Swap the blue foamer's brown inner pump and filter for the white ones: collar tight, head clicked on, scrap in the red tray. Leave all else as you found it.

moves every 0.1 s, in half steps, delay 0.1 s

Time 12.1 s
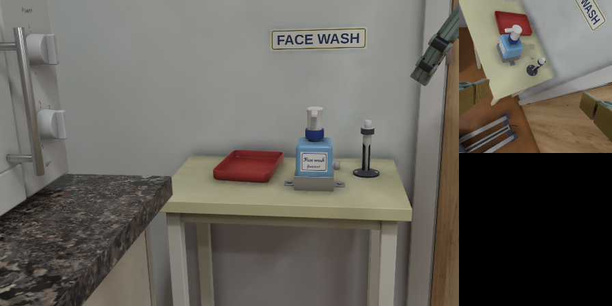C516 R602526509481578559565465567176e633363392

hold
B497500505
B491500518
B482500535
B474501551
B468502562
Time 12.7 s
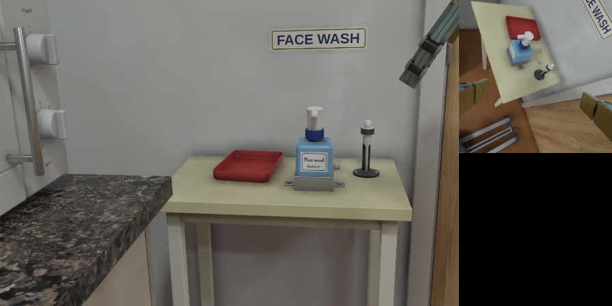C516 R592526502477579557560465572176e631363389

B466503568
B466505568
B469506563
B475506552
B483505536
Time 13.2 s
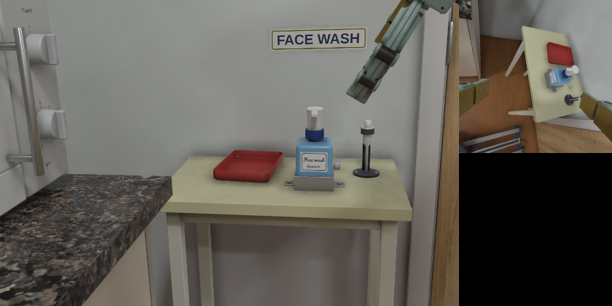C516 R555525468464579550541465584176e621363367

B492503518
hold
hold
hold
hold
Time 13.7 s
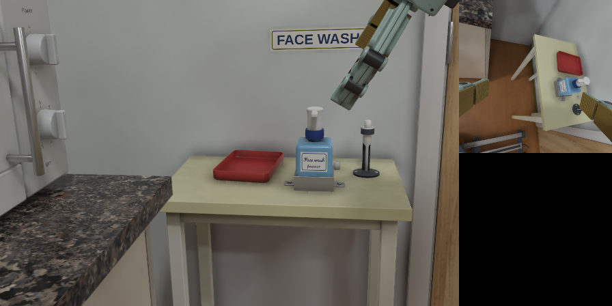C516 R550526464462578549538465586176e619363364

hold
R499498519499508504500
R497496538500518510500
R497496545501526513500
R499494542501530516500
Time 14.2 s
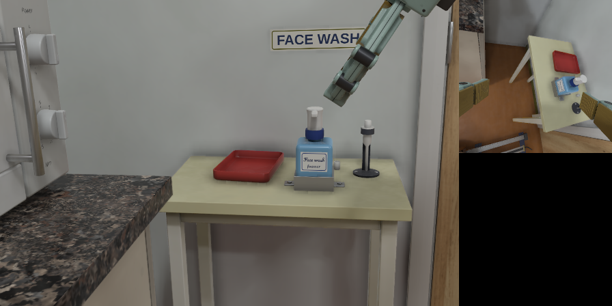C516 R549525470463576553549468581176e617364368

R504492545501536518500
R506490556502544524500
R510488561503550527500
R527484569504562532500
R544482576503572537500
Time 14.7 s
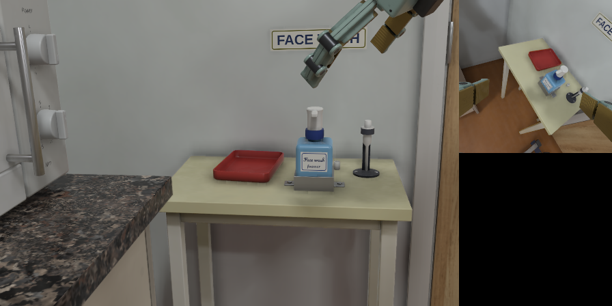C516 R551523482469570565579481558176e613365373

R555484557504564532500
R558492530504546522500
R542494506505528511500
R520498500
hold
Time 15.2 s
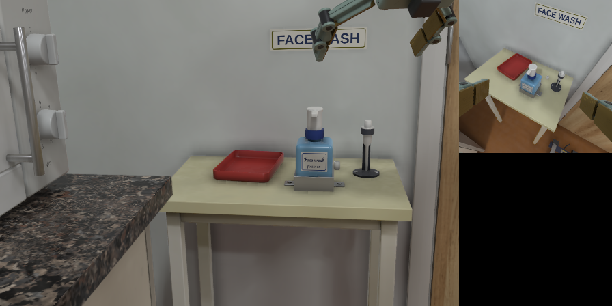C516 R563520492485564575598501519176e611366376

hold
R490512520500504500460
R478522544500508500460
R464538570500516500460
R457542583501522498460
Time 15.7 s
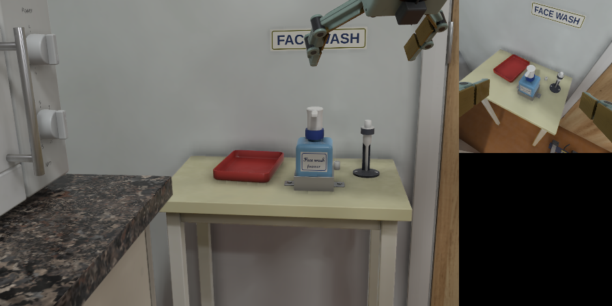C516 R559524500490564576599500513163e603369386

R454548590501526498460
R455550593501528498460
R459550591502526501460
R461552588502524501460
R473546572504518501460
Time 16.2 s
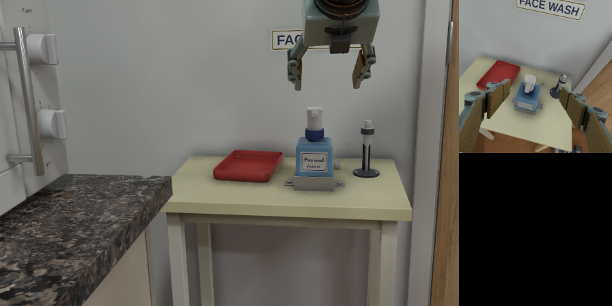C516 R549538524509565576599500489091e581383410

R481536550504510501471
R492516524
R499504509
hold
hold
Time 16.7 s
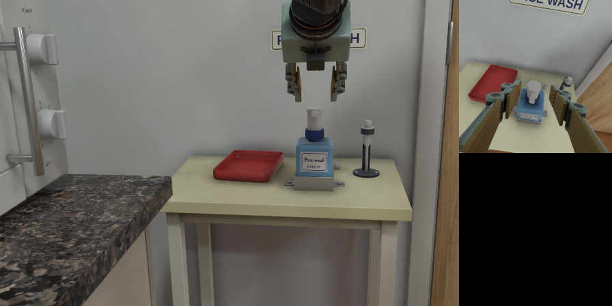C516 R546542531512564576599500484062e575389417

hold
R501500498500500500500
R499510504
R498526513
R499542522
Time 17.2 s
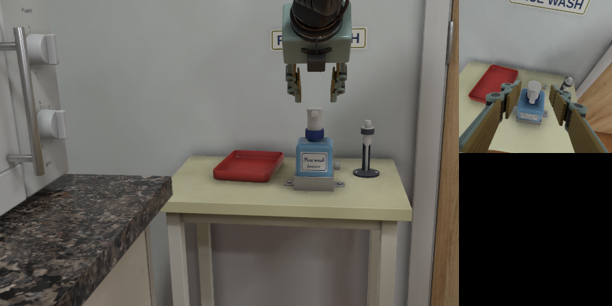C516 R546544531512564576599500485062e575389418

R501550526
R502548524
R503546520
R504536515
R502526511
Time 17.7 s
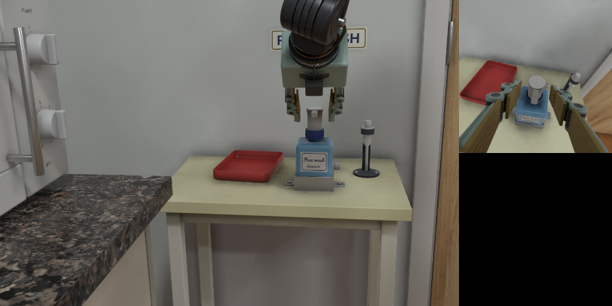C516 R547557538512564576599500484062e569398429

R501516506
hold
hold
hold
R500500500500500500466
hold
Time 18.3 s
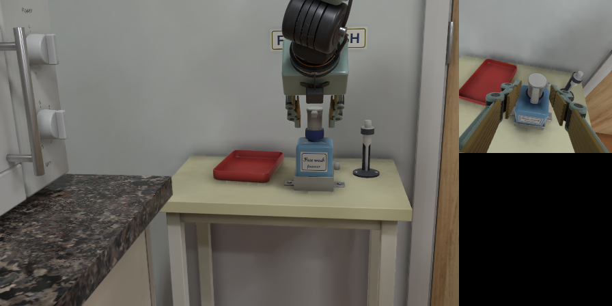C516 R547559538512563576599500484062e568400431

hold
hold
hold
hold
R500500500500500500492
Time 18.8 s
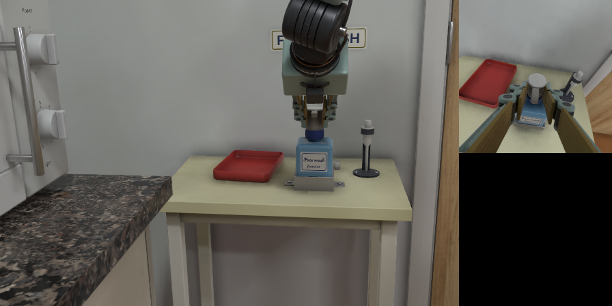C516 R547559538512563576599500484033e568400431

hold
hold
R500500500500500500504
hold
hold
hold
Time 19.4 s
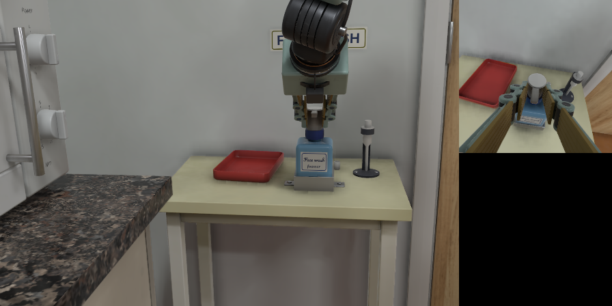C516 R547559538512564576599500484032e568400431

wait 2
R500496500
R500488500
R500476500
R500468500
R500460500
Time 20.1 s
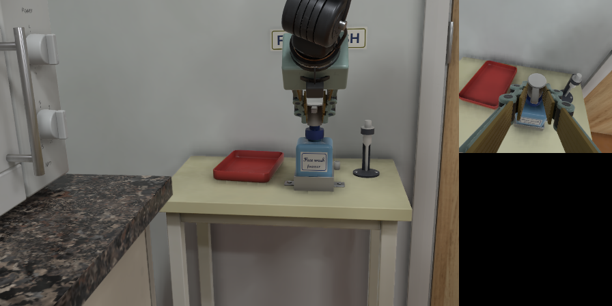C516 R547555538512564576599500485032e570398429

R497450500
R490454497
R479468495500498500500
R460494491500496500500
R443520486501492498500
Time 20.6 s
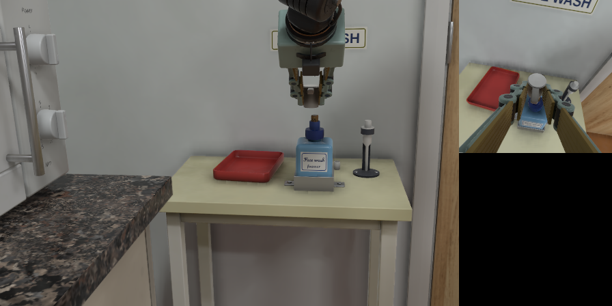C516 R542546537511564576599500486032e572392422

R430548484501488498500
R427562482502486501500
R430572481500484503500
R432576481500484503500
R437578481499484502500
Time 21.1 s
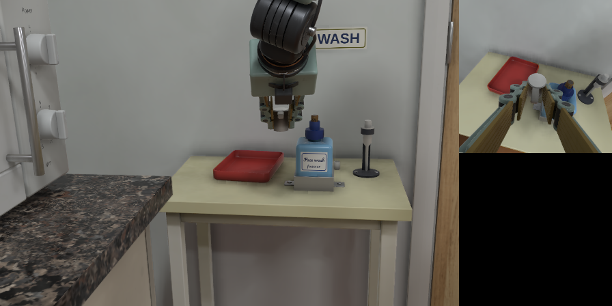C516 R526560533504563577600499495032e561400426

R440582484499484502500
R446586486499486502500
R452582488499486502500
R465566490499490502500
R477548494499494502500
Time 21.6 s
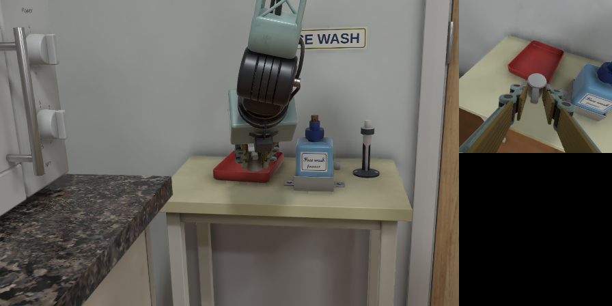C516 R512581529496563577600499507032e546415433

R490526497499496502500
hold
hold
hold
hold
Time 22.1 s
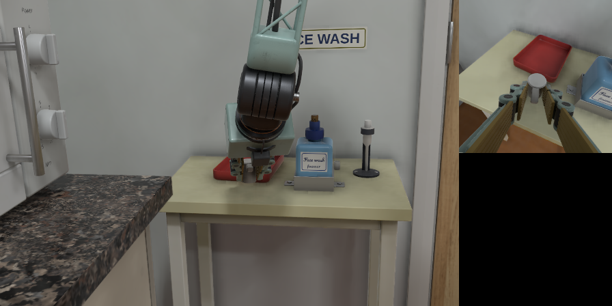C516 R510585529493564577600500509032e543420436

hold
hold
R500500503
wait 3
R500518497
R500534497
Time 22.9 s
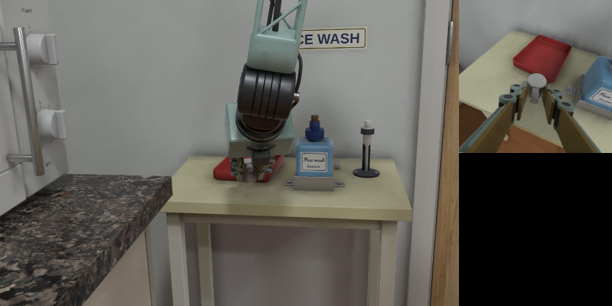C516 R510585529493564577600500509032e542421436

R500538500
R500528500502500501530
hold
hold
hold
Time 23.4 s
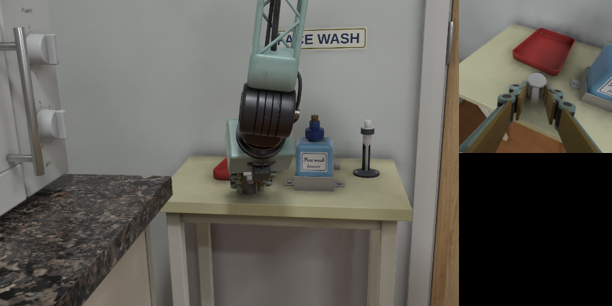C516 R510593529493563577600500509048e539426439

R500500500
hold
hold
hold
R502484494
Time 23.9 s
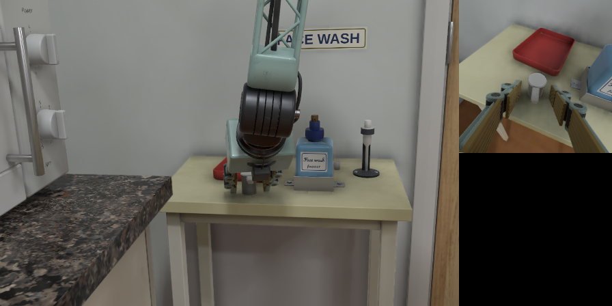C516 R510592529493563577600500509062e539426439

R502468487
R507448483
R515438486498502499500
R530422492498504499500
R541412498498506499468
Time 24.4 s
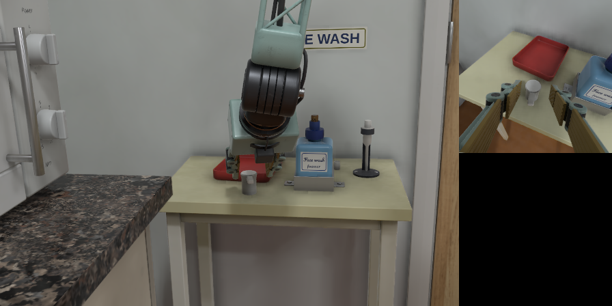C516 R513578525494563577600500508062e547414432

R551412505500508500500
R555414510500508500500
R558416515500506500500
R561420517500506500500
R565424523501508498500
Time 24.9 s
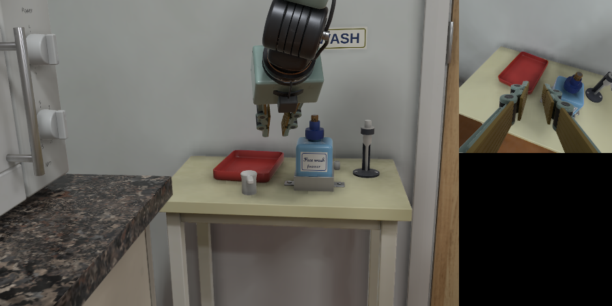C516 R528556528497564577600501503030e565397423

R569432528500508497500
R573448533501508498500
R572466537
R557492534501504498500
R538508525
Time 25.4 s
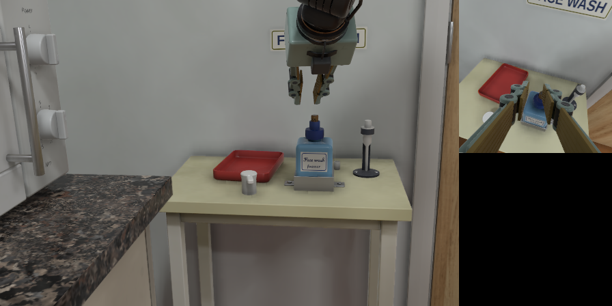C516 R544544535501564577600500499030e577389420

R517512515
hold
hold
hold
R500516507500502500500
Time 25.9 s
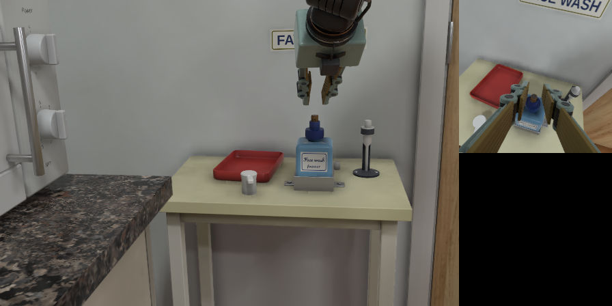C516 R547546538502564577600500498030e579390423

R501530513
R500538517
R501532513
R500524510
R500518507
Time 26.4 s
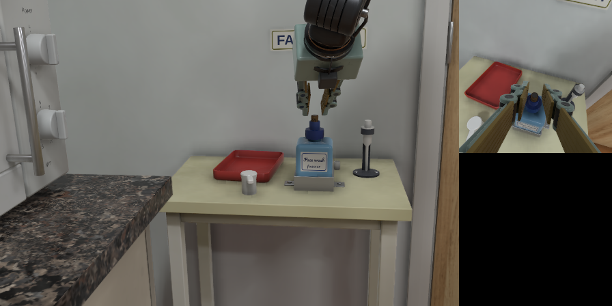C516 R547553541503564577600500497030e576395429

R500510503
hold
hold
R500500500500500500483
hold
hold
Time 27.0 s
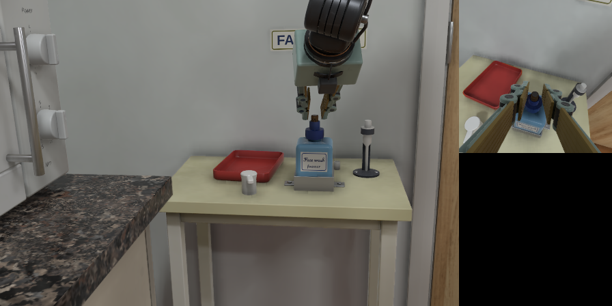C516 R548555542503563577600500497028e575397431

hold
hold
hold
R500484500
R499468502
R491452509
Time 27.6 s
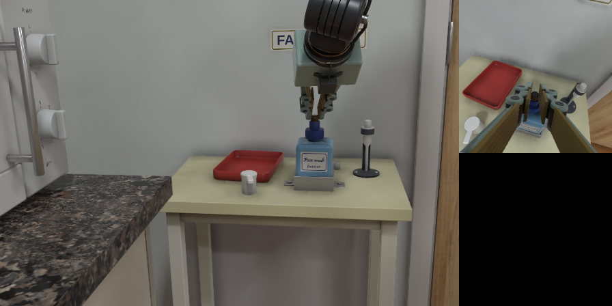C516 R548555542503564577600500497015e576396431

R480452518
R457488535500498500500
R439520557500496500500
R431544568502494501500
R429556570503492500500
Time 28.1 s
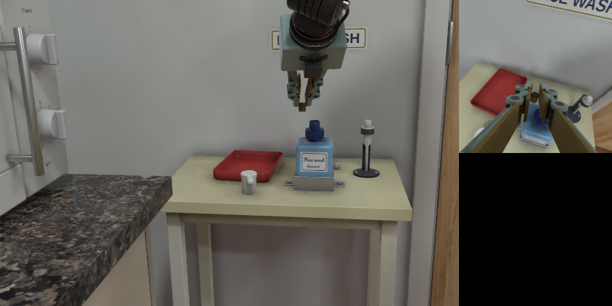C516 R538550551502564576600500498015e572400433

R429566570503492500500
R429570570502492501500
R432572569503492502500
R435574569503492502500
R438576569503492502500
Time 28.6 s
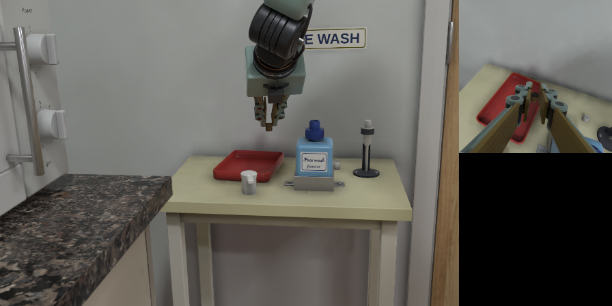C516 R520567570498564577600499503015e560420449

R445572566503492502500
R456562557
R469548542
R484524523
hold
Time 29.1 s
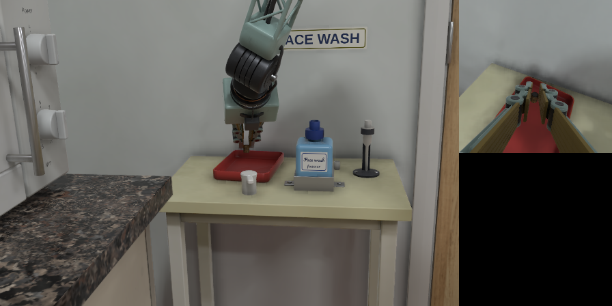C516 R509582583496564577600499506015e553435459

hold
hold
R500504500500498500500
hold
R499510502
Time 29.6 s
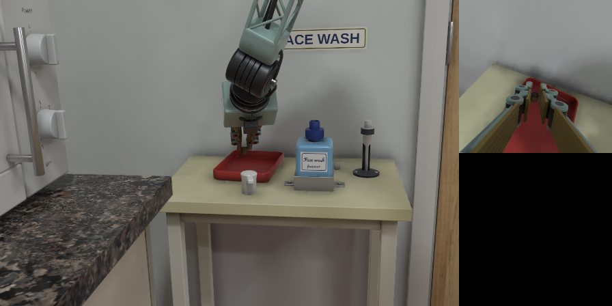C516 R508583584495563577600499507015e553436460

R499526504
R499534509
R499530509
R498516506502498501513
R500508503
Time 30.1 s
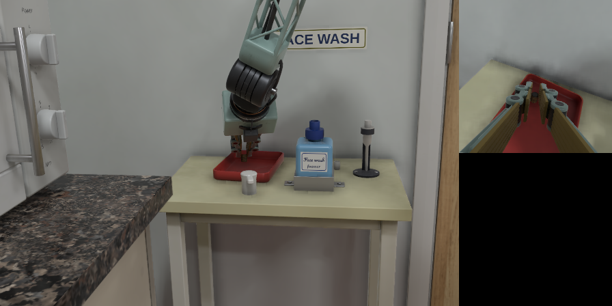C516 R508589586495563577600499507015e552441463

R502504501499500502500
hold
hold
hold
R500484497
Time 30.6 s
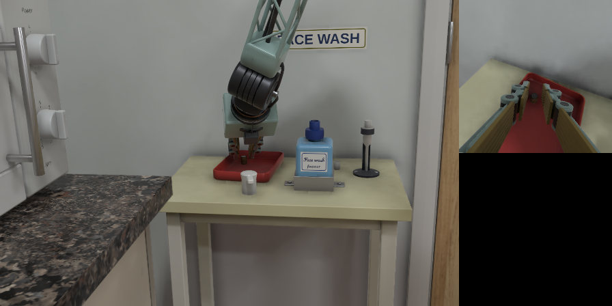C516 R508590586494564577600500508028e552441463

R501466491
R507446483496494502500
R515436476489488505500
R531424464477476508500
R539420454469468509532
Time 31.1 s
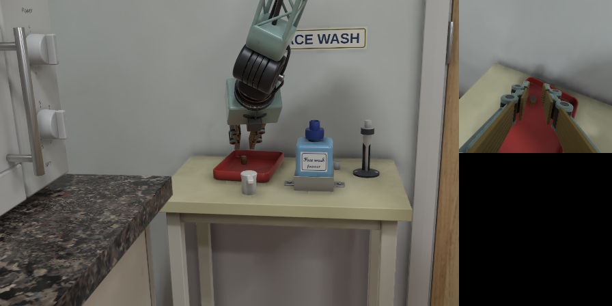C516 R509581583490565575599502511028e557432459

R541440461471474509500
R526470474479484505500
R516490485486490499500
R515484486488492499500
R512482484490492500500
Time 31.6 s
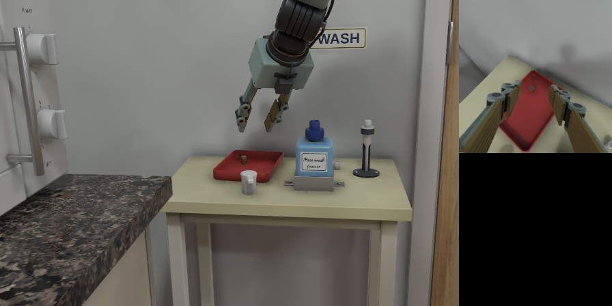C516 R517568575474577559595510528060e575416454

R511484485490492500500
R516484485490492500500
R518486486490492497500
R520482480487490498500
R535468466479484492500
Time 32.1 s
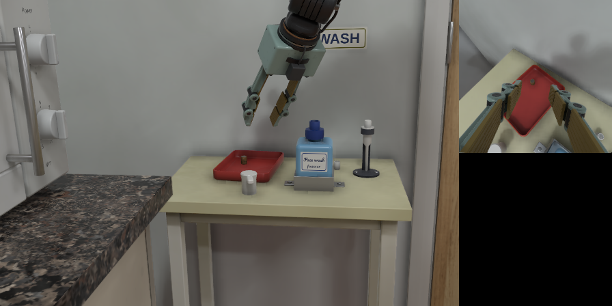C516 R520563571471581550593512534060e581411452

R551454453472478487500
R563452440467474481500
R569458432463472473500
R578470426461474462500
R580486427460478453500
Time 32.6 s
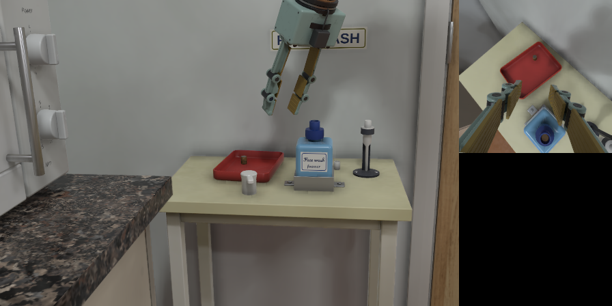C516 R533553557475594525587510549060e590404448

R565506441468484459500
R545520459477492474500
R525522476486498485500
hold
hold
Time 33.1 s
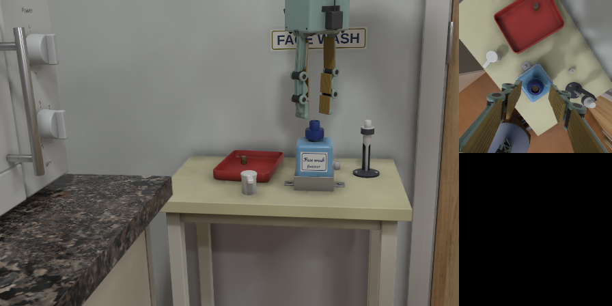C516 R548554544499600501582500558060e587407451

hold
hold
hold
R497518500
R497536500
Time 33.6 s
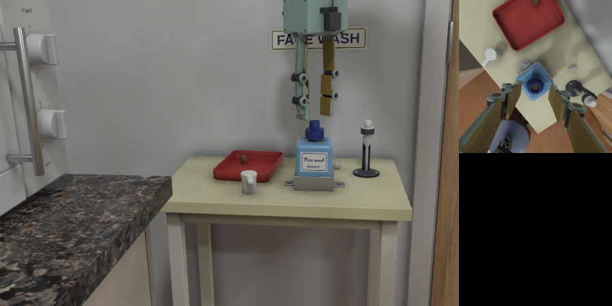C516 R548554544500600500582500558060e586408452

R497546500
R500538500
R500528500
R501520498
R501512498
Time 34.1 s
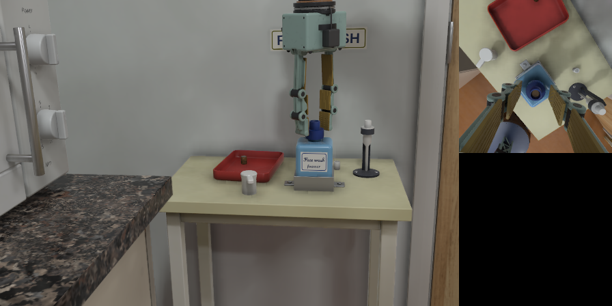C516 R547564544500600500582500558060e585411455

R500504500
hold
R500498500500500500474
R500500500
hold
hold
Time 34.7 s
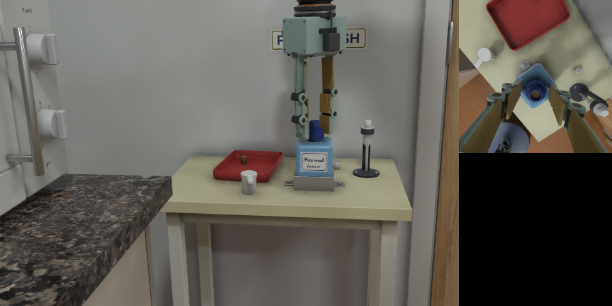C516 R547565544500600500582500558056e585412455

hold
hold
hold
R500500500500500500492
hold
hold
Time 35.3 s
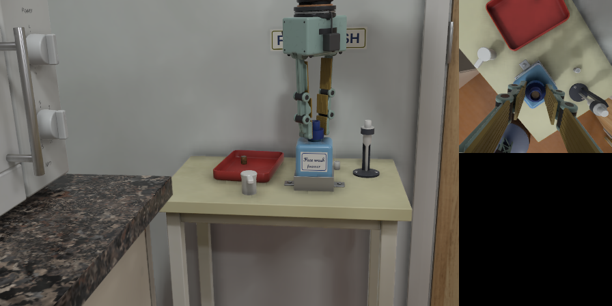C516 R548565544500600500582500558040e585412455

hold
hold
R498500499500466500500
R498500499500430500500
R500500500500416500500
R500500500500416500500
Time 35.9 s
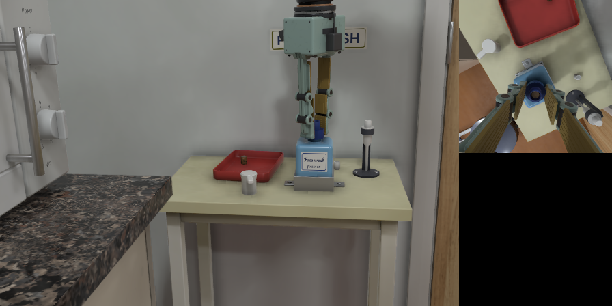C516 R547565544500600500565500576039e585412455

R500500500500416500500
R500500500500416500500
R500500500500416500500
R500500500500416500500
R500500500500416500500
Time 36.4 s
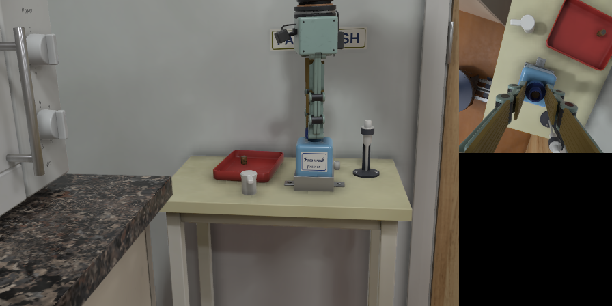C516 R547565544500600500486500599039e585412455

R500500500500416500500
R499500502500416500500
R499500502500416500500
R499500502500414500500
R499500502500414500500
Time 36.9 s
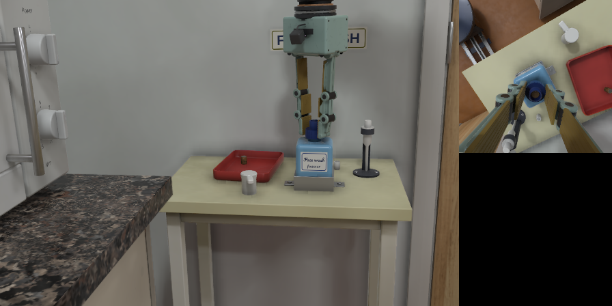C516 R548565544500600500426500568039e585412455

R499500502500416500500
R499500502500416500500
R499500502500416500500
R499500502500416500500
R499500502500416500500
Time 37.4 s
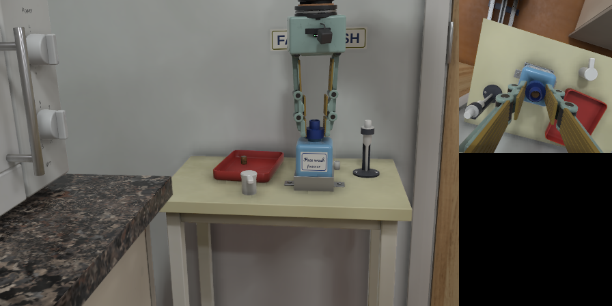C516 R548565544500600500400500496039e585411455

R498500503500416500500
R498500503500416500500
R498500503500416500500
R496500502500416500500
R496500502500416500500
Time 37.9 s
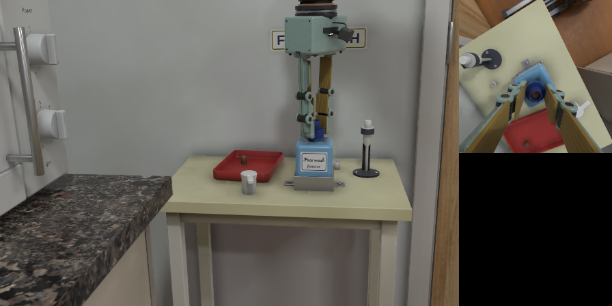C516 R548565544500600500431500428039e585412455

R497500500500416500500
R497500500500416500500
R497500500500416500500
R497500500500416500500
R497500500500416500500
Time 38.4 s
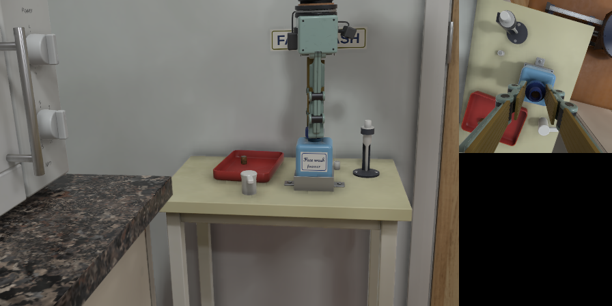C516 R548564544500600500501500400039e585412455

R497500500500416500500
R497500500500416500500
R497500500500416500500
R497500500500414500500
R497500500500416500500
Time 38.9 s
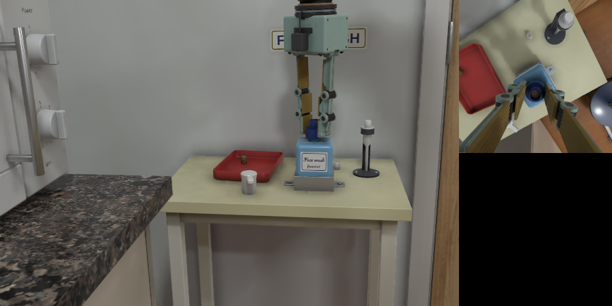C516 R548564544500600500576500435039e585412455

R498500499500416500500
R498500499500416500500
R498500499500416500500
R498500499500426500512
R498500499500456500500
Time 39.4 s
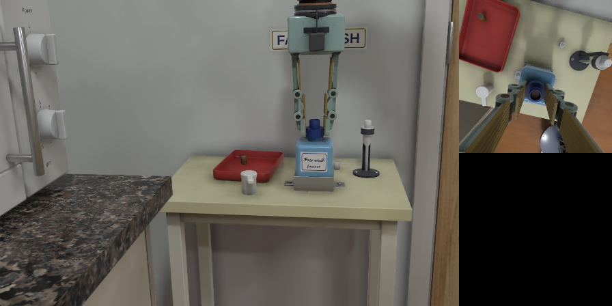C516 R548564544500600500600500499039e585412455

hold
hold
R500500500500512500500
R500500500500542500500
R500500500500570500500
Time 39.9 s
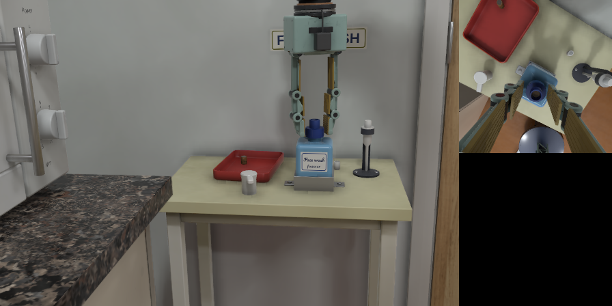C516 R547564544500600500599500516052e585412455

R500500500500584500500
R500500500500584500500
R500500500500584500500
R500500500500584500500
R500500500500584500500
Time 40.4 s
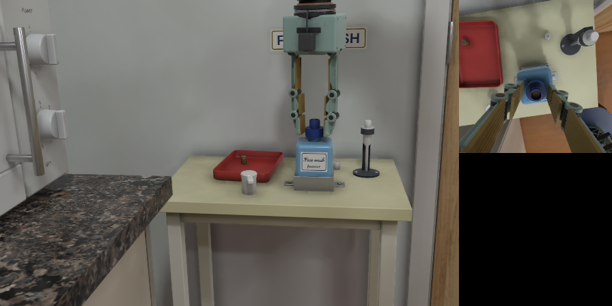C516 R547564544500600500585500447052e585412455

R500500500500584500500
R500500500500584500500
R500500500500584500500
R500500500500584500500
R500500500500584500500
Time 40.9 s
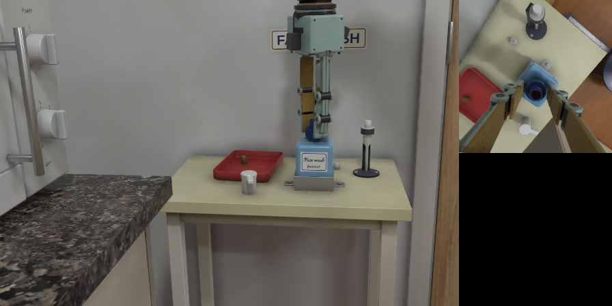C516 R547564544500600500516500401052e585412455

R500500500500584500500
R500500500500584500500
R500500500500584500500
R500500500500584500500
R500500500500584500500
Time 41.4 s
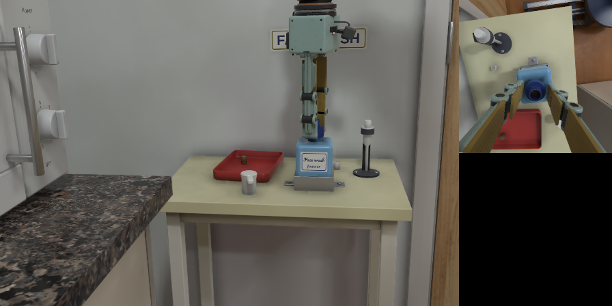C516 R547564544500600500449500414052e585411455

R500500500500584500500
R500500500500584500500
R500500500500584500500
R500500500500584500500
R500500500500584500500
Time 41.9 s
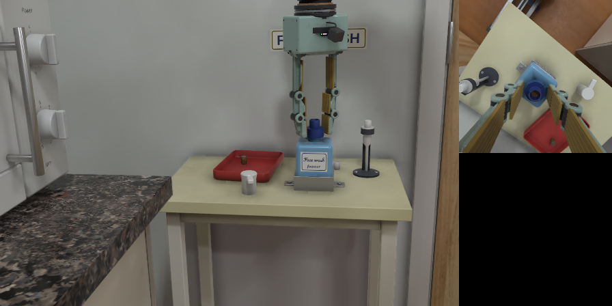C516 R547564544500600500403500474052e585411455

R500500500500584500500
R500500500500584500500
R500500500500584500500
R500500500500584500500
R500500500500584500500
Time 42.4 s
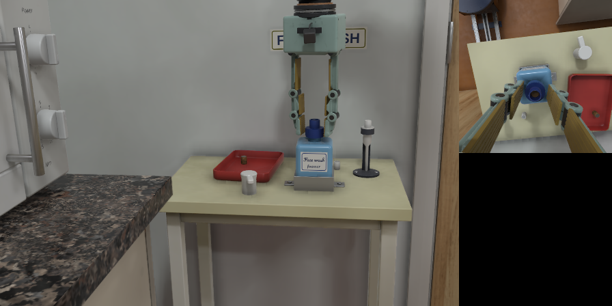C516 R547564544500600500417500556052e585411455

R500500500500584500500
R500500500500584500500
R500500500500584500500
R500500500500584500500
R500500500500584500500
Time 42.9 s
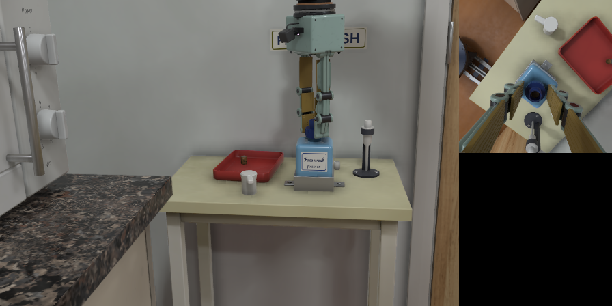C516 R547564544500600500472500596052e585412455

R500500500500584500500
R500500500500584500500
R500500500500582500500
R500500500500582500500
R500500500500584500500
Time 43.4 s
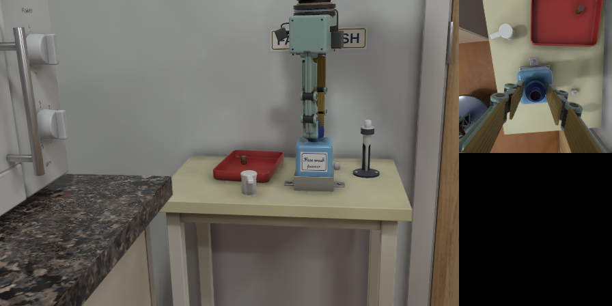C516 R547564544500600500547500588052e585412455

R500500500500570500500
R500502500500536500500
hold
R500500500
R500498500500500500483
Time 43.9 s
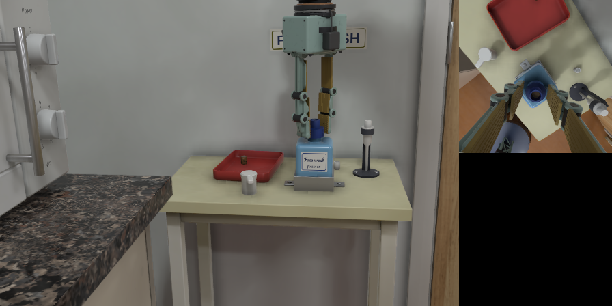C516 R547564544500600500582500558052e585412455

hold
hold
hold
hold
R500500500500500500492
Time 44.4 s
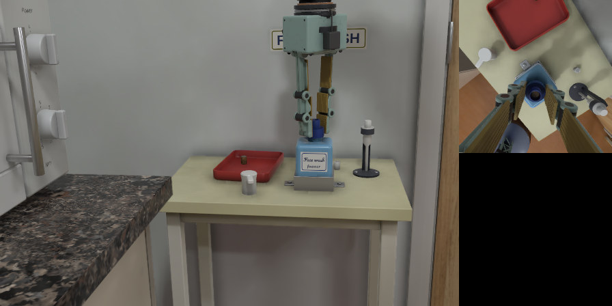C516 R548564544500600500582500557040e585412455

hold
hold
R498500499500464500500
R498500499500430500500
R500500500500416500500
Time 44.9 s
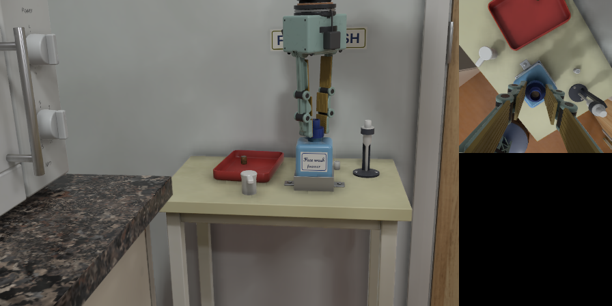C516 R547564544500600500576500565039e585412455

R500500500500416500500
R500500500500416500500
R500500500500416500500
R500500500500416500500
R500500500500416500500
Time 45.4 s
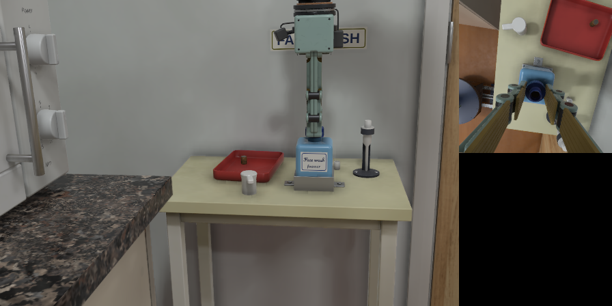C516 R547564544500600500509500600039e585412455

R500500500500416500500
R500500500500416500500
R500500500500416500500
R499500502500416500500
R499500502499416502500
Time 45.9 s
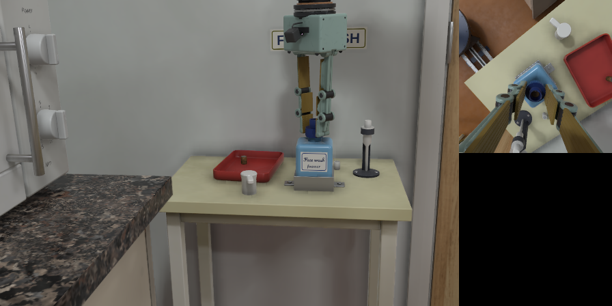C516 R547564544500600500437500578039e585411455

R499500502499416502500
R499500502500416500500
R499500502500416500500
R499500502500416500500
R499500502500416500500
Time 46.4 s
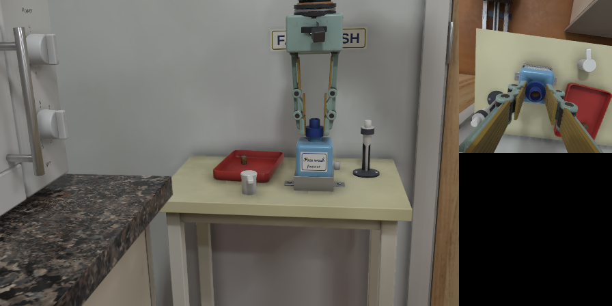C516 R548564544500600500401500512039e585411455

R499502502500414500500
R499502502500416500500
R498502503500416500500
R498502503499416502500
R498502503500416500500
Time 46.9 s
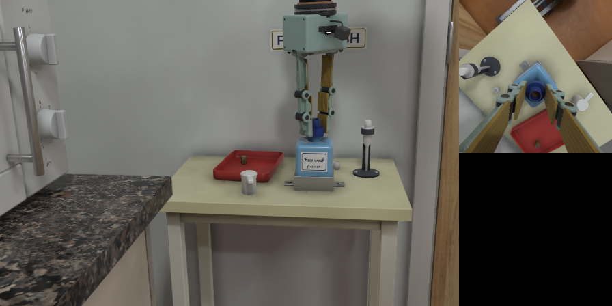C516 R548564544500600500421500439039e585411455

R496502502500416500500
R496502502499416502500
R497502500499416502500
R497502500500416500500
R497502500498416499500
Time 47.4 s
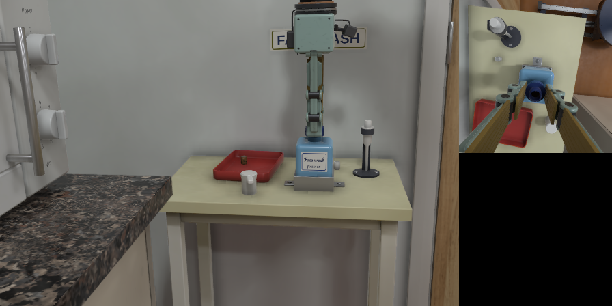C516 R548564544500600501493501400039e585411454

R497502500497416500500
R497502500497416500500
R497502500498414499500
R497502500498414499500
R497502500498416499500
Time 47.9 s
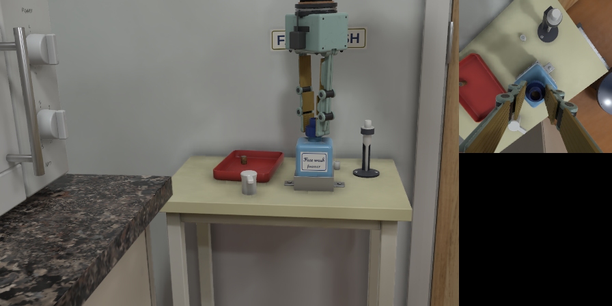C516 R548563544500600501559501419039e585411454

R497502500498416499500
R497502500498416499500
R497502500498416499500
R498502499498416499500
R498502499500426497512
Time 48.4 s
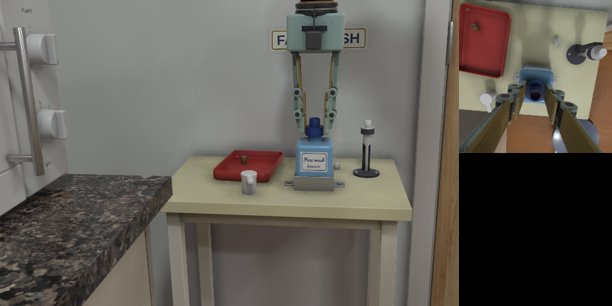C516 R548563544499600500599501484039e585411454

R498502499500458497500
R498502499498486499500
hold
R500500500500512500500
R500500500500542500500
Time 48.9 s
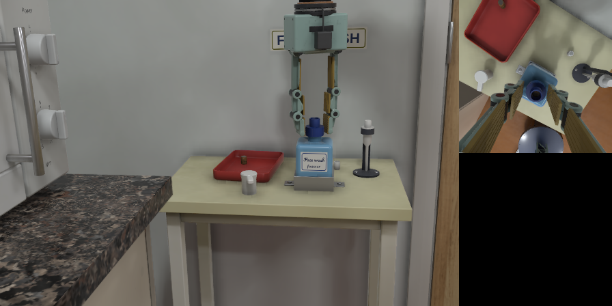C516 R547564544500600500598500519052e585411455

R500500500500568500500
R500500500500580500500
R500500500500582500500
R500498500500584500500
R500500500500584500500
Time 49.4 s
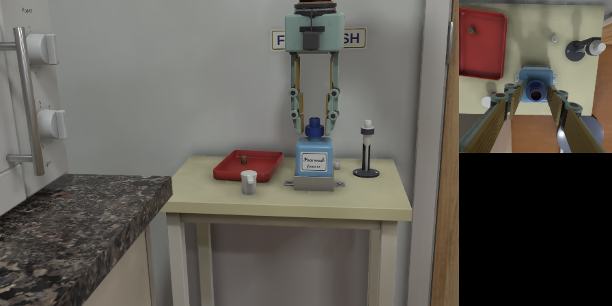C516 R547564544500600500590500456052e585411455

R500500500500582500500
R500500500500582500500
R500500500500582500500
R500500500500582500500
R500500500498582499500
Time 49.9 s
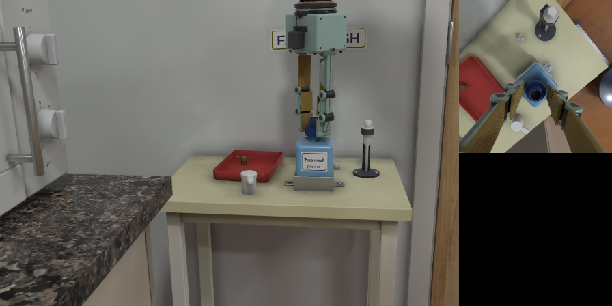C516 R547564544500600500541500409052e585411455

R500500500498582499500
R500500500500582500500
R500500500500582500500
R500500500500582500500
R500502500500582500500
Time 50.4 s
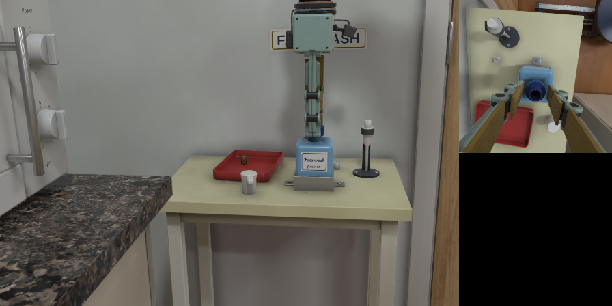C516 R547563544500600500460500408052e585411455

R500500500500582500500
R500498500500582500500
R500500500500582500500
R500500500500582500500
R500500500500582500500
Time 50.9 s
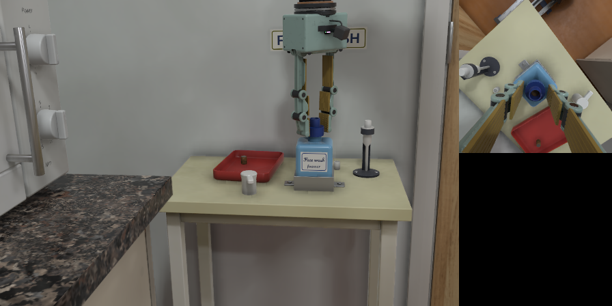C516 R547564544500600500408500460052e585411455

R500500500500562500500
R500500500500528500500
hold
R500500500500498500483
hold
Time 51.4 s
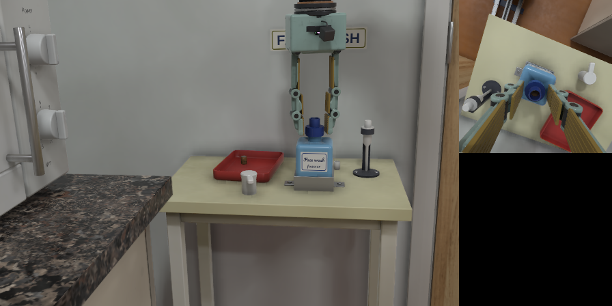C516 R547563544500600500400500495052e585411455

R500500500500500500500
hold
hold
hold
R499500502500500500492
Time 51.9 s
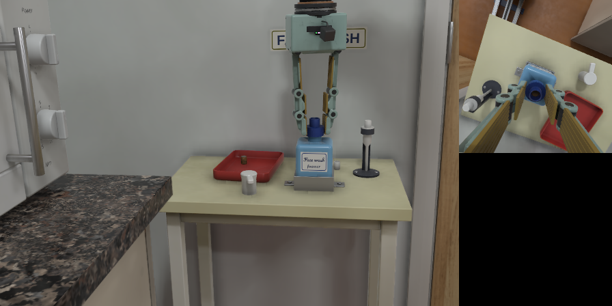C516 R548564544500600500400500495040e585411455

hold
hold
R497500500500466500500
R497500500500432500500
R497498500500418500500
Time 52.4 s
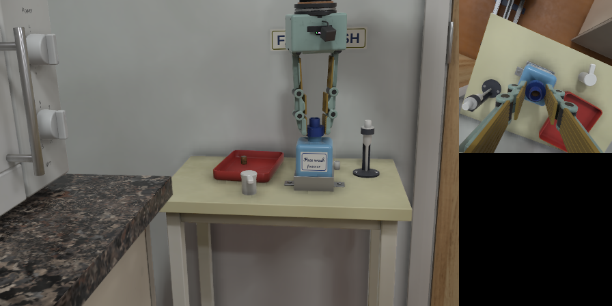C516 R548564544500600500402500479039e585411455

R499498502500416500500
R499498502500416500500
R499498502500416500500
R497498500500416500500
R497496500500416500500
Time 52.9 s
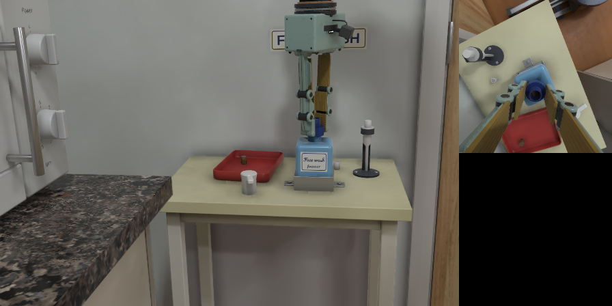C516 R548563544500600500437500422039e585411455

R497496500500416500500
R499496502500416500500
R499496502500416500500
R499496502502416501500
R497494500502416501500
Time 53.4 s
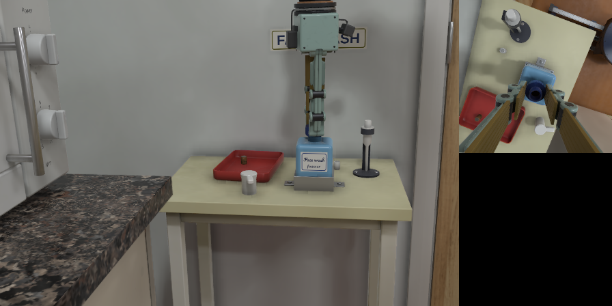C516 R548563544500600499508499400039e585411455

R497494500500416500500
R497494500502418501500
R499494502502418501500
R499494502502416501500
R499494502502416501500
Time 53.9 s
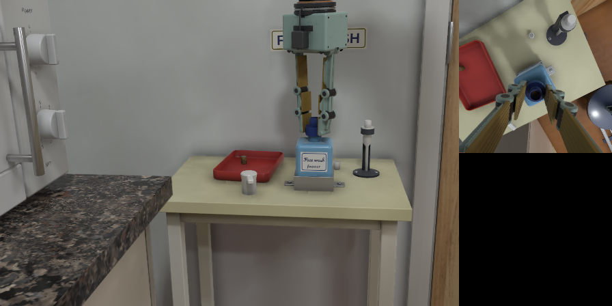C516 R548563544501600500574499433039e585411455

R499492502502416501500
R499492502499418502500
R499492502499418502500
R499492502500432503500
R499492502502464501500
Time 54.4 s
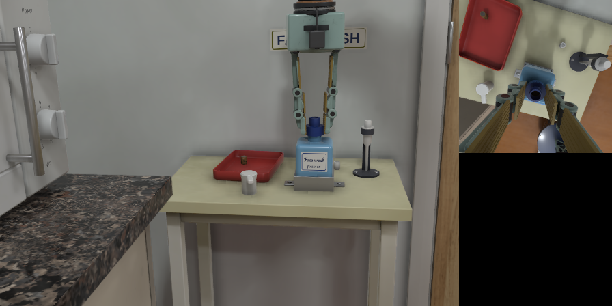C516 R548563544501600500600499509039e585411455

hold
R497492500500498503500
hold
hold
R499492502
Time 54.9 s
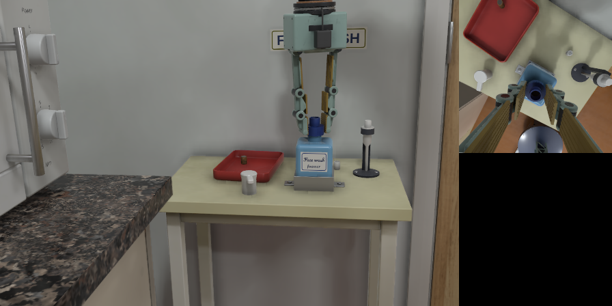C516 R548563544501600500598499519039e585411454

R499494502
R499498502
R499500502500502503512
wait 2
R501500498500500500500
R501500498500516500500
R498500499500548500500
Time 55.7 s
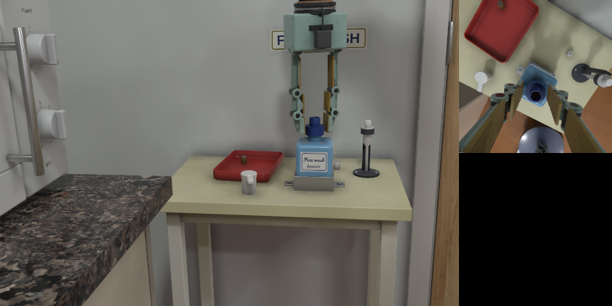C516 R547563544500600500598500518052e585411455

R500500500500574500500
R500500500500582500500
R500500500500584500500
R500500500500584500500
R500500500500584500500
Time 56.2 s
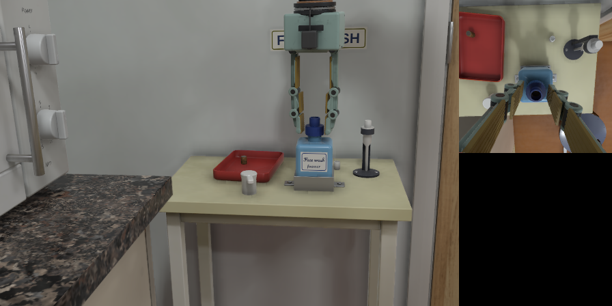C516 R547563544500600500587500451052e585411455

R500500500500584500500
R500500500500584500500
R500500500500582500500
R500500500500582500500
R500500500500584500500
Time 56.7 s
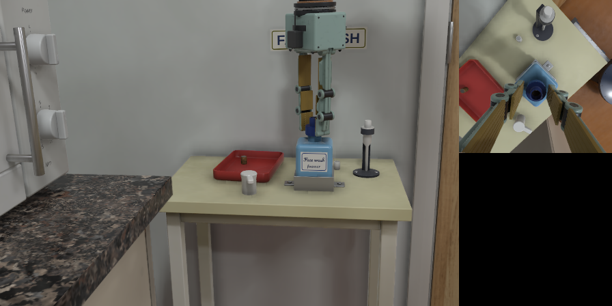C516 R547563544500600500530500404052e585411455

R500500500500584500500
R500500500500580500500
R500500500500552500500
R500500500500520500500
hold
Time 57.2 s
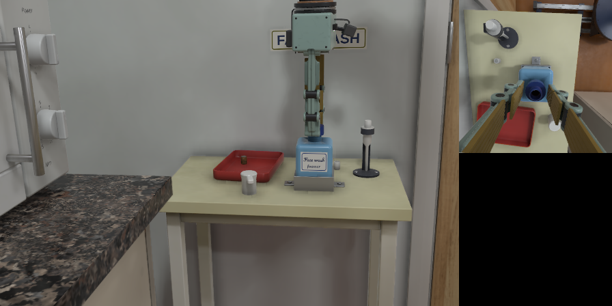C516 R547563544500600500469500405052e585411455

R500500500500500500483
hold
hold
hold
hold
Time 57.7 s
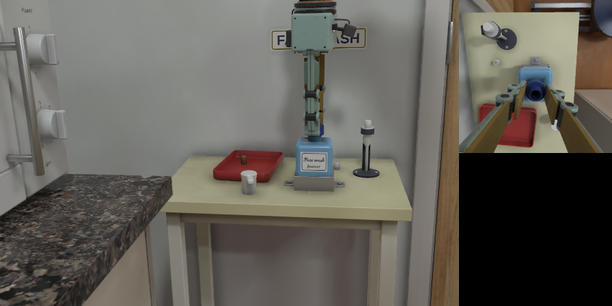C516 R547563544500600500468500405040e585411455

R500500500500500500491
R500500500500496500500
R500498500500468500500
R500498500500436500500
R500498500500420500500
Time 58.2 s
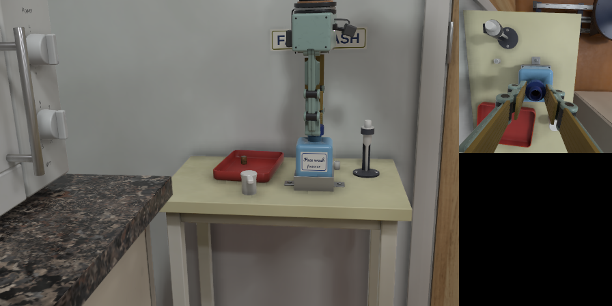C516 R547563544500600500483500401039e585411455

R500496500500416500500
R500496500500416500500
R500496500500416500500
R500498500500416500500
R500498500500418500500
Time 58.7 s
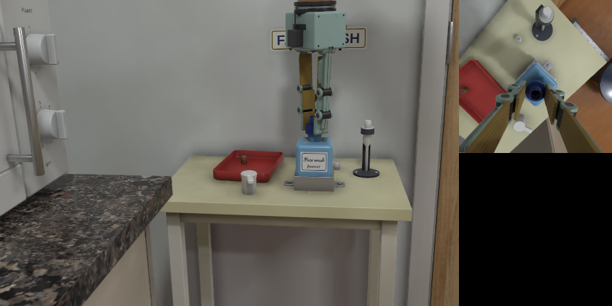C516 R547562544500600500550500413039e585411454

R500498500500418500500
R500498500500416500500
R500500500500416500500
R500498500500416500500
R500498500500416500500
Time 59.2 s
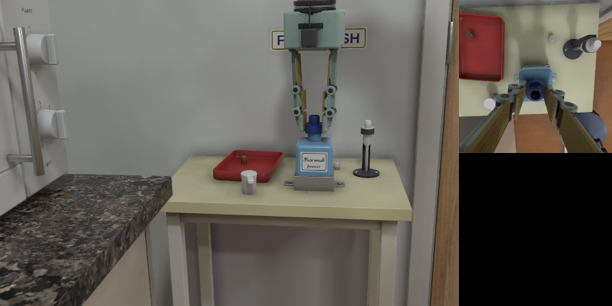C516 R547562544500600500596500472039e585411454

R500498500500432500500
R500500500500464500500
hold
hold
R500490500
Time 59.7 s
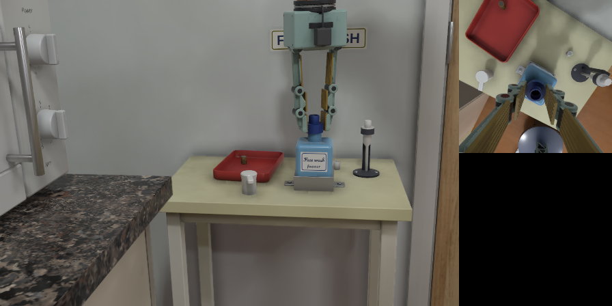C516 R547562544500600500598500519039e585411454

R500480500
R500466500
R503462500
R509458491
R517460480
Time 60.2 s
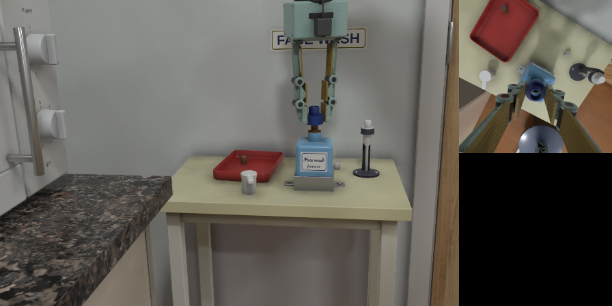C516 R547556544500600500598500518039e586408452

R533478462500502500500
R546508447
R553544440497504500500
R552566439
R546584447498504499500
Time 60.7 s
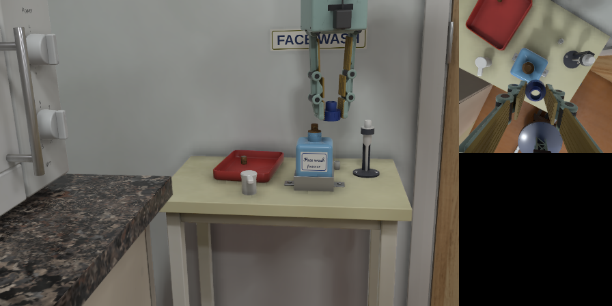C516 R557554533499600501599500517039e592400444

R539592457
R530598465498504499500
R523596472
R517582480
R511558488
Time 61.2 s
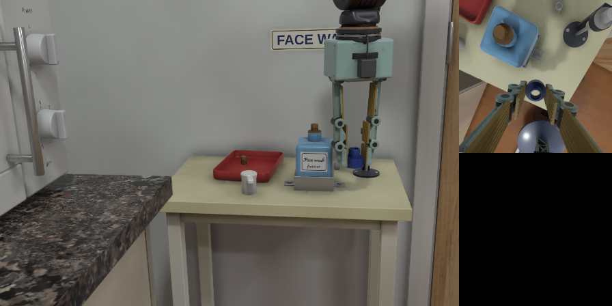C516 R566579522499600500599501513039e593404450

R506530495
hold
hold
hold
R498518499
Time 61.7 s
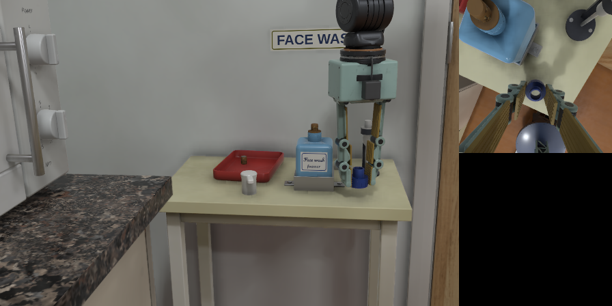C516 R568587521500600500599500514039e592408454

R498532499501502498500
R500536500
R500524500500500500520
R500512500
hold
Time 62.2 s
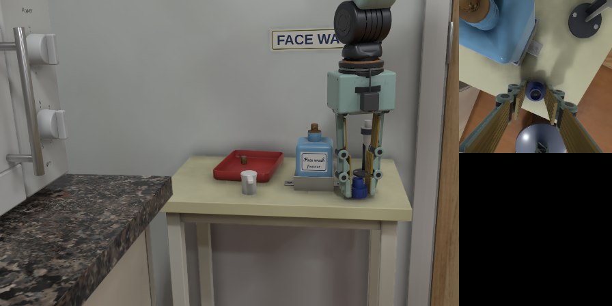C516 R568593520500600500599500513041e590411457

hold
R500500500
hold
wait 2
R500490500
R500480500
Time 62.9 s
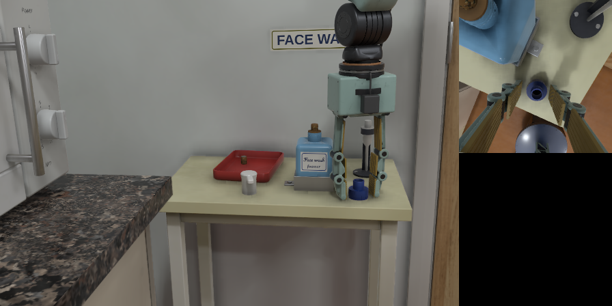C516 R567593520500600500599500513060e590411457

R500470500
R500462500499504502500
R500448500494520508500
R499436502487542518500
R496428505477564528500
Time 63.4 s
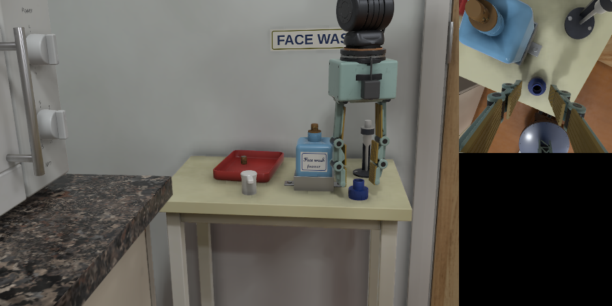C516 R567583520496600498600504503060e596405452

R495426506473582537471
R492424511468592544500
R488422516469596546500
R485424524468598548500
R483428530469596546500
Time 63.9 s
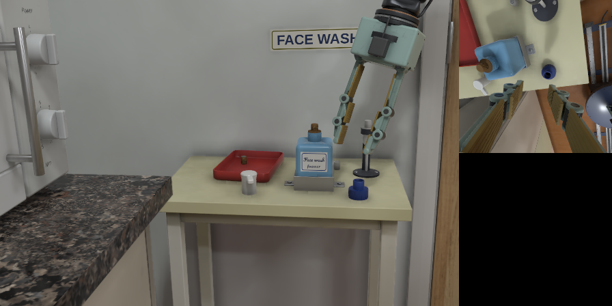C516 R566565522464593492574524437048e611400450

R480434538471592546500
R475446541474586543500
R474460546476582540500
R473478547477574535500
R471494546480566530500
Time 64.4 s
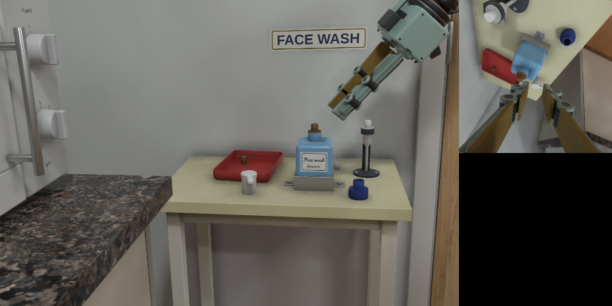C516 R560550532434573514496516401031e622396446

R471512540487550525500
R475520531493534517500
R488518521496518509500
R495508506
hold
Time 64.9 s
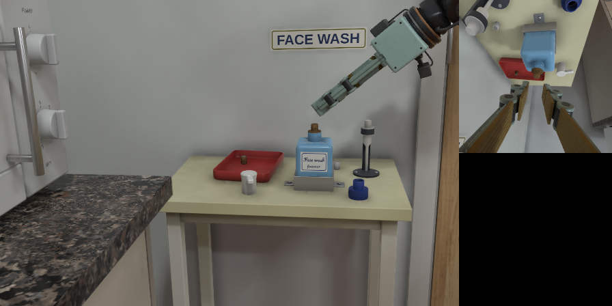C516 R553552541430564533457500410031e619399449

hold
hold
R498502499
R493516503
R489528505
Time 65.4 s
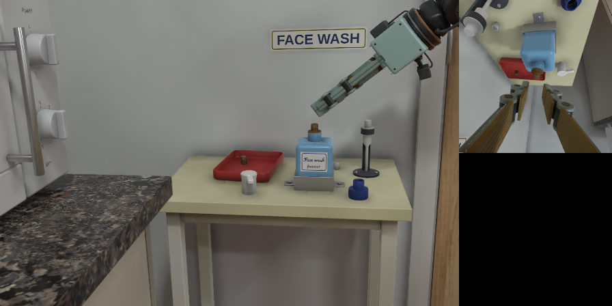C516 R553553541430563533457500410031e619399450

R488534506
R489530505
R492524504
R492518504
R496508502
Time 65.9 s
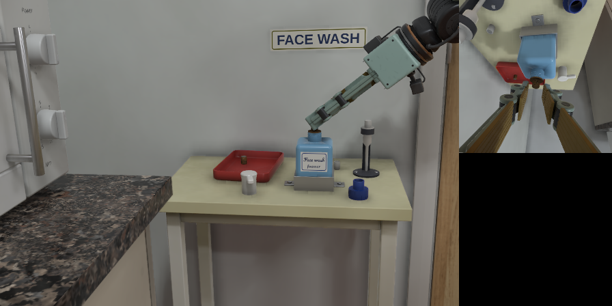C516 R550560542430563533457500410031e617404455

hold
hold
R501500498501500498482
hold
hold
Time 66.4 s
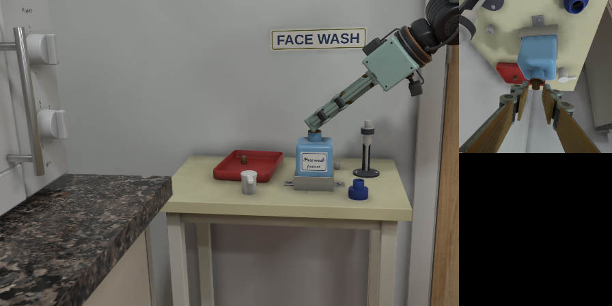C516 R550561542430564533457500410031e616404456

hold
hold
R500500500500500500496
hold
hold
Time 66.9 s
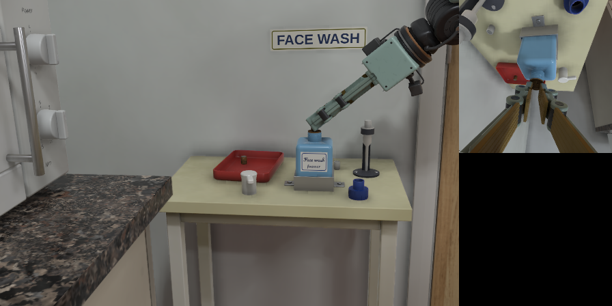C516 R550561542431564533457500410014e616404456

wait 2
R500486500
R500470500
R500452500
R500442500500500500500
R500430500
R500420500
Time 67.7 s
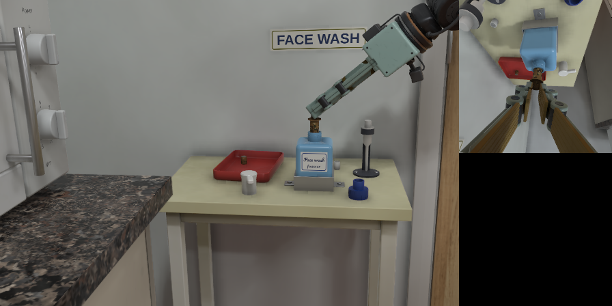C516 R550552542431564534457500410014e617399450

R499414502
R497416500
R488430503502494497500
R473450507505488489500
R450486511512476474500
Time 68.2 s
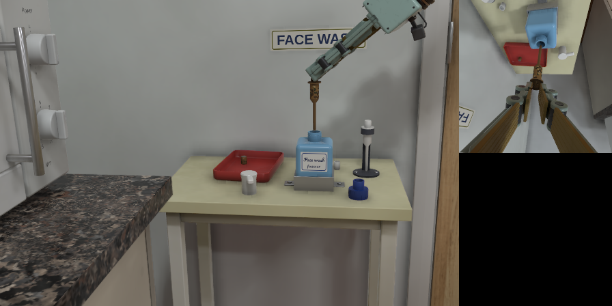C516 R549530543431565533459502409014e617388435

R436514513518464461500
R435534517520460455500
R443544518520460455500
R449546515522460456500
R453550513522460456500
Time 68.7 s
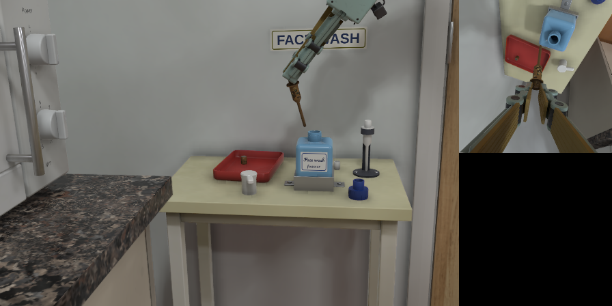C516 R535535546446581523492522403014e605392438

R456552513521462458500
R459554512521462458500
R462558512522462456500
R465558511522462456500
R466560513522462456500
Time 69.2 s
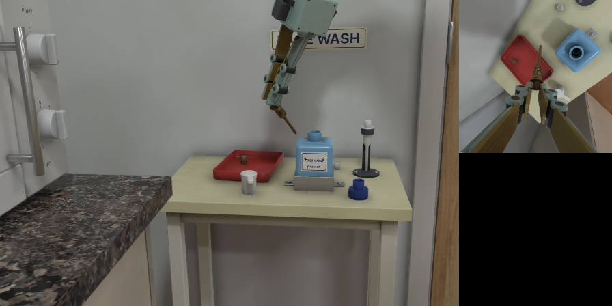C516 R524548550472593523538533413014e587401443

R469562512522462456500
R471564513522460456500
R475564511523460455500
R477566511523462455500
R479566512522462456500
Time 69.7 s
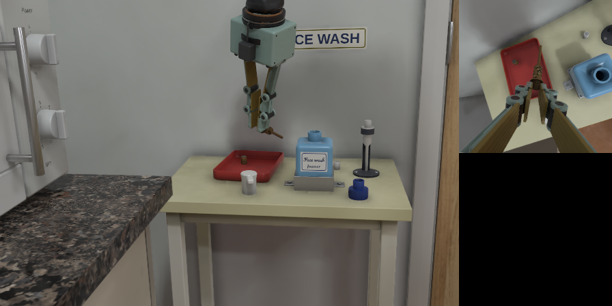C516 R515566554500594535579521443014e563415447

R482568511522462456500
R485568511518466461500
R487564508514478473500
R493548507508488486500
R499526502
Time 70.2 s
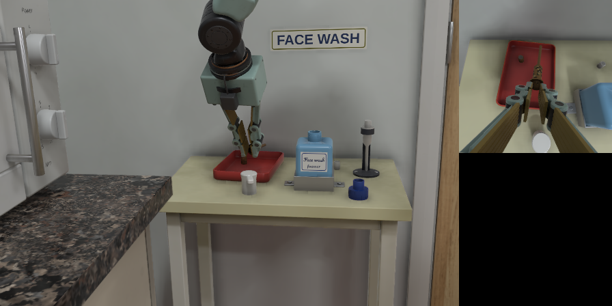C516 R511581557516585550595501468014e550427449

hold
hold
hold
hold
R504516505
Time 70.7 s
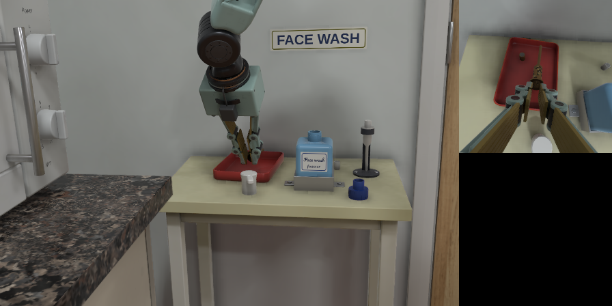C516 R510584557517584551595499470014e548429450

R506532512
R505538514
R503526507502500501513
R502512501
hold
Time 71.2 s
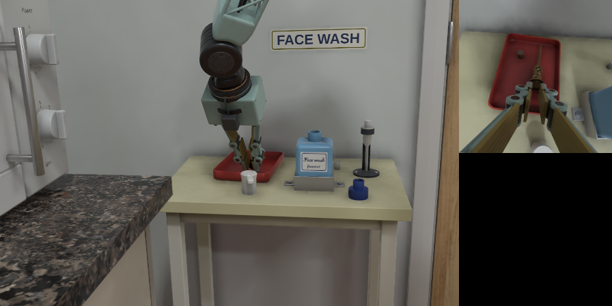C516 R511591560517584551595500470021e547433453

R500500500
hold
hold
R500484497
R501466496
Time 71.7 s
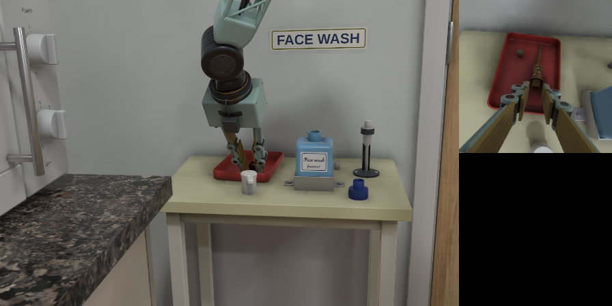C516 R511591560517584551595500470028e547433453

R508444496501500498500
R521432498504500498500
R543420502507500497500
R564414504510500497500
R579420508512500497500
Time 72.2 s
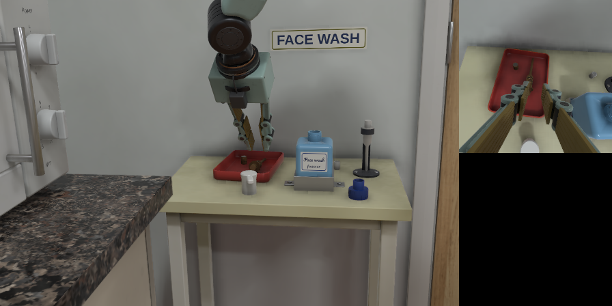C516 R517574559517582555596500470028e552423447

R590428509514500495500
R595436509512502494500
R600442508512502494500
R602450505515502493500
R608460502515502493500
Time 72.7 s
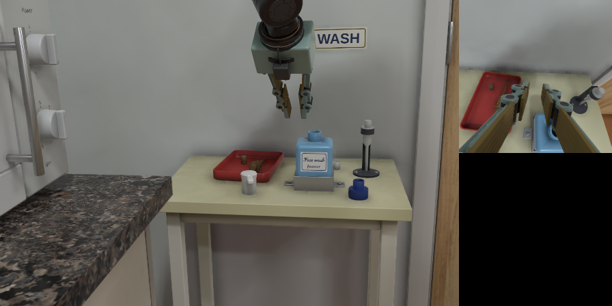C516 R545555561519573565596501471028e571405440

R608472497513502492500
R614480493512504494500
R611496484514502495500
R604510476512502494500
R582520476509502494500
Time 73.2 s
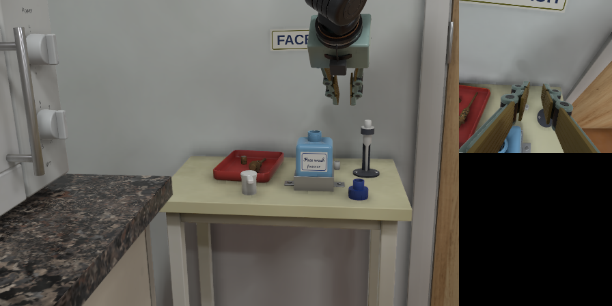C516 R570551558521565573596501471028e582399438

R555522478
R529516487
hold
hold
R498502499
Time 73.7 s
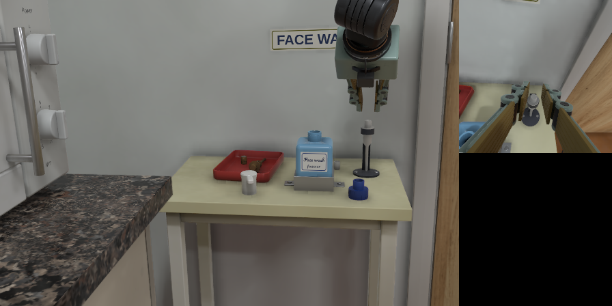C516 R580554555523563575596500471028e586398440

R500504500
R501516506
R502530511
R503536512
R503532512
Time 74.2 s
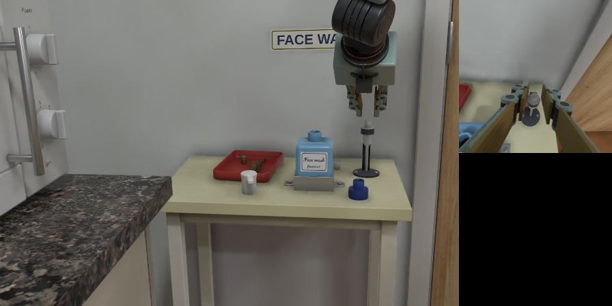C516 R581559556523563574595500470028e585401442

R503524510
R501518508
hold
R502502501
hold
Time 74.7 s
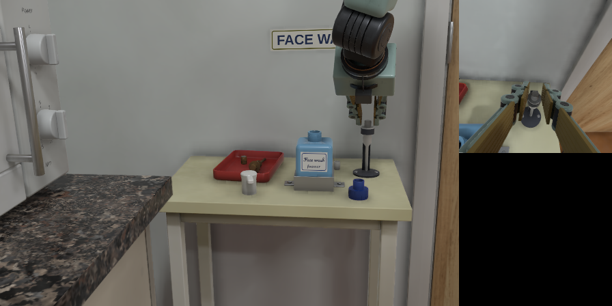C516 R581563558523563574595500470028e584405447

R500500500500502500485
hold
R500500500500500500500
hold
R500500500500500500495
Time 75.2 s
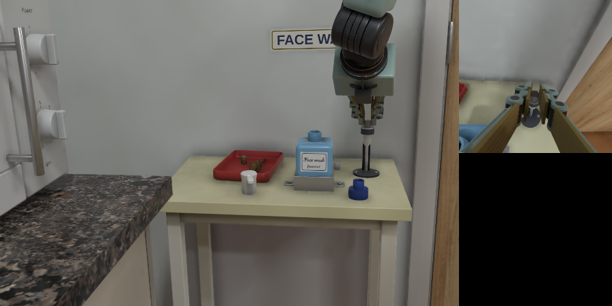C516 R581563558524563574595500470015e584405447

hold
hold
hold
R500486500
R500470500
R501454498
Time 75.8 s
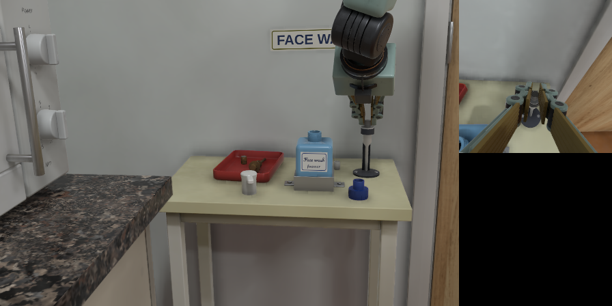C516 R581563558524563574595500470014e584405447

R500444500
R500430500
R500418500
R500414500
R498416499
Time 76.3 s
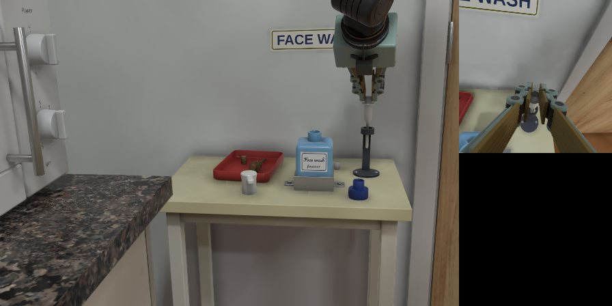C516 R581546558524563574595500470014e589395436

R486426495500498500500
R471440486500496500500
R446456476501492498500
R426466466501490498500
R415482458502488501500
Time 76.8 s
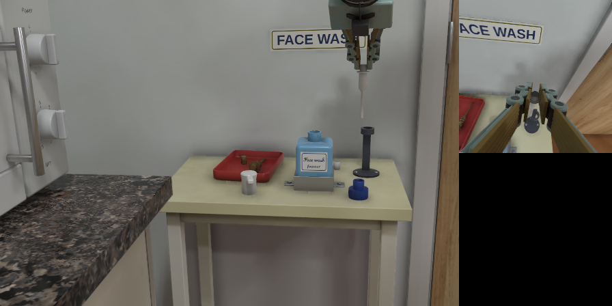C516 R575529555521563574596500473014e592386423

R410494457500486500500
R412508458500486500500
R417518462499488502500
R437526471499490502500
R459524482
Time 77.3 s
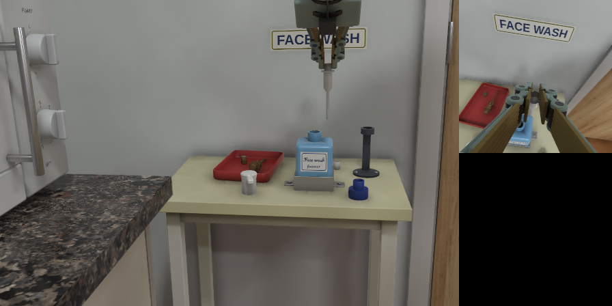C516 R553528544514562577599499483014e584385416

R480516493
R495506496
R501502498
hold
hold
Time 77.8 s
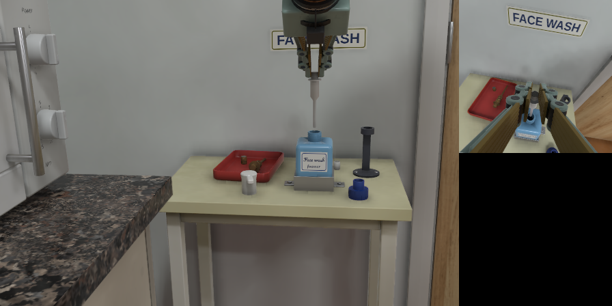C516 R547531542512563577599500486014e581386416

hold
R500520500
R502542501
R500564503
R500572500
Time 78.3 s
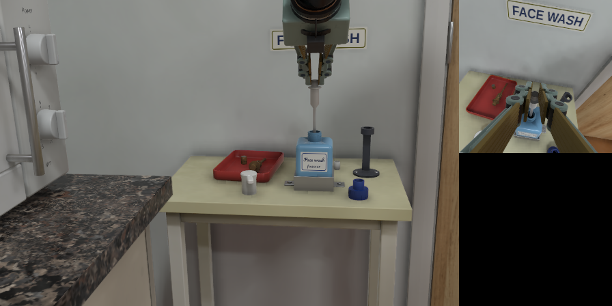C516 R547537542512563577599500485014e579388419

R498578499
R500576500
R501566498
R501554498
R500538500
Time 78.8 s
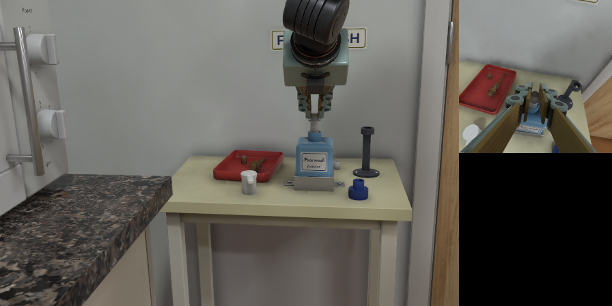C516 R547556542512563577599500485014e571398430

R502528501
R500516500
R500510500
hold
hold
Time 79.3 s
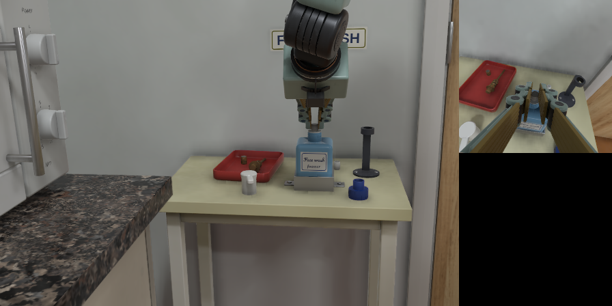C516 R547561542512562577599500485014e568402434

R500504500
R500502500499498502516
R500500500
hold
hold
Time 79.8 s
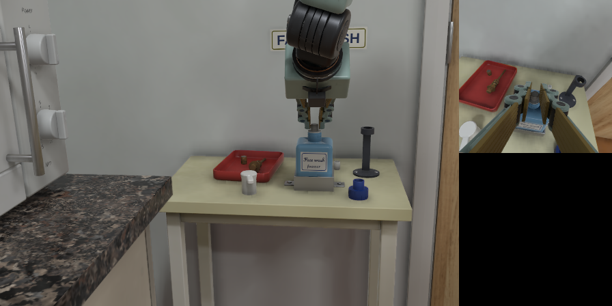C516 R547561542510562577599500486025e569402434

hold
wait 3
R499486494
R501470486498500499500
R507456473491498499500
R518458469483496500500
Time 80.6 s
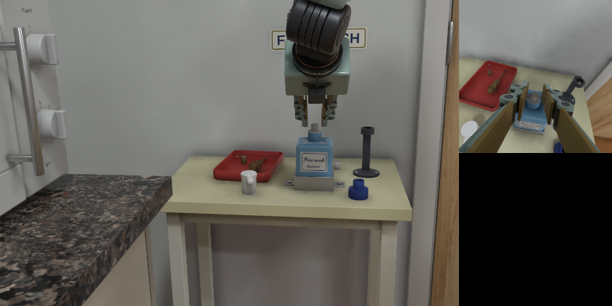C516 R547558541511563577599500486031e570400432

R531474464473494500500
R540494462467492501529
R538510468467492501500
R534518473469492502500
R527524480473494500500
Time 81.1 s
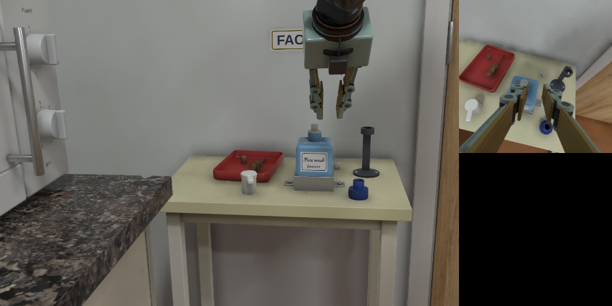C516 R556553531506579561600497493036e586388423

R523524482476494500500
R518524486477494501500
R517524487480496500500
R515526489480496500500
R514528488480494500500
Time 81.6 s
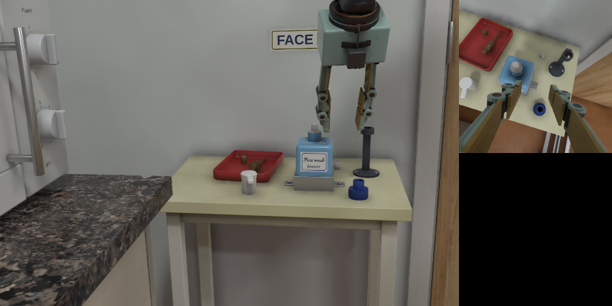C516 R561558527504589546600497498060e590388426

R515530489480494500500
R515530489480494500500
R513536489476494500500
R515540489473494500500
R513548489470492500500
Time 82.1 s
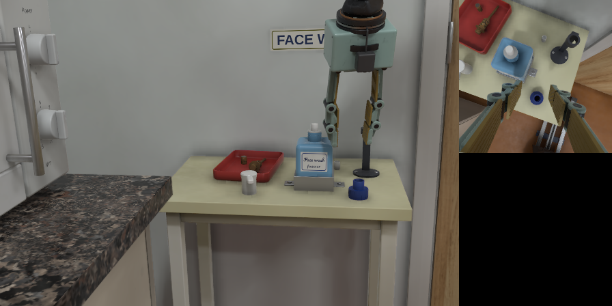C516 R565566524502596529600497504060e592392433

R514556488466490500500
R511558488467490501500
R507556490474492501500
R506542492484496501500
R502522497
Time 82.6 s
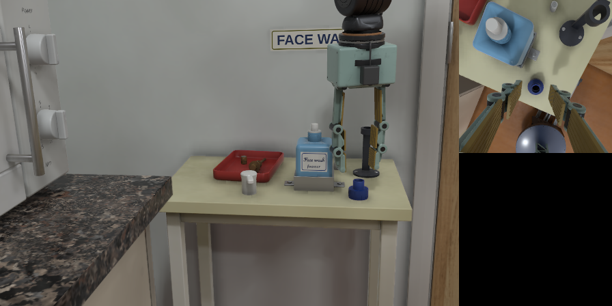C516 R567580522501600503599499512060e593404449

R503506500499500502500
hold
hold
R500518500
R500534500
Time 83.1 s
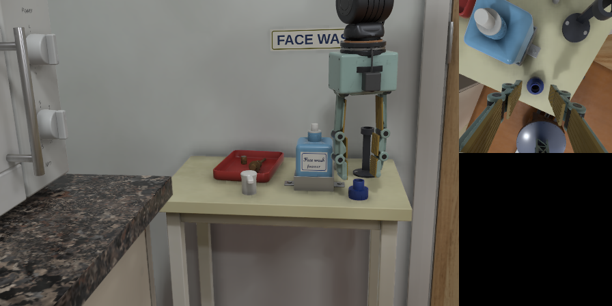C516 R568583521500600500599500513060e593406452

R500544500
R500538500
R500530500
R500522500
hold
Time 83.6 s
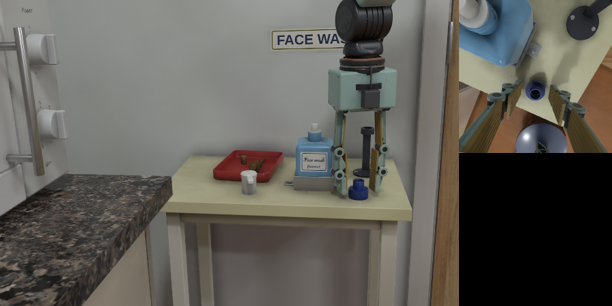C516 R568593521500600500599500513060e591412458

hold
R500500500
R500500500500500500475
hold
hold
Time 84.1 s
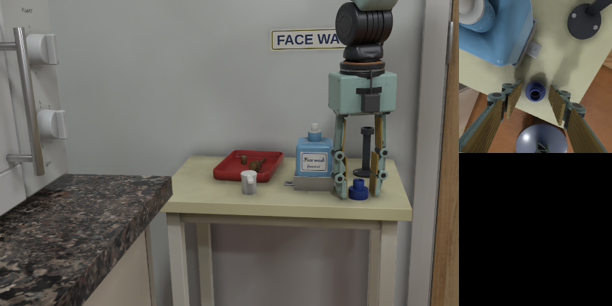C516 R568593521500600500599500513059e591412458

hold
hold
hold
R500500500500500500491
hold
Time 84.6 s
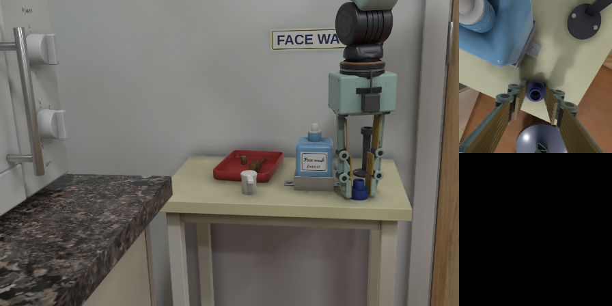C516 R568593521500600500599500513040e591412458

hold
R500490500
R500474500
R499454502
R495438504500498500500
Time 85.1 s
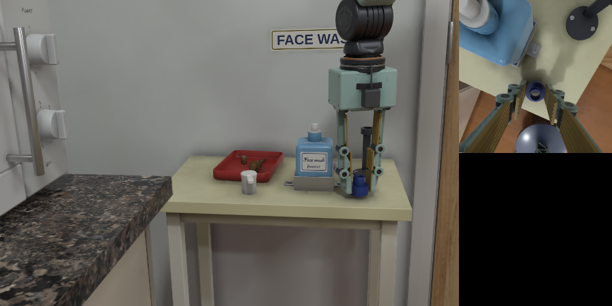C516 R568590521500600500599500513039e591410456

R490418510
R483402520498498499500
R473398530498496499500
R466404537
R457414545500496500500
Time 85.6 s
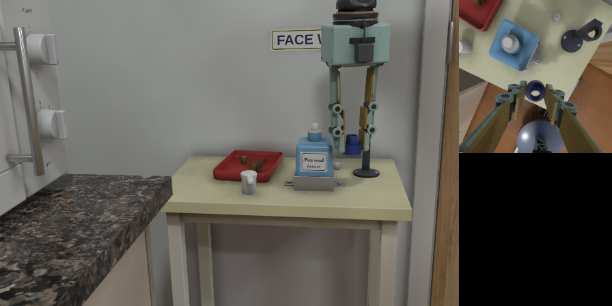C516 R563564527500600500599500515039e593400445

R450422555500496500500
R444444563
R443470565500498500500
R452500552
R467520535
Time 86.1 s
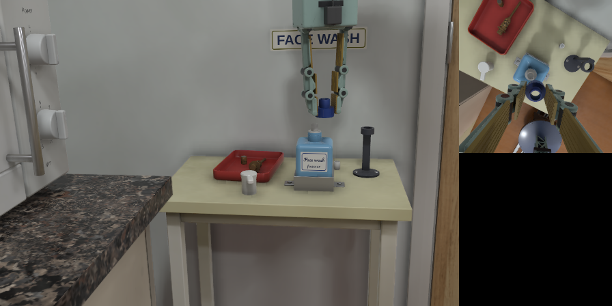C516 R551551540501600499598499517039e589404448

R484520518
hold
hold
hold
R499514502
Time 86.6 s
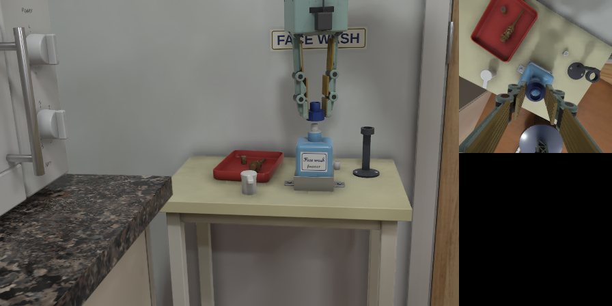C516 R548554544500600500598500518039e586407451

R499526502
R499536502500498500500
R498534499
R500528500
R500520500
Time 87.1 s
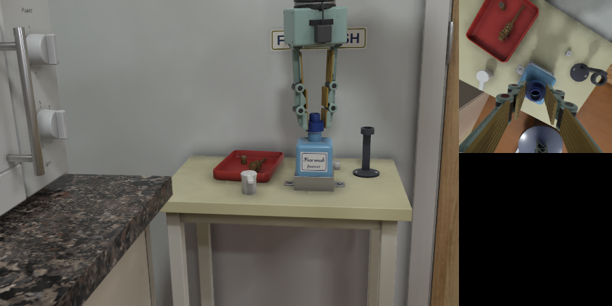C516 R547561544500600500598500518039e585410454

hold
hold
R500504500500536500500
R500504500500570500500
R500504500500584500500
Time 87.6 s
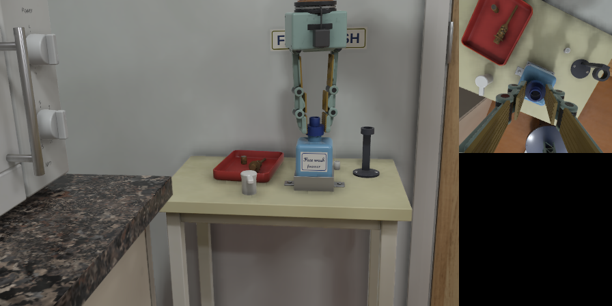C516 R548563544500600500600500502039e585411454

R499504502500584500500
R499504502500586500500
R499504502500586500500
R499504502500586500500
R499504502500586500500
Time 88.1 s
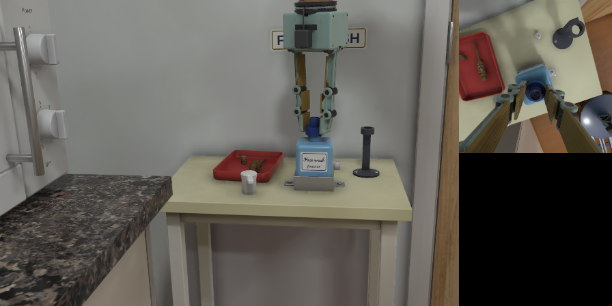C516 R548563544500600500573500432039e585411455

R499504502500586500500
R499504502500586500500
R499504502500584500500
R499504502500586500500
R499504502500586500500
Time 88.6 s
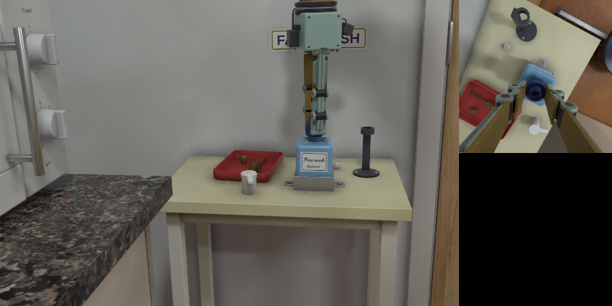C516 R548563544500600500497500400039e585411454

R499504502500586500500
R499504502500584500500
R499504502500586500500
R499504502500586500500
R498504503500586500500
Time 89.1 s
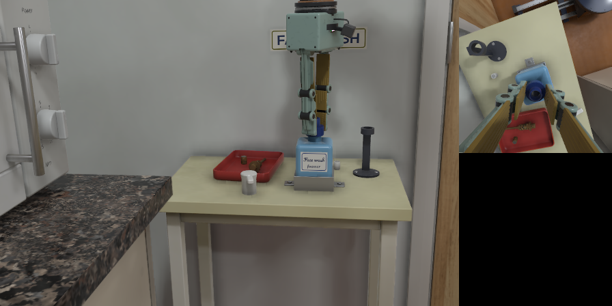C516 R548563544500600500433500425039e585411454

R498504503500586500500
R498504503500586500500
R499504502500584500500
R499504502500584500500
R499504502500586500500
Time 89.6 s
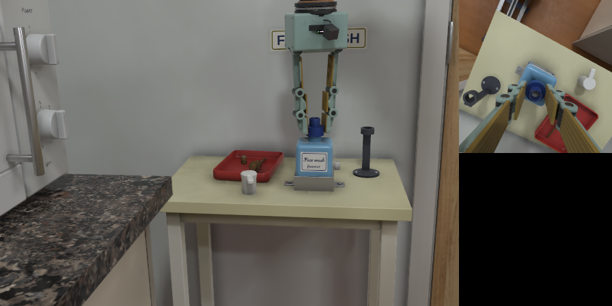C516 R548563544500600500400500493039e585411454

R500504503500586500500
R500504503500586500500
R500504503500586500500
R499504502500586500500
R499504502500586500500
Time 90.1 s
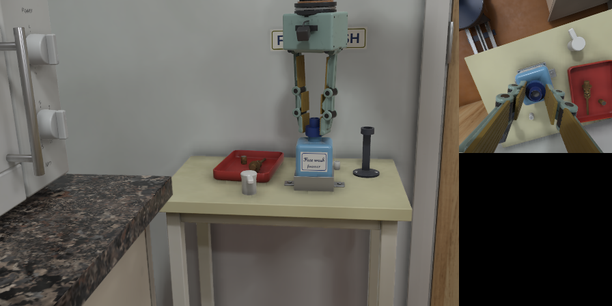C516 R548563544500600500429500570039e585411454

R500504503500586500500
R500504503500584500500
R500504503500584500500
R500504503500586500500
R500504503500586500500
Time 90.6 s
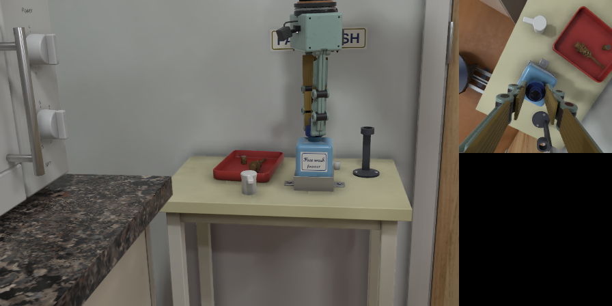C516 R547563544500600500490500600039e585411455

R500504503500586500500
R499504502500586500500
R499504502500586500500
R500504500500586500500
R502504501500576500512
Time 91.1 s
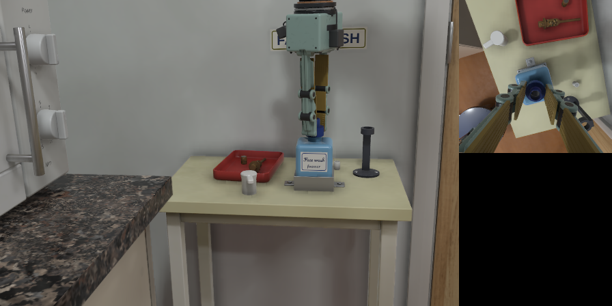C516 R548563544500600500563500578039e585411455

R502504501500544500500
hold
R500502500500502500500
hold
hold
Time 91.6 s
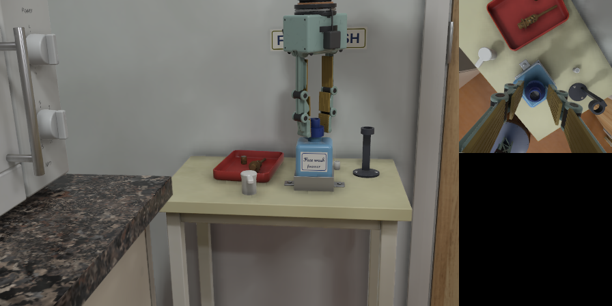C516 R548564544500600500582500558052e585411455

R499500502500490500500
R500502500500458500500
R500500500500430500500
R500500500500418500500
R500500500500416500500
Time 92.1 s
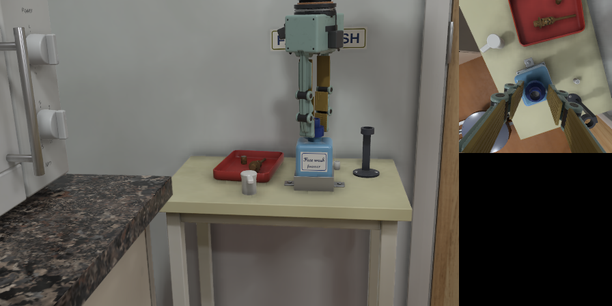C516 R548564544500600500557500582052e585411455

R500500500500416500500
R500500500500416500500
R500500500500416500500
R500500500500416500500
R500500500500416500500
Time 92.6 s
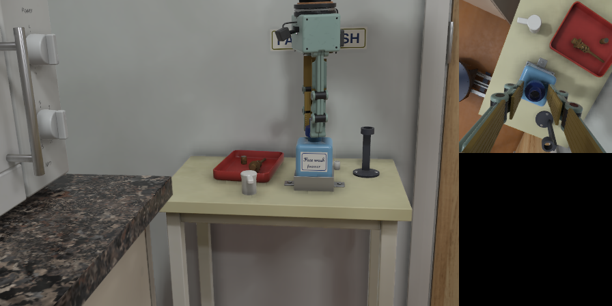C516 R548564544500600500483500599052e585411455

R500500500500416500500
R500500500500416500500
R500500500500416500500
R500500500500416500500
R500500500500416500500
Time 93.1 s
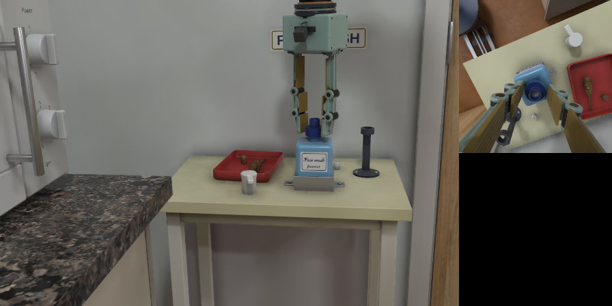C516 R547564544500600500419500559052e585411455

R500500500500416500500
R500500500500416500500
R500500500500416500500
R500500500500416500500
R500500500500416500500
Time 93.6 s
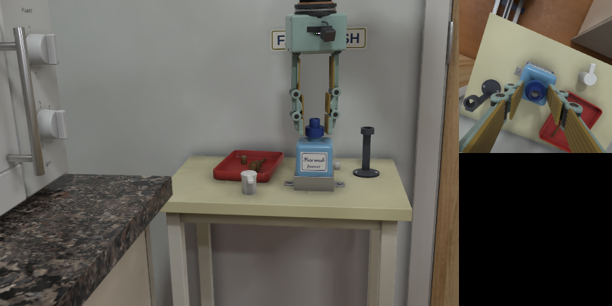C516 R548564544500600500402500478052e585411455

R500500500500416500500
R500500500500416500500
R500500500500416500500
R500500500500416500500
R500500500500416500500
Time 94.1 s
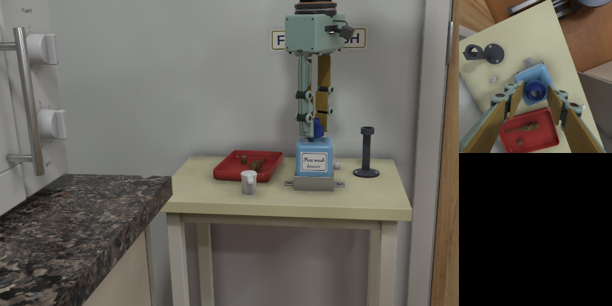C516 R547564544500600500439500420052e585411455

R500500500501416498500
R500500500501416498500
R500500500500416500500
R502500501500416500500
R500500500500416500500
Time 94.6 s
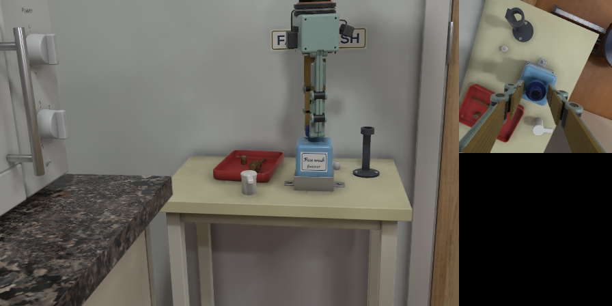C516 R548564544500600500513500401052e585411455

R500500500500416500500
R500500500500416500500
R500500500500418500500
R500500500500416500500
R500500500500416500500
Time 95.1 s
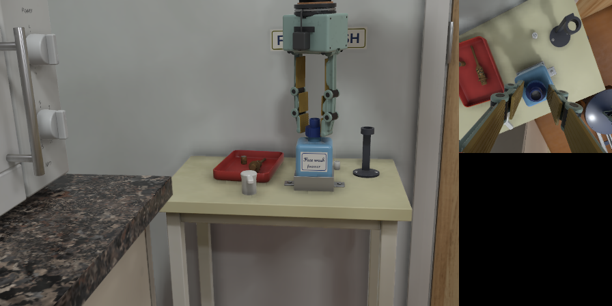C516 R547564544500600500578500437052e585411455

R500500500500416500500
R500500500500416500500
R500500500500416500500
R500500500500432500500
R500500500500464500500
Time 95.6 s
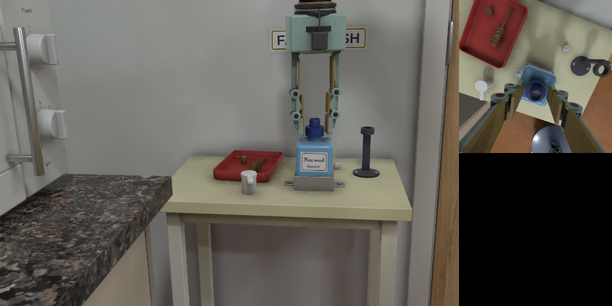C516 R548564544500600500600500509052e585411455

hold
hold
R500500500500502500483
hold
hold
hold
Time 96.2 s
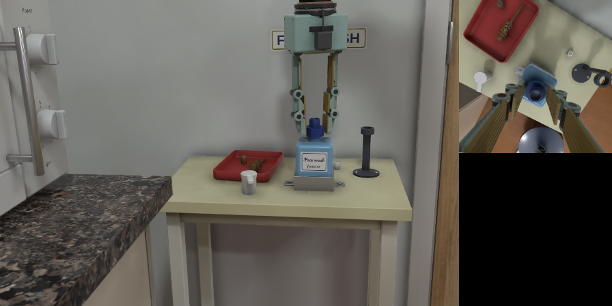C516 R548564544500600500598500518040e585411455

hold
hold
R500500500500500500492
hold
hold
hold
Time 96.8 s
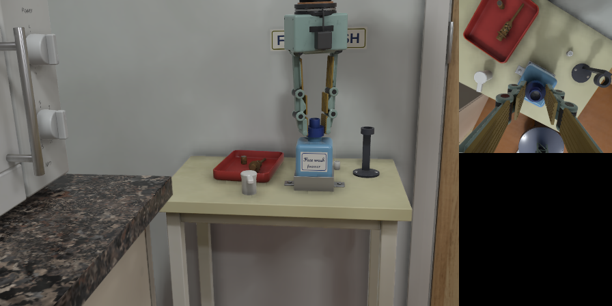C516 R548564544500600500598500518039e585411455

hold
R500500500500534500500
R500500500500568500500
R500500500500584500500
R500500500500584500500
R500500500500584500500
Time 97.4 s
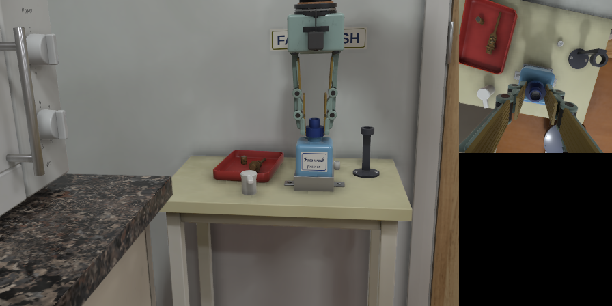C516 R548564544500600500598500479039e585411455

R498500499500584500500
R497500500500584500500
R497500500500584500500
R499500502500584500500
R499500502500584500500
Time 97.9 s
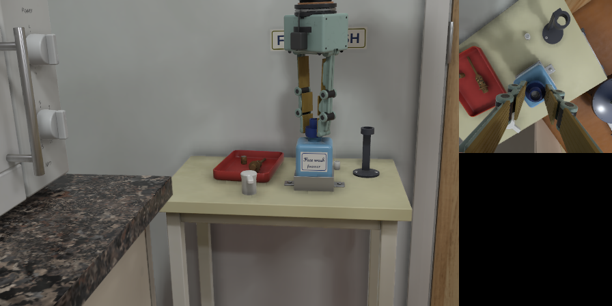C516 R548564544500600500555500417039e585411455

R497500500500584500500
R497500500500584500500
R497500500500584500500
R498500503500584500500
R498500503500584500500
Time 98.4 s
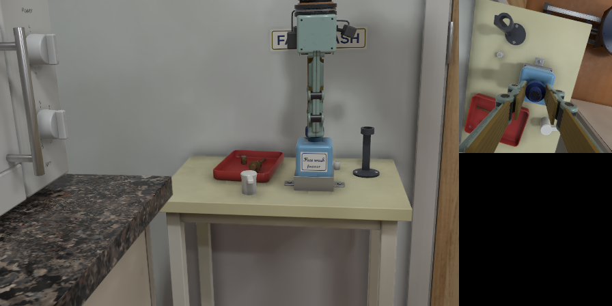C516 R548564544500600500481500402039e585411455

R498500503500584500500
R498500503500584500500
R498500503499586502500
R498500503500584503500
R498500503502584501500
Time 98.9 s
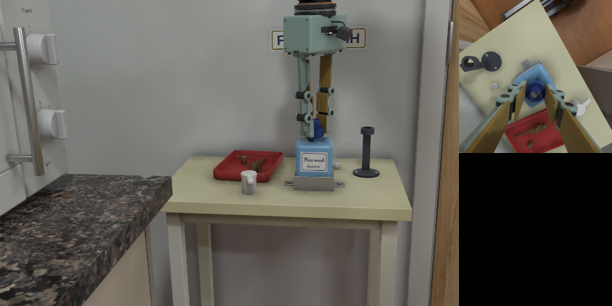C516 R548564544500600500418500443039e585411455

R498500503500584500500
R498500503500584503500
R499500504502584501500
R499500504502584501500
R499500504502584501500
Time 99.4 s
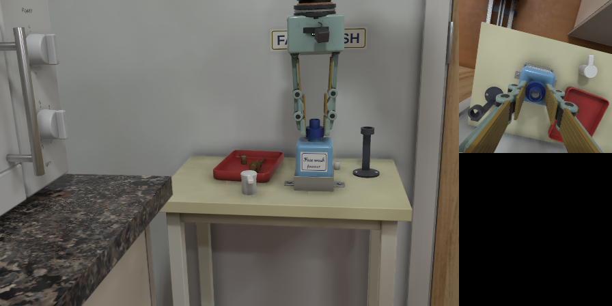C516 R548564544501600500401501517039e585412455

R500500503502584501500
R500500503502584501500
R500500503502584501500
R500500503502584501500
R500500503502584501500
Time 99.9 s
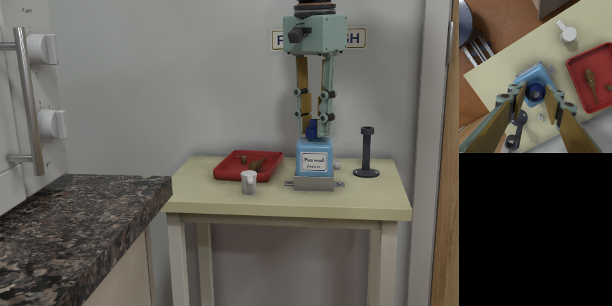C516 R547564544500600500441500581039e585412455

R500500503502584501500
R500500503500584500500
R502500501503586500500
R502500501503584500500
R502500501500584500500
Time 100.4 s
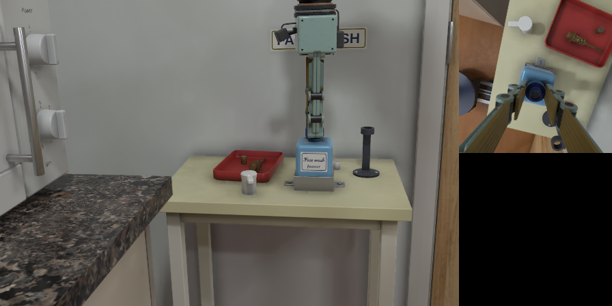C516 R547564544500600500514500599039e585412455

R502500501501584498500
R502500501501584498500
R500500500501574498512
R500500500501544498500
hold
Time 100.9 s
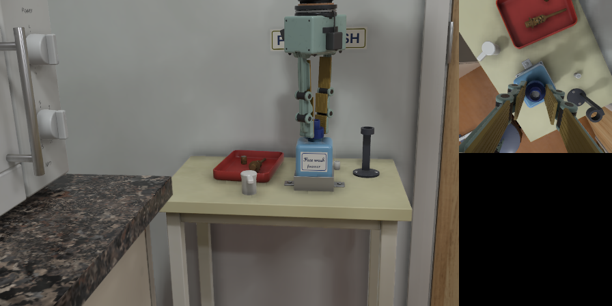C516 R548564544499600500578501563039e585412455

hold
hold
hold
R500500500500490500500
R500500500500458500500
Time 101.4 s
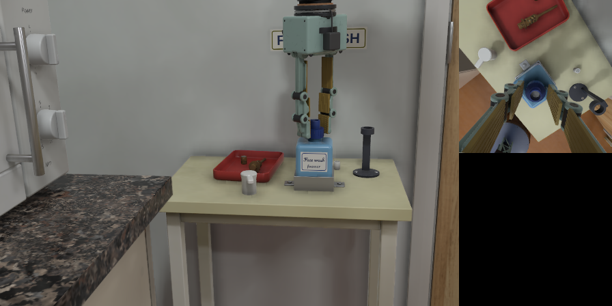C516 R547564544500600500582500558052e585412455

R500500500500430500500
R500500500500418500500
R500500500500416500500
R500500500500416500500
R500500500500414500500
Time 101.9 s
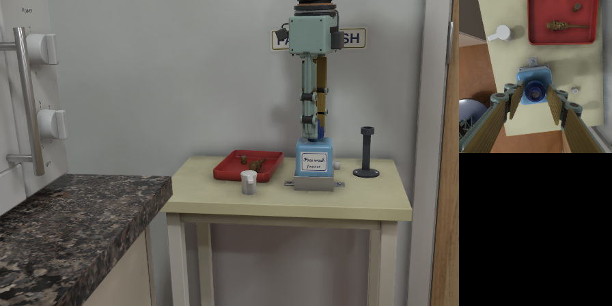C516 R547564544500600500529500596052e585412455

R500500500500416500500
R500500500500416500500
R500500500500416500500
R500500500500416500500
R500500500500416500500
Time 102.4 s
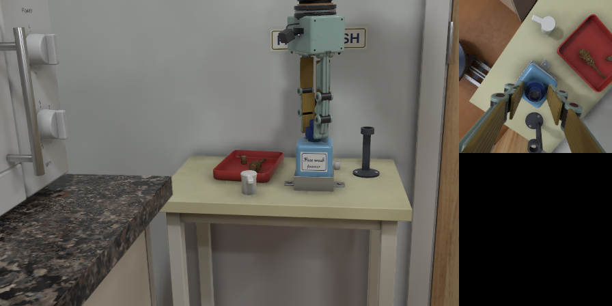C516 R547564544500600500461500592052e585412455

R502500501500416500500
R502500501500416500500
R500500500500416500500
R498500499500416500500
R500500500500416500500
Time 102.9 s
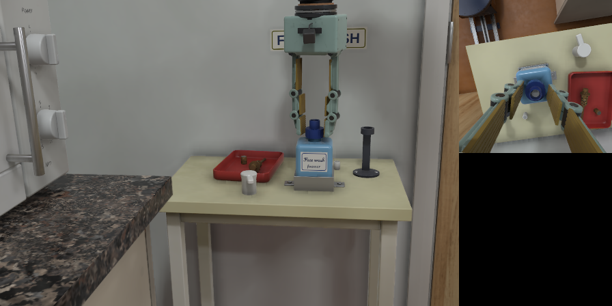C516 R548564544500600500405500531052e585412455

R500500500500416500500
R500500500500416500500
R500500500501416498500
R500500500501416498500
R500500500500416500500
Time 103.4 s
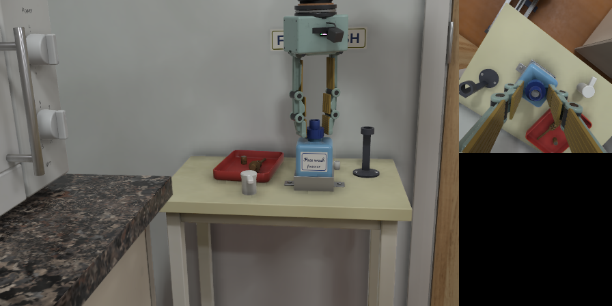C516 R548564544500600500410500456052e585412455

R500500500500416500500
R500500500500416500500
R500500500500416500500
R500500500500418500500
R500500500500418500500
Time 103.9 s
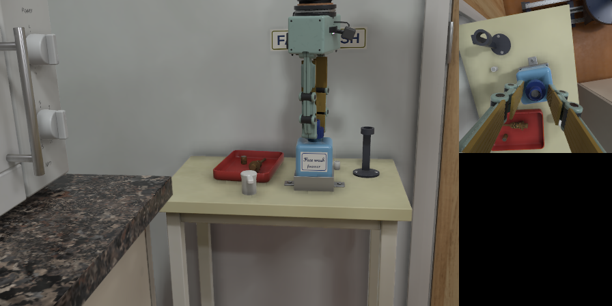C516 R548564544500600500467500406052e585412455

R500500500500416500500
R500500500500416500500
R500500500500416500500
R500500500500416500500
R500500500500416500500
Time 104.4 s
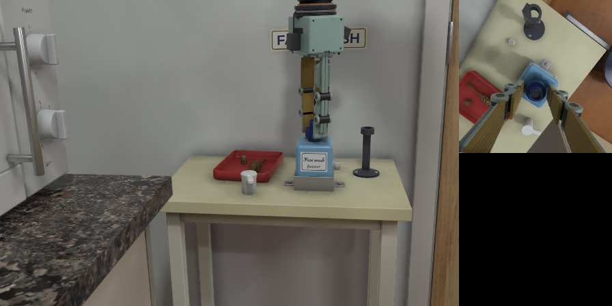C516 R547564544500600500534500406052e585412455

R500500500500416500500
R500500500500416500500
R500500500500416500500
R500500500500416500500
R500500500500418500500
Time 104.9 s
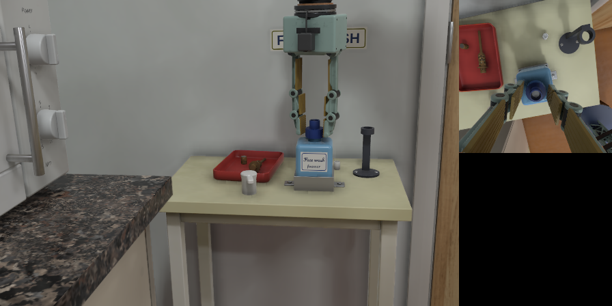C516 R547564544500600500593500464052e585412455

R500500500500444500500
R500500500500476500500
hold
R500500500500502500483
hold
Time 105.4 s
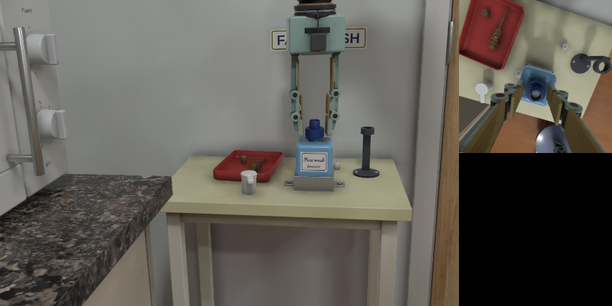C516 R547564544500600500600500497052e585412455

hold
hold
hold
hold
R500500500500500500491
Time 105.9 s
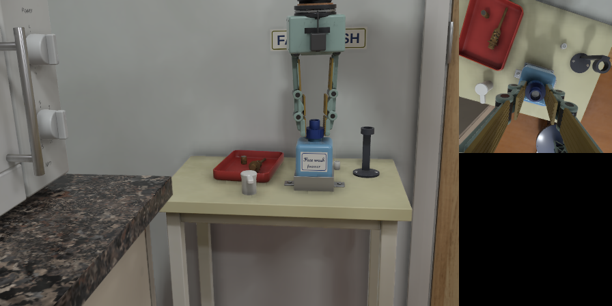C516 R548564544500600500600500496040e585412455

hold
hold
R500500500502534501500
R500500500502566501500
R500500500500582500500
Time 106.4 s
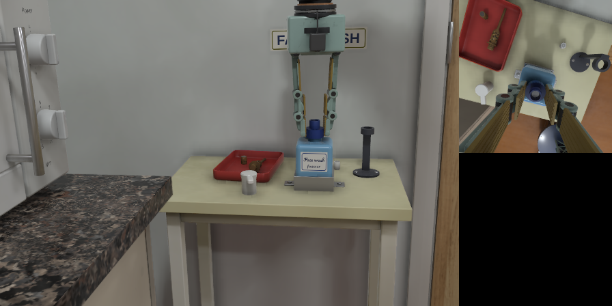C516 R548564544500600500599500488039e585412455

R499500502500582500500
R497500500502582501500
R497500500502582501500
R497500500500582500500
R499500502502582501500
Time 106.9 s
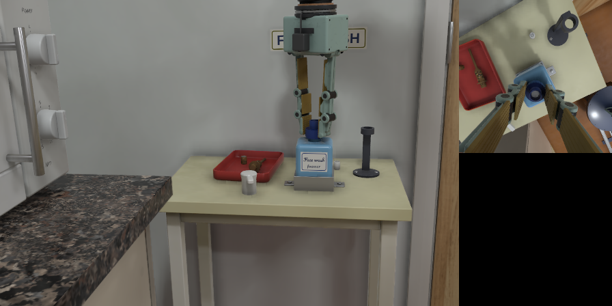C516 R548564544500600500564500423039e585412455

R499500502502582501500
R499500502500582500500
R497500500500582500500
R497500500500582500500
R497500500500582500500
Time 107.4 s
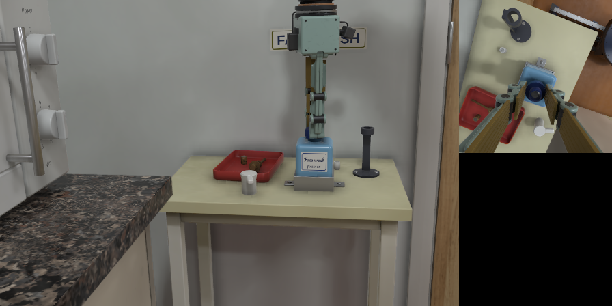C516 R548565544500600500487500401039e585412455

R498500503500582500500
R498500503500582500500
R498500503500582500500
R498500503500582500500
R498500503500582500500
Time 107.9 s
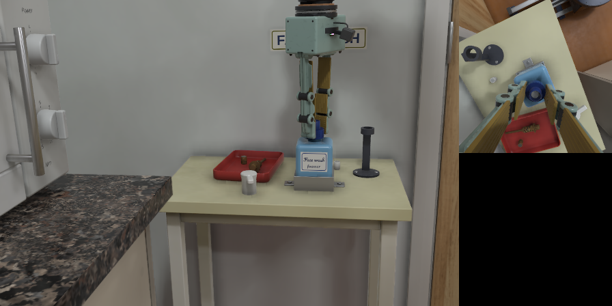C516 R548565544500600500427500431039e585412455

R498500503500582500500
R498498503500584500500
R498498503500582500500
R498498503500582500500
R499498504498582499500
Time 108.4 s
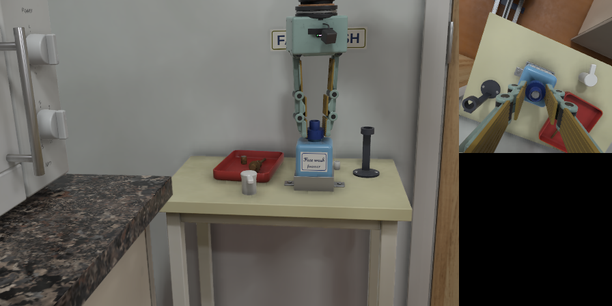C516 R548565544499600500400499500039e585411455

R499498504498582499500
R499498504498582499500
R499498502498582499500
R500498503498582499500
R500498503498588499500
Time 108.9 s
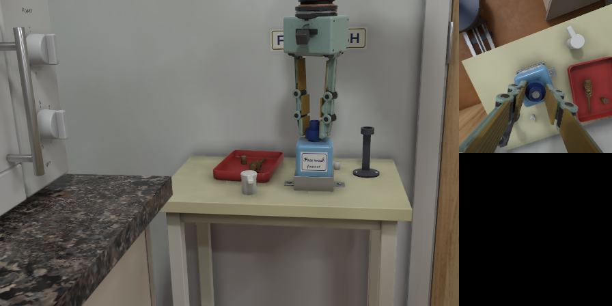C516 R548565544499600501426499567039e585411455

R499498502500594500500
R497498500500594500500
R497498500500594500500
R499498502500596500500
R499500502502594501500
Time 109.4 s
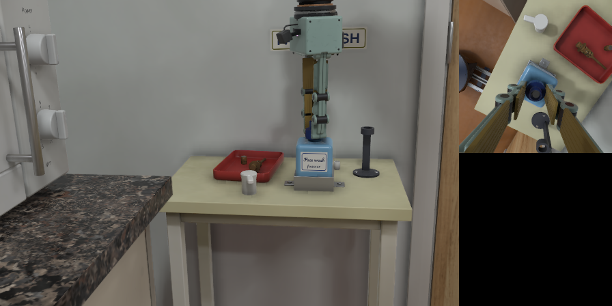C516 R548565544501600500497501600040e585412455

R499500502502594501500
R502500501502596501500
R502500501502592501500
R500500500502574501500
R499500502500542500500
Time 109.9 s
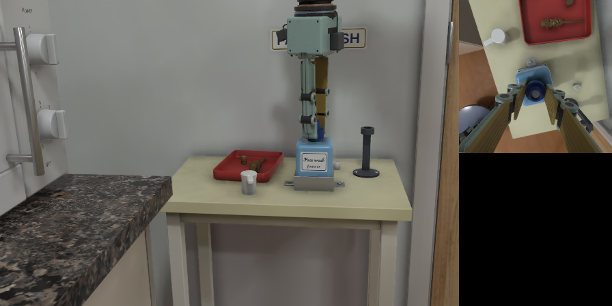C516 R548565544500600501559500580040e585412455

hold
R500500500500512500500
hold
R500500500500520500500
R500500500500534500500
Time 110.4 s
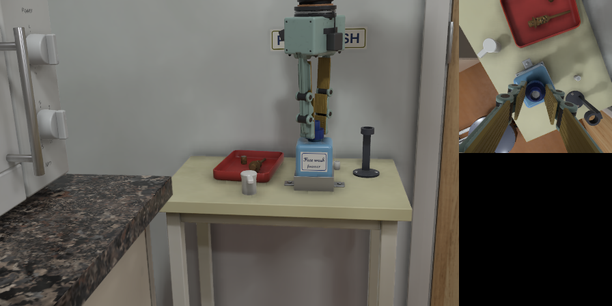C516 R547565544500600500570500571039e585412455

R500500500500536500500
R500500500500526500520
hold
hold
hold
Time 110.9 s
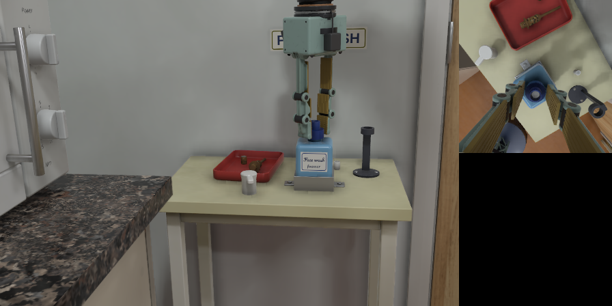C516 R547565544500600500580500560061e585412455

hold
hold
R500490500
R500480500
R500468500
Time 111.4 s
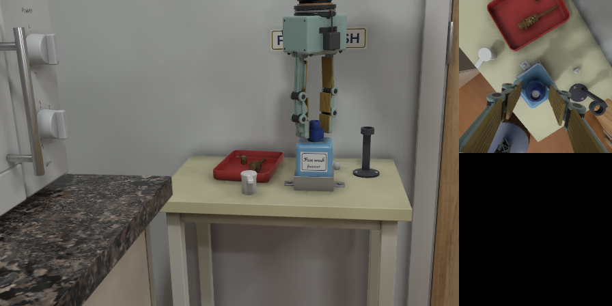C516 R547564544500600500581500558060e585412455

R502464501
R505458514502500501500
R511456533505498504500
R520468564509494509500
R530486588513490512470
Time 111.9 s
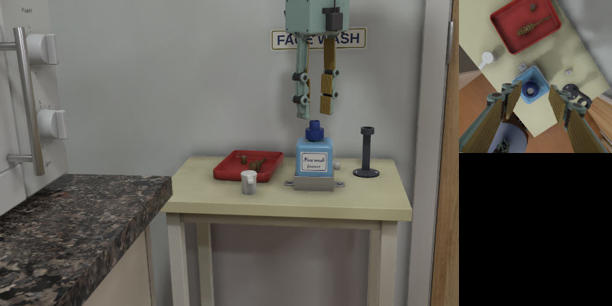C516 R549553549498600503581500559060e587408452

R540514598515488513500
R543538591517488515500
R546562576518490516500
R547582554520490517500
R540594527521490515500
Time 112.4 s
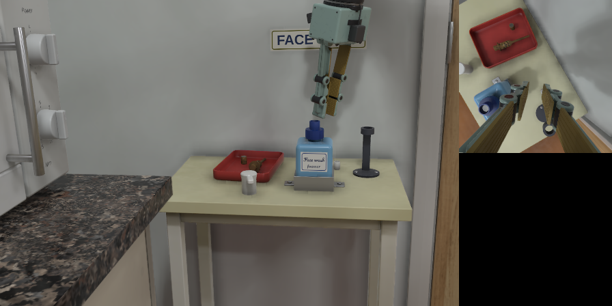C516 R559561570485598513574502567030e597414462

R536596504521490515500
R528580488516494509500
R523558485509496504500
R509532487
hold
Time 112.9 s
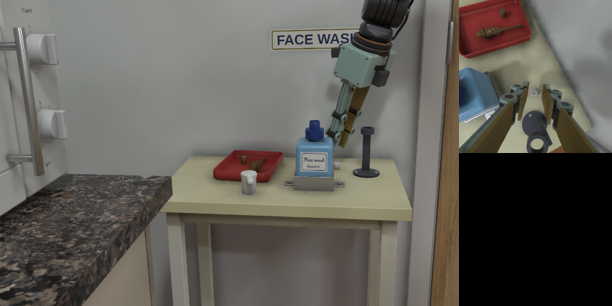C516 R567581571475594524569500572030e605419468

hold
R500500500500500500500
R500500500
hold
hold
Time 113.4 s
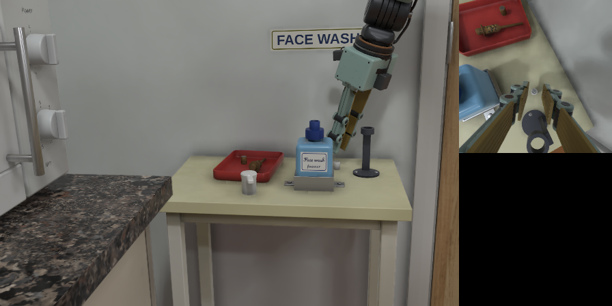C516 R567582571475594524570500572030e605419468

hold
R496516502
R495530504
R494538505
R496532505
R498524503
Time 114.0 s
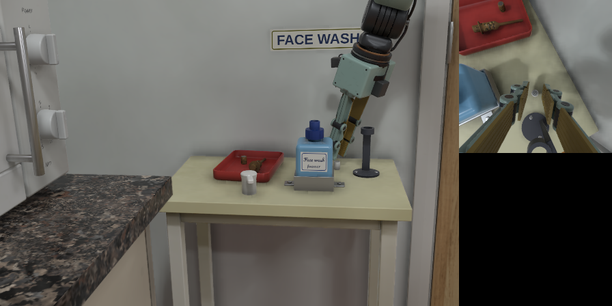C516 R566587571475594524569500572030e604422471

R499520502
hold
hold
hold
R499500502500500500483
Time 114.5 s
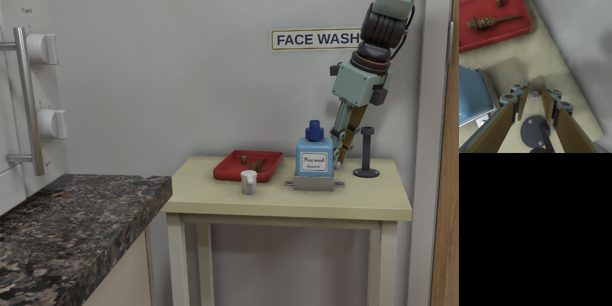C516 R566591572475594524569500572030e603425473

hold
hold
hold
hold
hold
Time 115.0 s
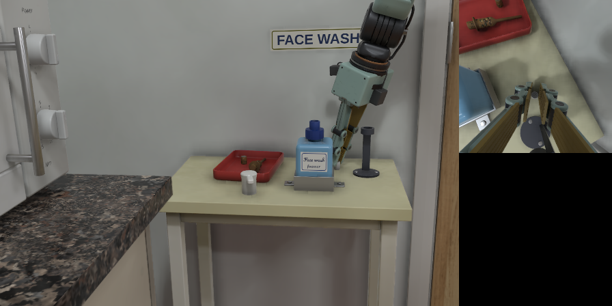C516 R566591572475594524569500572015e603425473

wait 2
R501488498
R500474497
R496454495
R493440490500498500500
R485420477500496500500
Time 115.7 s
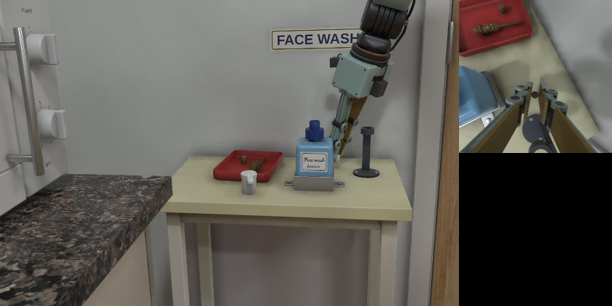C516 R565584571475594524569500572015e604422470

R476408465498494499500
R469404458498492499500
R466408451498492499500
R462412443497492500500
R457420439497492500500
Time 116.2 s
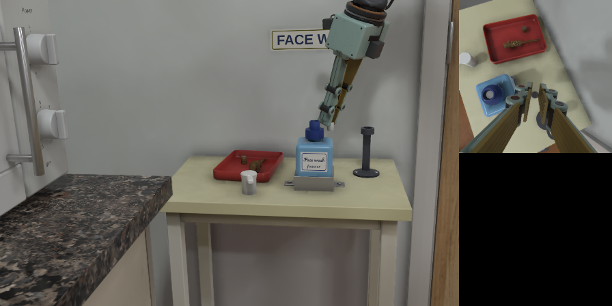C516 R558561561474594524565499576015e603407456

R455436435497492500500
R455454435497492500500
R464484447497494500500
R474510464
R487518481
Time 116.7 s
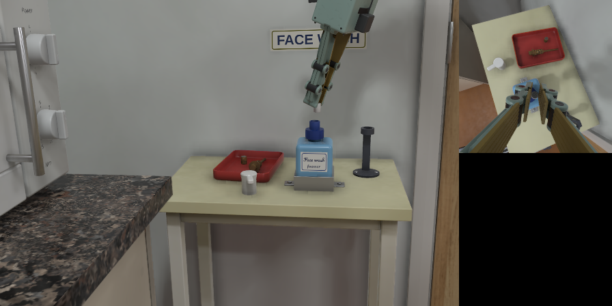C516 R548549545473594522561499579015e599395440

hold
hold
R500500500
hold
hold
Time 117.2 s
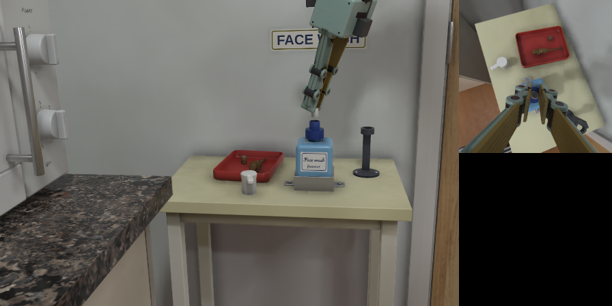C516 R547550544473594521561500579015e599395440

R500510500
R500518500
R500522500
R500518500
R498516499
R498522499
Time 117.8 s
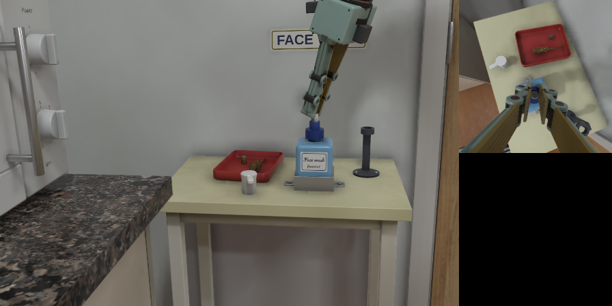C516 R547554544473594521561500579015e598397442

hold
R500516500
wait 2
R500508500
R500502500500498500515
R500500500
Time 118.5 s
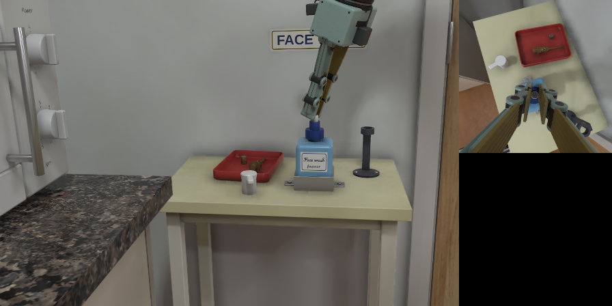C516 R547555544473594521561500579015e598397443

R500500500500500500500
hold
hold
hold
R501484498
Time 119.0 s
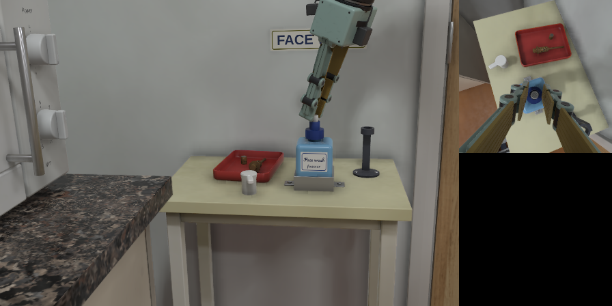C516 R547555544473594521561500580030e598397443

R504468495501496498500
R498460489505482489500
R487466483510462480500
R474484481517434466500
R471496482523414458500
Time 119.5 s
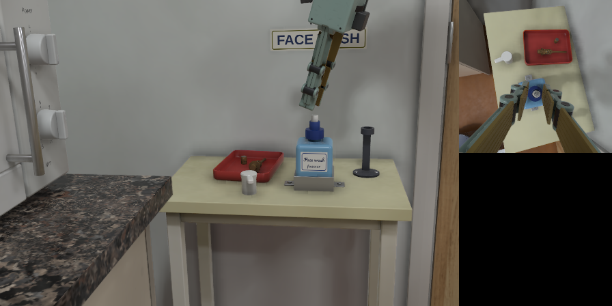C516 R546547542477595521544490589030e598394438

R467508484526404454500
R470512483523400455532
R472514484520400455500
R471516486517400456500
R471518486511400454500
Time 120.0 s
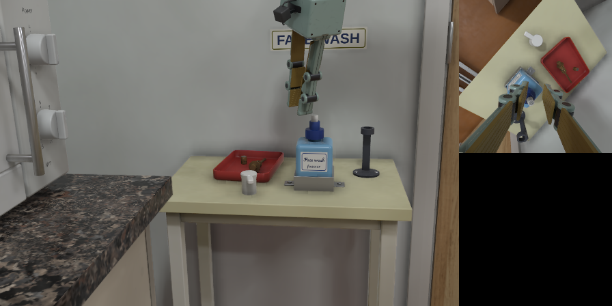C516 R537550537495595530443473577046e584394432

R473518486507402453500
R472520487505402452500
R474520488504402454500
R474520488504402454500
R475520490502402452500
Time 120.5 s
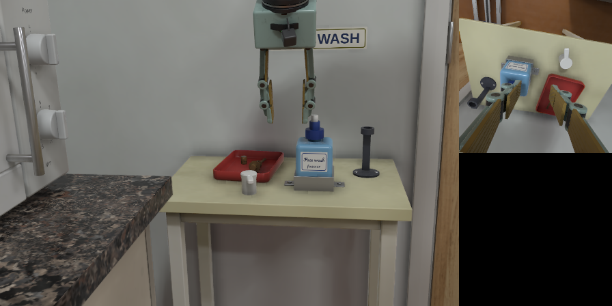C516 R531554534506594535400503507062e576397431

R475520490502402452500
R473522490501400454500
R475522490501400454500
R475522490501400454500
R476524492504402451500
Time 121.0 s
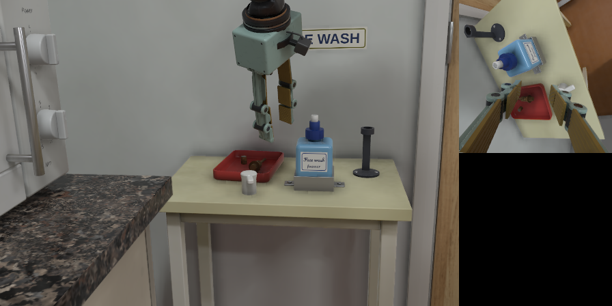C516 R524560531509590543443541428062e567399430

R476524492503404448500
R474524491506406445500
R477524494508410441500
R479526495511412441500
R479526495514416443500
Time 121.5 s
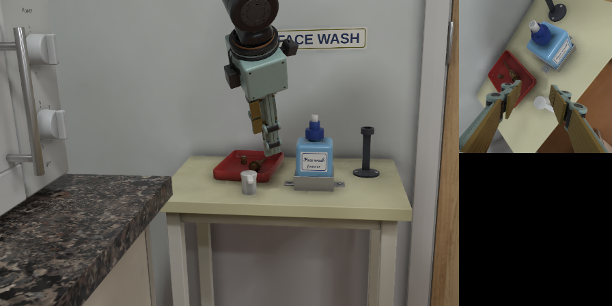C516 R517567529510581557548546425062e557404428

R481522496516422447500
R481522496516426450500
R481522499518430451500
R483522500520434455500
R483526500519442460500
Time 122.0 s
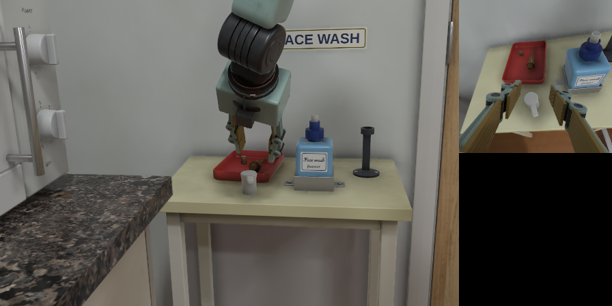C516 R513573529503570571595521476062e551409429

R482534501516450467500
R482530501512466477500
R490518500507484490500
hold
hold
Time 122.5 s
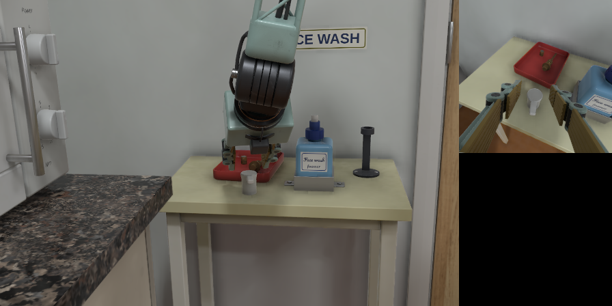C516 R509579529493562578600500509062e545416433

hold
hold
R501518508
R501536516
R500546520
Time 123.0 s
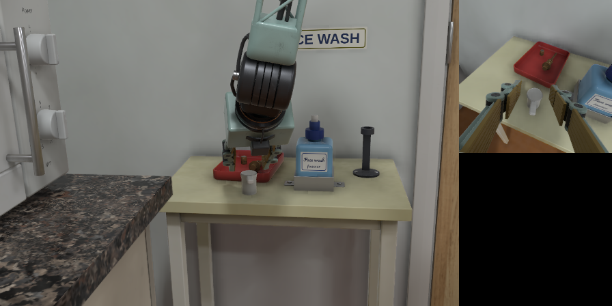C516 R510583530493562578600500508062e544419435

R498538516
R499530512
R499522509
R499510504
R499504502
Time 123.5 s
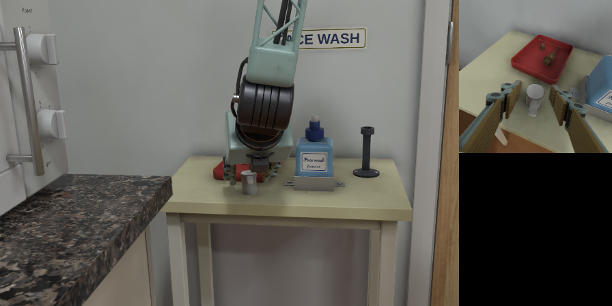C516 R509590533493562578600500508062e541425440

hold
R500500500500500500470
hold
hold
hold
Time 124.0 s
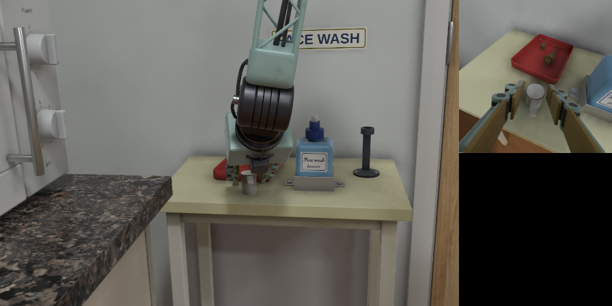C516 R509590533493562578600500508042e541425440

hold
hold
hold
R500500500500500500497
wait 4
R500488500
R500474500
R506456499
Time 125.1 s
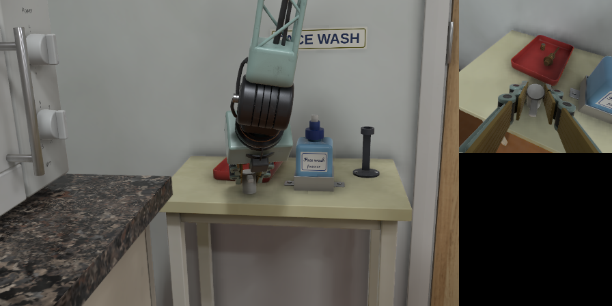C516 R509587533493562578600500509034e542423439

R513444502498502499500
R527426507498508499500
R537414510500512500500
R548410512500514500500
R555412516500516500500
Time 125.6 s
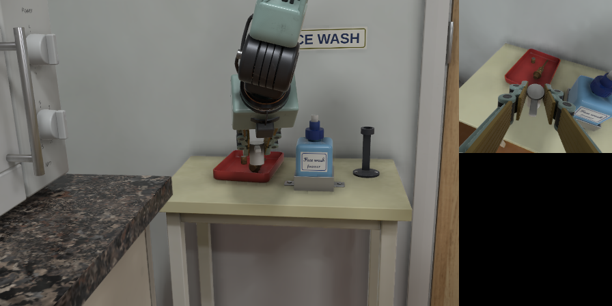C516 R515570535497562578600500503034e550412433

R560416516500516500500
R564420517501516498500
R570426519501516498500
R574434521501516498500
R576448521501514498500
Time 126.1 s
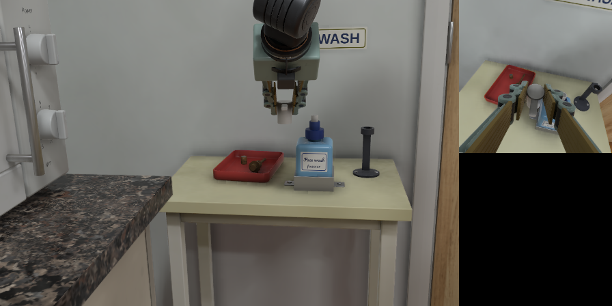C516 R532549539507563578600501490034e565398425

R575466520501512498500
R560496516501510498500
R541514512
R520516507
hold
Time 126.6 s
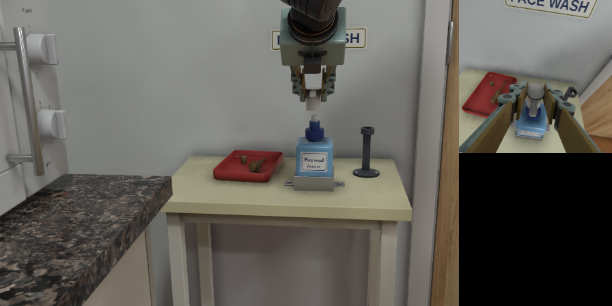C516 R547545543513563577599501483034e574393425

hold
R498500499
R500504500
R498514499
R498528499
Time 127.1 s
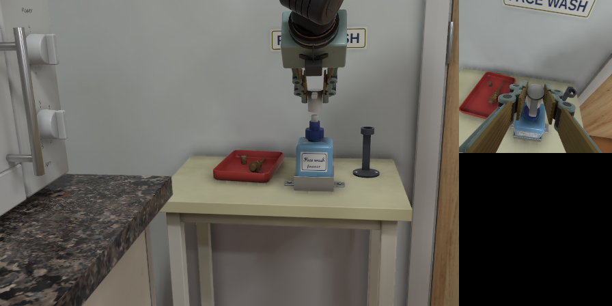C516 R548547543513562577599500483034e573395426

R498538499
R500542500
R500534500500500500506
R500526500
R500520500
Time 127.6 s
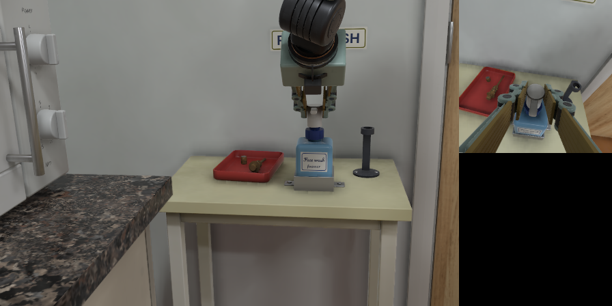C516 R547555543513562577598500483035e570399431

R500518503
R500526503
R501532506
R501538506
R500542507
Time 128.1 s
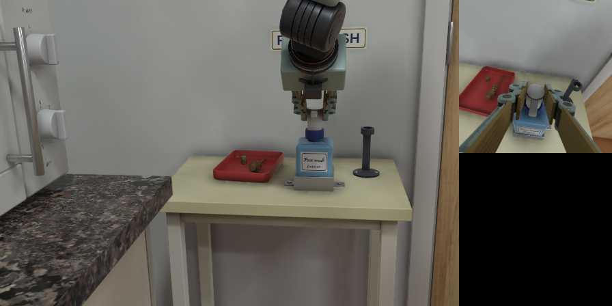C516 R548556543513560579599500483035e568401432

R500542507
hold
hold
R501532506
R499522504
R500510503
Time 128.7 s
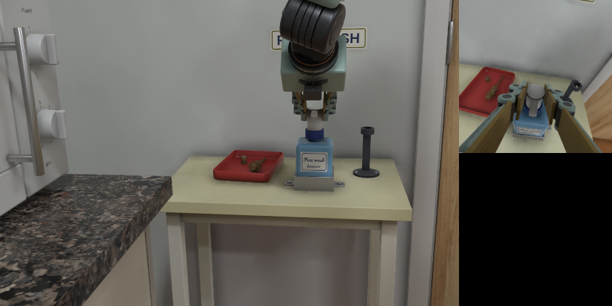C516 R547556543514560579598500483035e568401432

R500498500
R500496500
hold
hold
R500498500
R500500500500500500527
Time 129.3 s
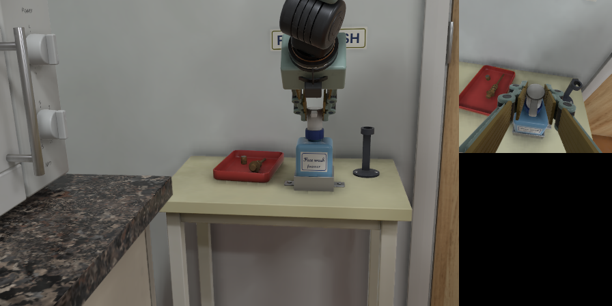C516 R547556543513562577598500483035e569400432

hold
hold
hold
hold
hold
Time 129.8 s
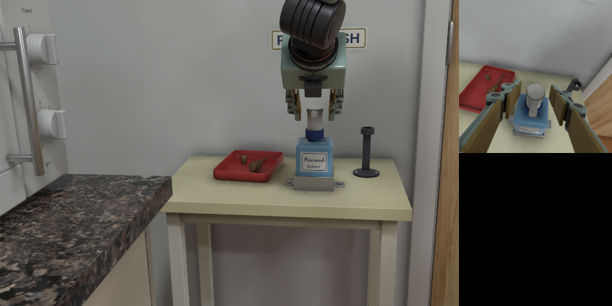C516 R547556543513562577598500483062e569400432

R500498500
R499486494
R498470486
R496452478
R496442472500502500540
R493430465500502500540
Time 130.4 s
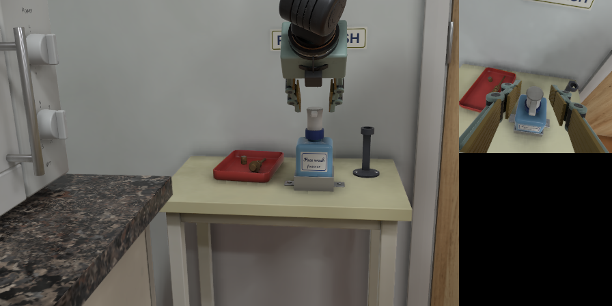C516 R547549540513562577599500483062e571396427

R491424459500500500540
R492424453498500499535
R492430453
R492444460
R494462471
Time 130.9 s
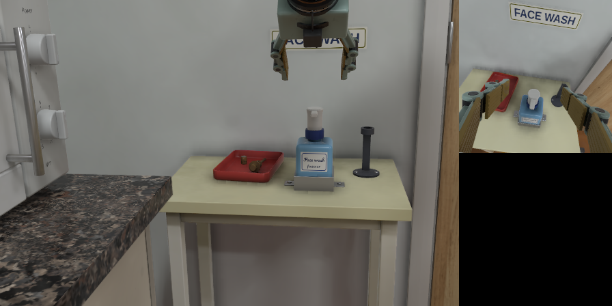C516 R545528527513562577599500483110e580382407

R496482485
hold
R502500501
R502500501
hold
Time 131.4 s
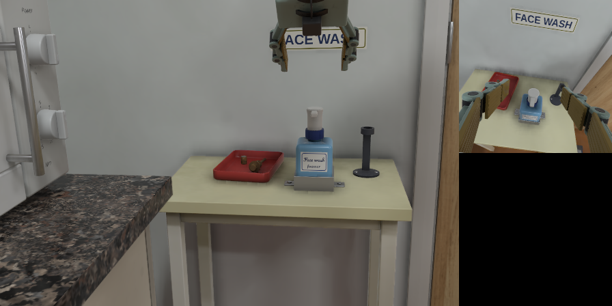C516 R544526525514562577598500482110e581381405

hold
hold
hold
hold
hold
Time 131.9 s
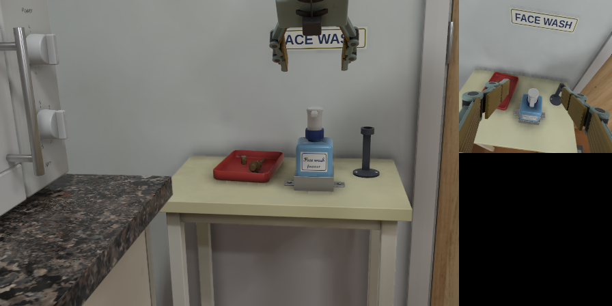C516 R544526525514562577598500482110e581381405

hold
hold
hold
hold
hold
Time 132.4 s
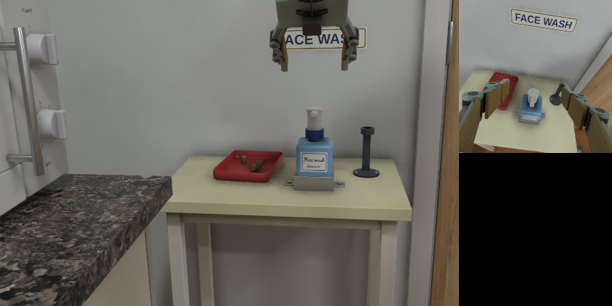C516 R544526525514562577598500482110e581381405

done
